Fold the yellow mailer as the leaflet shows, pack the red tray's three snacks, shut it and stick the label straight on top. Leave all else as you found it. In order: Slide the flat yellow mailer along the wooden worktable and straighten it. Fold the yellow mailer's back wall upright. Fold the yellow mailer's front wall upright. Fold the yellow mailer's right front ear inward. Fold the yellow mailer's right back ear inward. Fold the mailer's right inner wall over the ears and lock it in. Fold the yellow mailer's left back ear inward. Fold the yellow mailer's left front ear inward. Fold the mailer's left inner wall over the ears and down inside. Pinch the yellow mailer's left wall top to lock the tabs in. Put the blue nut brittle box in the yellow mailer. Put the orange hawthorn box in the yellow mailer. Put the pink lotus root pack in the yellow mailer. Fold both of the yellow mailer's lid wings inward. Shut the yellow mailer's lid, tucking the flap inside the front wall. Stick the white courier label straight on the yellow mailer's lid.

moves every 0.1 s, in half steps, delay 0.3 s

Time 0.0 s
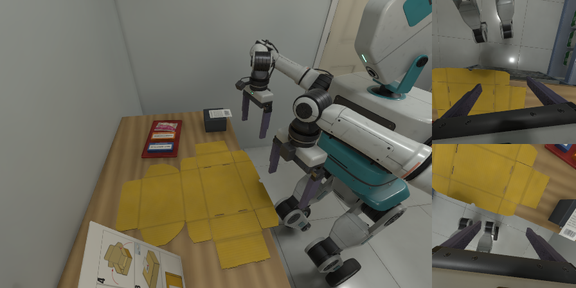C538 R538621430500600500461500592128e552566503 L551620351500600500539500408128e603564298

hold
R500496500 L500496500
R500482500e500482500 L500482500e500482500
R500466500e500464500 L500466500e500464500
R500454500e500456500 L500454500e500456500
R500448500e499456498 L500448500e501454502
R500452500e499456498 L500450500e501456502
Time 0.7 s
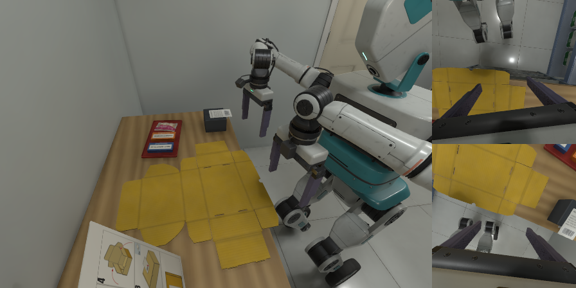C538 R538618430500600500461500592128e552565503 L551617351500600500539500408128e603563298

R500458500e500458500 L500458500e500460500
R500462500e500460500 L500462500e500460500
R500462500e500460500 L500462500e500460500
R500468500e500462500 L500468500e499464498
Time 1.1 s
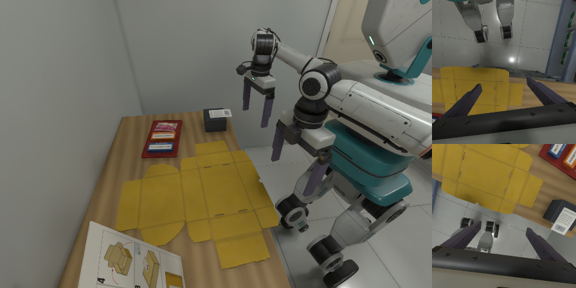C538 R538608430500600500461500592128e552555503 L551606351500600500539500408128e603553298

R500482500e499472503 L500482500e499474498
hold
hold
L500500500
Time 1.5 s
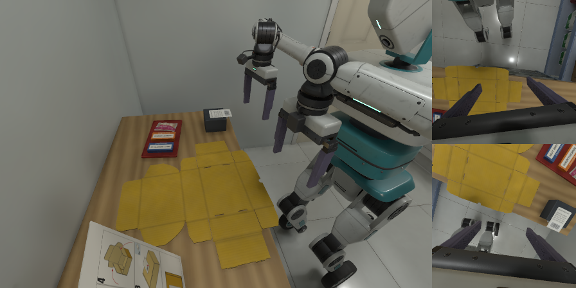C538 R538600430500600500461500592128e552546503 L551598351500600500539500408128e603544298

hold
hold
B502500495
B506500482
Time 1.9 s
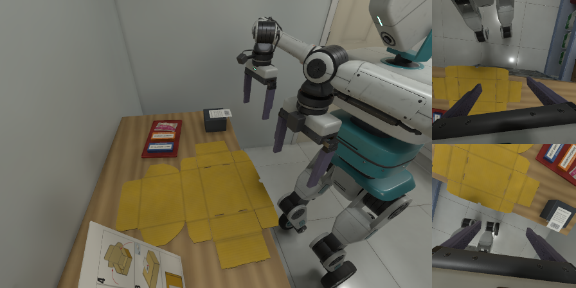C538 R538600430500600500461500592128e552544503 L551598351500600500539500408128e603543298

L498500501 B511500465
R499500503 B516499450
B520499441
L499500503 B522499437
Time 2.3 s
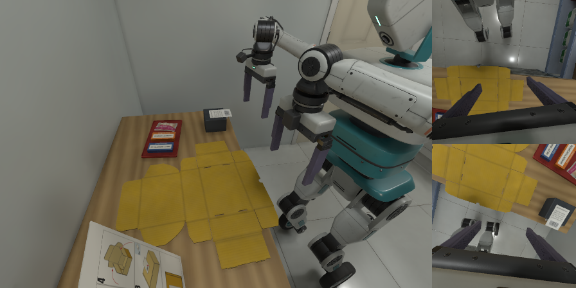C538 R538600433500600500465500594128e553544505 L547598354500600500535500406128e599543298

L498500501 B521499438
B518499445
B514499457
B509499472
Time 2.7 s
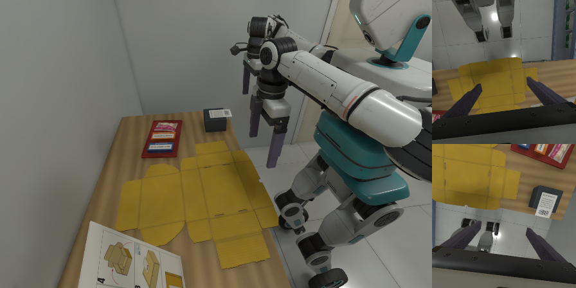C538 R536600450500600500483500598128e564544517 L531598370500600500518500402128e573543306

L501500497 B504500489
R499500498 L502500496
hold
hold
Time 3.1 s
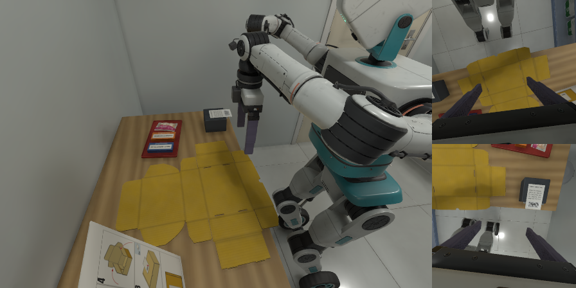C538 R536600461500600500494500600128e574544525 L522598383500600500506500400128e553543315

hold
hold
hold
R463500484497520502472 L484500468502476503472
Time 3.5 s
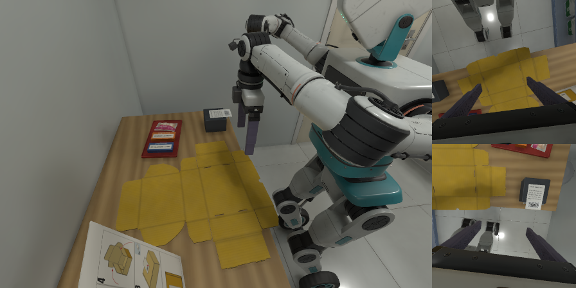C538 R536600461500600500494500600128e574544525 L522598382500600500506500400128e553543314

R427500469493540504460 L466500436506450506460
R415500462493548504460 L458500425509442506460
R414500463492548505460e462488463 L461500425507444507460
R415500465490546507460e466486463 L462500427507444507500
R415500465490548507460e464490459 L460502428507442507460
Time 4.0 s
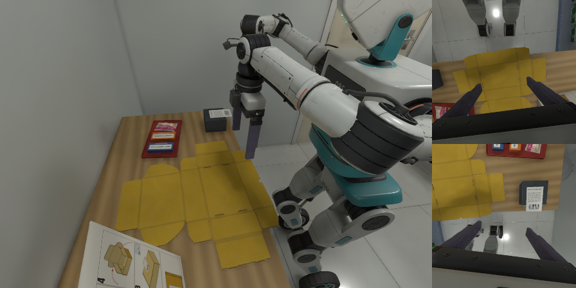C538 R528600457499600498509503600118e569543521 L518598375497600502525503403128e556543309

R411506463491550508460e462494456 L459510426505442508460
R408518462491552508460e459500452 L459518426505442508460
R411540463490554507460e461508454 L462538427507440507460
R417560464490554507500 L462560431507440507460
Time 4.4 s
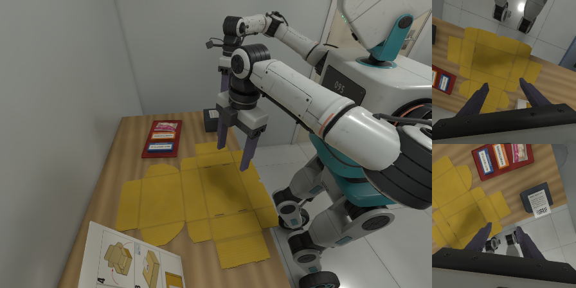C538 R509600449494600493544509589058e561541512 L510598358490599506564510424088e562545297

R427578469491548508500 L466580441507444507460
R438592474493542507500 L472594449505450508460
R444598477493540507500 L476600451504452507460
R444598477493540507500 L477602453506452506460e509538485
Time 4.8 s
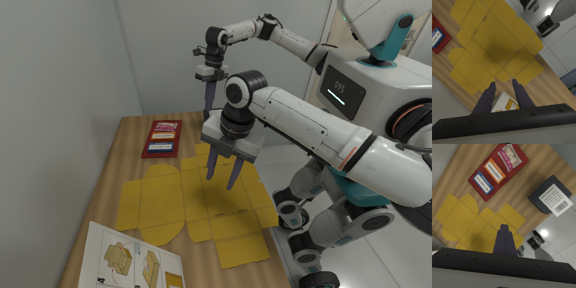C538 R490608441486599490575517564000e551542501 L501607342483598504591518461048e568550289

R445596478493540507500 L476600456506454506471e506532491
R451588480493536504500e476542456 L477592458504458507500
R470556486495522503500e486522471 L485556474503474505500
R488518493498508504500e495510492 L495518492
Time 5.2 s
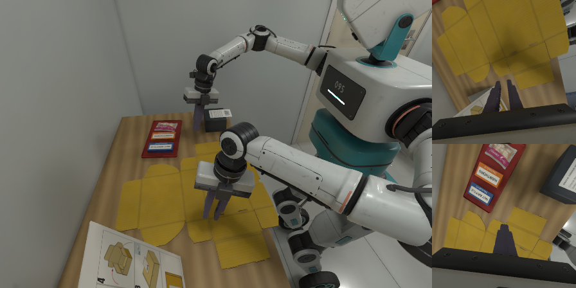C538 R477629435479597491591523536000e544552493 L495629331477597501597523499008e570559285

R500504500499502503500e498506501
Re502496503 L501500502500500500500
hold
hold
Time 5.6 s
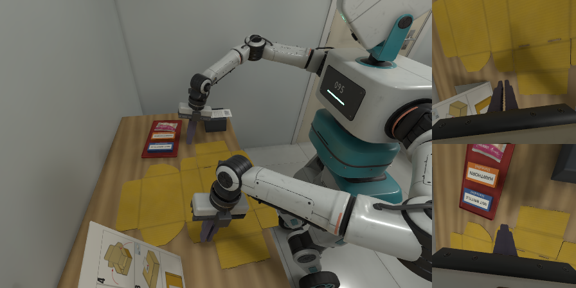C538 R470642432476597492595525519000e541558486 L492642325474597499595526520000e570563284

L500498500
hold
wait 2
R502538499 L504538502
R505576497 L505576504
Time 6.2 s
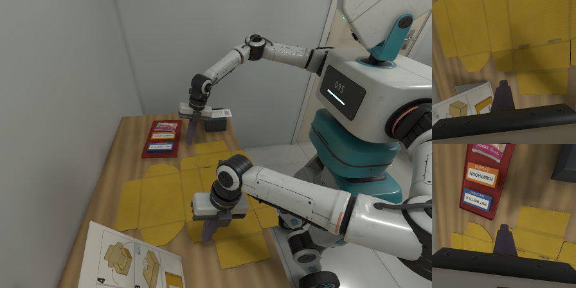C538 R470642432475597492595526518000e541558487 L492642325474597499595526520000e570563284

R505580497 L503578505
R509556496 L509556506
R535530499500502500500 L527530511
R564510499500504500500 L544510517498504501500
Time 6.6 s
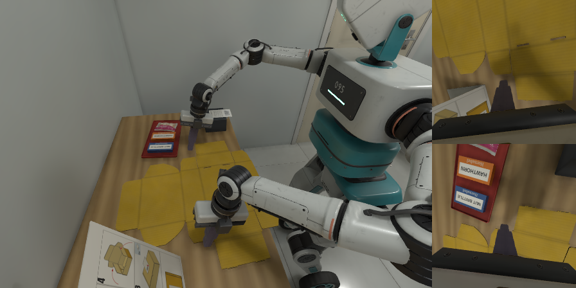C538 R471653432476597492595526518000e540562486 L492653326475597499595525520000e569567285

R587502505500506500500 L561502517500506500500
R595502507499506498500 L568502516502508499500
R579502504499506498500 L555502514502508499500
R557494499496504498510 L538496511505504497510
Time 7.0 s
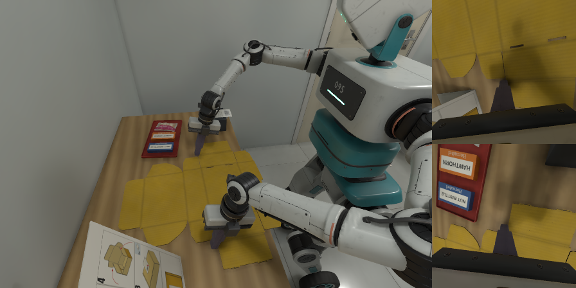C538 R480658432474596493595527516000e541563489 L499658328473596498595527518000e570570284

R536464493491500494508 L518468505516500492500
R523434485483498492522e524474537 L500440500528496489526
R540448467467496486500e531490547 L497448502542492484500
R564478451453494478538 L497472507553490479540
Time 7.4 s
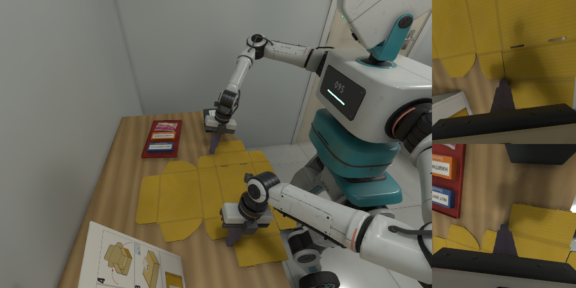C538 R496657434475597493596526512000e545559497 L510657329475597501596524515000e577570279

R575490439447494477500 L496484512560488478527
R575494446447494477530 L496490505560486478522
R575496451447494477500 L498494501560488478500
R575496451447494477516 L498494501560488478516
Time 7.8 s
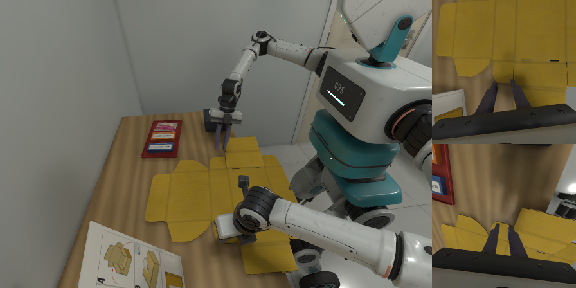C538 R507648427487593466598517510035e552559508 L510648329487594532596505526044e584569274

R573494450447494477500 L499494503558486479500
R569498452448494479509 L501494502557486477517
R559520462459496484500 L501496502555488478500
R542540473471496488500 L498496501552490481500
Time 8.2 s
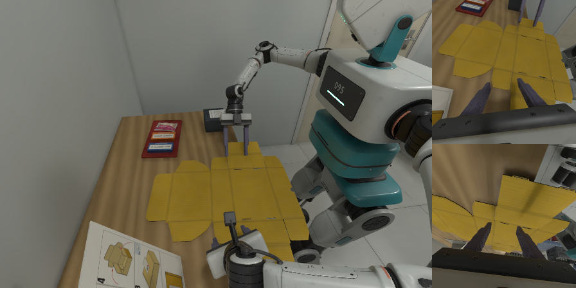C538 R524647416504574433599503510071e560571519 L509647330497572569591474531076e584577275

R522530486481498493500 L498498501533492488500
R508512495 L500500500511496495500
hold
R502502499 L500500500500500500500
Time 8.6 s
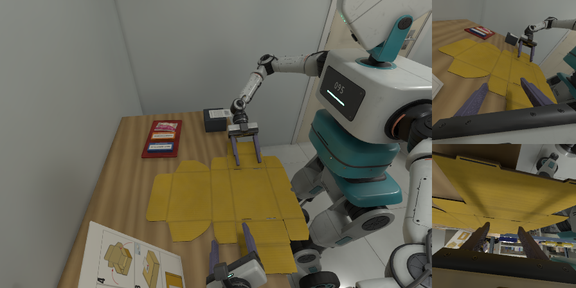C538 R535653408514552415599495513080e566587521 L509646330499539592583449523094e579589281

hold
hold
R506502484500510500500 L527506523500510500500e505492497
R511506469500518500500 L552512543500520500500
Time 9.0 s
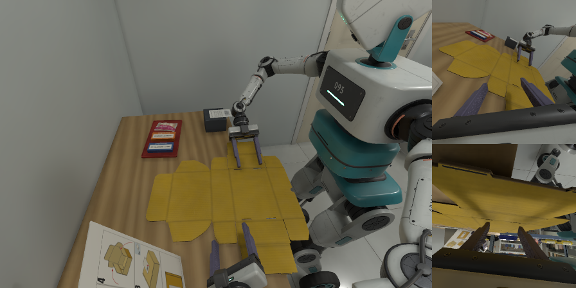C538 R536653408514550415599495513080e567589521 L510646330498537593582448522094e578591282

R509514477500514500500 L537516531500514500500
R501518494 L511520510
R489512505500498500500 L495514503500498500500
R478510514501494497500 L490510507499494498500
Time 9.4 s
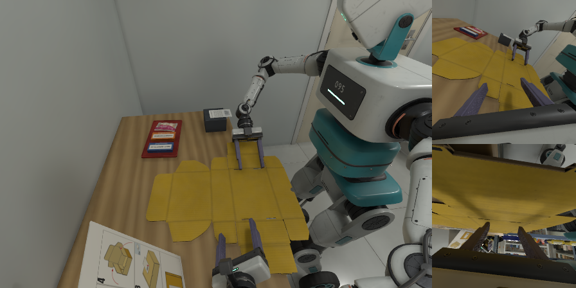C538 R537654404507550414600495505080e567589521 L516648335506537593584448515094e579590281

R463510520502490496500 L483508511499492498500
R455510522502488496500 L479508516499490498500
R464510519502490496500 L483508514499490498500
R478510514 L489508512
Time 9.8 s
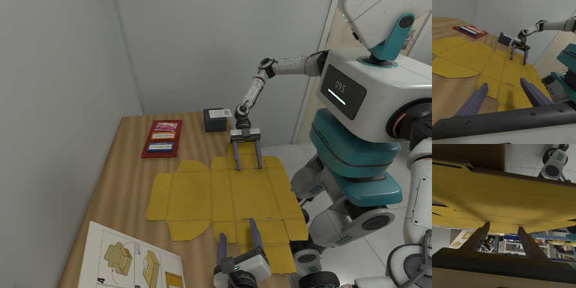C538 R534655405508549413600496507080e567591520 L515649336504537593584449517092e579591281

R488510510503498498500 L494508509499498498500
R493510507503498498500 L495508508501498497500
hold
R499510503
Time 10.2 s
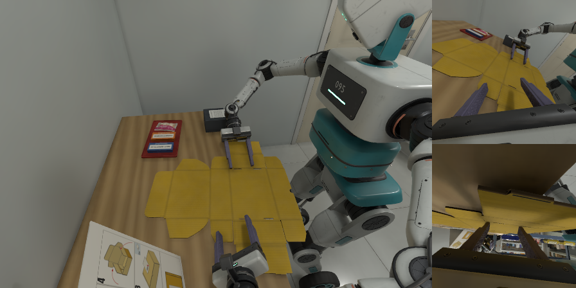C538 R527655408513549414599496513080e564592517 L512649338498537593583449522093e581591280

hold
L499508506
R502508503
R507492503
R516474506
R544476524506504498500e527462537
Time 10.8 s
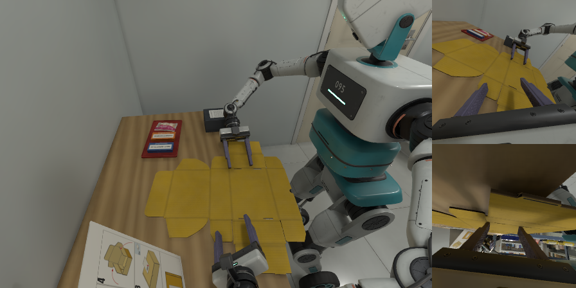C538 R526655408513549414599497513080e564592517 L512649339497537593583449523093e581591280

R574492545510506501500
R585498554510508505500
R588500555510508505500
R590500554511506502500 L501508502
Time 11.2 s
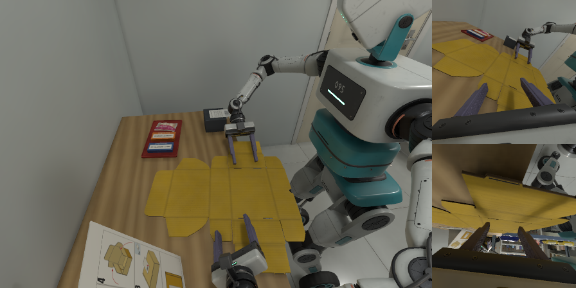C538 R533652412512552416599495511080e567588521 L512649339498537593583449522093e581591280

R587500553511506502500
R584504552511508502500
R579512548508506502500
R550536529506504501500
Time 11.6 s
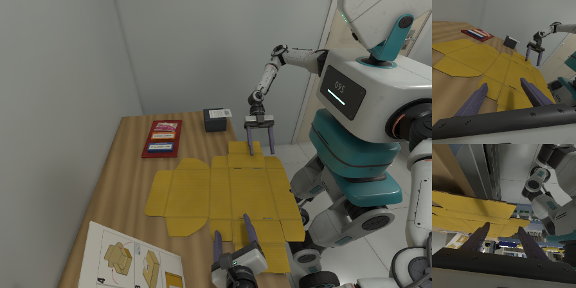C538 R553651424504560420600499504080e585579534 L512649339497537593583449522093e581591280

R512556511
R481542508502496499500 L499508503498498497500
R464516514502492499500 L499508506498496497500
R454502521500490500500 L497508507499492498500
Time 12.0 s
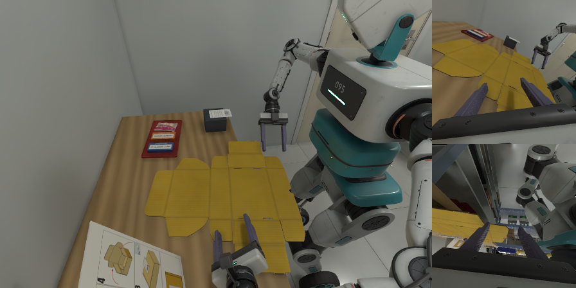C538 R567657433499564423600501499080e602573539 L512649339497537593583449522093e581591280

R451500524500490500500 L495508508501488497500
R451500524500488500500 L495506508501488497500
R454500525500488500500 L495506508499490496500
R463500520500492500500 L495508508499492496500
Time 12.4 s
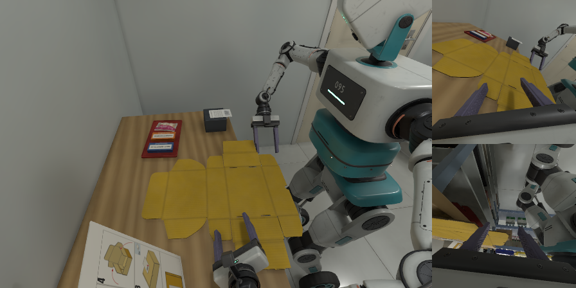C538 R559660437504564423600500505080e596576538 L511649340493537593582449527093e583591279

R475496514500494500500e483494497 L496506505499494498500
R495474508 L499496503
R504454495 L499484498
R488462453495500496500 L499484484501504497500
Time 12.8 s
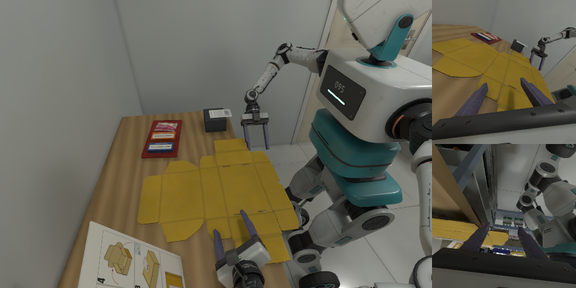C538 R550660441510564424599500513080e591578536 L510649341486537592579449533093e586590277

R463480410488500493500 L498494471502510499500
R449490390484500494500 L496502464500512500500
R449492390484500494500 L496500464500512500500
R454504401487502494500 L497500466500512500500
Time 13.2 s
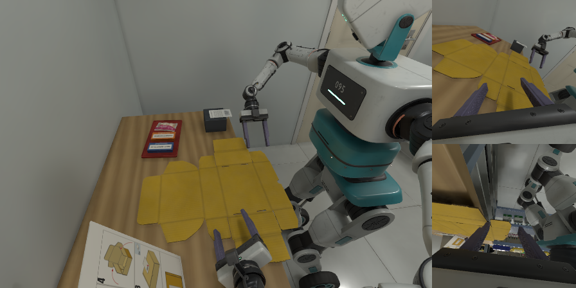C538 R548652435511562422599499514080e589576536 L510647339488537592579448532094e587589276

R461518418488502496500 L498502471500510500500
R478518452492502498500 L500502481500506500500
R491508482497502499500 L499500491500504500500
R498502497
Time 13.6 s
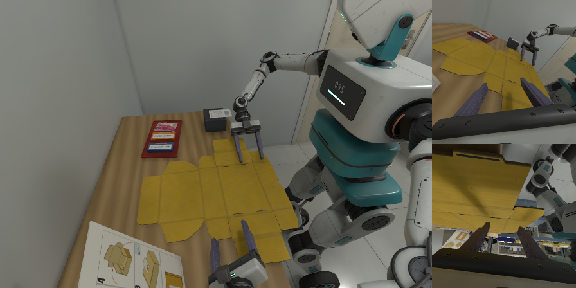C538 R537652412515552416599495514080e570585525 L509647331496537593582448524094e580591281

hold
hold
hold
hold
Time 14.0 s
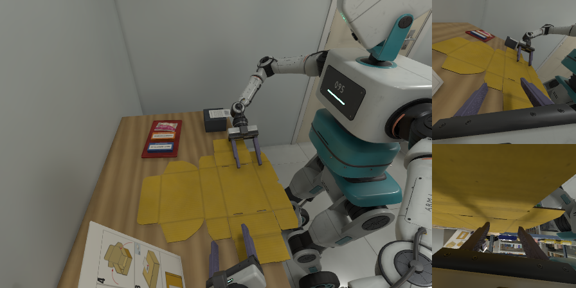C538 R535654407515550415599495514080e566589520 L509647329498537593583448522094e577592283

R498506504498500511500e505498504 L499500503
R497512507496498524500 L499500503500498500500
R501510504496498531500
R501504502496500534500
R503506501495500537500
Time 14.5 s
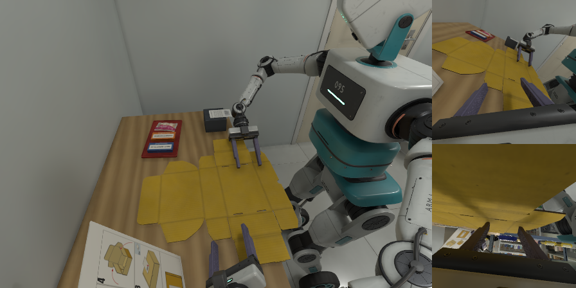C538 R535655408512550414599501514080e567589520 L509647330498537593583448522094e577591283

R503506501494500535500 L499500506
R501506502497500528500 L495500532
R501504502499500520500 L490500561
R499504503498502511500 L487500583
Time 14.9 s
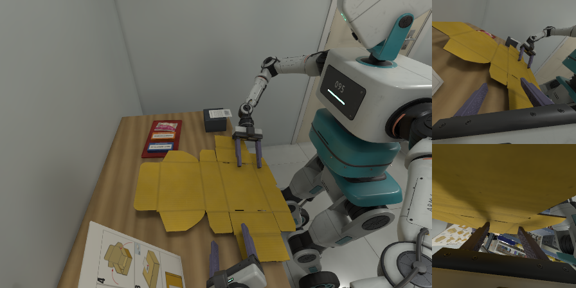C538 R536656408499548412595527514080e572591524 L509647330498537593582448523094e578591283

L486500593e489494505
L488500584e488496508
R497502499502500496500 L491500563
R494500499505500478500 L496502534
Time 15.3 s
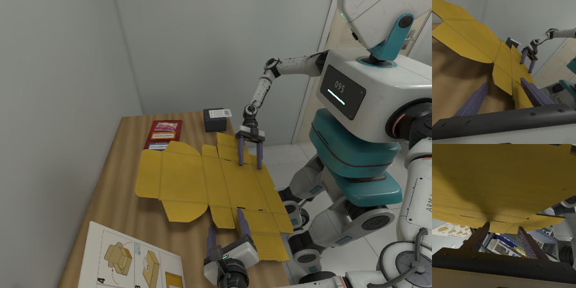C538 R536656408493546411591539513080e576593526 L507647345498537593582448523094e577592283

R492498498508500457500
R492500498509500444500
R493506500508500442500e449490466 L500500500499500503474
R496526501506500462500 L499510506496506519500
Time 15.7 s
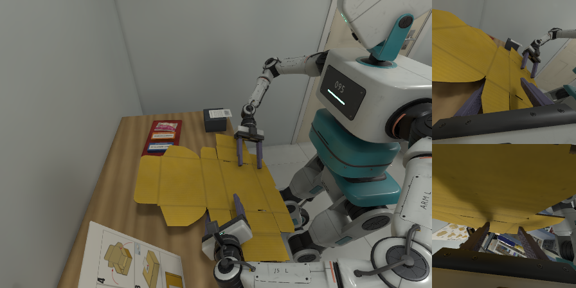C538 R536656408499548412595528514080e575592525 L505647356498537593582448523094e575592285

R501542502 L497522509491510537460
R509546503 L500526514488512544460
L507524522488514544460
L509520525489514541476
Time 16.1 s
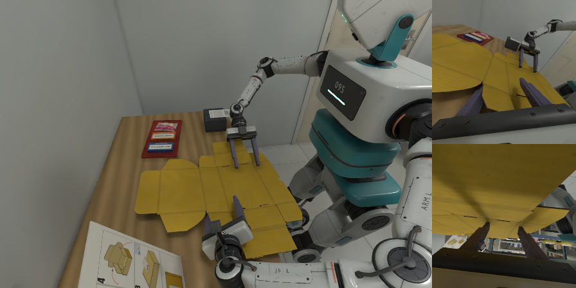C538 R533655407513548413599498514080e566590520 L505649356496539592588457522078e575592284

L511518524490514535485
L510520515493510526500
L504536509494504516500
L504540509494502509500
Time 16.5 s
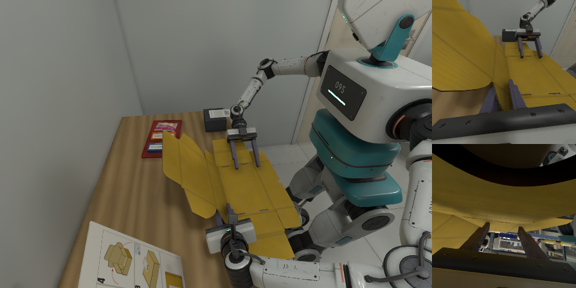C538 R533656407513546412599500514080e566591519 L506653358489545589598489517022e579593282

L505544508495500503490
L508548509493500500490
R504538507 L504548507491498501492
L505548508491498501492
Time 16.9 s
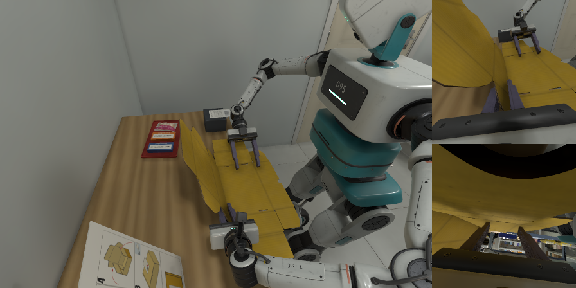C538 R534656407513546412599500515080e566592519 L507653359488544589599499514017e581594281

L503546508491498501492
hold
L496540505491496501495
hold
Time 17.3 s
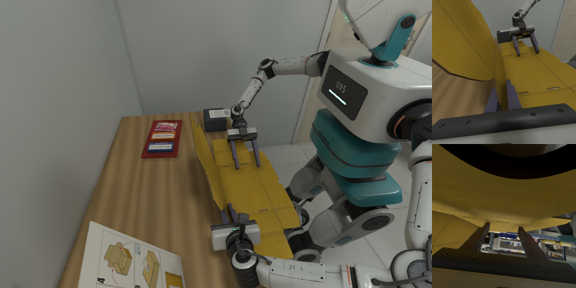C538 R534656407513546412599500515080e566592519 L508654359488544589599499513011e582595281

hold
hold
L493532504
L491532504494498502500
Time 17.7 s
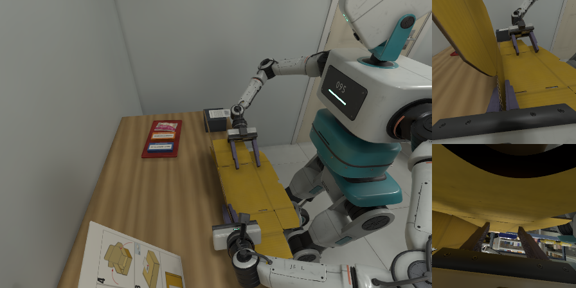C538 R534656407513546412599500515080e566592519 L509655359488544589599499513007e582595281

hold
hold
R511496502511492498495 L491532504494498502490
R521460499509484511483
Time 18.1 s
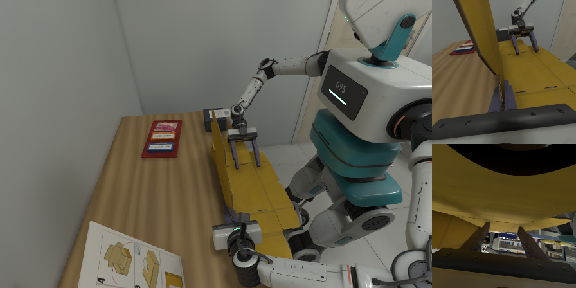C538 R534656407513546412599500515080e566592519 L509655359489545589599499513004e582595281

R529452490502476529500
R542480494498468544471
R543500496494466549500
R544508498495466551487
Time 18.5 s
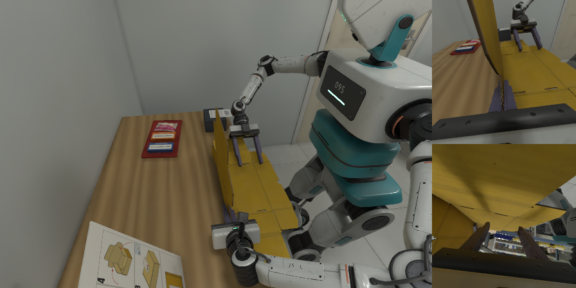C538 R537650407516550415597508523074e566588520 L508656360489545589599498514003e582595281

R546508497495466551500
R544508498493466552488e515496512
R544508498493466552500
R544508498495466551488
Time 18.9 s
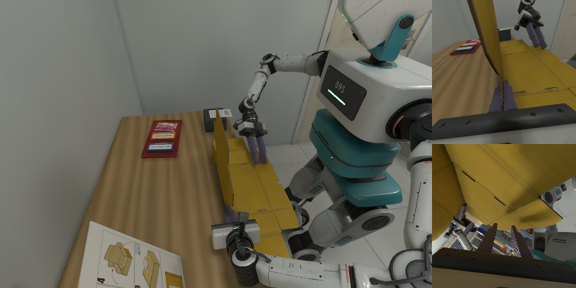C538 R548649406517554418578544545038e569587523 L508656360488545589599499514003e582595281

R544510498495466551500
R543512496493466552486
R541518497494470554500
R537526498496478553500
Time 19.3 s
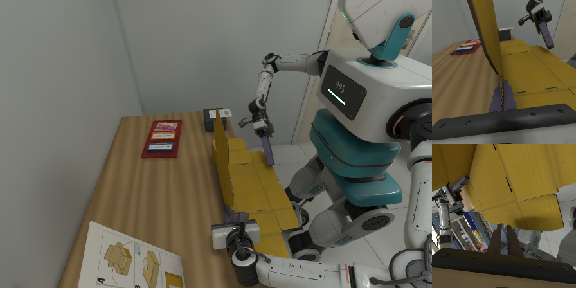C538 R558651406515557419539572558014e573586526 L508656360488545589599499514003e582595281

R519536497496494538500
R501544497498508523500
R493546497499514517500e540550503
R491546497498516518500e562564503
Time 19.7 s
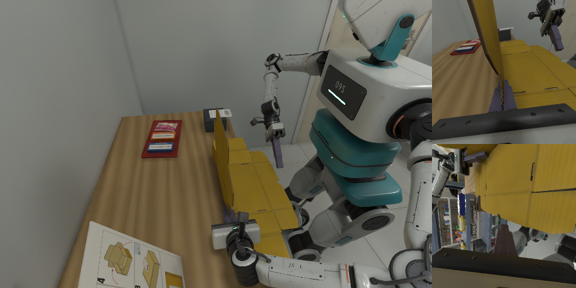C538 R567655405508559419496581558000e576588528 L508656360488545589599499514003e582595281

R486536500498516516500e558552501
R473500499
R464468492
R471452478502494496500
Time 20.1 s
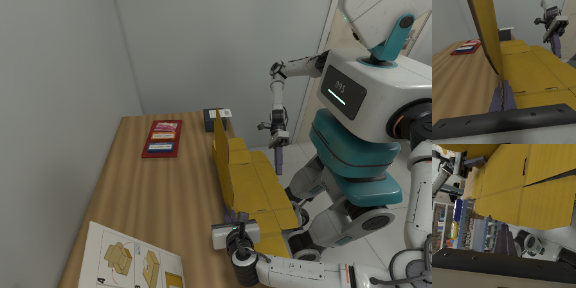C538 R567665404491557418491581557000e585598528 L508656360488545589599499514003e582595281

R477446460501490494500
R473448444499490496500
R465454435501492497500
R456462433503494498500
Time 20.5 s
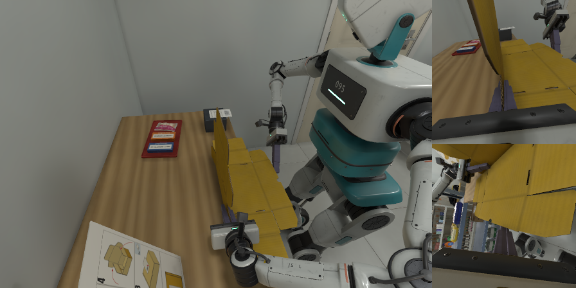C538 R562658402492558419491580559000e584598528 L507655359487545589599501514003e582595282

R450470435506496498500
R450480435508500502500
R453486435509502503500
R460484438508500502500
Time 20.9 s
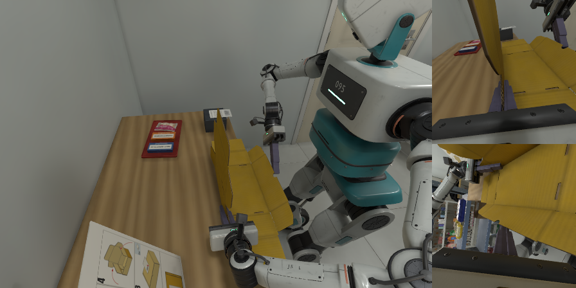C538 R557648391500560420490579560000e571598520 L506655358486545588599502515003e581595282

R459486441506500501500
R449494452
R439504466501502502500
R435520481
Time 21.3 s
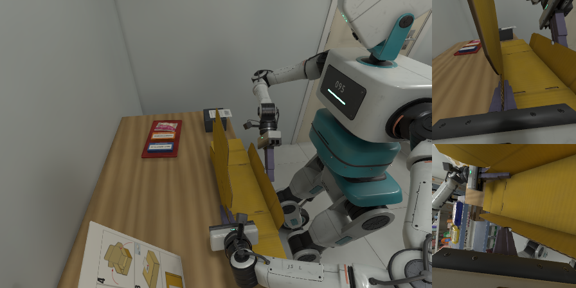C538 R548645377499565424489575565000e558601505 L506655359486545588599502515003e582595281

R438532486e487498480
R451542491
R460546493
R461548495
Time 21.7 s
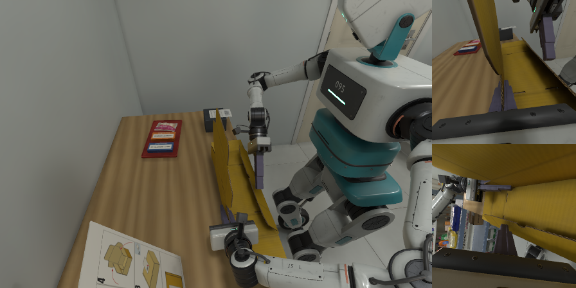C538 R537647371499566425490574566000e552600495 L506655359486545588599501515003e582595281

R466548496
R466548496
R468548495
hold
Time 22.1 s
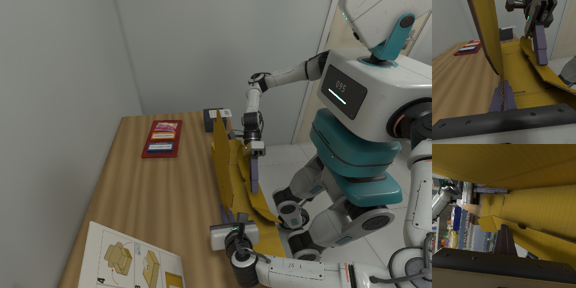C538 R534650370501564424489576564000e551601494 L506655359485545588599502515003e581595282

hold
hold
hold
hold
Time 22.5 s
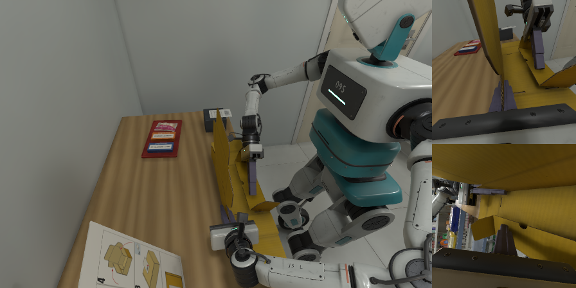C538 R533653370500565424489576564000e551602493 L506655359486545588599502515003e582595281

hold
hold
hold
hold
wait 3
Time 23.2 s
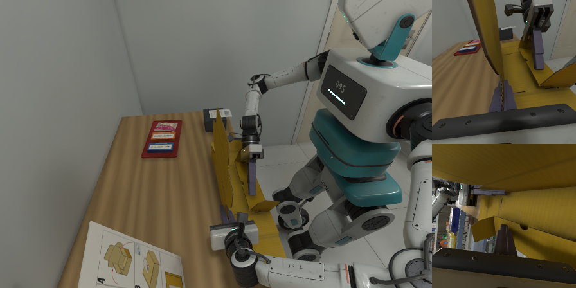C538 R532653369499565424489576564000e551602493 L506655359486545588599502515003e582595281

R482528502506502501500
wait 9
R488522503
R513488508
R544454517
R576456539
R586476563
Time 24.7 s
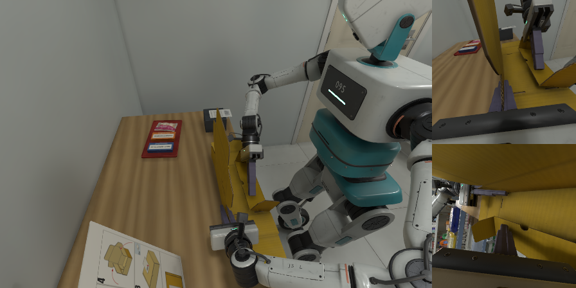C538 R532653369499565424488576564000e551602493 L506655359486545588599502515003e582595281

R572496589
R549506609503498498500
R532512618514496496500
R517514621527494497500
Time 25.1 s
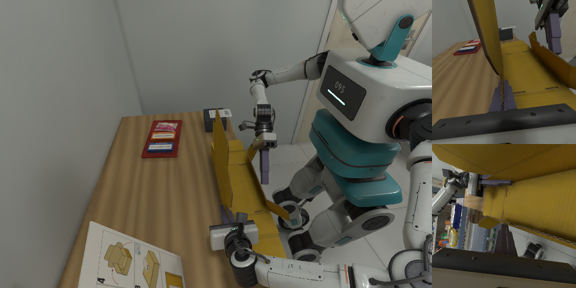C538 R546644377497566425489574566000e555599503 L506655359486545588599501515003e582595281

R506514623536492496500
R502512616537490495500
R501508571526492495500
R501504523
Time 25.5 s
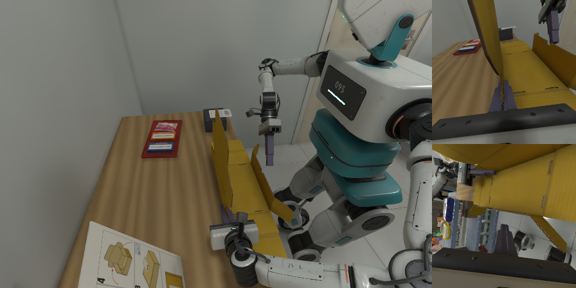C538 R553646403499573432488567573000e569590522 L506655359486545588599501515003e582595281

hold
hold
hold
hold
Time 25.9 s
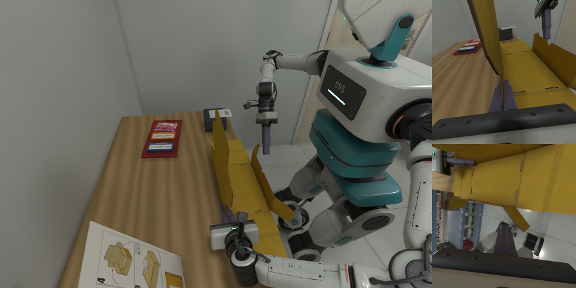C538 R554647418503584446486554583000e573584526 L506655359486545588599501515003e582595281

R498504501
hold
hold
hold
hold
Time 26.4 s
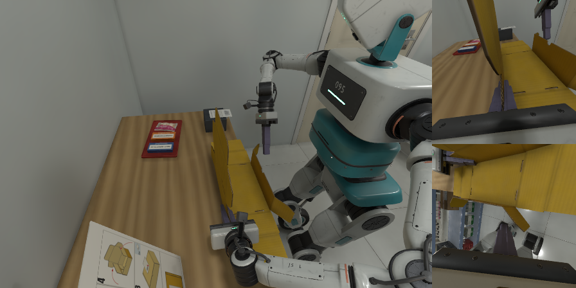C538 R554647419504584447486553583000e572584526 L507655359486545588599501515003e582595281

R493512507504490481500
R487516516507482467500
R473506532502492484500e494488499
R458500549498506511500
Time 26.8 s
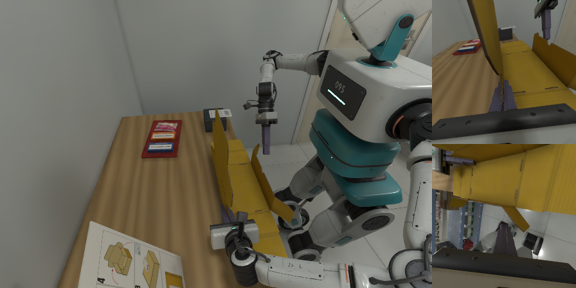C538 R554648419506585447486553584000e572584526 L507655359486545588599501515003e582595281

R441498545497514521500
R430498529498512518500
R423498507498508511500
R426500486501504504500
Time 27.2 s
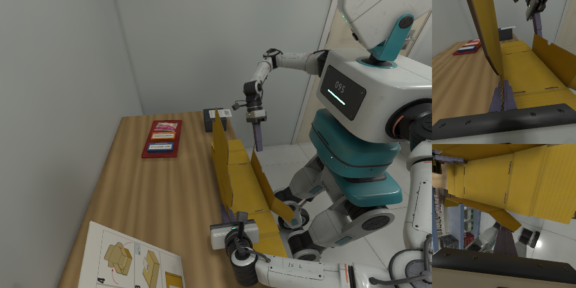C538 R546649427512585448487553584000e572582527 L507656360486545588599501515003e582595281

R436498461
R449496440
R471500419
R493500402
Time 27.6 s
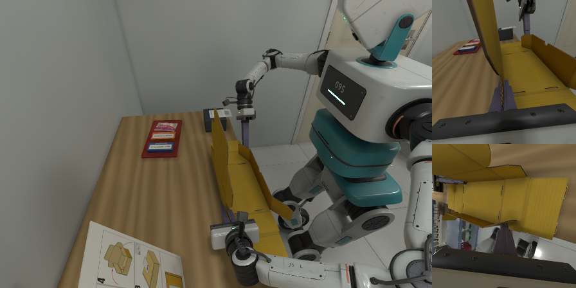C538 R531648428504585447487553584000e571582526 L507655359486544589599501516003e582595281

R519502397e457510456
R540502400
R552506411
R487502509500500500510 L497502502502498499500
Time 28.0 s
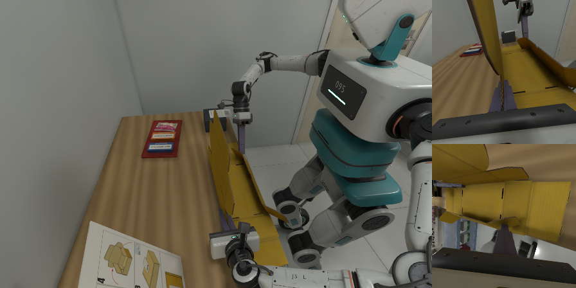C538 R528647418504587451489549587000e561583518 L505655354482541590598503518003e583596281

R456504536502502499505
R483504518499500498500
hold
R501500497
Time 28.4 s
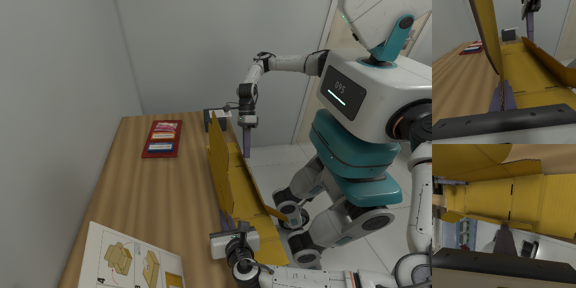C538 R529647416502589454490546588000e558583515 L504655352481542589598503520003e584595280

R511502502
R530502506
R548502507 L506500506501504502500
R558502508 L512502511498504501500
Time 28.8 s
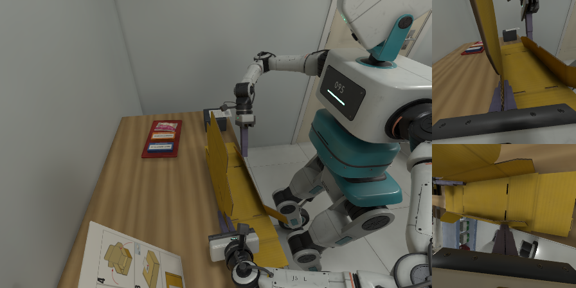C538 R530647415503588453489548587000e559582515 L504655353482542589598503519003e584596280

R561504506497500499500 L515502516497504499500
R562508503494500502500 L516502518496504498500
R559512502492498503500 L516502521496504498500
R559514502491498501500 L515502519496504498500
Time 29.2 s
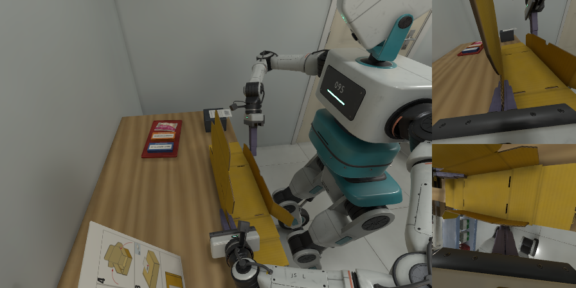C538 R541647417503588452489548587000e563582519 L506655355485543589599502516003e583596281

R544512502493500500500 L513502513497504499500
R520506501 L507502507
L501510502
L500522500
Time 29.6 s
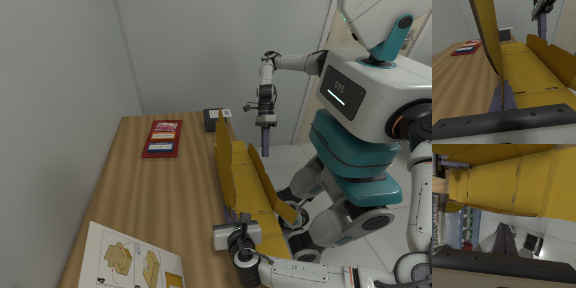C538 R554650418502585447488553584000e571584525 L509655359488545588599500513003e583595280

L500526500
L500530500
R497502499500500500500 L500532500
hold
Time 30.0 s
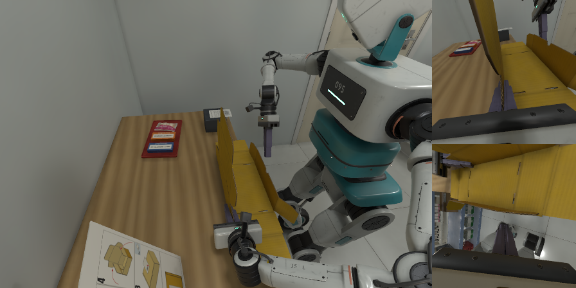C538 R555650418502584446488553584000e572584526 L510655360489545589599501512003e583595280

L501532497497500499500
hold
hold
hold
hold
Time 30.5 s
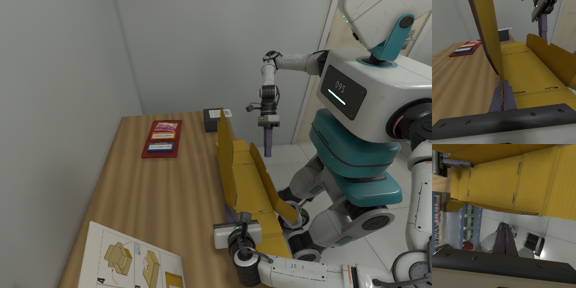C538 R555650418501584446488553584000e572584526 L510655360489545589599501512003e583595281

R494502499
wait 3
R483512528507502503500
R465522556513504508500
R460526567515506509500
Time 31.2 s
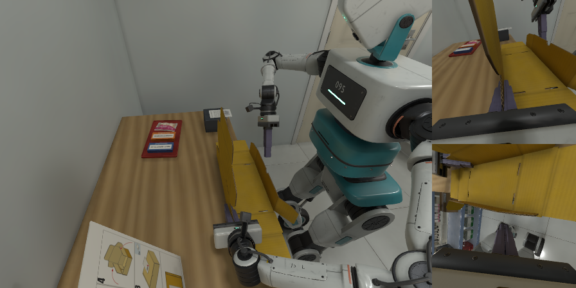C538 R555650418501584446488553584000e572584526 L510655360489545589599501512003e583595281

R459526562514506507500
R455514537508506509500
R449504514502506511500e498492501
R448500498
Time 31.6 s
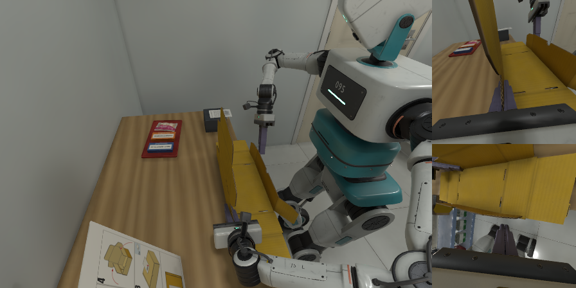C538 R550654428496588453488546588000e577582529 L510655360489545589599501512003e583595281

R449500491502498499500
R452498481500496493500
R458494472499496491500
R466490467497496492500
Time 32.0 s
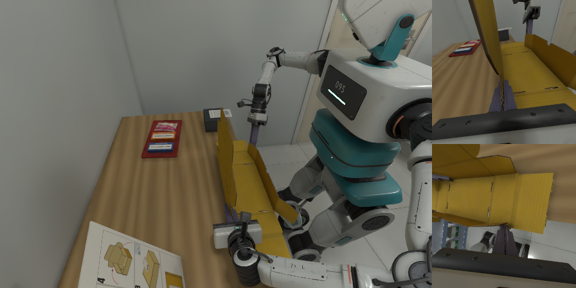C538 R539655433489589456489543590000e577581530 L510655360489545589599501512003e583595281

R474488464496496493500
R485492477497498495500
R492496488498500497500
hold
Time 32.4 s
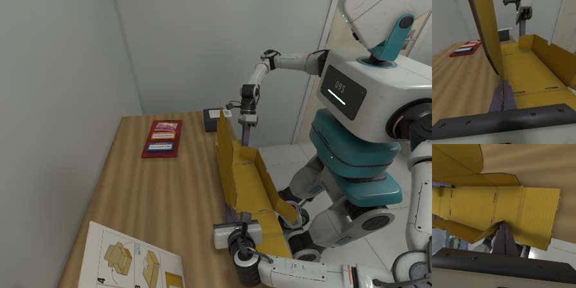C538 R531654427495589455488544589000e568583523 L510655360489544589599501512003e583595281

hold
hold
hold
R493498471496496493500
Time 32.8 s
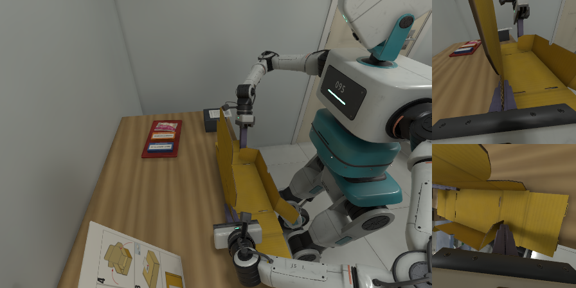C538 R529653424498588453488546588000e565583521 L510655360489544589599501512003e583595281

R492492443491492487500
R502492434492492484500
R520492439493492486500
R534496447497492488500
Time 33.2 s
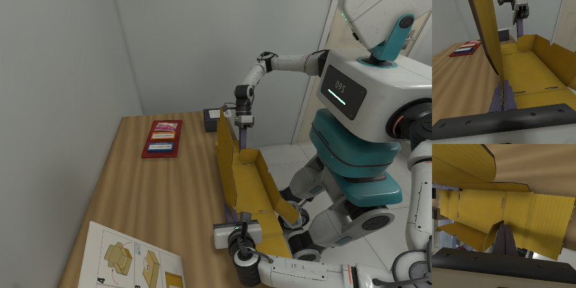C538 R529652420502587451488549586000e563584519 L510655360489544589599501512003e583595281

R544502457500494488500e479500475
R547506469501494490500e487502484
R535506484500496493500
R484504515499502503500
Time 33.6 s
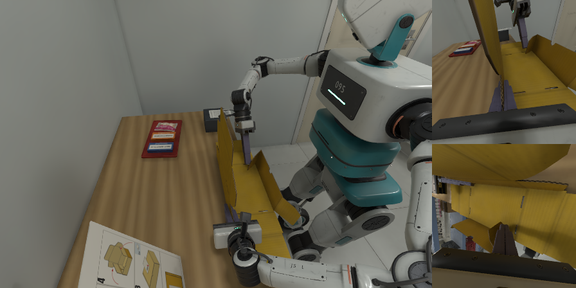C538 R535650407514585449488553584000e556587511 L510655360489544589599501512003e583595281

R431500548499508513500
R416496572498510516500
R423492584498512516500
R426486584489514517500
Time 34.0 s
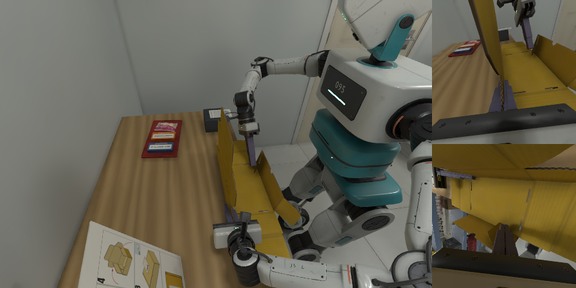C538 R536651407515585449488553584000e555587509 L510655360489545589599501511003e583595281

R425482580478516517500
R423480569465520520500
R416480555460522523500
R402490526470518517500e511514502
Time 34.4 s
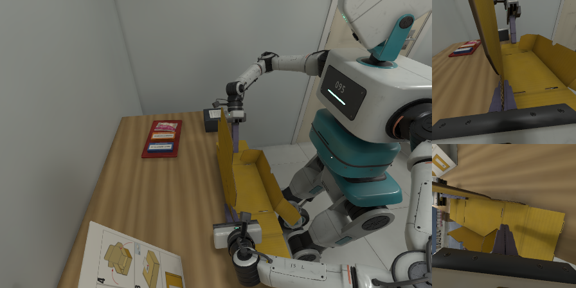C538 R519648425499582442489557581000e565584520 L510655360489545589599501512003e583595281

R398502490486510507500
R430516443495504503500
R473526418
R525520450
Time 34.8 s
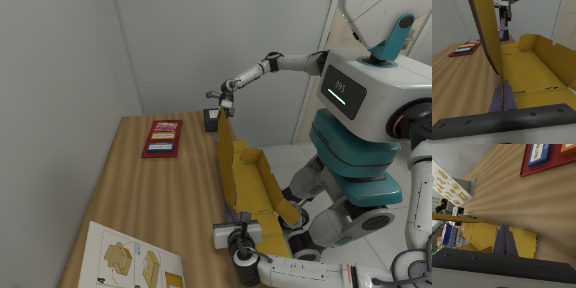C538 R499644435480564426491574567000e575586527 L510655360489545589599501512003e583595281

R564508496
R579504501
R577504476
R562504448
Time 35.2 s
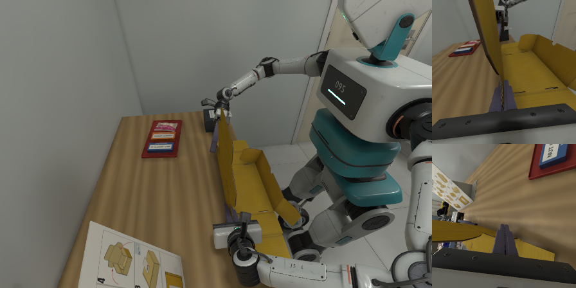C538 R498648424478563426491575566000e567590520 L510655360489545589599501512003e583595281

R542504429e475500483 L499532498
R514502419e454506466
R486502421
R465502435
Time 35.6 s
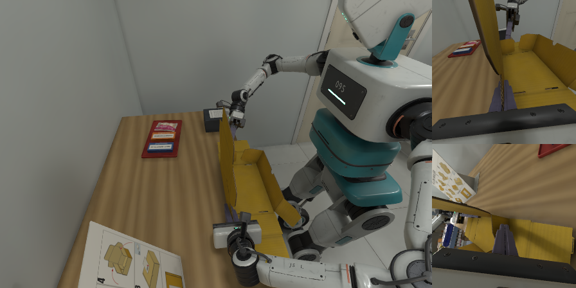C538 R513648417477563426491575566000e573588526 L510655360490545589599501511003e582595281

R459500460
R495500515
R538500569
R553500596
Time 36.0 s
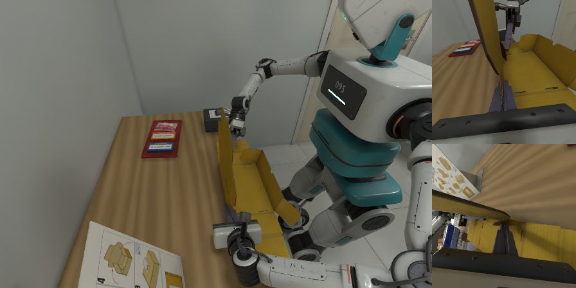C538 R510648402478563426491575566000e563591516 L510655360489545589599501512003e582595281

R551498600502498499500
R567498578510494493500 L502532499
R589496549518488488500
R604496523525484484500
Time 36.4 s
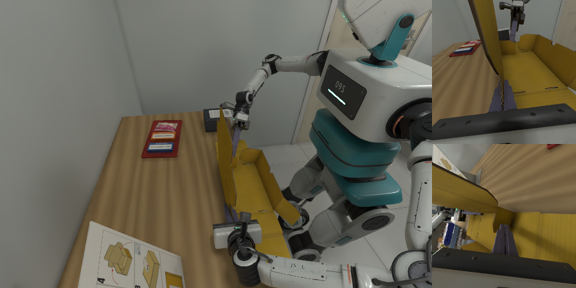C538 R518647417478563426491574566000e572588525 L510655360489545589599501512003e583595281

R609496503531482482500
R599498476530482483500e460494483
R573498455525486486500
R514500438515492490500
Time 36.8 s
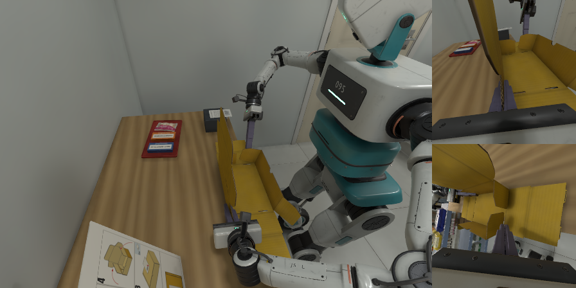C538 R538646427490575435490564576000e584581533 L510655360489545589599501512003e583595281

R463502440
R473504506500500500500
R503508582499500503500
R493516617501502504500
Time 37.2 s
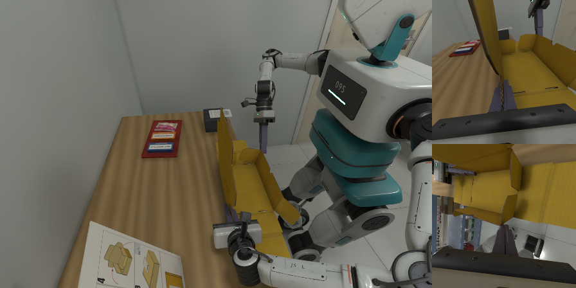C538 R548645416501584446489553584000e571582526 L510655360489545589599501512003e583595281

R467522617502504506500
R451526615503506508500
R448528615501506509500
R450528614503504508500
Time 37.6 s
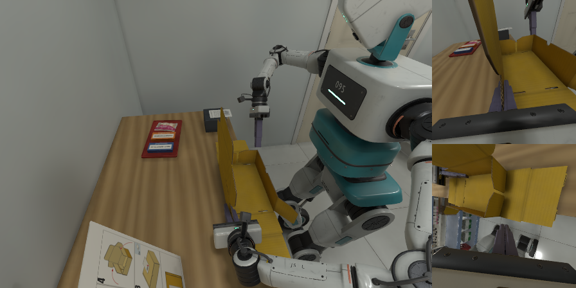C538 R545647434498585447488553584000e581579532 L510655360489545589599501512003e583595281

R455524603503504508500
R471514565
R486506523
R495504503
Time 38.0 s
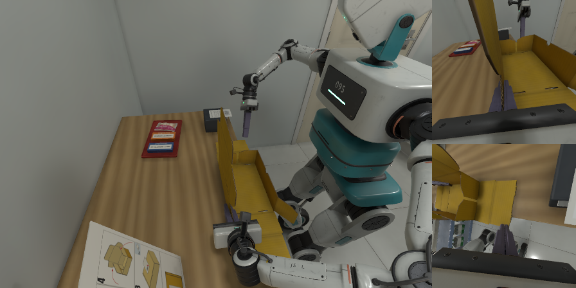C538 R535653459490585448488551585000e596574538 L510655360489545589599501512003e583595281

hold
hold
hold
hold
R497536492
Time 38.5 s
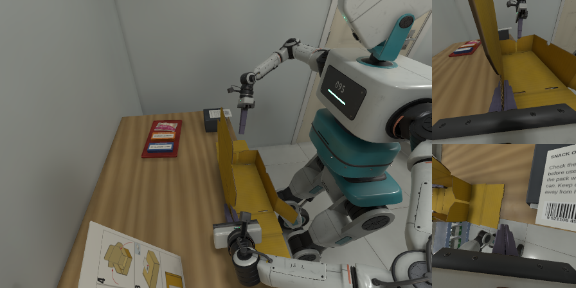C538 R532654465489585448488551585000e599573539 L510655360489545589599501512003e583595281

R500568481500502500500
R500560464
R503530453
R502484463497500499500
R500444481494500499500
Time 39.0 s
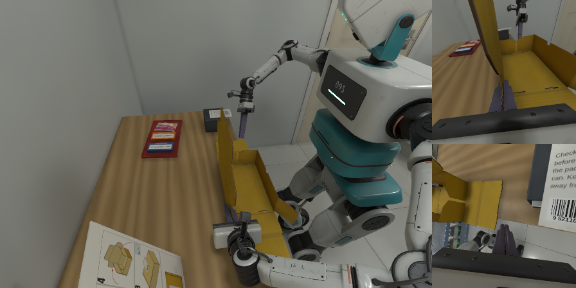C538 R532661463489585448488551585000e596575538 L510655360489545589599501512003e583595281

R493424478490500499500
R489424472489500498500
R485428462490498495500e483490497
R482432457490496492500e471496493
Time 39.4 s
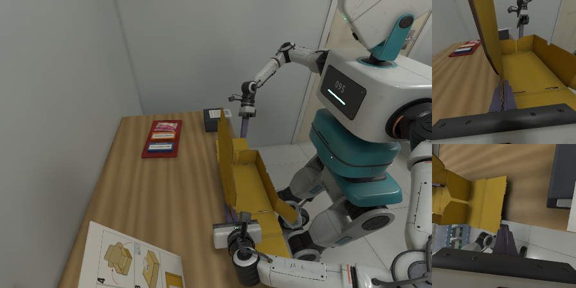C538 R533659456488584446489552584000e594576537 L510655360489545589599501512003e583595281

R482438450490494492500e462500489
R482444447490494492500
R482448440490494492500
R482454435490494492500
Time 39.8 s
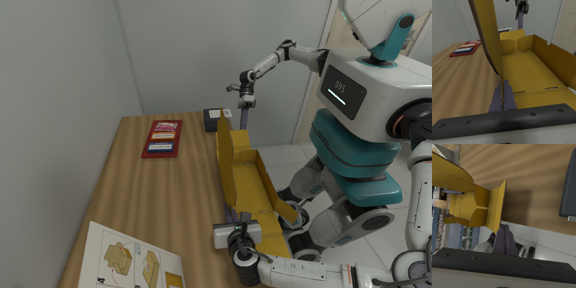C538 R531643449492580440490559580000e592574537 L510655360489544589599501512003e583595281

R481464431489494490500
R481474427489494490500
R481482424490494492500
R482490425490494492540
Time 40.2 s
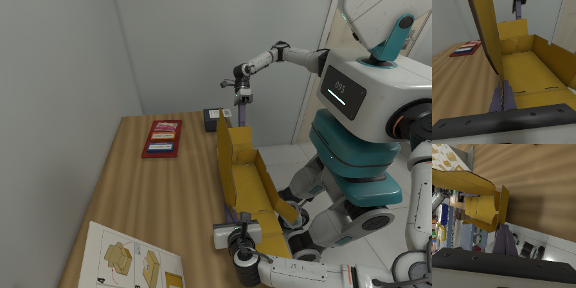C538 R528631436499576434490565575000e581575533 L510655360489544589599501512003e583595281

R482506447492496495540
R483520473497500499540
R489528483500502500540
R494530483500500500540
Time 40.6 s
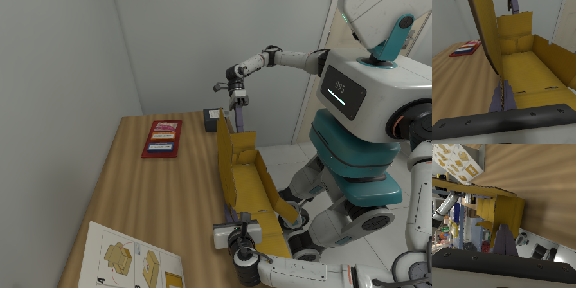C538 R524626419508570429491571570000e568579524 L510655360489545589599501512003e583595281

R498534482500500500540
R499536484500500500525
R500536486e496510493
R498536487500500500492e496508493
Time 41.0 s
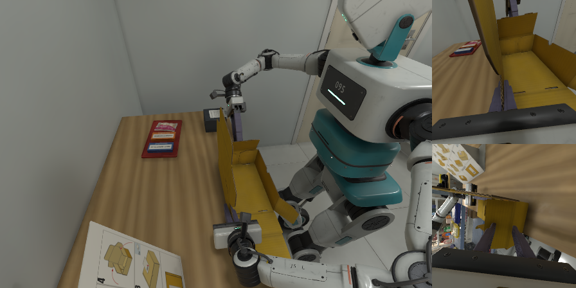C538 R522631415509569428491572569054e564582521 L510655360489544589599501512003e583596281

R500534486
R499530484504502499500
R500528488510500501500
R498528494516500502490
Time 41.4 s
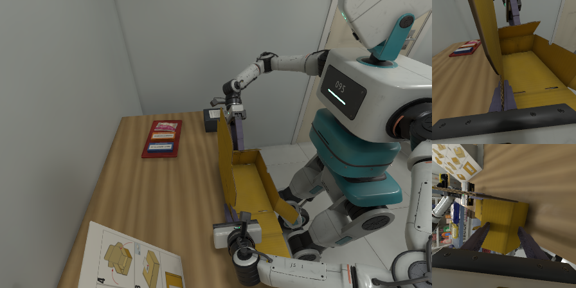C538 R523638411509568428490573568080e563584519 L510655360489545589599501512003e583595281

R498528497525500502500
R500524493530500502500
R499516496520500501500
hold
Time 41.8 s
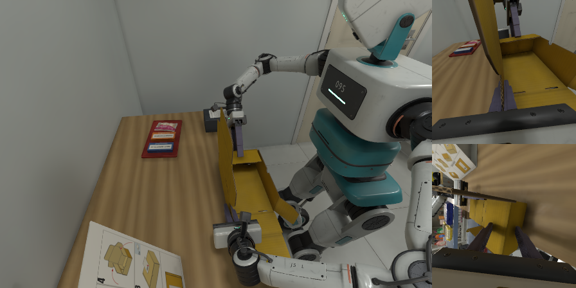C538 R523643410507573432490568573062e560584516 L510655360489545589599501512003e583595281

hold
hold
R500512500517500501490
R499518503533500503490
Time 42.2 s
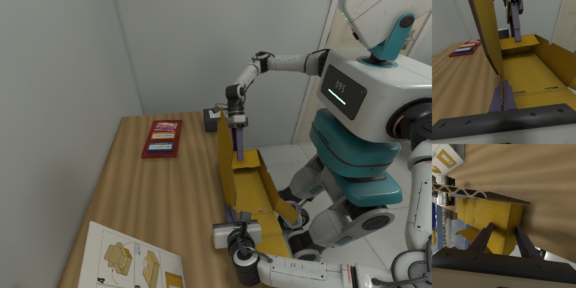C538 R523646409506582444489557582062e555581512 L510655360489545589599501512003e583595281

R496518505538500504478
R495518510538500504465
R494516513539500505500e462468441
R494516513539500505461e464468438
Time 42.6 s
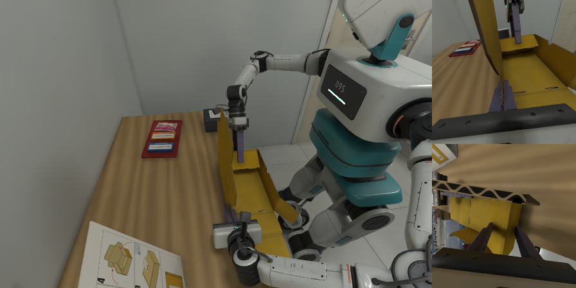C538 R523647409505588454489547588062e552579508 L510655360489545589599501512003e583595281

R495512515538500504500
R494508513535500503490
R497508509528500503490
R495508510518500502490
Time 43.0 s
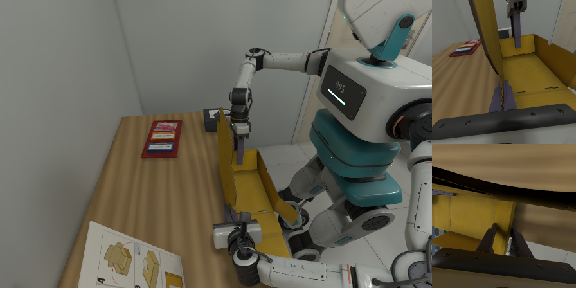C538 R523650412501598481487519597031e544573495 L510655360489545589599501512003e583595281

R495510510507500500490
R497510509497500499500
R497512509486500497500
R495512508479500497490
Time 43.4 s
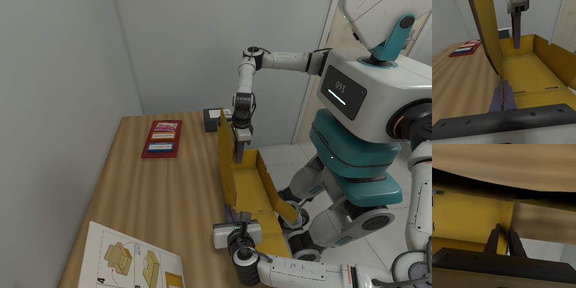C538 R523650413499600500487500599023e540569485 L510655360489545589599501512003e583595281

R497512507477500498491
R496512505482500498492
R496512505491500497492
R496512505499500498492
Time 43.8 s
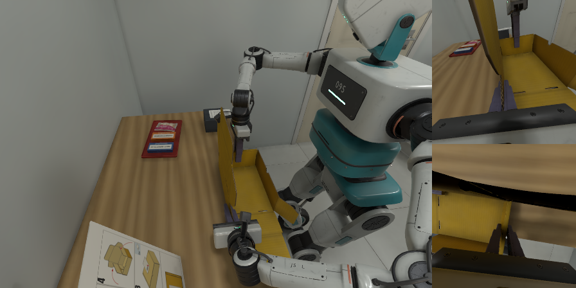C538 R523650414501599488488512599015e542571493 L510655360489545589599501512003e583595281

R496512505514500500500
R496512505527500501500
R497516507538500504500
R495520510542500506500
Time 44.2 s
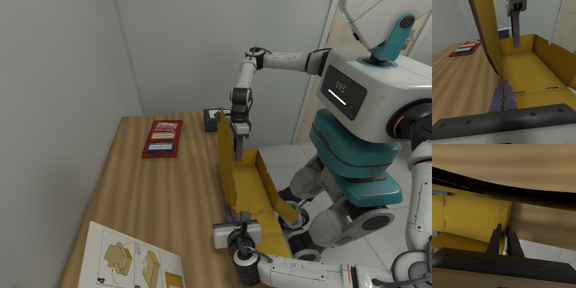C538 R523650414501599484488516598015e544572495 L510655360489545589599501512003e583595281

R495524515538500504500
R495528515537500505491
R495528515528500503490
R496528512514500500490
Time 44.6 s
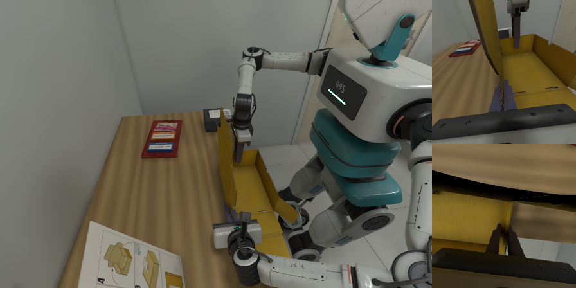C538 R522650414498600505488495599017e539569482 L510655360489545589599501512003e582595281

R497530507496500498490
R499528496481498496492
R499522496481500496492
R499516496483500497493
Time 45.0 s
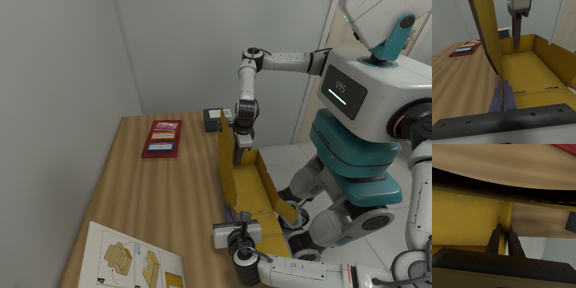C538 R522650415496598517488482598016e537568475 L510655360489545589599501512003e582595281

R501516497491500497495
R499514498498500497495
R499514498501500497495
hold
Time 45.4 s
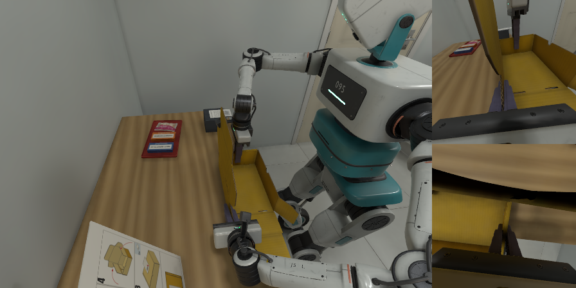C538 R522652414498600501488499599009e540570486 L510655360489545589599501512003e583595281

hold
R499516498 L503518498
L504506499497500499537
R497516499 L504502499
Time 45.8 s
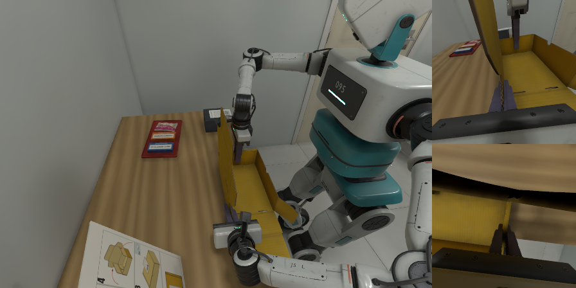C538 R522652414498600500488500599009e540571486 L510655360489545589599501512003e583595281

hold
hold
hold
L500504500499502498500
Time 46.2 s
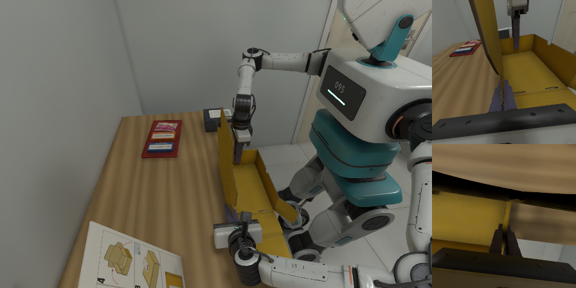C538 R522652414498600500487499599009e540570486 L510655360488545589599501513003e583595280

L500500493
L500478452
L501452411
L505442391e528458470
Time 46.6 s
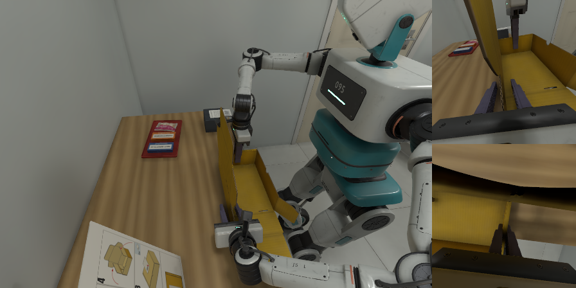C538 R522652414498600500487500599009e540570486 L511655360489546588599501512040e583595280

L503444395499502503495
L498460420491510523500
L495480448481522541488
L492496474478526550500
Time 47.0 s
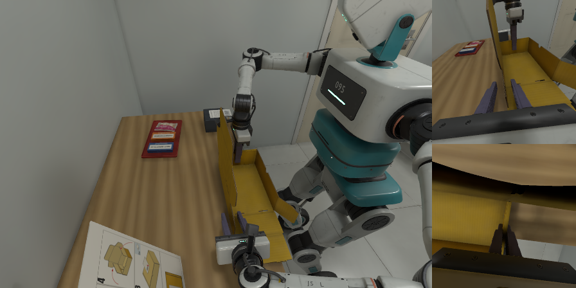C538 R522652414498600500487500599009e540570486 L512647344489546588599501512040e588589275

L488504486477526553494
L488508493476528554500
L488508496474528555494
L489508498477526556500
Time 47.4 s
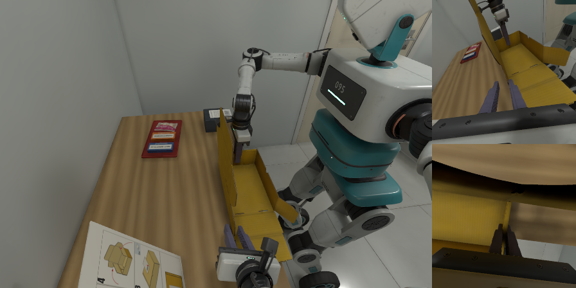C538 R522652414498600500487500599009e540570486 L511641331487553584596528497028e592584272

L489510498477526556494
L489510498476528554500
L489510502476528554497
L487512506476526554500e517494494
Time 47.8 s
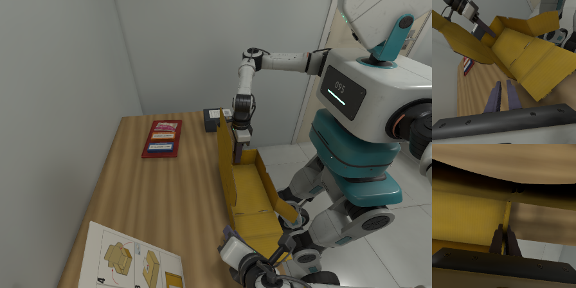C538 R522652414498600500487500599009e540570486 L509642330479561576572562470016e595583271

L487516516477526553495
L485522543482520543500
L492530565488514529500
L527520545493508514500
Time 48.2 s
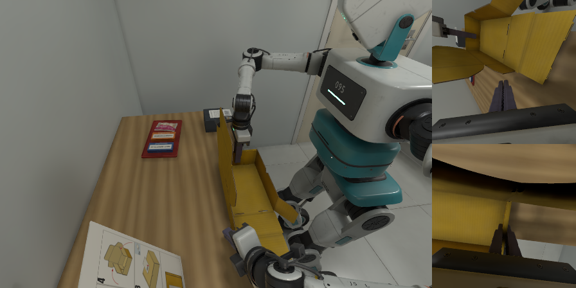C538 R522652414498600500487500599009e540570486 L507644330468564570533577445002e600582269

L565508515
L578502516
L570504538
R500516500 L549502561
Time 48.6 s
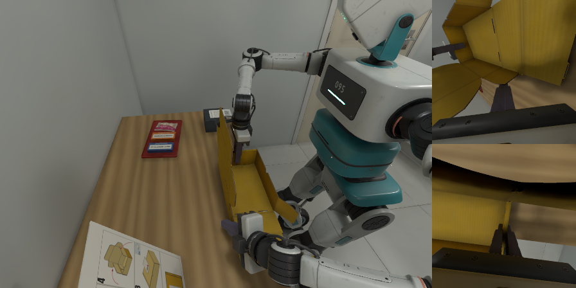C538 R522652414498600500487500599009e540570486 L508648340461563567507575434000e601584269

L524500577
L493500581
L467500574e438524519
L450500554
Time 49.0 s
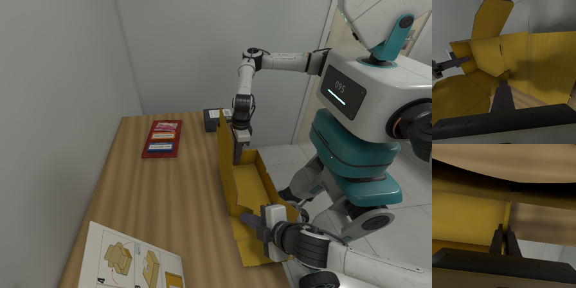C538 R522652414498600500487500599009e540570486 L522648348460563567507575434000e609580267

L451500527
L504500481
L562498438
L584498412
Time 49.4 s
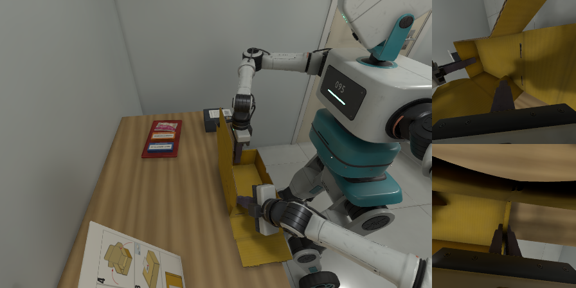C538 R522652414499600500487500599009e540570486 L517648363461563567507575434000e597585270

L574498411
L542498444
hold
hold
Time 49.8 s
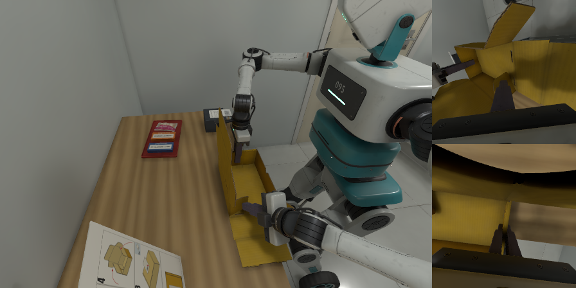C538 R522652414499600500487500599009e540570486 L526648353461563567507575434000e610579266

hold
hold
hold
hold
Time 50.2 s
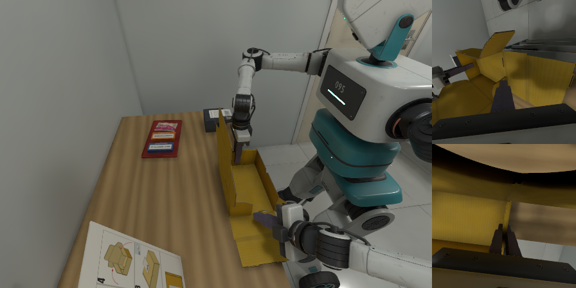C538 R522652414499600500487500599009e540570486 L532647346461563567507575434000e617574265

L497504499
hold
hold
hold
L535474487482512483500
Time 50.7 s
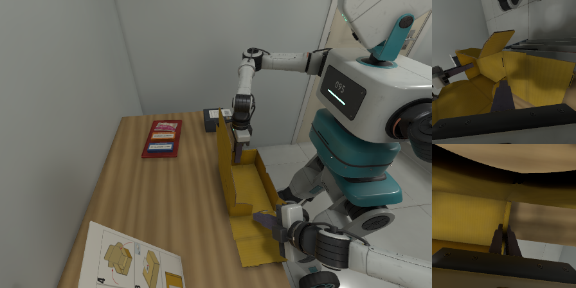C538 R522652414499600500487500599009e540570486 L531647346461563567507575434000e617575265

L570450476466524467500
L587450486466528463500
L596462511475528461500
L602484536487526465500
L599510553498520471500
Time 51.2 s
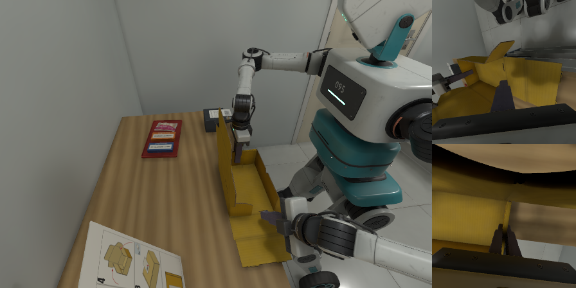C538 R522652414499600500487500599009e540570486 L539642343475575562509565425000e618571265

L565552560501512480500
L529584552501504494500
L500562507501494509500
L479518457499488520500
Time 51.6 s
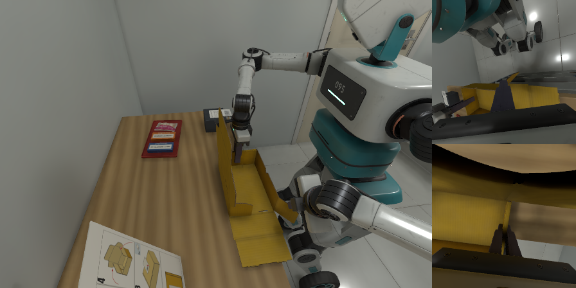C538 R522652414499600500487500599009e540570486 L561638350505584554510554416000e614573265

L456500440498486523500
L439498451498488518500
L429498472498492511500
L425496494499496506500
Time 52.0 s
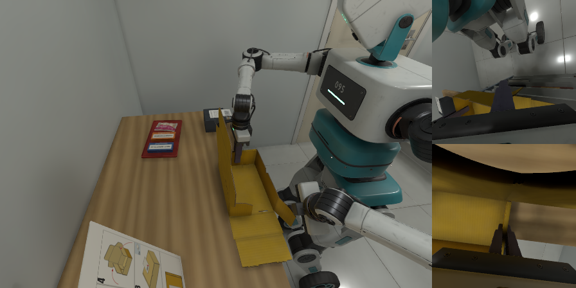C538 R522652414499600500487500599009e540570486 L563650352500584554509554416000e615574265

L428496518499498503500e443532508
L437496539e432528513
Re500502500 L454496558e433528518
L475498569
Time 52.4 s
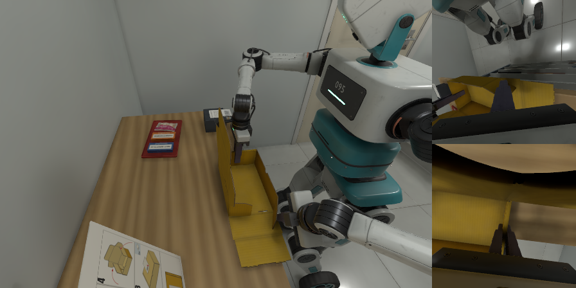C538 R522652414499600500488500599009e540570486 L548649345489584553509554417000e614575265

L503500570
L522500567
L538502554
L537504531
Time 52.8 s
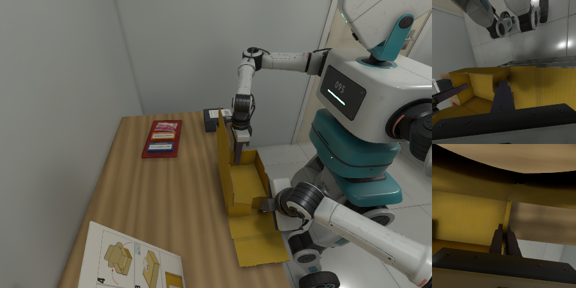C538 R522652414499600500488500599009e540570486 L539648357488584553509554416000e599582269

L493502478
L450502427
L436500394
L450500382500500500500
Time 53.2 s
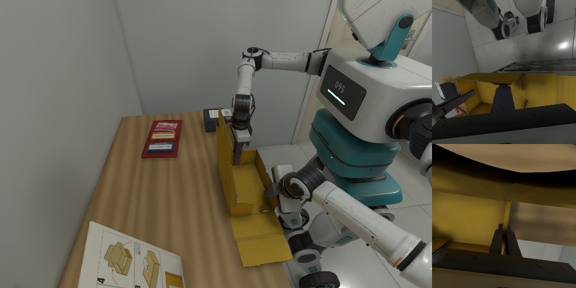C538 R522652414499600500486500599009e540570486 L545648368487584553509554416000e596584271

L487508382498498504500
L524516384497496507500
L551522388495494508500
L559522400495494508500
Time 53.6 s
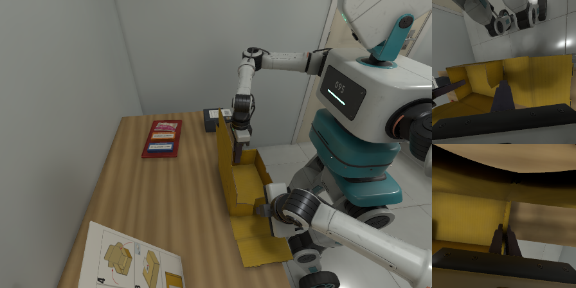C538 R522652414499600500487500599009e540570486 L534648347488584553509554417000e602580268

L539516436496496505500
L516508473
L507504488
L505504490
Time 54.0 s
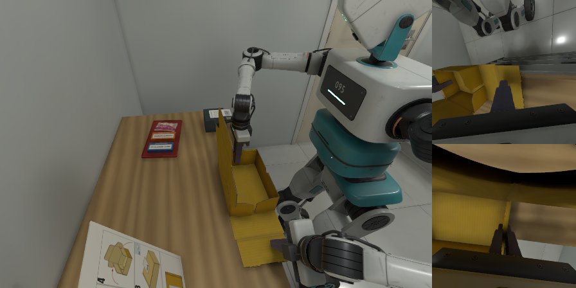C538 R522652414499600500487500599009e540570486 L544652323481584551509553416000e622569265

L505504490498500501500
L505504490
L505504490
L504504488
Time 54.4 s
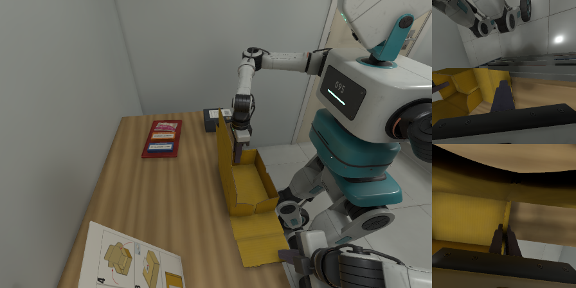C538 R522652414499600500487500599009e540570486 L547653318480584550510552415000e626566265

L507504488500498500500
L507504488
L507502488
L506502484498500501500e519506500
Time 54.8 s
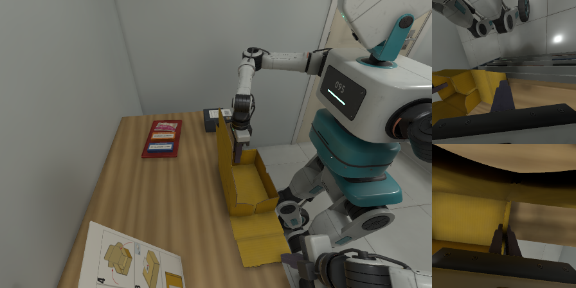C538 R522652414499600500487500599009e540570486 L548654316479585549509552415000e628565265

L507504486
L505502492
L506504491500498500500e516510499
L506504487
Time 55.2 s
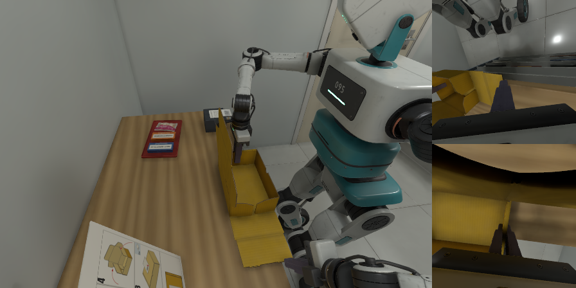C538 R522652414499600500487500599009e540570486 L550654313478585548510551415000e630564265

L505502485
L506504491500500500500
L502504496
L502504496
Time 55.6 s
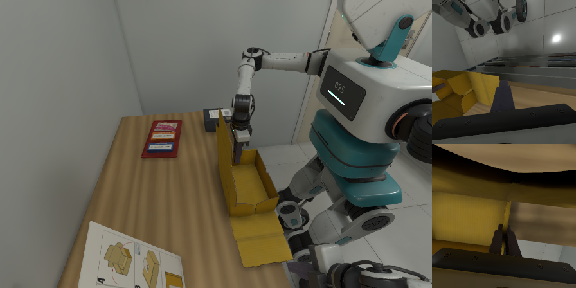C538 R522652414499600500487500599009e540570486 L551654310477585548510551415000e634566266

hold
hold
Le513524506
Le517548508
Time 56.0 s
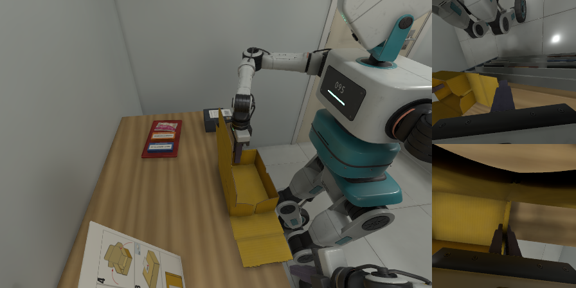C538 R522652414499600500487500599009e540570486 L552655309477585548510551414000e637570266

L497500499501500502500
L498500501
hold
hold
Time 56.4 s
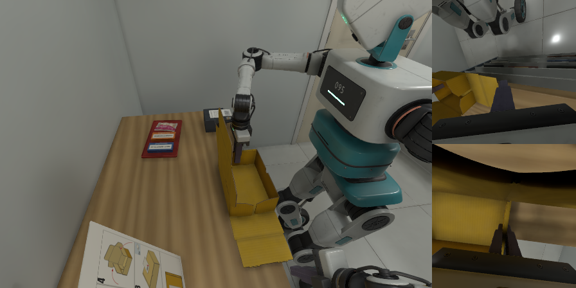C538 R522652414499600500487500599009e540570486 L553655309477585548510551415000e639575267

hold
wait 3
L497534507e490512499
L495566515500498500500e480520499
L494558530e467496493
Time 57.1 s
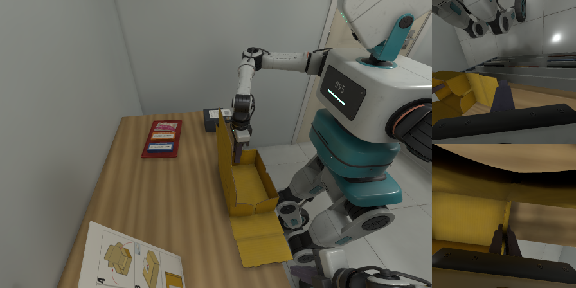C538 R522652414499600500487500599009e540570486 L553655309476584548510551415000e640576267

L493530545e459470489
L498484537503500501500e488482496
L496442519507500500500e523496502
L491424515510498501500e524498504
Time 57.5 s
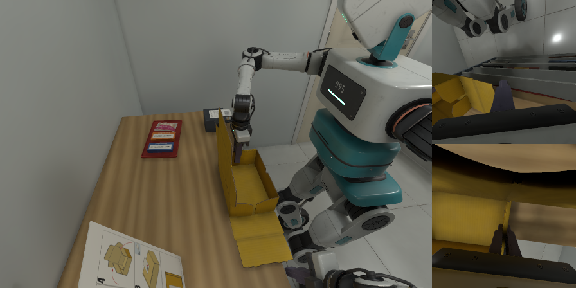C538 R522652414499600500487500599009e540570486 L552665313476584548510551415000e635577266

L483424521510500501500e507492500
L478428529511502498500
L474432536511504495500
L471436543511506495500
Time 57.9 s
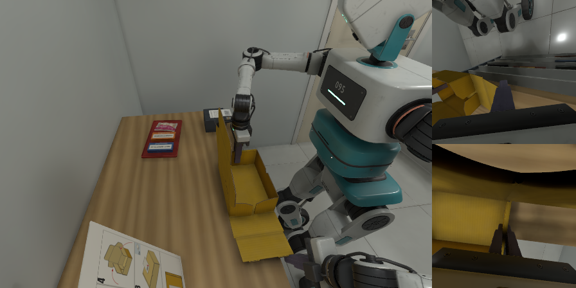C538 R522652414499600500487500599009e540570486 L551656318475582551511555417000e636574266

L470440549513506494500
L468446554513506494500
L466454558514506496500
L467462562514506496500
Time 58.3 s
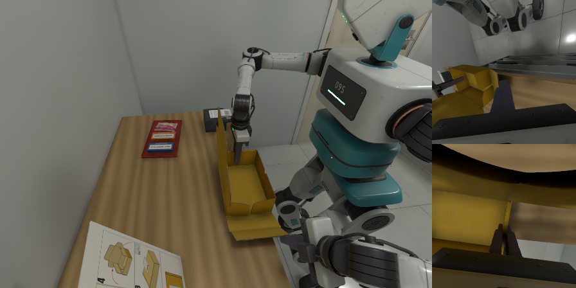C538 R521652414499600500490500599009e540570486 L546641326479579558510561421000e631572265

L466470565513506494500
L464480569513506494500
L466490565511506495540
L472504545506504498540
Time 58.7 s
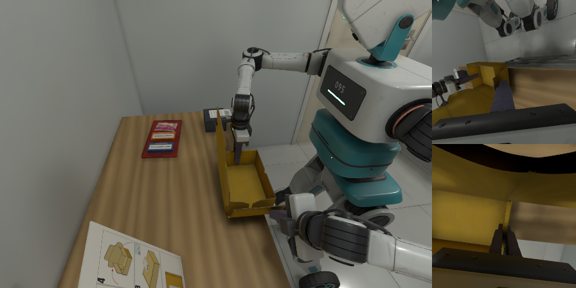C538 R521652414499600500489500599009e540570486 L539630339485574566509568427000e617567265

L478516524503500501540
L485524514503498501540
L493530514501498502540
L497534517500500500539
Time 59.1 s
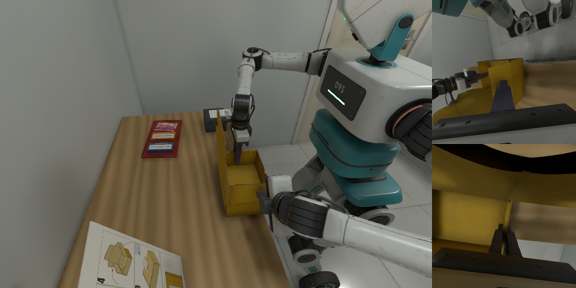C538 R521652414499600500489500599009e540570486 L532628352491569572508572431001e602564267

L497534517
L497534514
L498534511498498501492
L497532514e486514504
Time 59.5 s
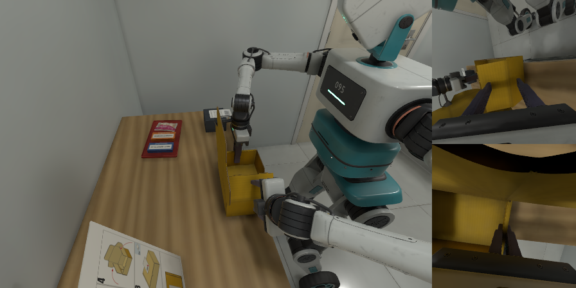C538 R521652414499600499489500599009e540570486 L531634355490568572508573432080e597565268

L498528516
L498526511492500498500
L498526508484500498500
L498524504476500496490
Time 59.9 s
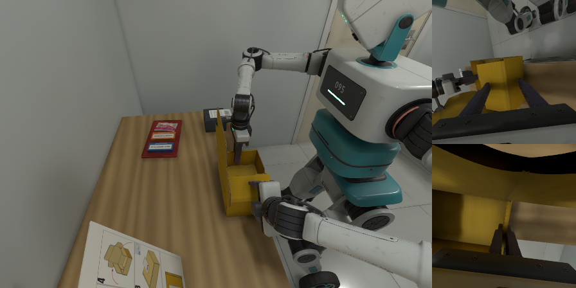C538 R521652414499600500489500599009e540570486 L530640358490568572508573432080e594567270

L498520501471500495500
L498510504479500497500
hold
hold
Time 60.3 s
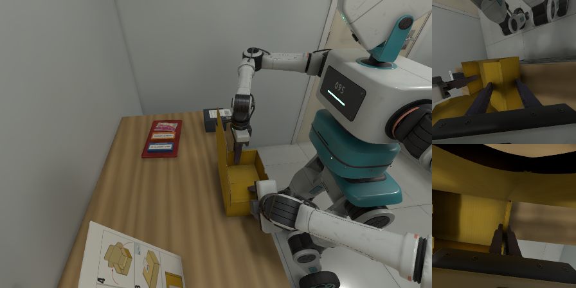C538 R521652414499600500489500599009e540570486 L530645359491576564510565424063e589565272

L498504501
L498506501497500499490
L500510500484500498500
L501514497471500495490
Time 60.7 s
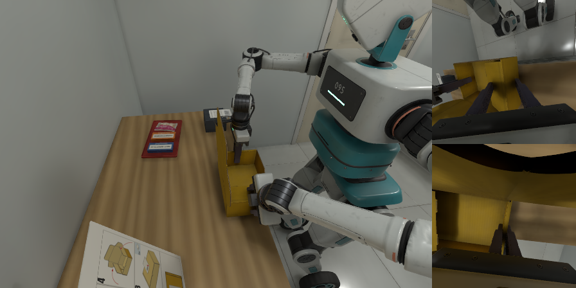C538 R521652414499600500489500599009e540570486 L530646360492582557510557419062e585562274

L500516493463500495500e451472534
L499514491463500495490e452478536
L500516488463500495474
L500514488463500495490
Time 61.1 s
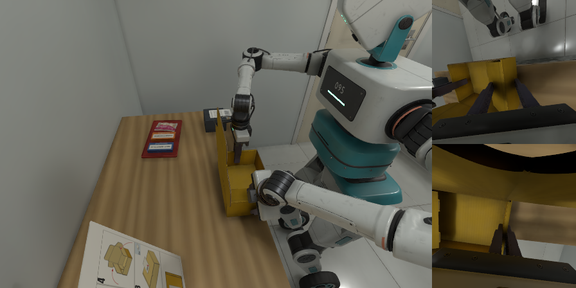C538 R521652414499600500489500599009e540570486 L530648359494588546511547412053e580559277

L498510494463498495490
L500510488465498494490
L500508486473500496473
L500506486482500498500
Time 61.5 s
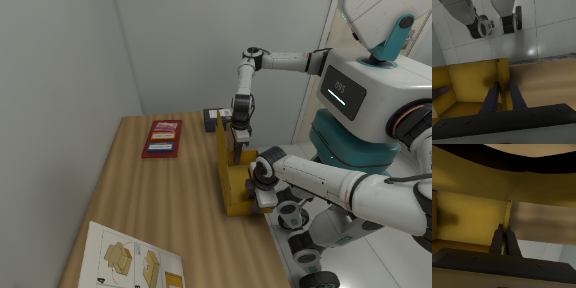C538 R521652414499600500489499599009e540570486 L530650357497598519512520403027e569553287

L500508488493498497500
L501508487502498499500
L501508490512498500500
L501510490522498500500
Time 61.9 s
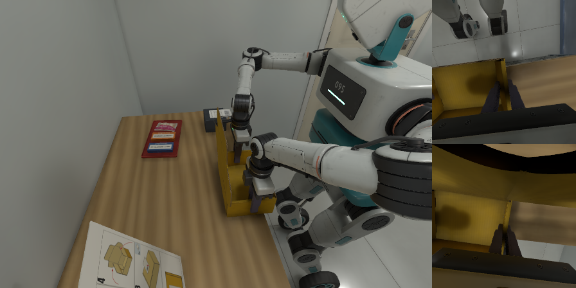C538 R521652414499600500488500599009e540570486 L530651356498600501512501401023e562549296

L500510493524498501500
L499510496520498501500
hold
L499510496503498498500
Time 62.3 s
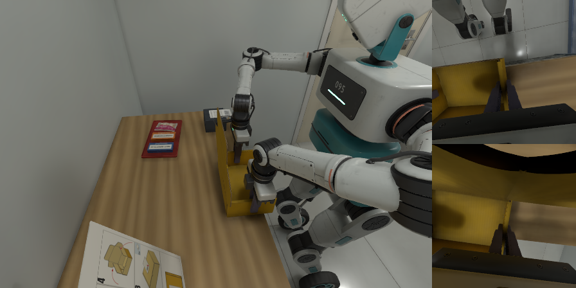C538 R521652414499600500488500599009e540570486 L530650355497599512512512401014e567551289

L499510496488496496500e479486523
L499510496475496495500e459476551
L500514493465498494500e448478570
L501518490461498492500
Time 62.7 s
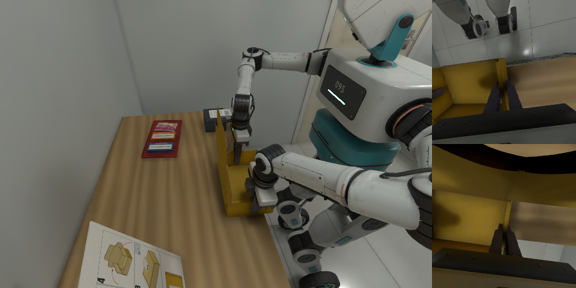C538 R521652414499600500488500599009e540570486 L530650355497599516511516402016e569553287

L501522487464496492500
L501524487468498495500
L501526494480498494500
L499526496490498495500
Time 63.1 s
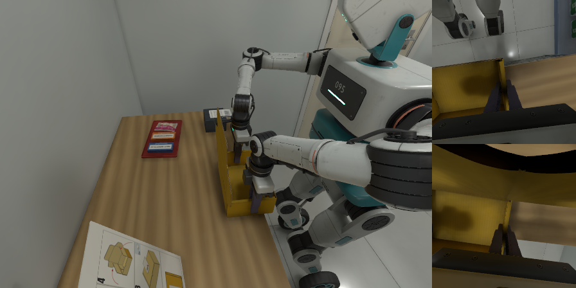C538 R521652414499600500488500599009e540570486 L530651355499600494512494401017e559547300

L500526500506498498500
L499526503521498499500
L499524506522498500500
L499522503514498500500
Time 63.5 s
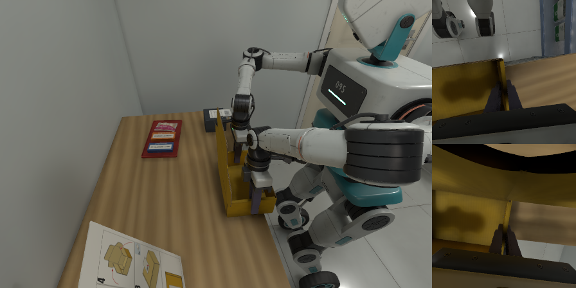C538 R521652414499600500488500599009e540570486 L531651354500599483512483402016e556546306

L499520503504498499500
L499520503502498499500
hold
hold
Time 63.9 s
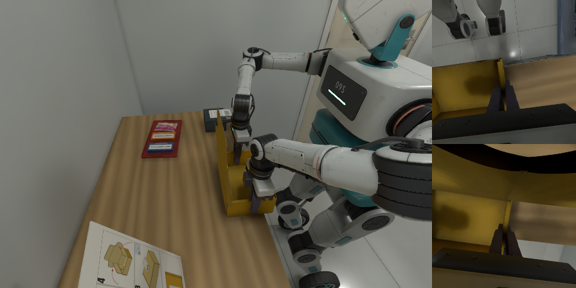C538 R521652414499600500488500599009e540570486 L530651354499600500512500401009e562549295

R470512505 L468518506
R436510508 L437514510503500498500
R422506508499500498500 L420510509e475512531
R425504506 L424506509502502499500
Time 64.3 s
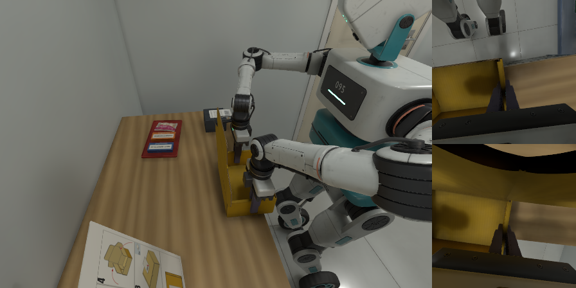C538 R521652414499600500488500599009e540570486 L530651355499600500512500401009e562549296

R432500506 L432504509
R441498505499502498515 L443502508503502501515
R465498501 L466502506
hold
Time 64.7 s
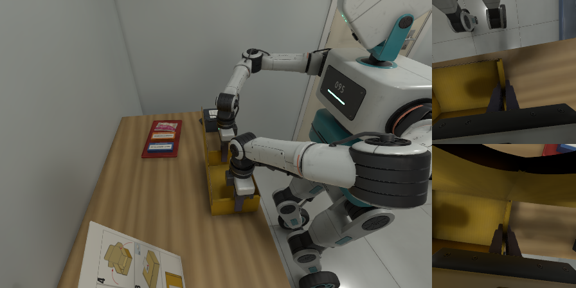C538 R506652416499600500488500599009e539571482 L516651356499600500511500401009e557551302

R499500498
hold
R500500500500500500500
hold
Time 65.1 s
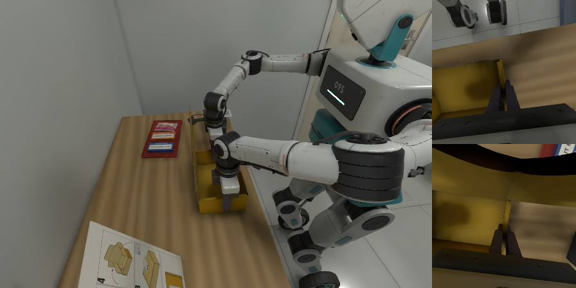C538 R498651416499600500489500599009e538571479 L508651357500600501511501401021e554554306

hold
hold
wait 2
R503502501
hold
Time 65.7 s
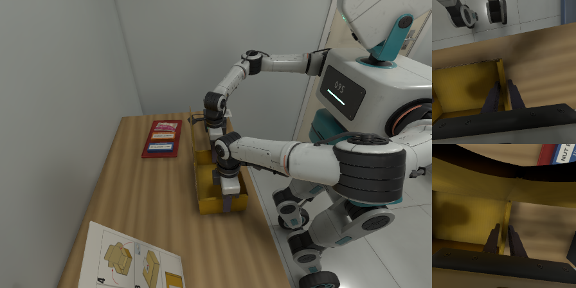C538 R498651416499600500489500599024e538571479 L508651357499600501510501401024e554554305

hold
L502502499
hold
R500494500 L500494500
R500468500 L500466500
R503438501 L503438501
R516424502 L508428502
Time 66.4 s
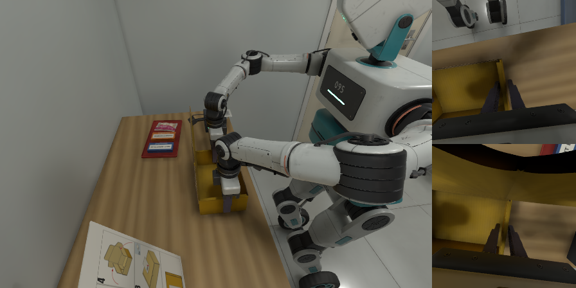C538 R499651416499600500489500599024e538571480 L508652357499600501510501401024e555554305

R527430504 L511432502e514462496
R517458503 L508458502
R506488501
hold
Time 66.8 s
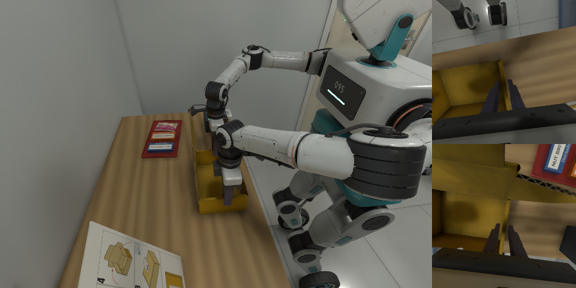C538 R500640417499600499489500599024e539565481 L509640357499600502510502401024e557548303

L500502500499500498476
L500500500
hold
hold
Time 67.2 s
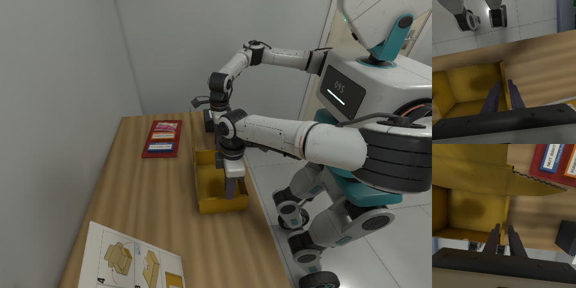C538 R502634417499600500489500599024e539563483 L510635358499600501510502401024e558545303

hold
R500500500
L498504501
L493516500
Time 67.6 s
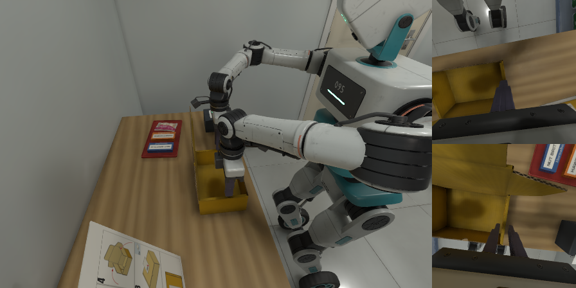C538 R502634417499600500489500599024e539563483 L510635358500600501510501401000e558545304

L490530499
L494534499
L497532499
L498540497
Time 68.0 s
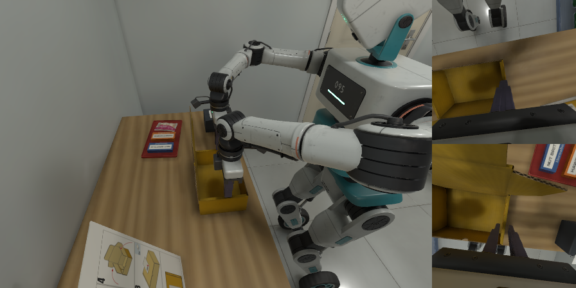C538 R502634417499600500489500599024e539563483 L509637358500600501510501401000e557546304

L498542497
L498518497
L498494497
L498486497
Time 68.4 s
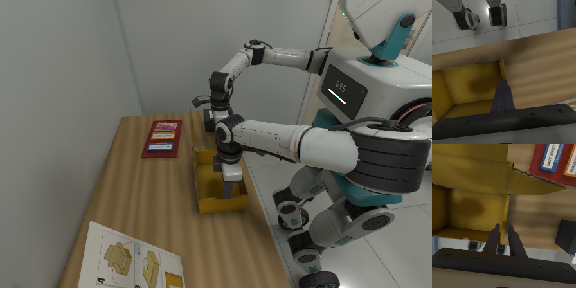C538 R503634417499600500489500599024e539562483 L508639358499600501510501401000e556548305

L500486500
hold
hold
L499498498
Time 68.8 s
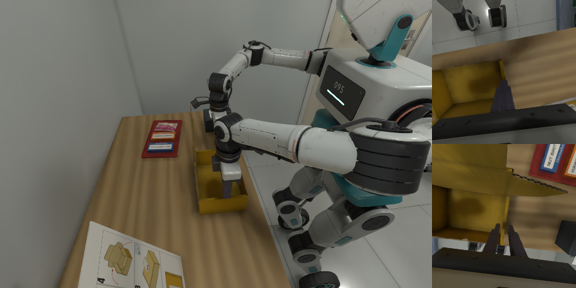C538 R502635417500600500489500599024e539563483 L508637357500600501510501401000e557547304

hold
hold
hold
R499488553500500500505 L522470483500500500510
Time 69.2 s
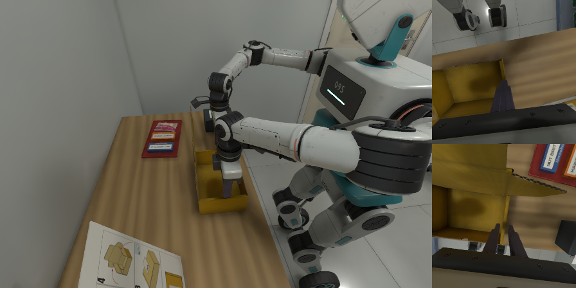C538 R502634417499600500489500599024e539563483 L508636357499600501510501401000e557547304

R498476606500500500521 L545444463500500500525e544464454
R489472622 L555446445e559470437
R472480618500500500534 L557464427500502500539e567486430
R450488609499500503500 L558474417e574498428
R430492594501502509508 L555476423501500497500e571506437
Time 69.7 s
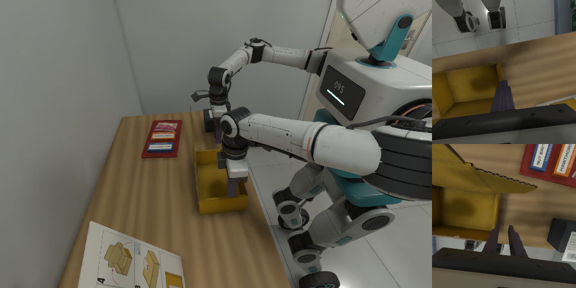C538 R502632429499600500489500599034e542562493 L513630353499600501510501401003e562543299

R405500552500502522500 L534486454e542504465
R385508511499504534500
R376514483498504542500
R378514467498504544500 L502502499
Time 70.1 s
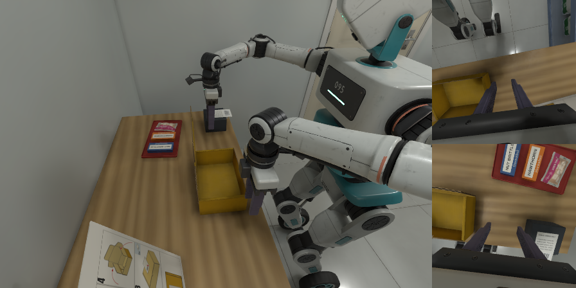C538 R491628453496600499489501599074e549561505 L525623337498600502510502400042e578542283

R378512460497506547500
R378512460497506547500 L500500500
R380514459496504545500
R391512461497502543500
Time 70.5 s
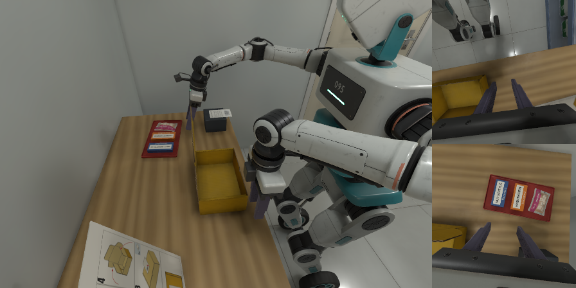C538 R465631452469595497492500600074e546564500 L527622335499600501510502400042e580542282

R432508473497502528500
R474502486499500513500
R494498494499500506500
hold
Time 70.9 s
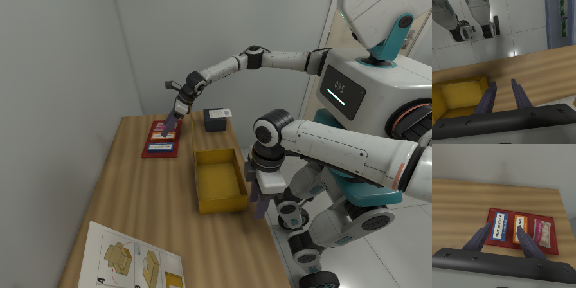C538 R440634444440580497495500600074e541570489 L527622335499600501510501400042e580542282

hold
hold
hold
R495532496501500490500
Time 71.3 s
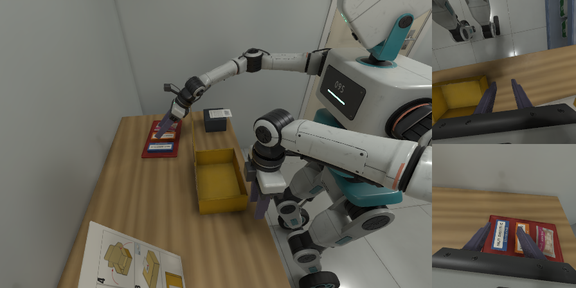C538 R436634442436576497496501600074e540571488 L527622335499600501510501400042e580542282

R488564493501500480500
R488574489501500480500
R490568492500502486500
R495560496499502491500
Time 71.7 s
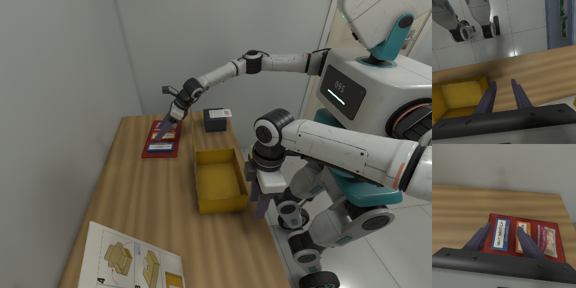C538 R436639442440580497496500600074e540572485 L527622335499600501510501400042e580542282

R499548498501500497500
R500526500
hold
hold
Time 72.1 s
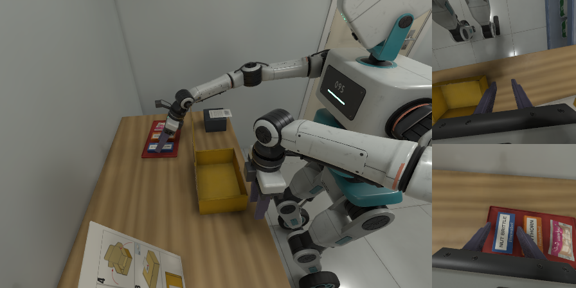C538 R434653440448586497497501600074e538580470 L527622335499600501510501400042e580542282

R498500501500500500476
hold
hold
hold
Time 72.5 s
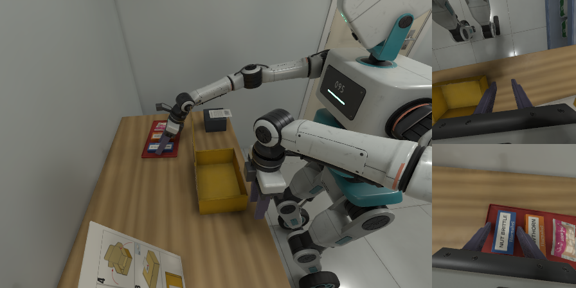C538 R434655441448585498496500600074e538582468 L527622335499600501510501400042e580542282

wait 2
R500498500
R500486500
R500470500
R500444500
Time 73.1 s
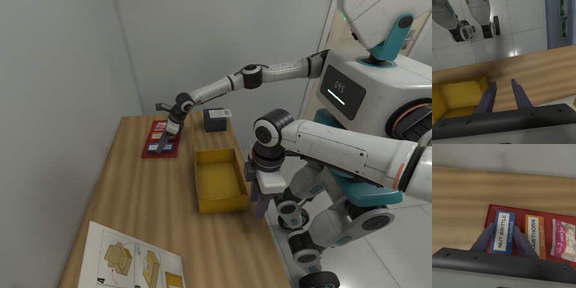C538 R434655441448585498496500600054e538582468 L527622335499600501510501400042e580542282

R501428502
R503452501
R500486500
hold
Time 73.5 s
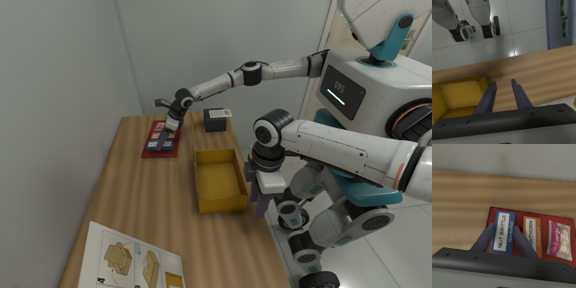C538 R434648441448585498497500600054e537578471 L527622335499600501510501400042e580542282

hold
R529468522502498492500
R558442548501496483500
R578448568501496476500
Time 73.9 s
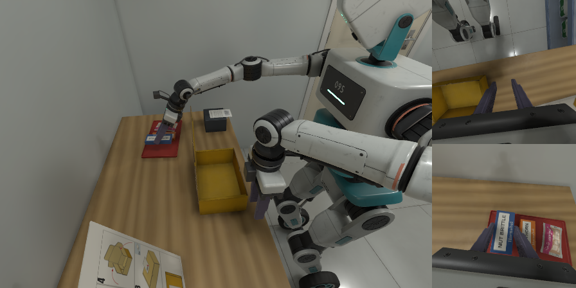C538 R434642441448585498497500600054e537575472 L527622335499600501510501400042e580542282

R594470570502496470500
R608478544502494470500
R617478512501494473500
R621480481502496477500e526476547
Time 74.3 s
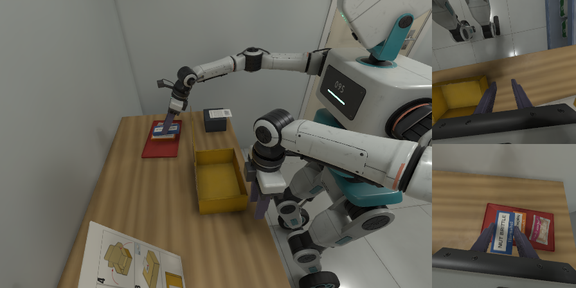C538 R445634450457590498494500600054e540569486 L527622335499600501510502400042e580542282

R621484462501498480500e519478533
R620486453501498483500e515482523
R616486448501498483500e512482514
R599488433501498487500e497486492
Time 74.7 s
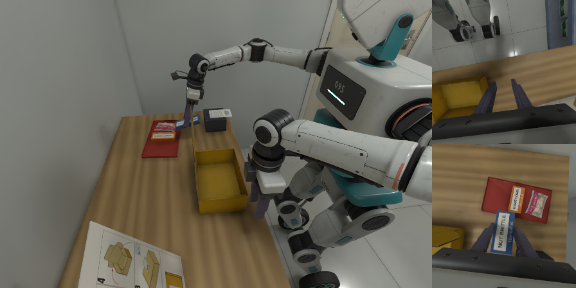C538 R469629453475597498491500600054e546564501 L527622335499600502510502400042e580542282

R575492410499498496500
R544500388498498504500
R517506376498498511500
R506508374499500513500
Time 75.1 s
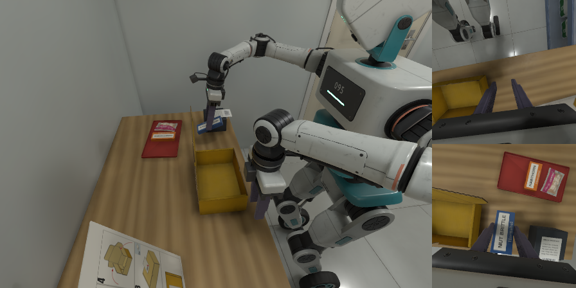C538 R494626441484599498489500599054e548560503 L527622335499600501510501400042e580542282

R503506374498500516500
R503506374497500517500
R502508375497500517500
R502518379496498519500
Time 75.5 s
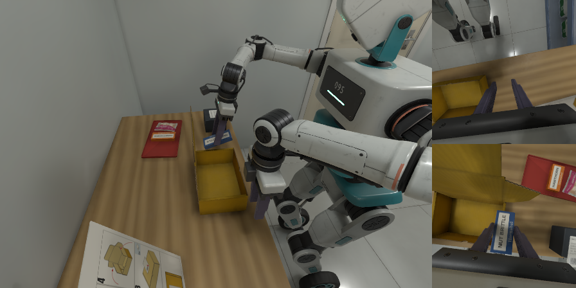C538 R500627415478598498489500599054e541559487 L527622335499600501510501400042e580542282

R503536391495498522500
R500572431496500527500
R498602471494500528500 L500500500
R497604492496498519500
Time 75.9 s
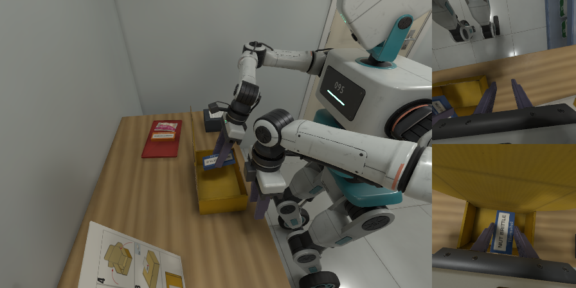C538 R500629387466594496489500599054e537560463 L527622335499600501510501400042e580542282

R500586500498498508512
R501550502499500503500
hold
hold
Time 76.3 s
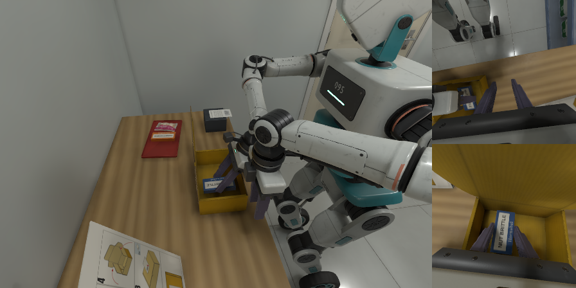C538 R500649377450586494489500599054e537570453 L527622335499600501510501400042e580542282

hold
hold
R501448502501500490500
R504398507501500480500
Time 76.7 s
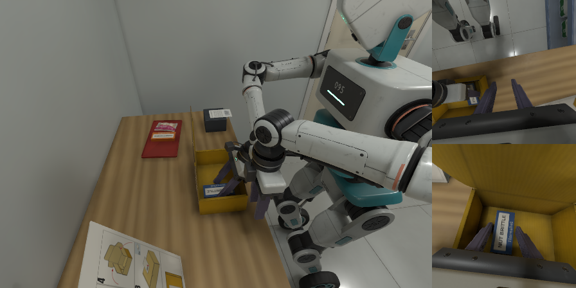C538 R500655377448585494489500599066e537574453 L527622335499600501510501400042e580542282

R505388526504500476500
R503406553504500476500
R499440587503500479500
R495474613502500482500
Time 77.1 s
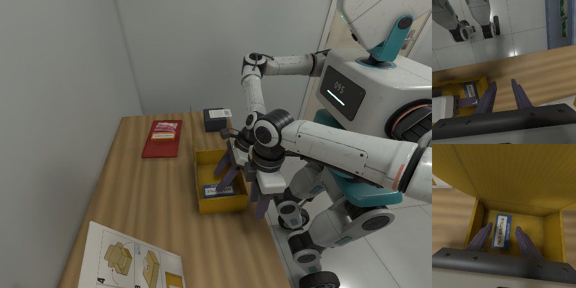C538 R501641379457590494489501599066e537567455 L527622335499600501510502400042e580542282

R495490625502500484500
R497492626502500484503
R497492626502500484500
R494492626505500485500
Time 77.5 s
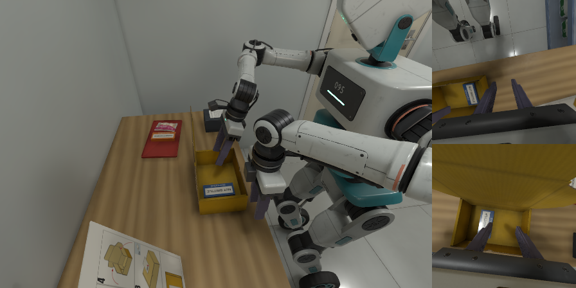C538 R500630399470595496489501599066e537560472 L527622335499600502510502400042e580542282

R490492624503500486500
R479494619502500489500
R450502602502502496500
R418510582502504506500
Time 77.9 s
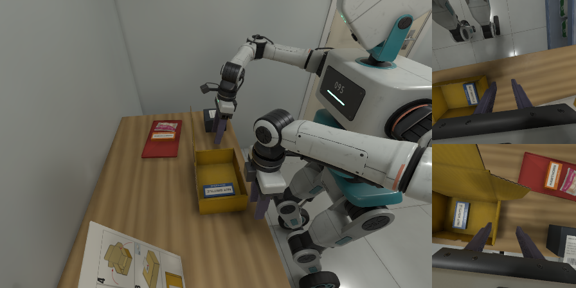C538 R499628427481598497488501599069e544560494 L527622335499600502510502400042e580542282

R400516566500502512500
R391516559501502516500
R387516554500504519500e490508485
R388516552499504520500
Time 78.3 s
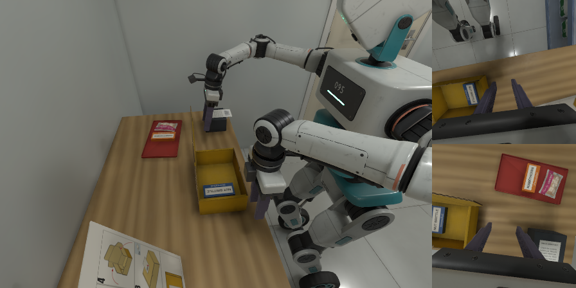C538 R486629448481598497489501599069e549562505 L527622335499600501510502400042e580542282

R385520539499504524500
R380526525499504532500
R380528507498506542500
R390528493498506544500
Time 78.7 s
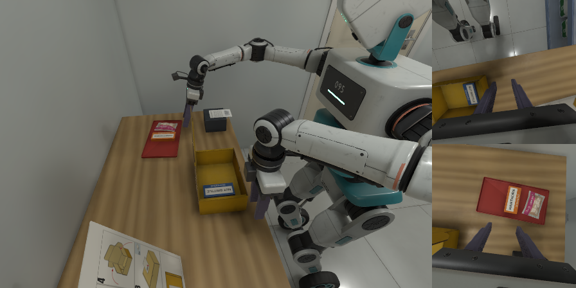C538 R461632460469595497492501600069e547564502 L527622335499600501510501400042e580542282

R431518490498504530500
R473506491
hold
hold
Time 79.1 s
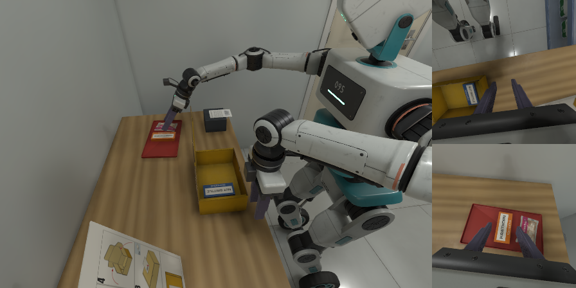C538 R438639462445584497495500600069e543572494 L527622335499600501510501400042e580542282

R499500498
hold
R497506499
R490536499
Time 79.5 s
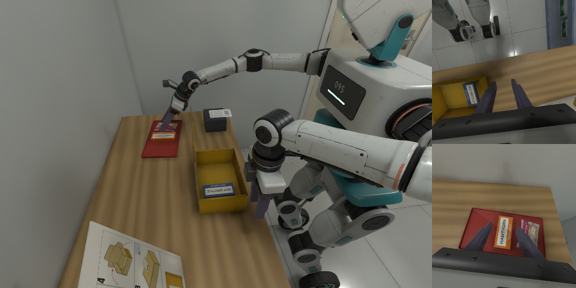C538 R436639461443582497496501600069e543573493 L527622335499600501510501400042e580542282

R483568499500502500500
R487574499
R494560499
R498534501
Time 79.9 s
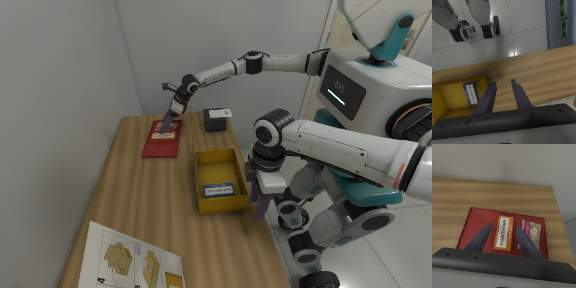C538 R434644461443582497496501600069e542575491 L527622335499600501510501400042e580542282

R500510500
hold
R500498500501500502481
hold
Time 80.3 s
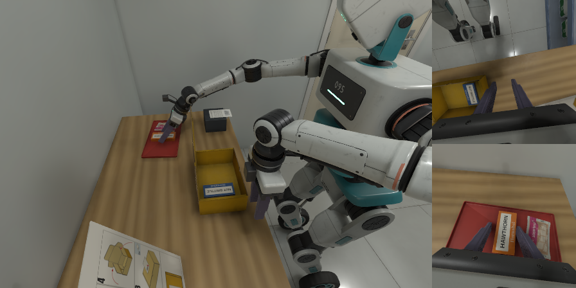C538 R433655461443582497496501600069e541582486 L527622335499600501510501400042e580542282

hold
hold
hold
hold
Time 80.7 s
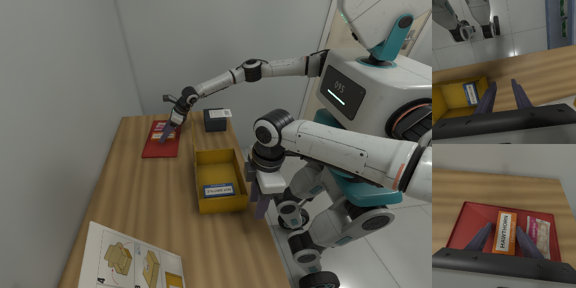C538 R433655461442581498497500600059e541582486 L527622335499600501510501400042e580542282

R500498500499500498495
R500488500
R500470500
R501444502
R501428502
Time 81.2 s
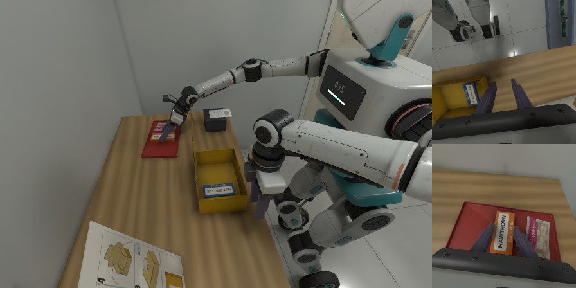C538 R433655461442582498497500600054e541582486 L527622335499600501510501400042e580542282

R501452502
hold
R499500498
hold
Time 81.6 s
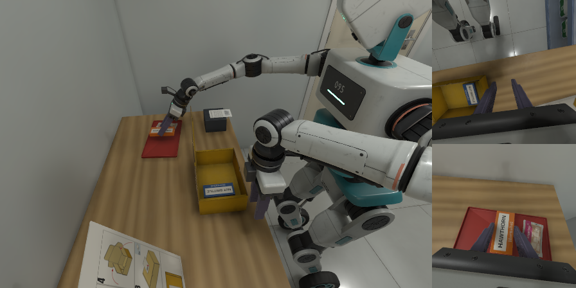C538 R433644461442582498497500600054e541576489 L527622335499600501510501400042e580542282

hold
hold
R531468504501498490500
R567440507502496477500
R595444510503494467500
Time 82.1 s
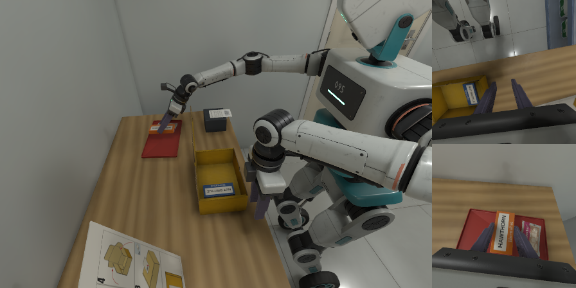C538 R433642461443582498497501600054e541575489 L527622335499600501510501400042e580542282

R611466502503494465500
R616478484501496468500
R614482466501496473500
R613484453502496477500
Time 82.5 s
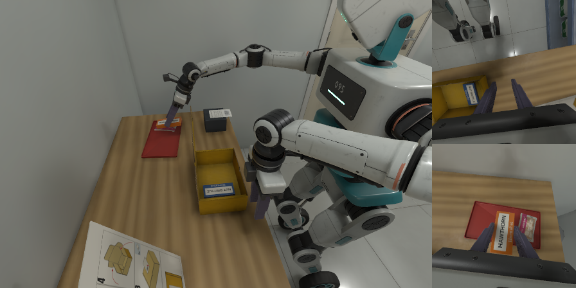C538 R446633462455589497494500600054e544568497 L527622335499600501510502400042e580542282

R611486447501498480500
R608486446501498483500e510478512
R606486443501498483500
R594490432501498487500
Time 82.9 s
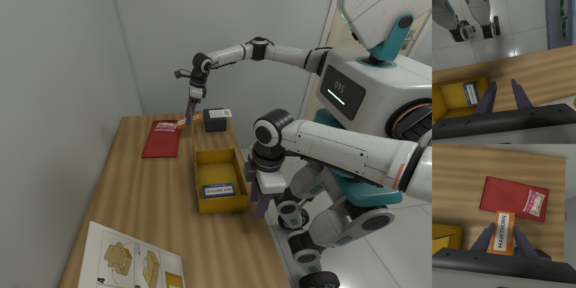C538 R471628456472596497491500600054e548563504 L527622335499600501510502400042e580542282

R575494413499498496500
R542502396498498508500
R514508386498498518500
R502512382497500521500
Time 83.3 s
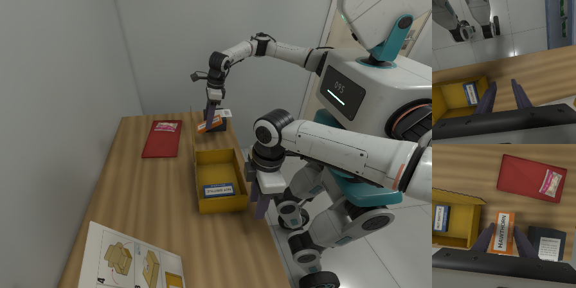C538 R493626442482598498489500599054e549560505 L527622335499600501510501400042e580542282

R499514381496500524500
R499528388494500528500
R498548406495500532500
R498576442495498532500
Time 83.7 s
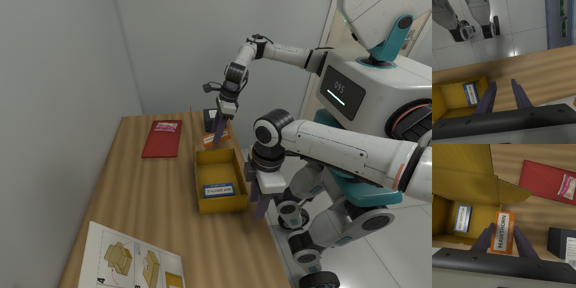C538 R498627418472596497489500599054e542559491 L527622335499600501510501400042e580542282

R499600477495498529500
R499598496496500519500
R501580502498500508512
R499546503
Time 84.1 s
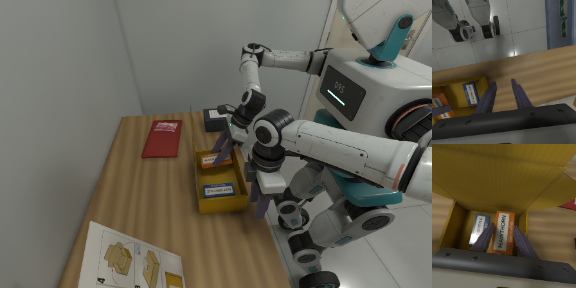C538 R498638398451587495489500599054e537565475 L527622335499600501510501400042e580542282

hold
R499500503
hold
hold
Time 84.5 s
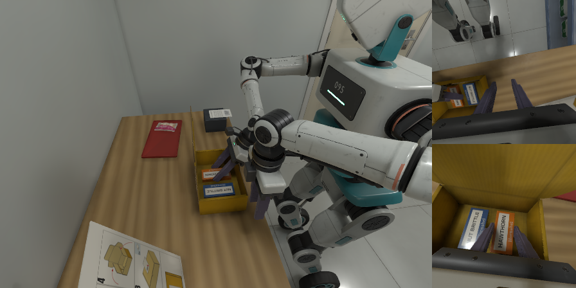C538 R498655397443582493489501599054e537575473 L527622335499600501510501400042e580542282

hold
hold
R503452501501500490500
R503404505503500479503
R504392521504500473500
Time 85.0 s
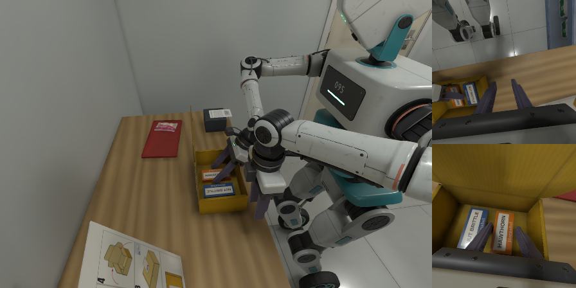C538 R498655397443582493489501599066e537575473 L527622335499600501510501400042e580542282

R506404542503500472509
R503436574503500472500
R501466604502500475506
R500482617502500477500
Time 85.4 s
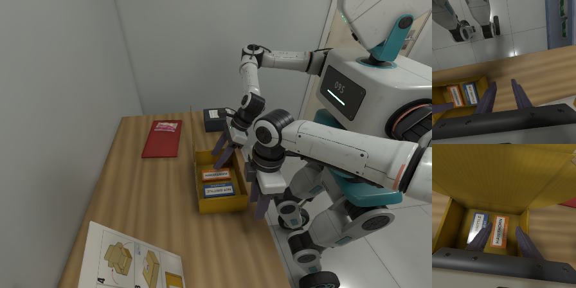C538 R499636401456590495489500599069e538565477 L527622335499600501510502400042e580542282

R498486618503500479506
R493488617503500479500
R482492615503502483500
R458500604503504493500
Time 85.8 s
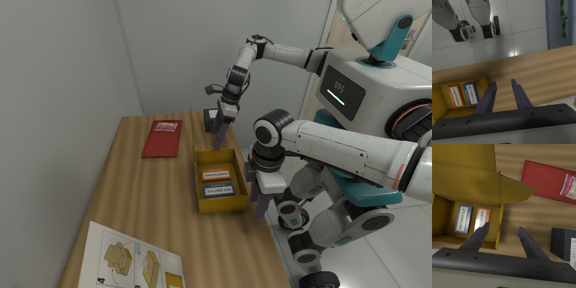C538 R499628423473596496489501599087e543560494 L527622335499600501510502400042e580542282

R434508593502506503500e517504527
R422512585502506511500e512506518
R418512582503506515500e508508512
R415514582503506515500
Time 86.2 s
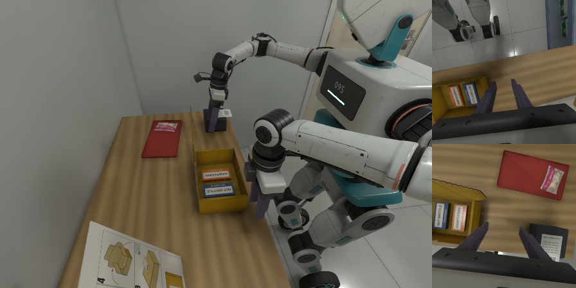C538 R492627447482598497490501600087e551560507 L527622335499600501510502400042e580542282

R412512581501506516500
R414512580500508514500
R413514578501508516500
R407516566502510525500
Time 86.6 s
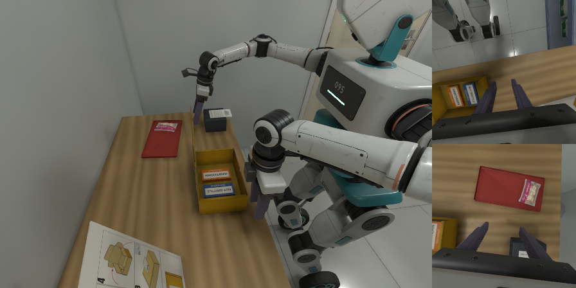C538 R473630466473596499495499600087e553562510 L527622335499600501510501400042e580542282

R401522553502514532500
R398530526502520544500
R403532501502522551500
R440520489501514535500
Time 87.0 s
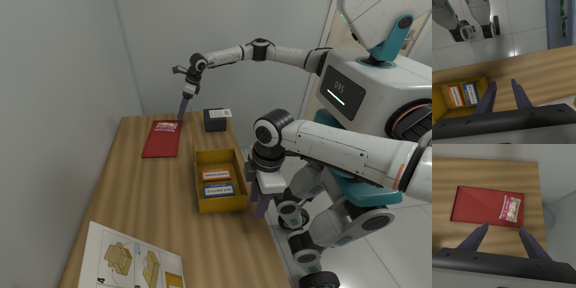C538 R453634482459591502502499600087e551566509 L527622335499600501510501400042e580542282

R477506491500506514500
hold
R499500496
hold
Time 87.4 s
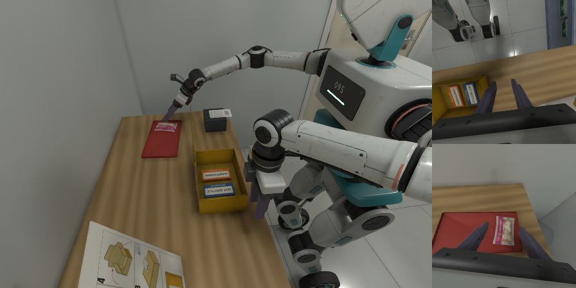C538 R437639484437577509515500599087e549573504 L527622335499600501510501400042e580542282

hold
hold
hold
R484536508498494501497
R470570517498488501500
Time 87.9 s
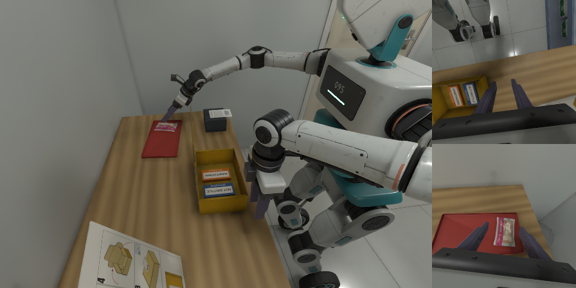C538 R437639484436577510515500599087e548573504 L527622335499600501510501400042e580542282

R477576513
R491560504
R498534501501498502500
hold
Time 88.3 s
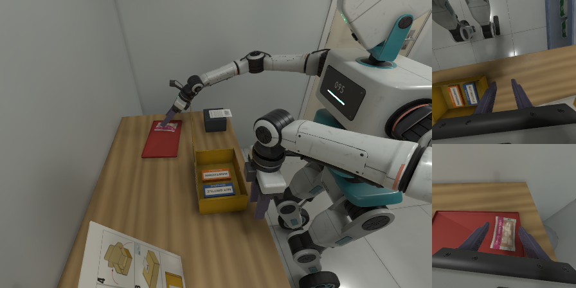C538 R433649486436577506510501599084e547578501 L527622335499600501510501400042e580542282

hold
R500500500500500500460
R500500500500500500460
R500500500500502500460
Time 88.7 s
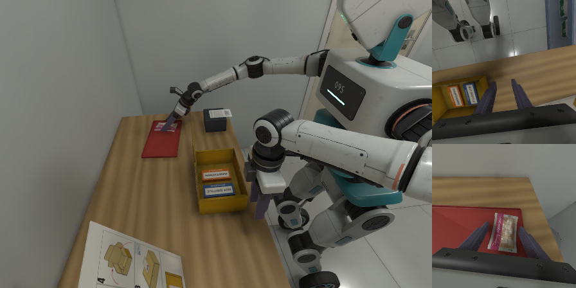C538 R433655486435576505509501600084e546582498 L527622335499600501510501400042e580542282

hold
R499500498500500500460
R499500498500500500460
R500500500500500500490
R500500500500500500490
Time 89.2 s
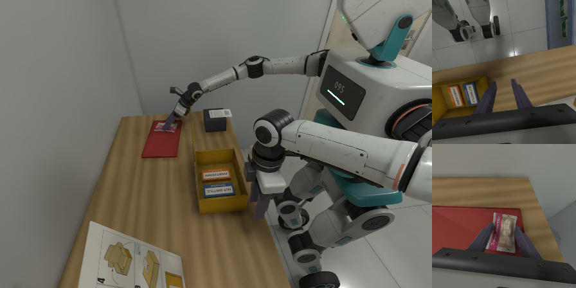C538 R433655486435576506510501600051e546582498 L527622335499600501510501400042e580542282

R500500500500500500490
R500500500500500500490
R500500500500500500493
hold
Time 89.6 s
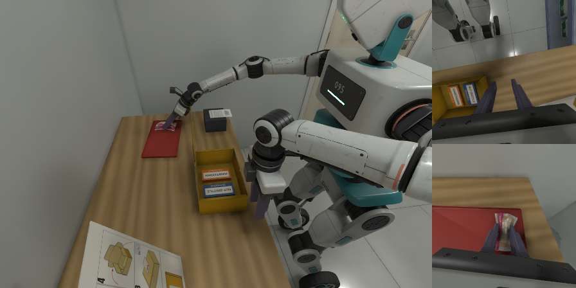C538 R432655486435576506510501600023e546582498 L527622335499600501510501400042e580542282

R500498500
R500488500
R500472500
R500444500
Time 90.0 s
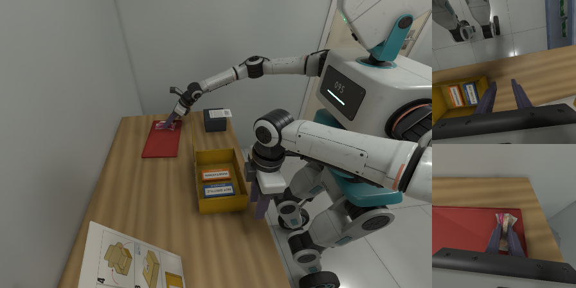C538 R432655486435576506510501600017e546582498 L527622335499600501510501400042e580542282

R500428500
R500450500
hold
hold
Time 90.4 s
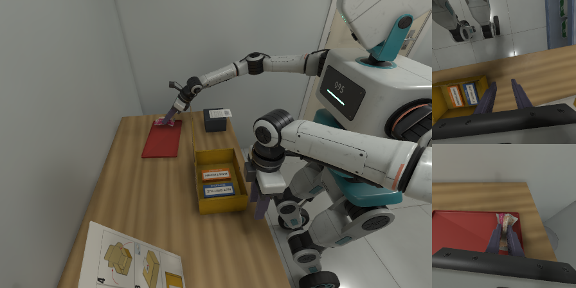C538 R432646486435576506510501600017e547579500 L527622335499600501510501400042e580542282

R500500500
hold
hold
R534468504500494486500
R571438506501488468500
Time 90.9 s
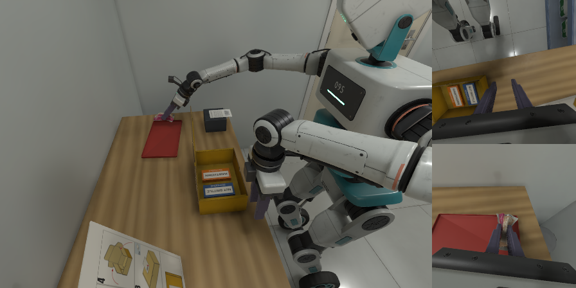C538 R432642486435576506510501600016e547576502 L527622335499600501510501400042e580542282

R597442499500484460500
R611466483500484457500
R608478453500488467500e517464522
R601482427499492477500
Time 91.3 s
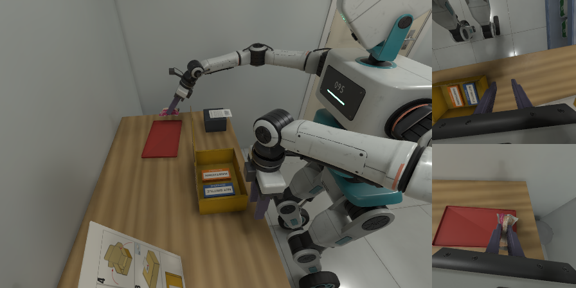C538 R443633487447585503504499600016e549571506 L527622335499600501510501400042e580542282

R595486414500494481500
R590488410501494483500
R590488410501494483500
R590486410499494484500
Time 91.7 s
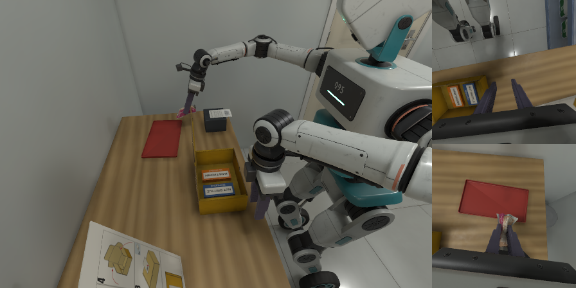C538 R466629475467594499496499600016e554563511 L527622335499600501510501400042e580542282

R589488409499494484500
R586488405500496486500
R571492396500496493500
R551498388498496501500
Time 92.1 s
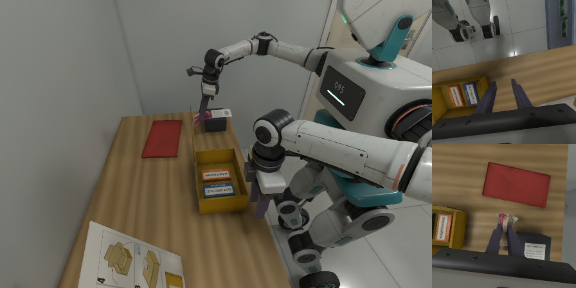C538 R485626456477597499491499600016e553560511 L527622335499600501510501400042e580542282

R527506380498498511500e464490438
R510510376496500519500
R503510376495500522500
R502512375495500522500
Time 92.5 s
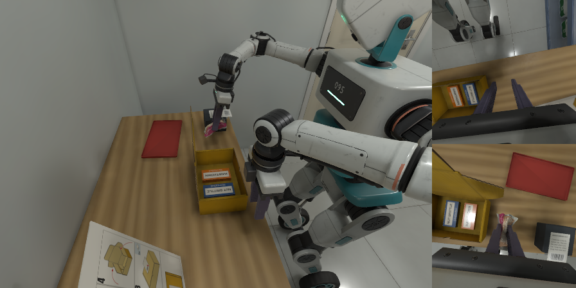C538 R499625432479598498489500599016e548558502 L527622335499600501510501400042e580542282

R500514376496500524500
R500520383497500528500
R499552415496500538500
R499584451493498545500
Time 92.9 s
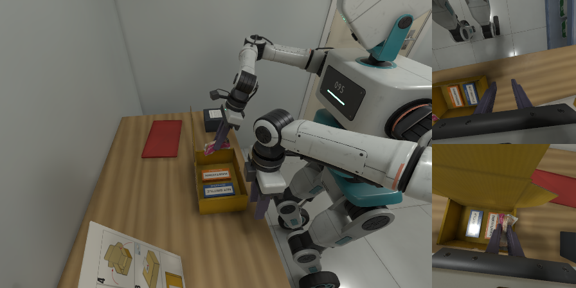C538 R499628404463593496489500599016e540558483 L527622335499600501510501400042e580542282

R500590478495498532500
R502578492495498515540
R500546500499500506540
R499516503500500500540
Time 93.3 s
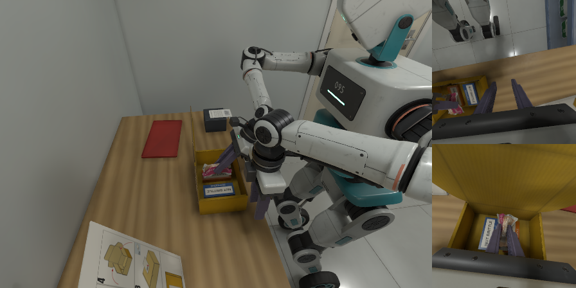C538 R500641388439579493489500599016e536564465 L527622335499600501510501400042e580542282

R499502503500500500540
R499500503500500500540
R500500500500498500520
hold
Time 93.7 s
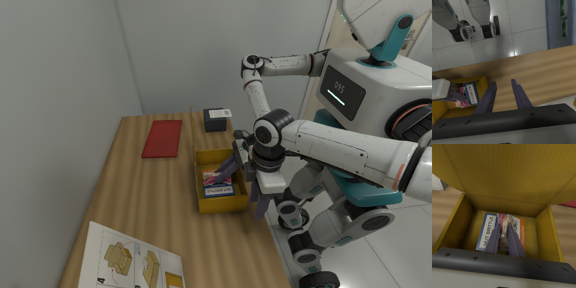C538 R499649387436576493489500599031e536571462 L527622335499600501510501400042e580542282

R500500500500500500500
hold
hold
hold
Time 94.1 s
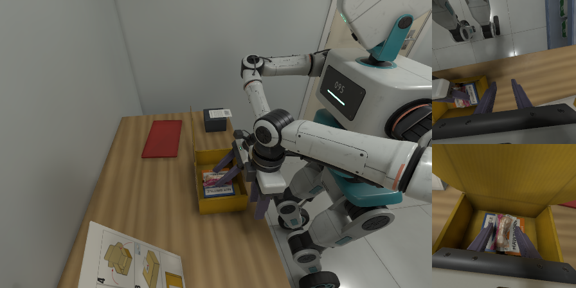C538 R500649387436576492488500599062e536571462 L527622335499600501510501400042e580542282

R502448503502500482500
R507400507504502462491
R519402514506500446500
R530426524508500435480
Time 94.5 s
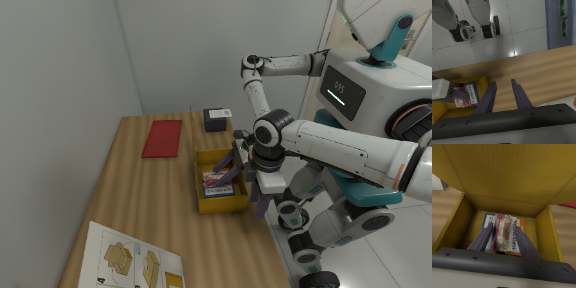C538 R500649388438578493488500599062e536571462 L527622335499600501510501400042e580542282

R537446531507500431500
R539464530507498433500
R524482518504498459500
R509494506
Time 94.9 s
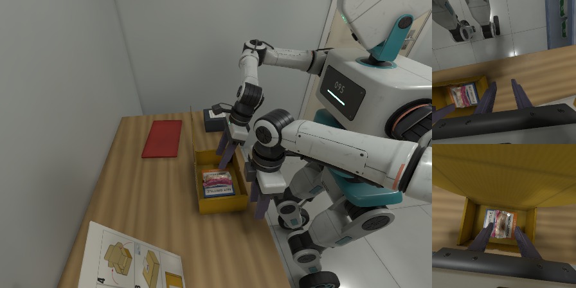C538 R504628392475597497489500599058e537558467 L527622335499600501510501400042e580542282

hold
R500500500
hold
hold
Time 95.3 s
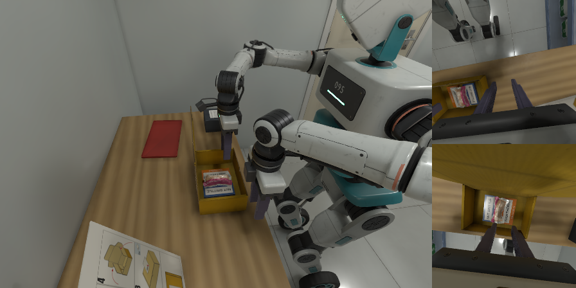C538 R509625395499600499488501599042e537558465 L527622335499600501510501400042e580542282

hold
R480478520499530498500 L473480510500470500500
R461456540499560498500 L447462518500440500500
R453450549499570498500 L439456523499432498500e461468547
R455452548502568499500 L440456522501432497500e463468550
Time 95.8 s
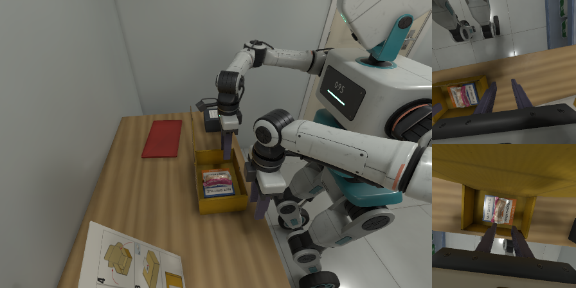C538 R508625395499600500488500599042e537558465 L527622335499600501510501400042e580542282

R456450546500568500500 L439456520502432499500e466474551
R454450547500568500500 L439456520500432500500
R455450548500568500500 L438456522500432500500
R456450546500568500500 L438456522500432500500
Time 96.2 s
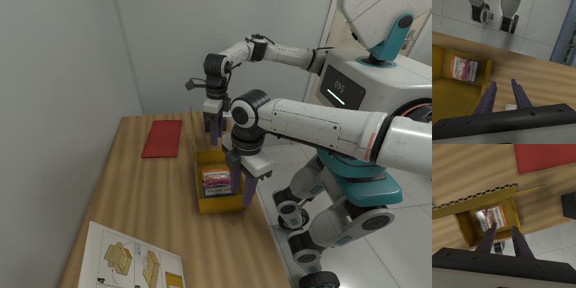C538 R499615405500600500537500593042e538553469 L514613340500600501556501417042e572536292

R456452546502568499500 L439458520500432500500
R455458541502568499500 L442464521500432500500
R455484522501566502500 L444488517500432500500e468498561
R457510504501560502500 L449510514498438501500
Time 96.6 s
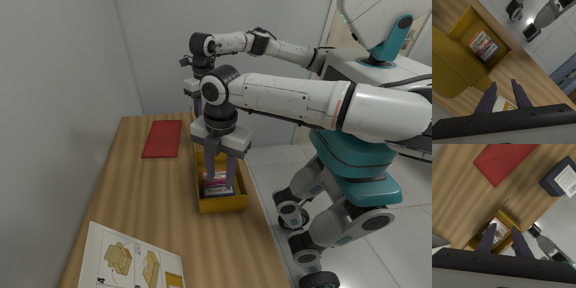C538 R489603415500600499579500561042e539548470 L500603344501600501590500457042e564532304

R473514496500538500500 L468512506498462501500
R491506497500514500500 L488506500501486502500
R498500501501502502500
hold
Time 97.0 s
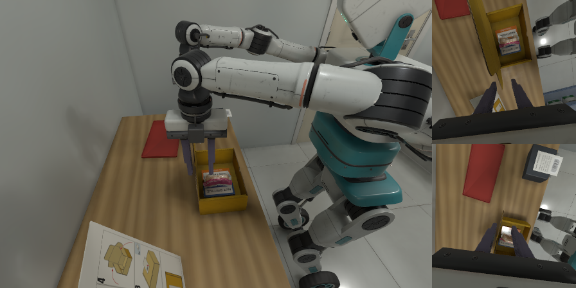C538 R479599421501600499599499514042e539547463 L488600348501600501600499507042e557532318

hold
R500500500
R502506499 L500508500
R501546497 L502546499
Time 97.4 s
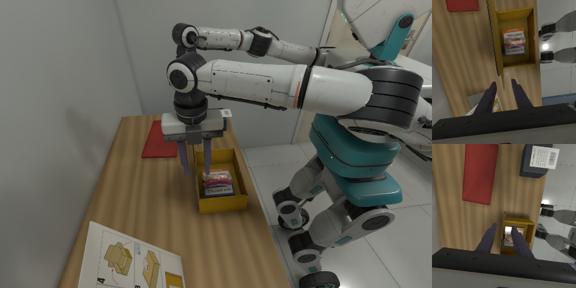C538 R478600420501600500600499508042e539547462 L487600348500600502599500514042e556533318

R499582498500500500460 L503580501499498498460
R499562498500498500460 L501562502499498498460
R500518500500498500460 L500520500500500500460
R502498499500500500464
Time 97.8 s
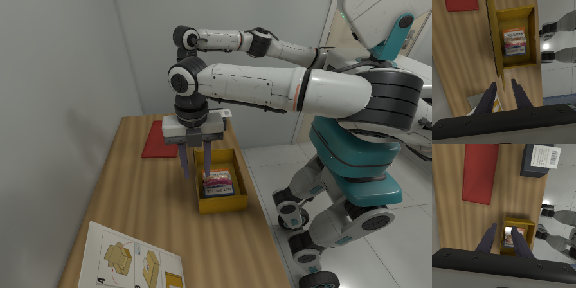C538 R478604420500600500600500508042e538549463 L487605348500600502599500513042e556534317

hold
L500500500500500500476
hold
hold
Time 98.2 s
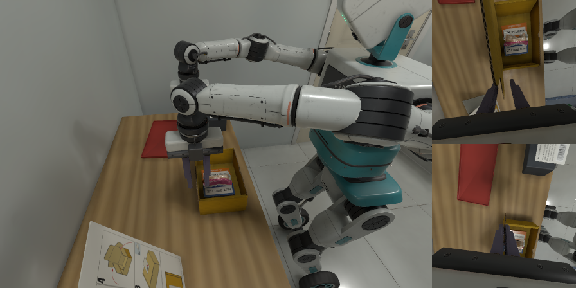C538 R478612420500600500600500509002e538553465 L487612349501600501599499514024e555537316

R502500499498504501500 L501500502500496500500
R510500501499528503500 L509500503499474503500
R519502500499552506500 L518500505501450504500e517490475
R524502496497560507500 L523502509502438506500
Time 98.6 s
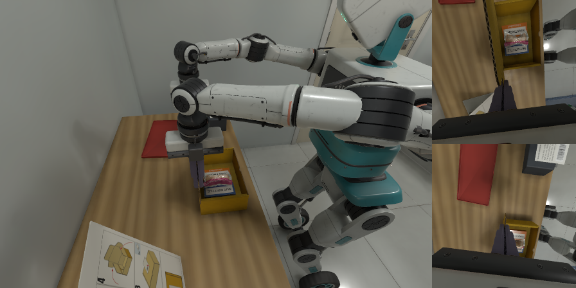C538 R478612420501600500600499509002e538553465 L487612348500600501599499514002e555537316

R523502495494562506500 L523502509502436506500
R523504492494562506500 L522502512504438507500e517488479
R522504490493564507500 L520504513504438507500e516494480
R522504490491564508500 L520504516505436508500e516488485
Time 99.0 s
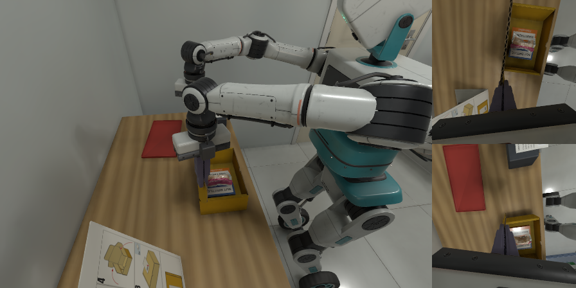C538 R482612420496600499597503477002e538552472 L491613349496600501589503545002e558534312

R523506487489562509500 L520504516508438509500e514494481
R522506486489560512500 L518506517509438511500e515492483
R522508486487560513500 L518506517510438512500e516486487
R522510486484560515500 L519508518513440516500e515494483
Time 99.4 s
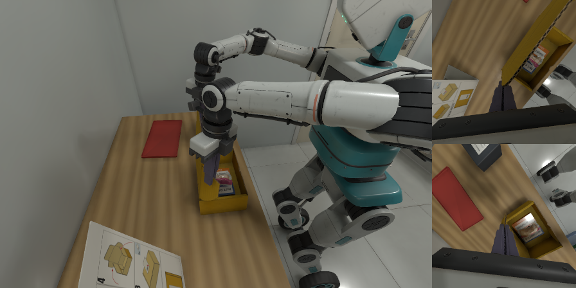C538 R487613418490599499575507434002e540550479 L495613352489599500558507581002e562531308

R522512486483558518500 L519510518515442519500e516494485
R526514488481554522500 L524514518515446523500e515496483
R528520491479546530500 L527520516515454531500e514498481
R529530498483528540500 L531528511510472541500e512494490
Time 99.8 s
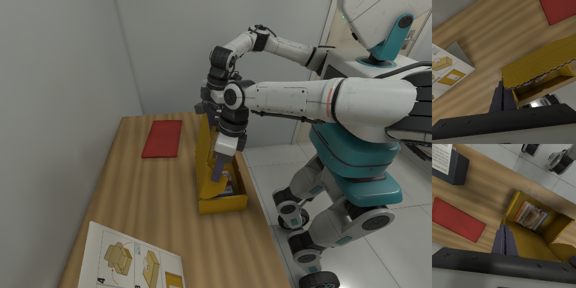C538 R492614415478597497536505407002e542548484 L499615356477597498514505599002e565529305

R533536503489512545500 L535534506502488544500e500498500
R530542506493504548500 L533540503498496544500
R526546507497500550500 L529544500496502548500
R522544507500498548500 L524542501495504544500
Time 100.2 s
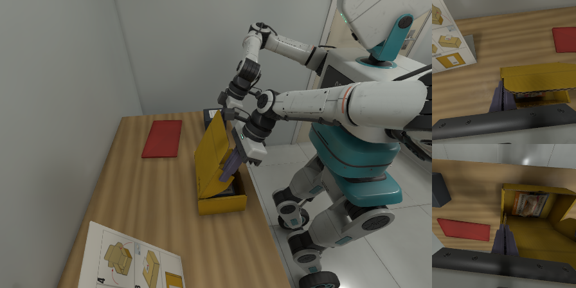C538 R498619413453588494505496400002e544548490 L505619359452588495482496598002e568527303

R513536506498498537500 L516534502497504535500e449562538
R508530505498500530500e485542469 L508528502498502525500e459556539
R507528503499500524500e483516449 L508526502498502523500e464550543
R509530499499500524524e481462393 L510526501498502523524e466544561
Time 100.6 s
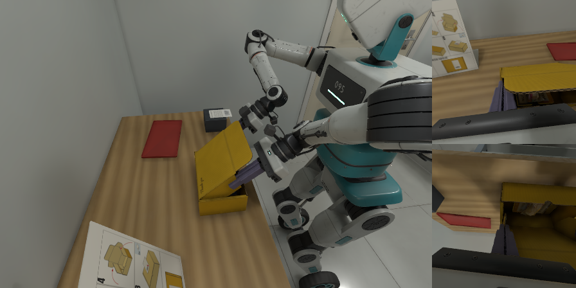C538 R505627414424564490508494400002e542556489 L511628360423564491484495599002e559535309

R504520502499500517500e489440388 L507520503499504517500e476530551
R498508504502500506500e499464441 L502508503e494508520
R497502502
hold
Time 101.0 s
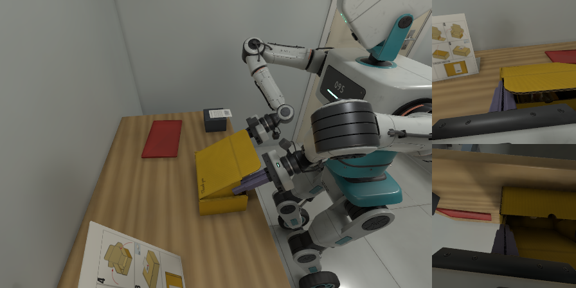C538 R507633414412546489510494401002e538557475 L513634360412545489485495599002e549548322

hold
R497500499500500500500
R498500501
hold
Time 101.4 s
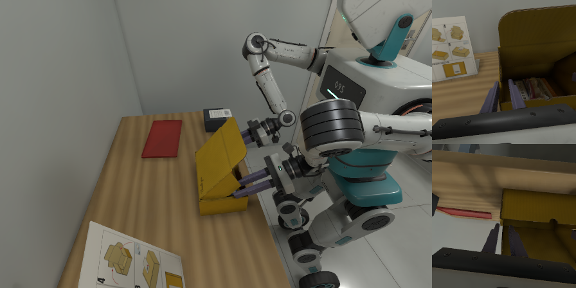C538 R507634415411543489510495401026e538553467 L514635360410543491487494599026e548549325

hold
R504498499501500497500 L504500499499500496500
R527496501507496478500 L531498499496500476500e518482450
R553494504515494457500 L556494502495502456500e538474408
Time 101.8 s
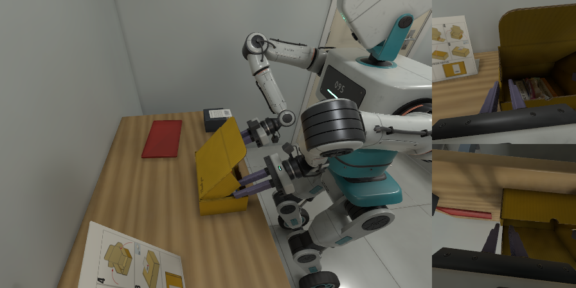C538 R507634415411543489510495401026e538553468 L514635360410544491488494599026e548549324

R559492507514494448500 L560492501499504448500e553472394
R548492514508498447500 L550492496507504448500e564466401
R522492538495498453500 L530492469517504456500
R502490561483498459508 L514490438525502465474
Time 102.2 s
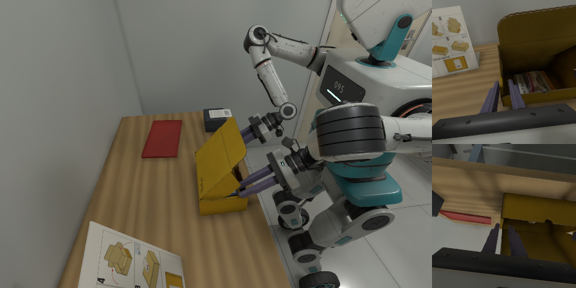C538 R512634415419558490512499401026e540545472 L520634360420559490487498599026e552545314

R494486557473494465500 L494482432526504466500
R490480533464492471500e586512628 L470468443526506466500e616516415
R490478521460490471507e580524601 L450460456525506469500e569534448
R489476517458490472500e571550590 L433468477520508472500e504532488
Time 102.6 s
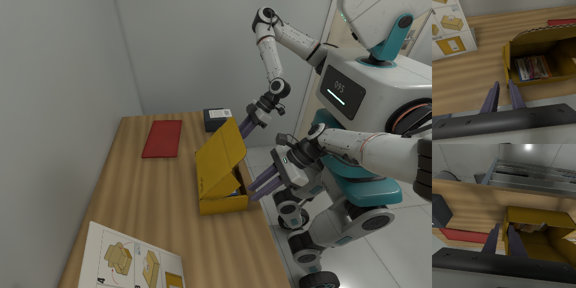C538 R518632424445583486513492401026e552535496 L528632353444583501488491599026e574540287

R487476516456490474500e560580578 L420480498515508476500e454512518
R488478515455492472504e543594558 L410484509512508478500
R494478509455494467500e526584536 L402482511512508478500
R498476501454494463500e507558514 L406484521513506480500
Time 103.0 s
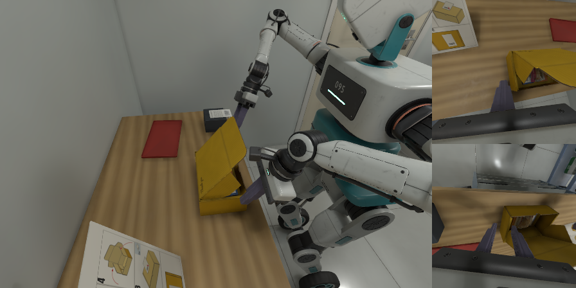C538 R516626429466584458514460409041e569541521 L517625343464591519489475596000e589545275

R499476491452496460500 L421488551512504485500
R501474483450500456500 L440494584508502490500
R503474479452502452500 L461500609
R502476477451502451500 L476506621
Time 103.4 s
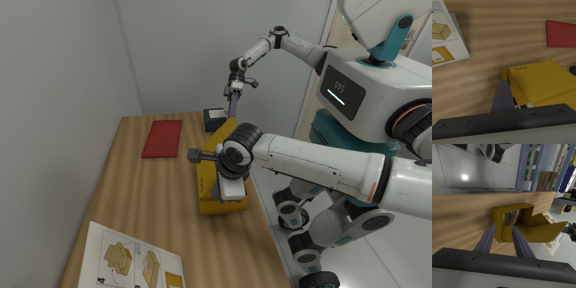C538 R514621432488570430503430429045e576558530 L497621346482594530490468594000e572546287

R502476477451502451500 L484510622499500503500
R502476477454504451500 L499518608
R502476477454504451500 L532538567e491496523
R503480472458502458500 L551548527e507494488
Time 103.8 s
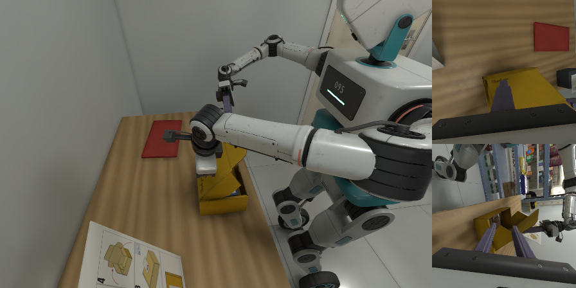C538 R514616428507540409473413459045e571568527 L487621369488593534489465593000e557547304

R505488456477502476500 L534530504
R507496445
R509500444500500500500
R506502451 L503504498
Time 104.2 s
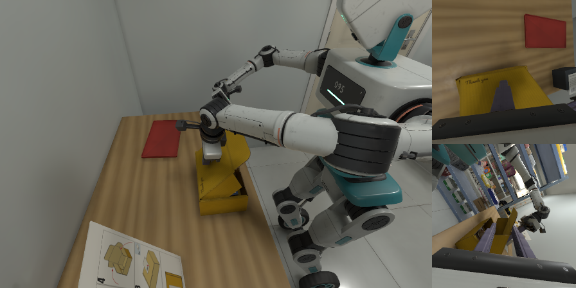C538 R515611423513503401442419490045e565578522 L492627386487593534490465593000e553547312

R502500470
R501500487
hold
hold
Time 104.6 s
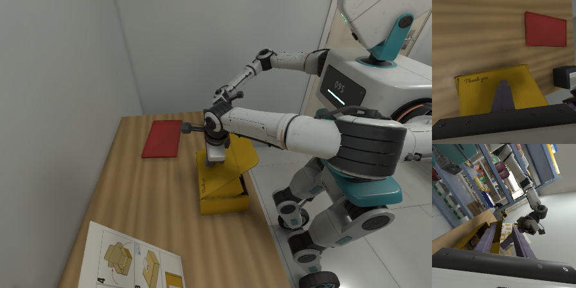C538 R516611411513500401439421492045e562580519 L493628386486593534490464593000e553547311

R506500501500500500460 L507504500
R510502501499502506460 L512504500
R510508501496502531460e505506504
R510514501492500558460e507512503
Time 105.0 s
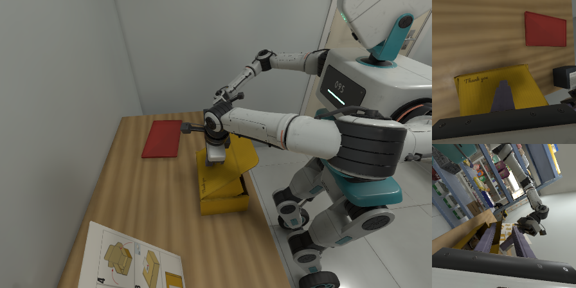C538 R516611409513500401439421492045e562581519 L493629386486593534490464593000e553547311

R507518500491500570500
R504516499490500573500 L503506498
R500518500492500575500
R497514499490500576500
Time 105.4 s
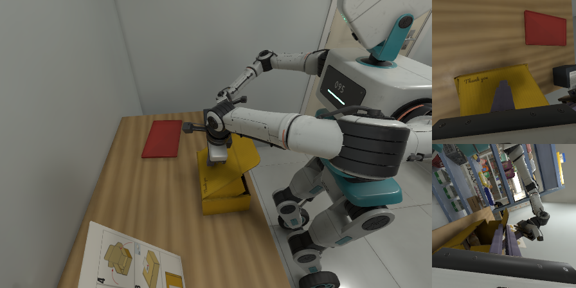C538 R519613409512500401459409495004e563582520 L494628386486593534490464593000e554546310

R494514499490500576500
R492516498490502576500e500520493
R489514498489502574500
R486514497490502573500
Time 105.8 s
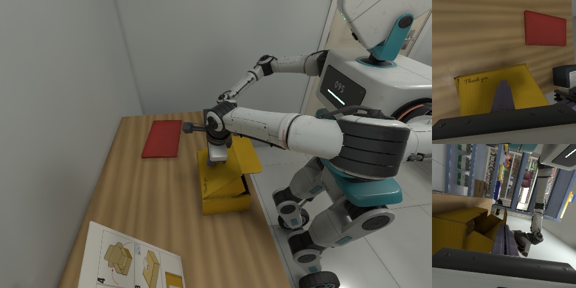C538 R519617409513500401514401502002e565588519 L494628386486593534490464593000e554546310

R485514495492502575500
R483512497491502570500
R489506498495502539500
R496498498498502501500
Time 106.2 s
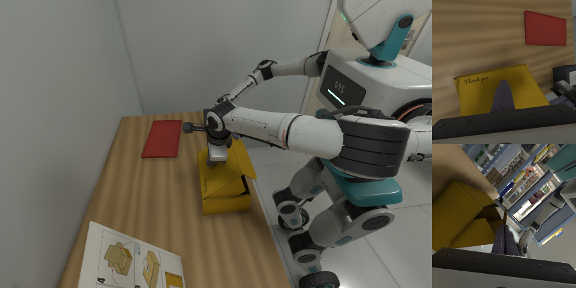C538 R518620409513500401565424509002e565593517 L494628386486593534490464593000e554546310

R504490499506504458500
R512484500510502427514e500472514
R507488500506502446500
R502496499501502480500
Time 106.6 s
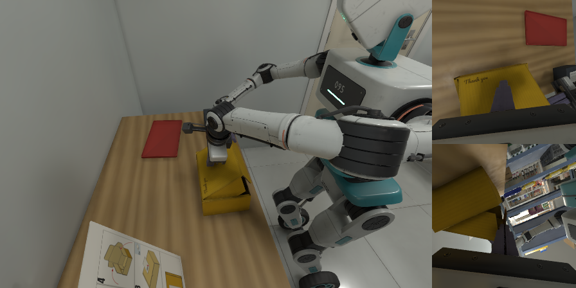C538 R516622409514500401583446512002e565596516 L494629385486593534490465593000e554546310

hold
hold
hold
R498500501501500494500
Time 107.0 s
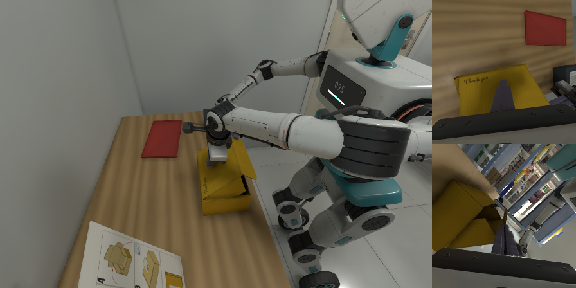C538 R518620409513500401559419508005e565592518 L494628386486593534490465593000e554546310

R503492508505500461500
R504484521509500430500
R501486552509500437500
R497490576510500457494
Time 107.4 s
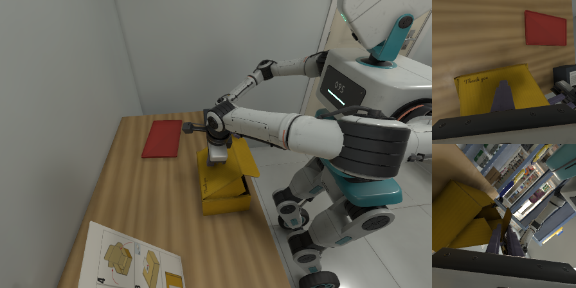C538 R518619409513499401557419508016e565592518 L494628386486593534490465593000e554546310

R517490556530502476500
R539490520550504489491 L502506499
R548490504561504494500
R547490498561504494494e523424521 L503506501
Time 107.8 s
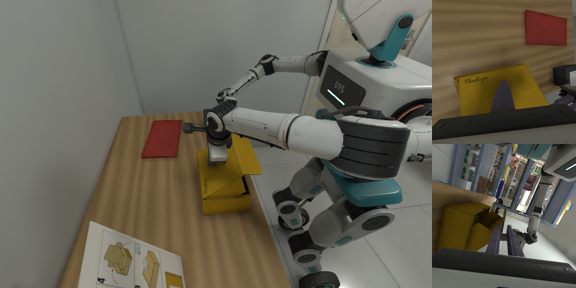C538 R518616420512501401517401501016e568586523 L495629386487593534490465593000e554546310

R542494473552504495500e494434499 L504508499e498502501
R537498443540502495500
R526502416522500497500 L502508499
R519506397 L502506499
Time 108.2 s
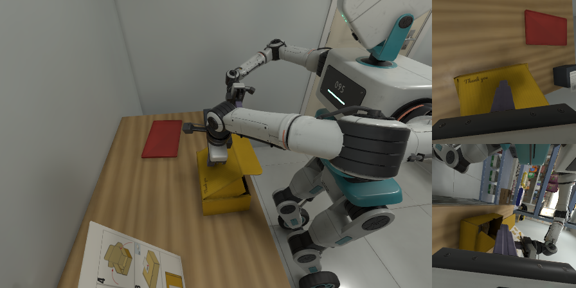C538 R528614422510541409510409460000e576570531 L495629386487593534490465593000e554546310

R515508388
R510512395 L502508499
R498532435
R480554477e473524470
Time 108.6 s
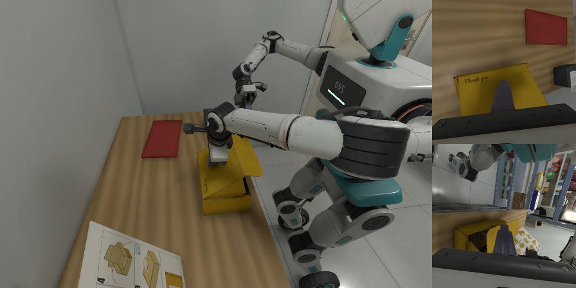C538 R534614405510557419508418443000e565561523 L495629386487593534490465593000e554546310

R465562494
R452554496
R441540493
R436528494
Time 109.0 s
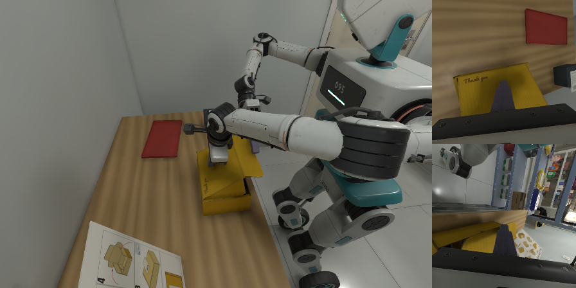C538 R534622390511557419508418443000e554562511 L495630386487593534490465593000e554547310

R456514495
R480504499
hold
hold
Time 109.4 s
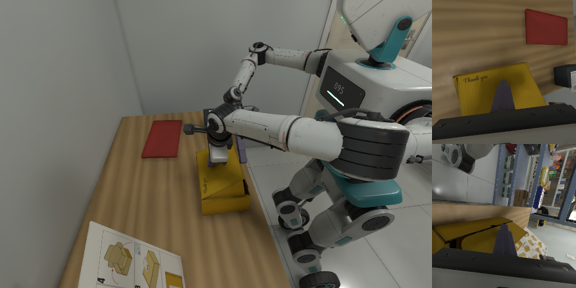C538 R523631388512557419508418444000e549570506 L495630386486593534490465593000e554547310

hold
R498508504500500500500 L506506498
R501516504500498500500 L509512499500496500500
R503514505 L509514499
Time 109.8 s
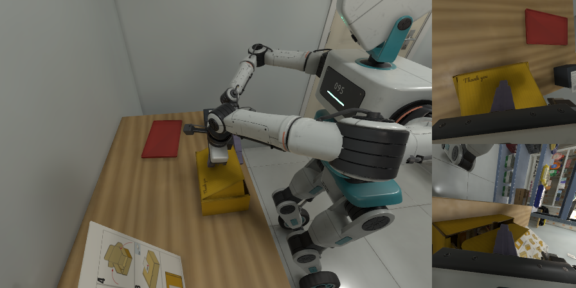C538 R521632388511557419508418444000e549571505 L495630386486593534490465593000e554547310

R505506504 L509514499
R512502504 L509518499
R522498507 L509522499
R538486525 L509522499
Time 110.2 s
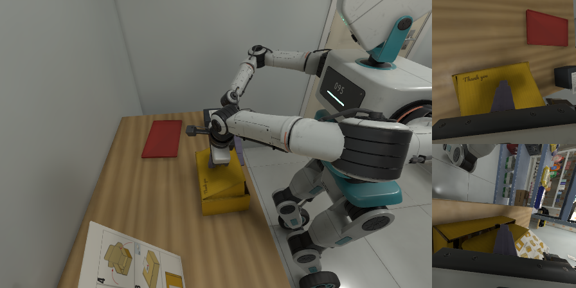C538 R523634388512557419509418444000e549572505 L496631386485593534488464593000e554547309

R554476539 L507522500
R537482528 L504524499
R513494508 L504528499
L502528499
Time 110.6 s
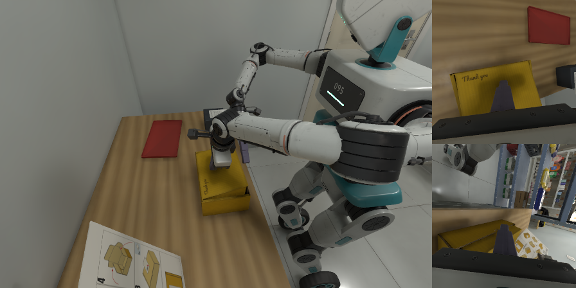C538 R529632392511557419508418444000e552571510 L497634386485593534488464593000e554548309

L502524499
L502520499
L502522499
hold
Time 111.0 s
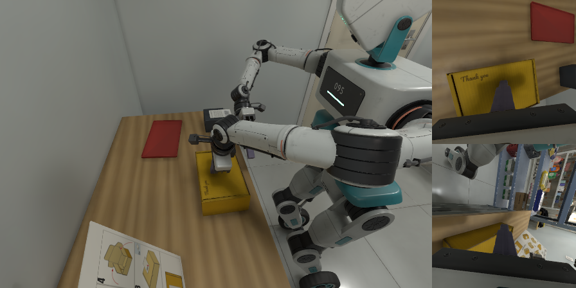C538 R533631395511557419509418444000e556569514 L497638386485593534488464593000e553550310

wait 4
R496500501
hold
hold
hold
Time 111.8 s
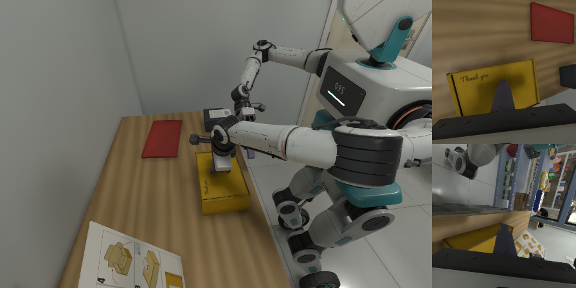C538 R533631395512557419509418444000e556569514 L497638386485593534488464593000e553550310

R501498552493510497510 L502486499e501484502
R502496606487522492515 L501454494495498496513
R504492627485528491500 L487438477481498493500
R506492623486526493522 L477444450465502487526
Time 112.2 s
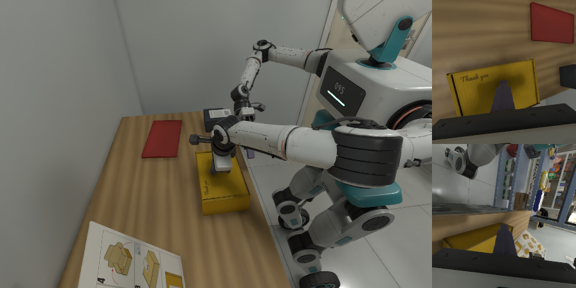C538 R533630396511556418508417444000e556569514 L497638386485593534488464593000e553550310

R502492620486526493500 L470452436457502482500
R503494622485526491528 L472456439460502483500
R503496622485524491500 L484472465475502490500
R496500622485524491518 L495492489491500497500
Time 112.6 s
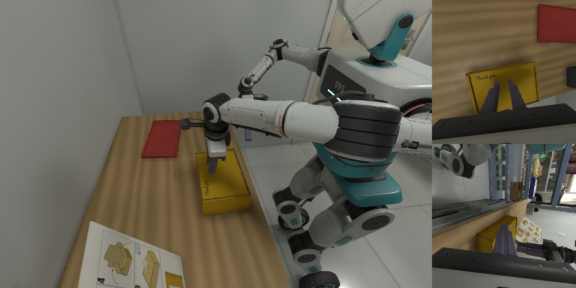C538 R533629423496547412492412453000e581572533 L494626378493598516486483598026e553543315

R489508622486524493500
R483514621486524493500
R481520620487522492500 L500500500
R477524618488520493500
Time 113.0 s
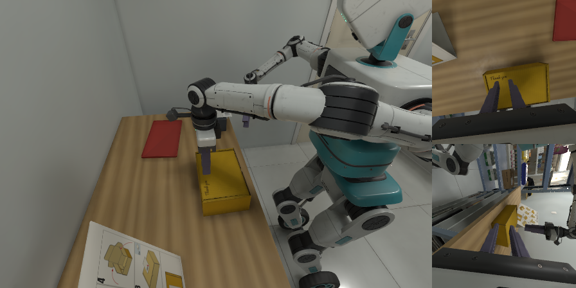C538 R533628451481537409478408467030e605570540 L491622372500600501486498599026e550541326

R475526619488522493500
R474526617488522493500
R476526616488522493500
R478524605488520493500
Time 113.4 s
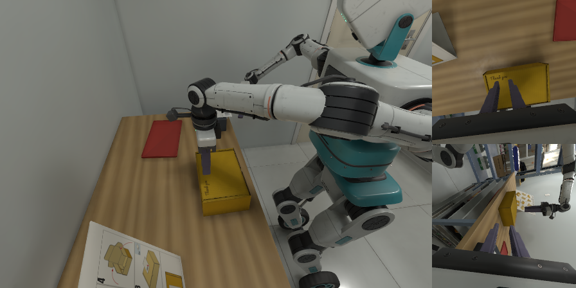C538 R528632478467529410469407481030e611568540 L491622372499600501486499599026e550541326

R485516565492512495500
R493506522
hold
hold
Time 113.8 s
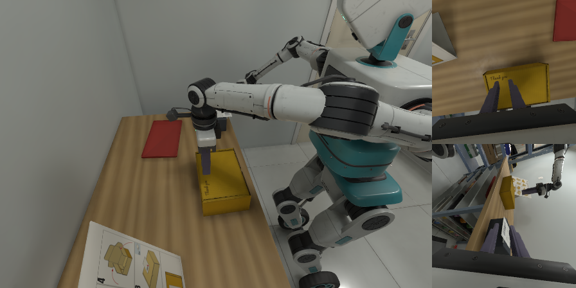C538 R523638502455523414462408495030e606571540 L491622372499600501486499599026e550541326

hold
R500500500
hold
R502500499
hold
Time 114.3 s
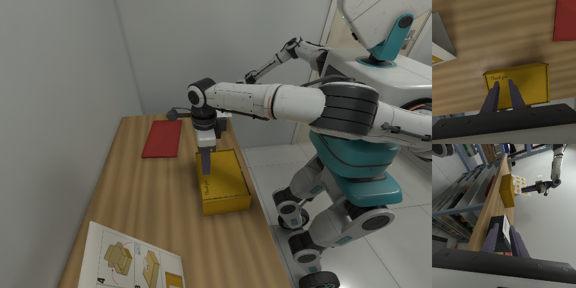C538 R523638503454523414462408495030e605572540 L491622372499600501486499599026e550541326

R502500499
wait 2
R494504473
R488508448
R482508447
R482508457500500500470
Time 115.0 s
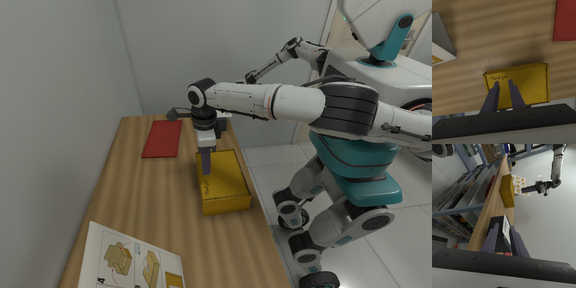C538 R523638503454523414462408495030e605571540 L491622372499600501486499599026e550541326

R489506476
hold
R500500500
hold
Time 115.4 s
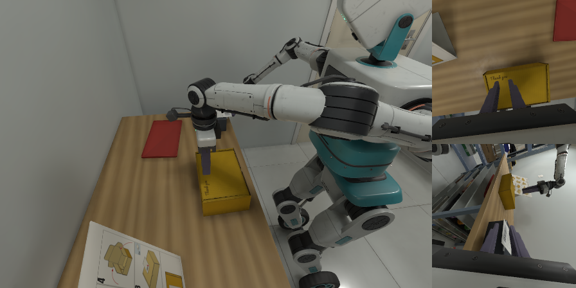C538 R520640492455523414462408496030e604572539 L491622372499600501486499599026e550541326

hold
hold
hold
R500514500
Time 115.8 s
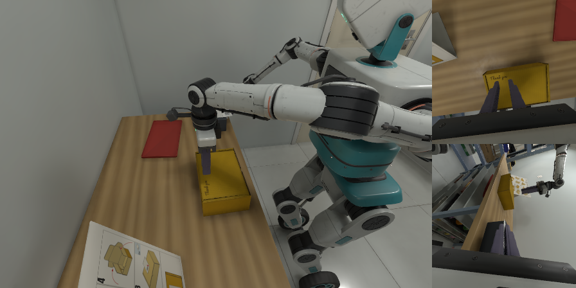C538 R519638492454522414463407496002e604572539 L492621372499600501486499599026e550541326

R497496499
R494472499
R484440498
R478420493
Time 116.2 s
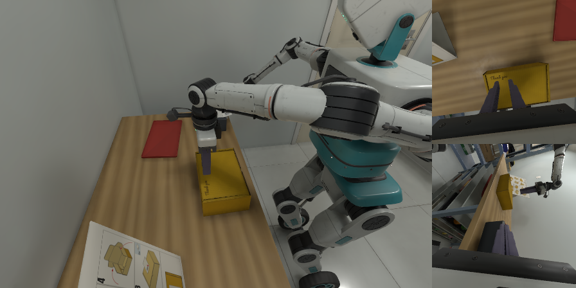C538 R519637492454521414464407496000e604572539 L492622372499600501486499599026e550541326

R483426466
R489442436
R493468409
R496490391500498500500
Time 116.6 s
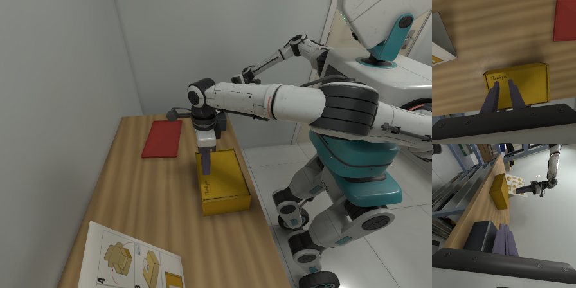C538 R516624490454523414462408495000e609569540 L491622372499600501486499599026e550541326

R494500385
R493500383
R494500382
R496500383 L499500506
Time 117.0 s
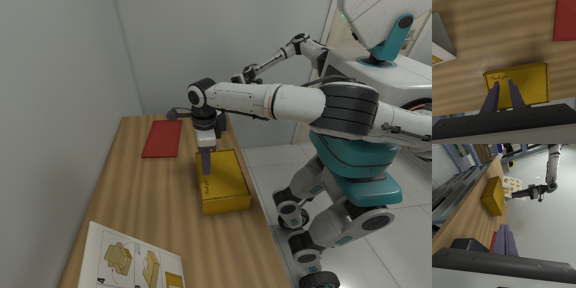C538 R514618468455524414462408495000e610567540 L491622372499600501486499599026e550541326

R494500385500498500500 L489500531
R494500385e430524484 L480500561
R492502386e423526477 L474500574
R494502385 L475500569498498501500
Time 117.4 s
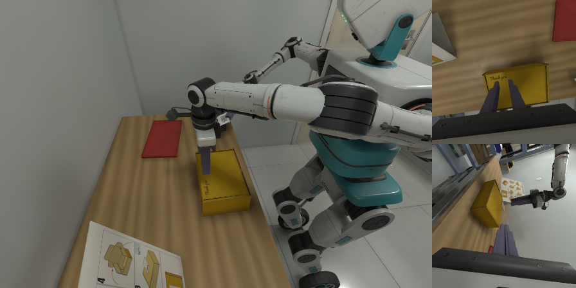C538 R513618442456523414462408495000e602571539 L491621373499600501486499599026e550541326

R496502383 L484500541
R494500385
R493500387500500500500
R493500397 L500500500
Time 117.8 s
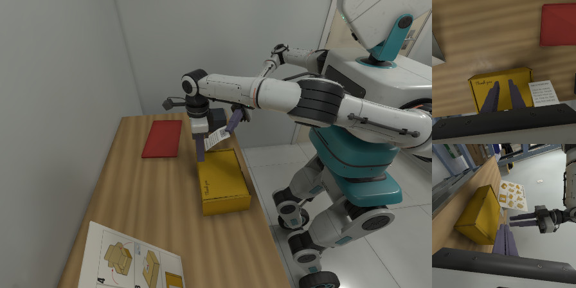C538 R512618416456523413462408494000e585578534 L486621388500600501485499599026e547546342

R496502436500500500500
R498502475
hold
hold
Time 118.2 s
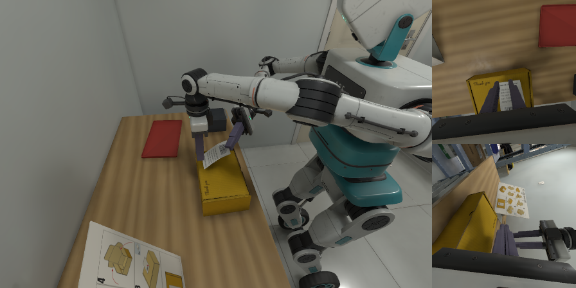C538 R511618392457523413462408494000e568589521 L486622388499600501485499599026e547546344

hold
hold
hold
R498500501
hold
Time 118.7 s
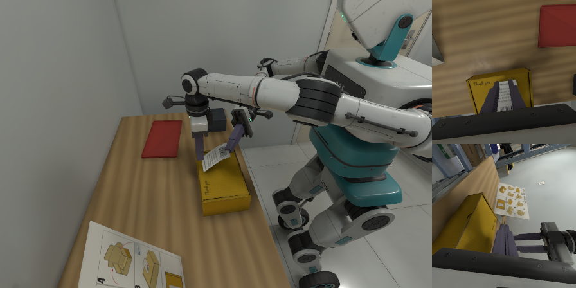C538 R510618391457523413462408494000e566591519 L486621388499600501485499599026e547546344

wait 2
R501512497500498500500 L503504501
R504526495 L506508501
R512544497 L508518502
R517554501 L513528501
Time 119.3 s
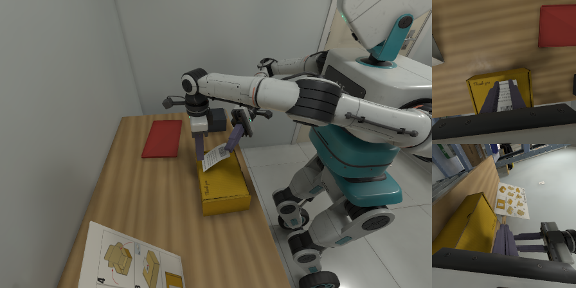C538 R510618391457523413462408494000e566591519 L486622388499600501485499599026e547546344

R518552502 L518540502
R516542502 L524546504
R510530501 L524548504
R506520501 L520544501
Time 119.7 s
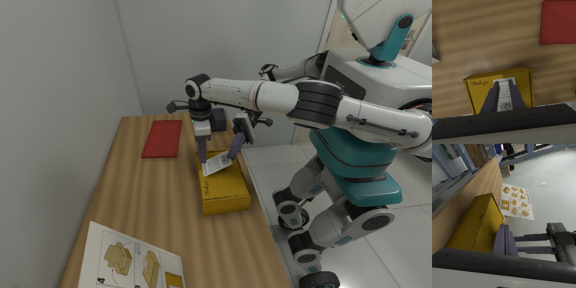C538 R513628391457523413462408494000e569598518 L488626389499600501485499599026e546547342

R501510502 L511538502
L504532502
L503520501
R500502500500500500510
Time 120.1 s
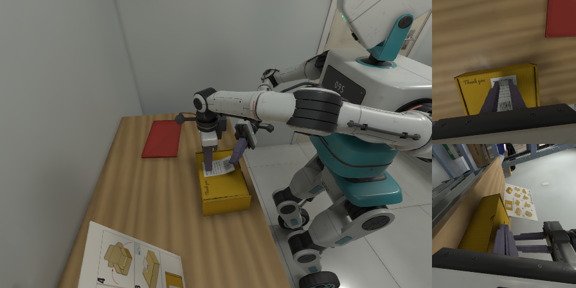C538 R515634391457523413462408494000e573604518 L493637389499600501485499599026e546549339

hold
hold
hold
R504500502
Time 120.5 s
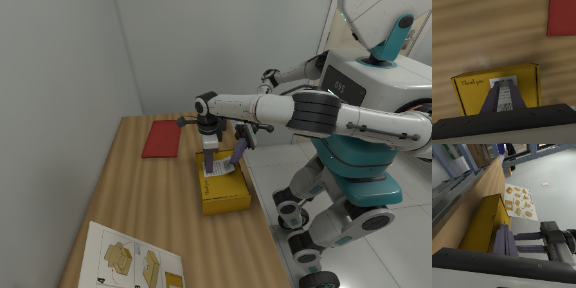C538 R515635391457523412462408494000e573604518 L493639390499600501485499599026e546550339

R527498504
R553498508499500496490
R570512512504500476500
R568528513508502461500
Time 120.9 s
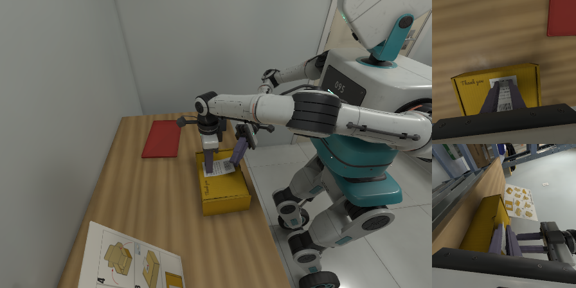C538 R516635391457523412462408494010e573604518 L493639390498600500485499599026e546550339

R536542508506502470500
R497544499
R482530495
R483512497 L506512501
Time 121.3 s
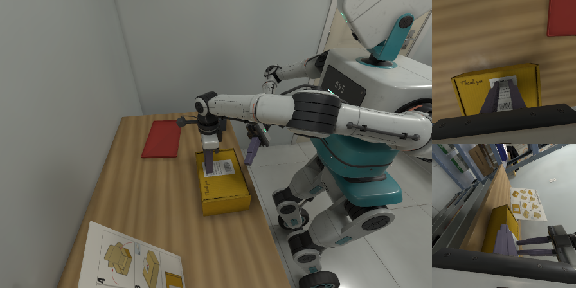C538 R530638394462533414446416492000e577600522 L493639390498600500485499599026e546550339

R490504499 L524512504
R496502501 L547512505
L560512508
L561512510
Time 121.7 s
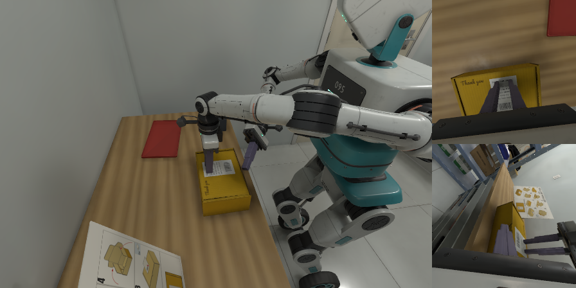C538 R527643393463535414444418491000e575602521 L493639390498600500485499599026e546550339

L559512509e507482486
L563512509e507482488
L563512509e507484488
L557512506e506486491
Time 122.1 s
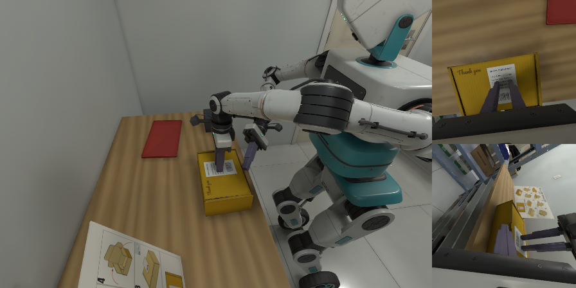C538 R528644393463535414444418491000e575601521 L504639391497600500485499599026e547545335

L541512504
hold
hold
hold
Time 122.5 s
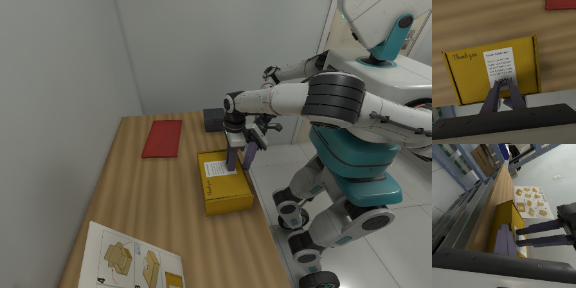C538 R528644393463535414443418491000e575601521 L514639393497600500486499599026e549540333

R508494505509498496500 L511484502
R518486512521496491500 L511460498502500496509
R515480526526496488500 L505456482
R504476538529496486500e465394509 L510470467
R495474544531496485500e476398506 L509478463
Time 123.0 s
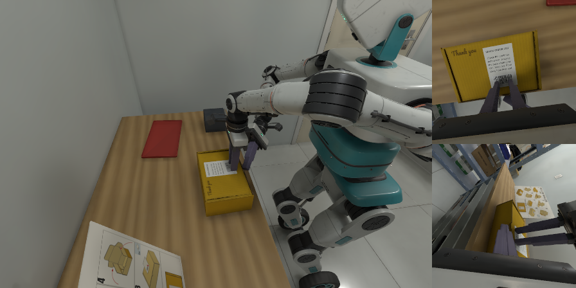C538 R528643394464538415443419488000e573598521 L516638393499600500486500599026e550539333

R493470545531496485510e481398500 L510478460499500498508
R490466550532496484509e488398496 L511478455e509492480
R486464555534494483500e497420495 L512476452e521484455
R479460559534494483524e498446494 L515474447502500499508e527484446
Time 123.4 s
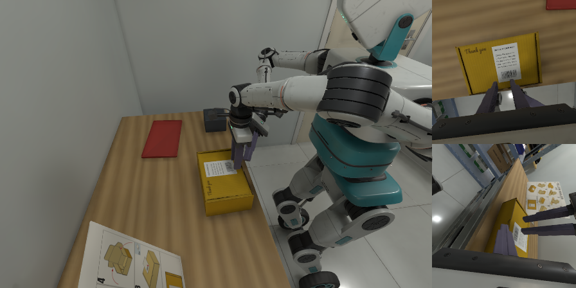C538 R529638401471558424436429471000e566577523 L518631387498600501485498599035e553535326

R468452564536494481500 L517468439
R458446568537494480540 L519466430500500500509
R454444568536494481540 L518464429
R464454555529494486527 L515472442
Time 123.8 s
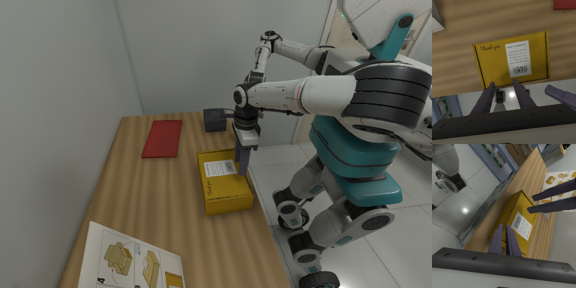C538 R526630414481578440429447453010e565560522 L521625376499600502486498599051e558531316

R481478526514496493500 L509486473
hold
hold
hold
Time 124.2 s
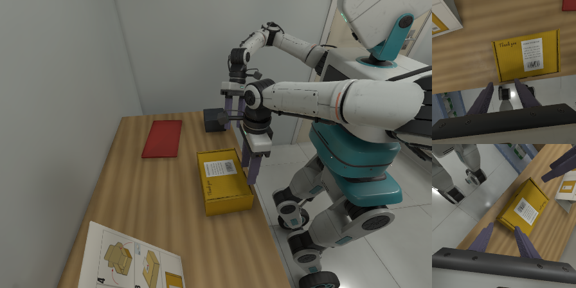C538 R517618428494592462426470439060e561551517 L524618362499600502486498599060e567529302

R500500500
hold
hold
hold
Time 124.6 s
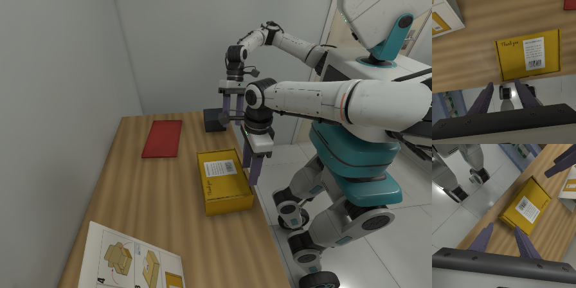C538 R516618429495593463426472439060e561550517 L525617361499600502486498599060e568529302

hold
hold
hold
hold
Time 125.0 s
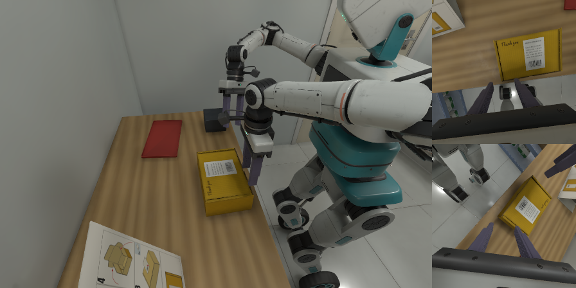C538 R516618429495593463426472439060e561551517 L525617361499600502486498599060e568529302

hold
hold
hold
hold
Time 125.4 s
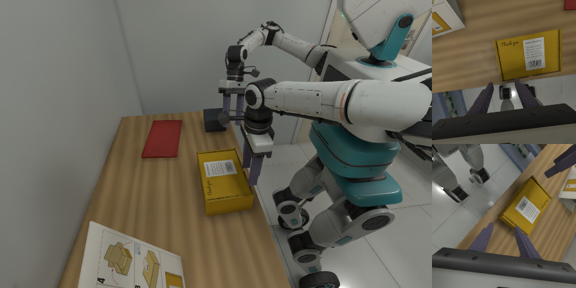C538 R516618429495593463426472439060e561551517 L525617361499600502486498599060e568529302

done
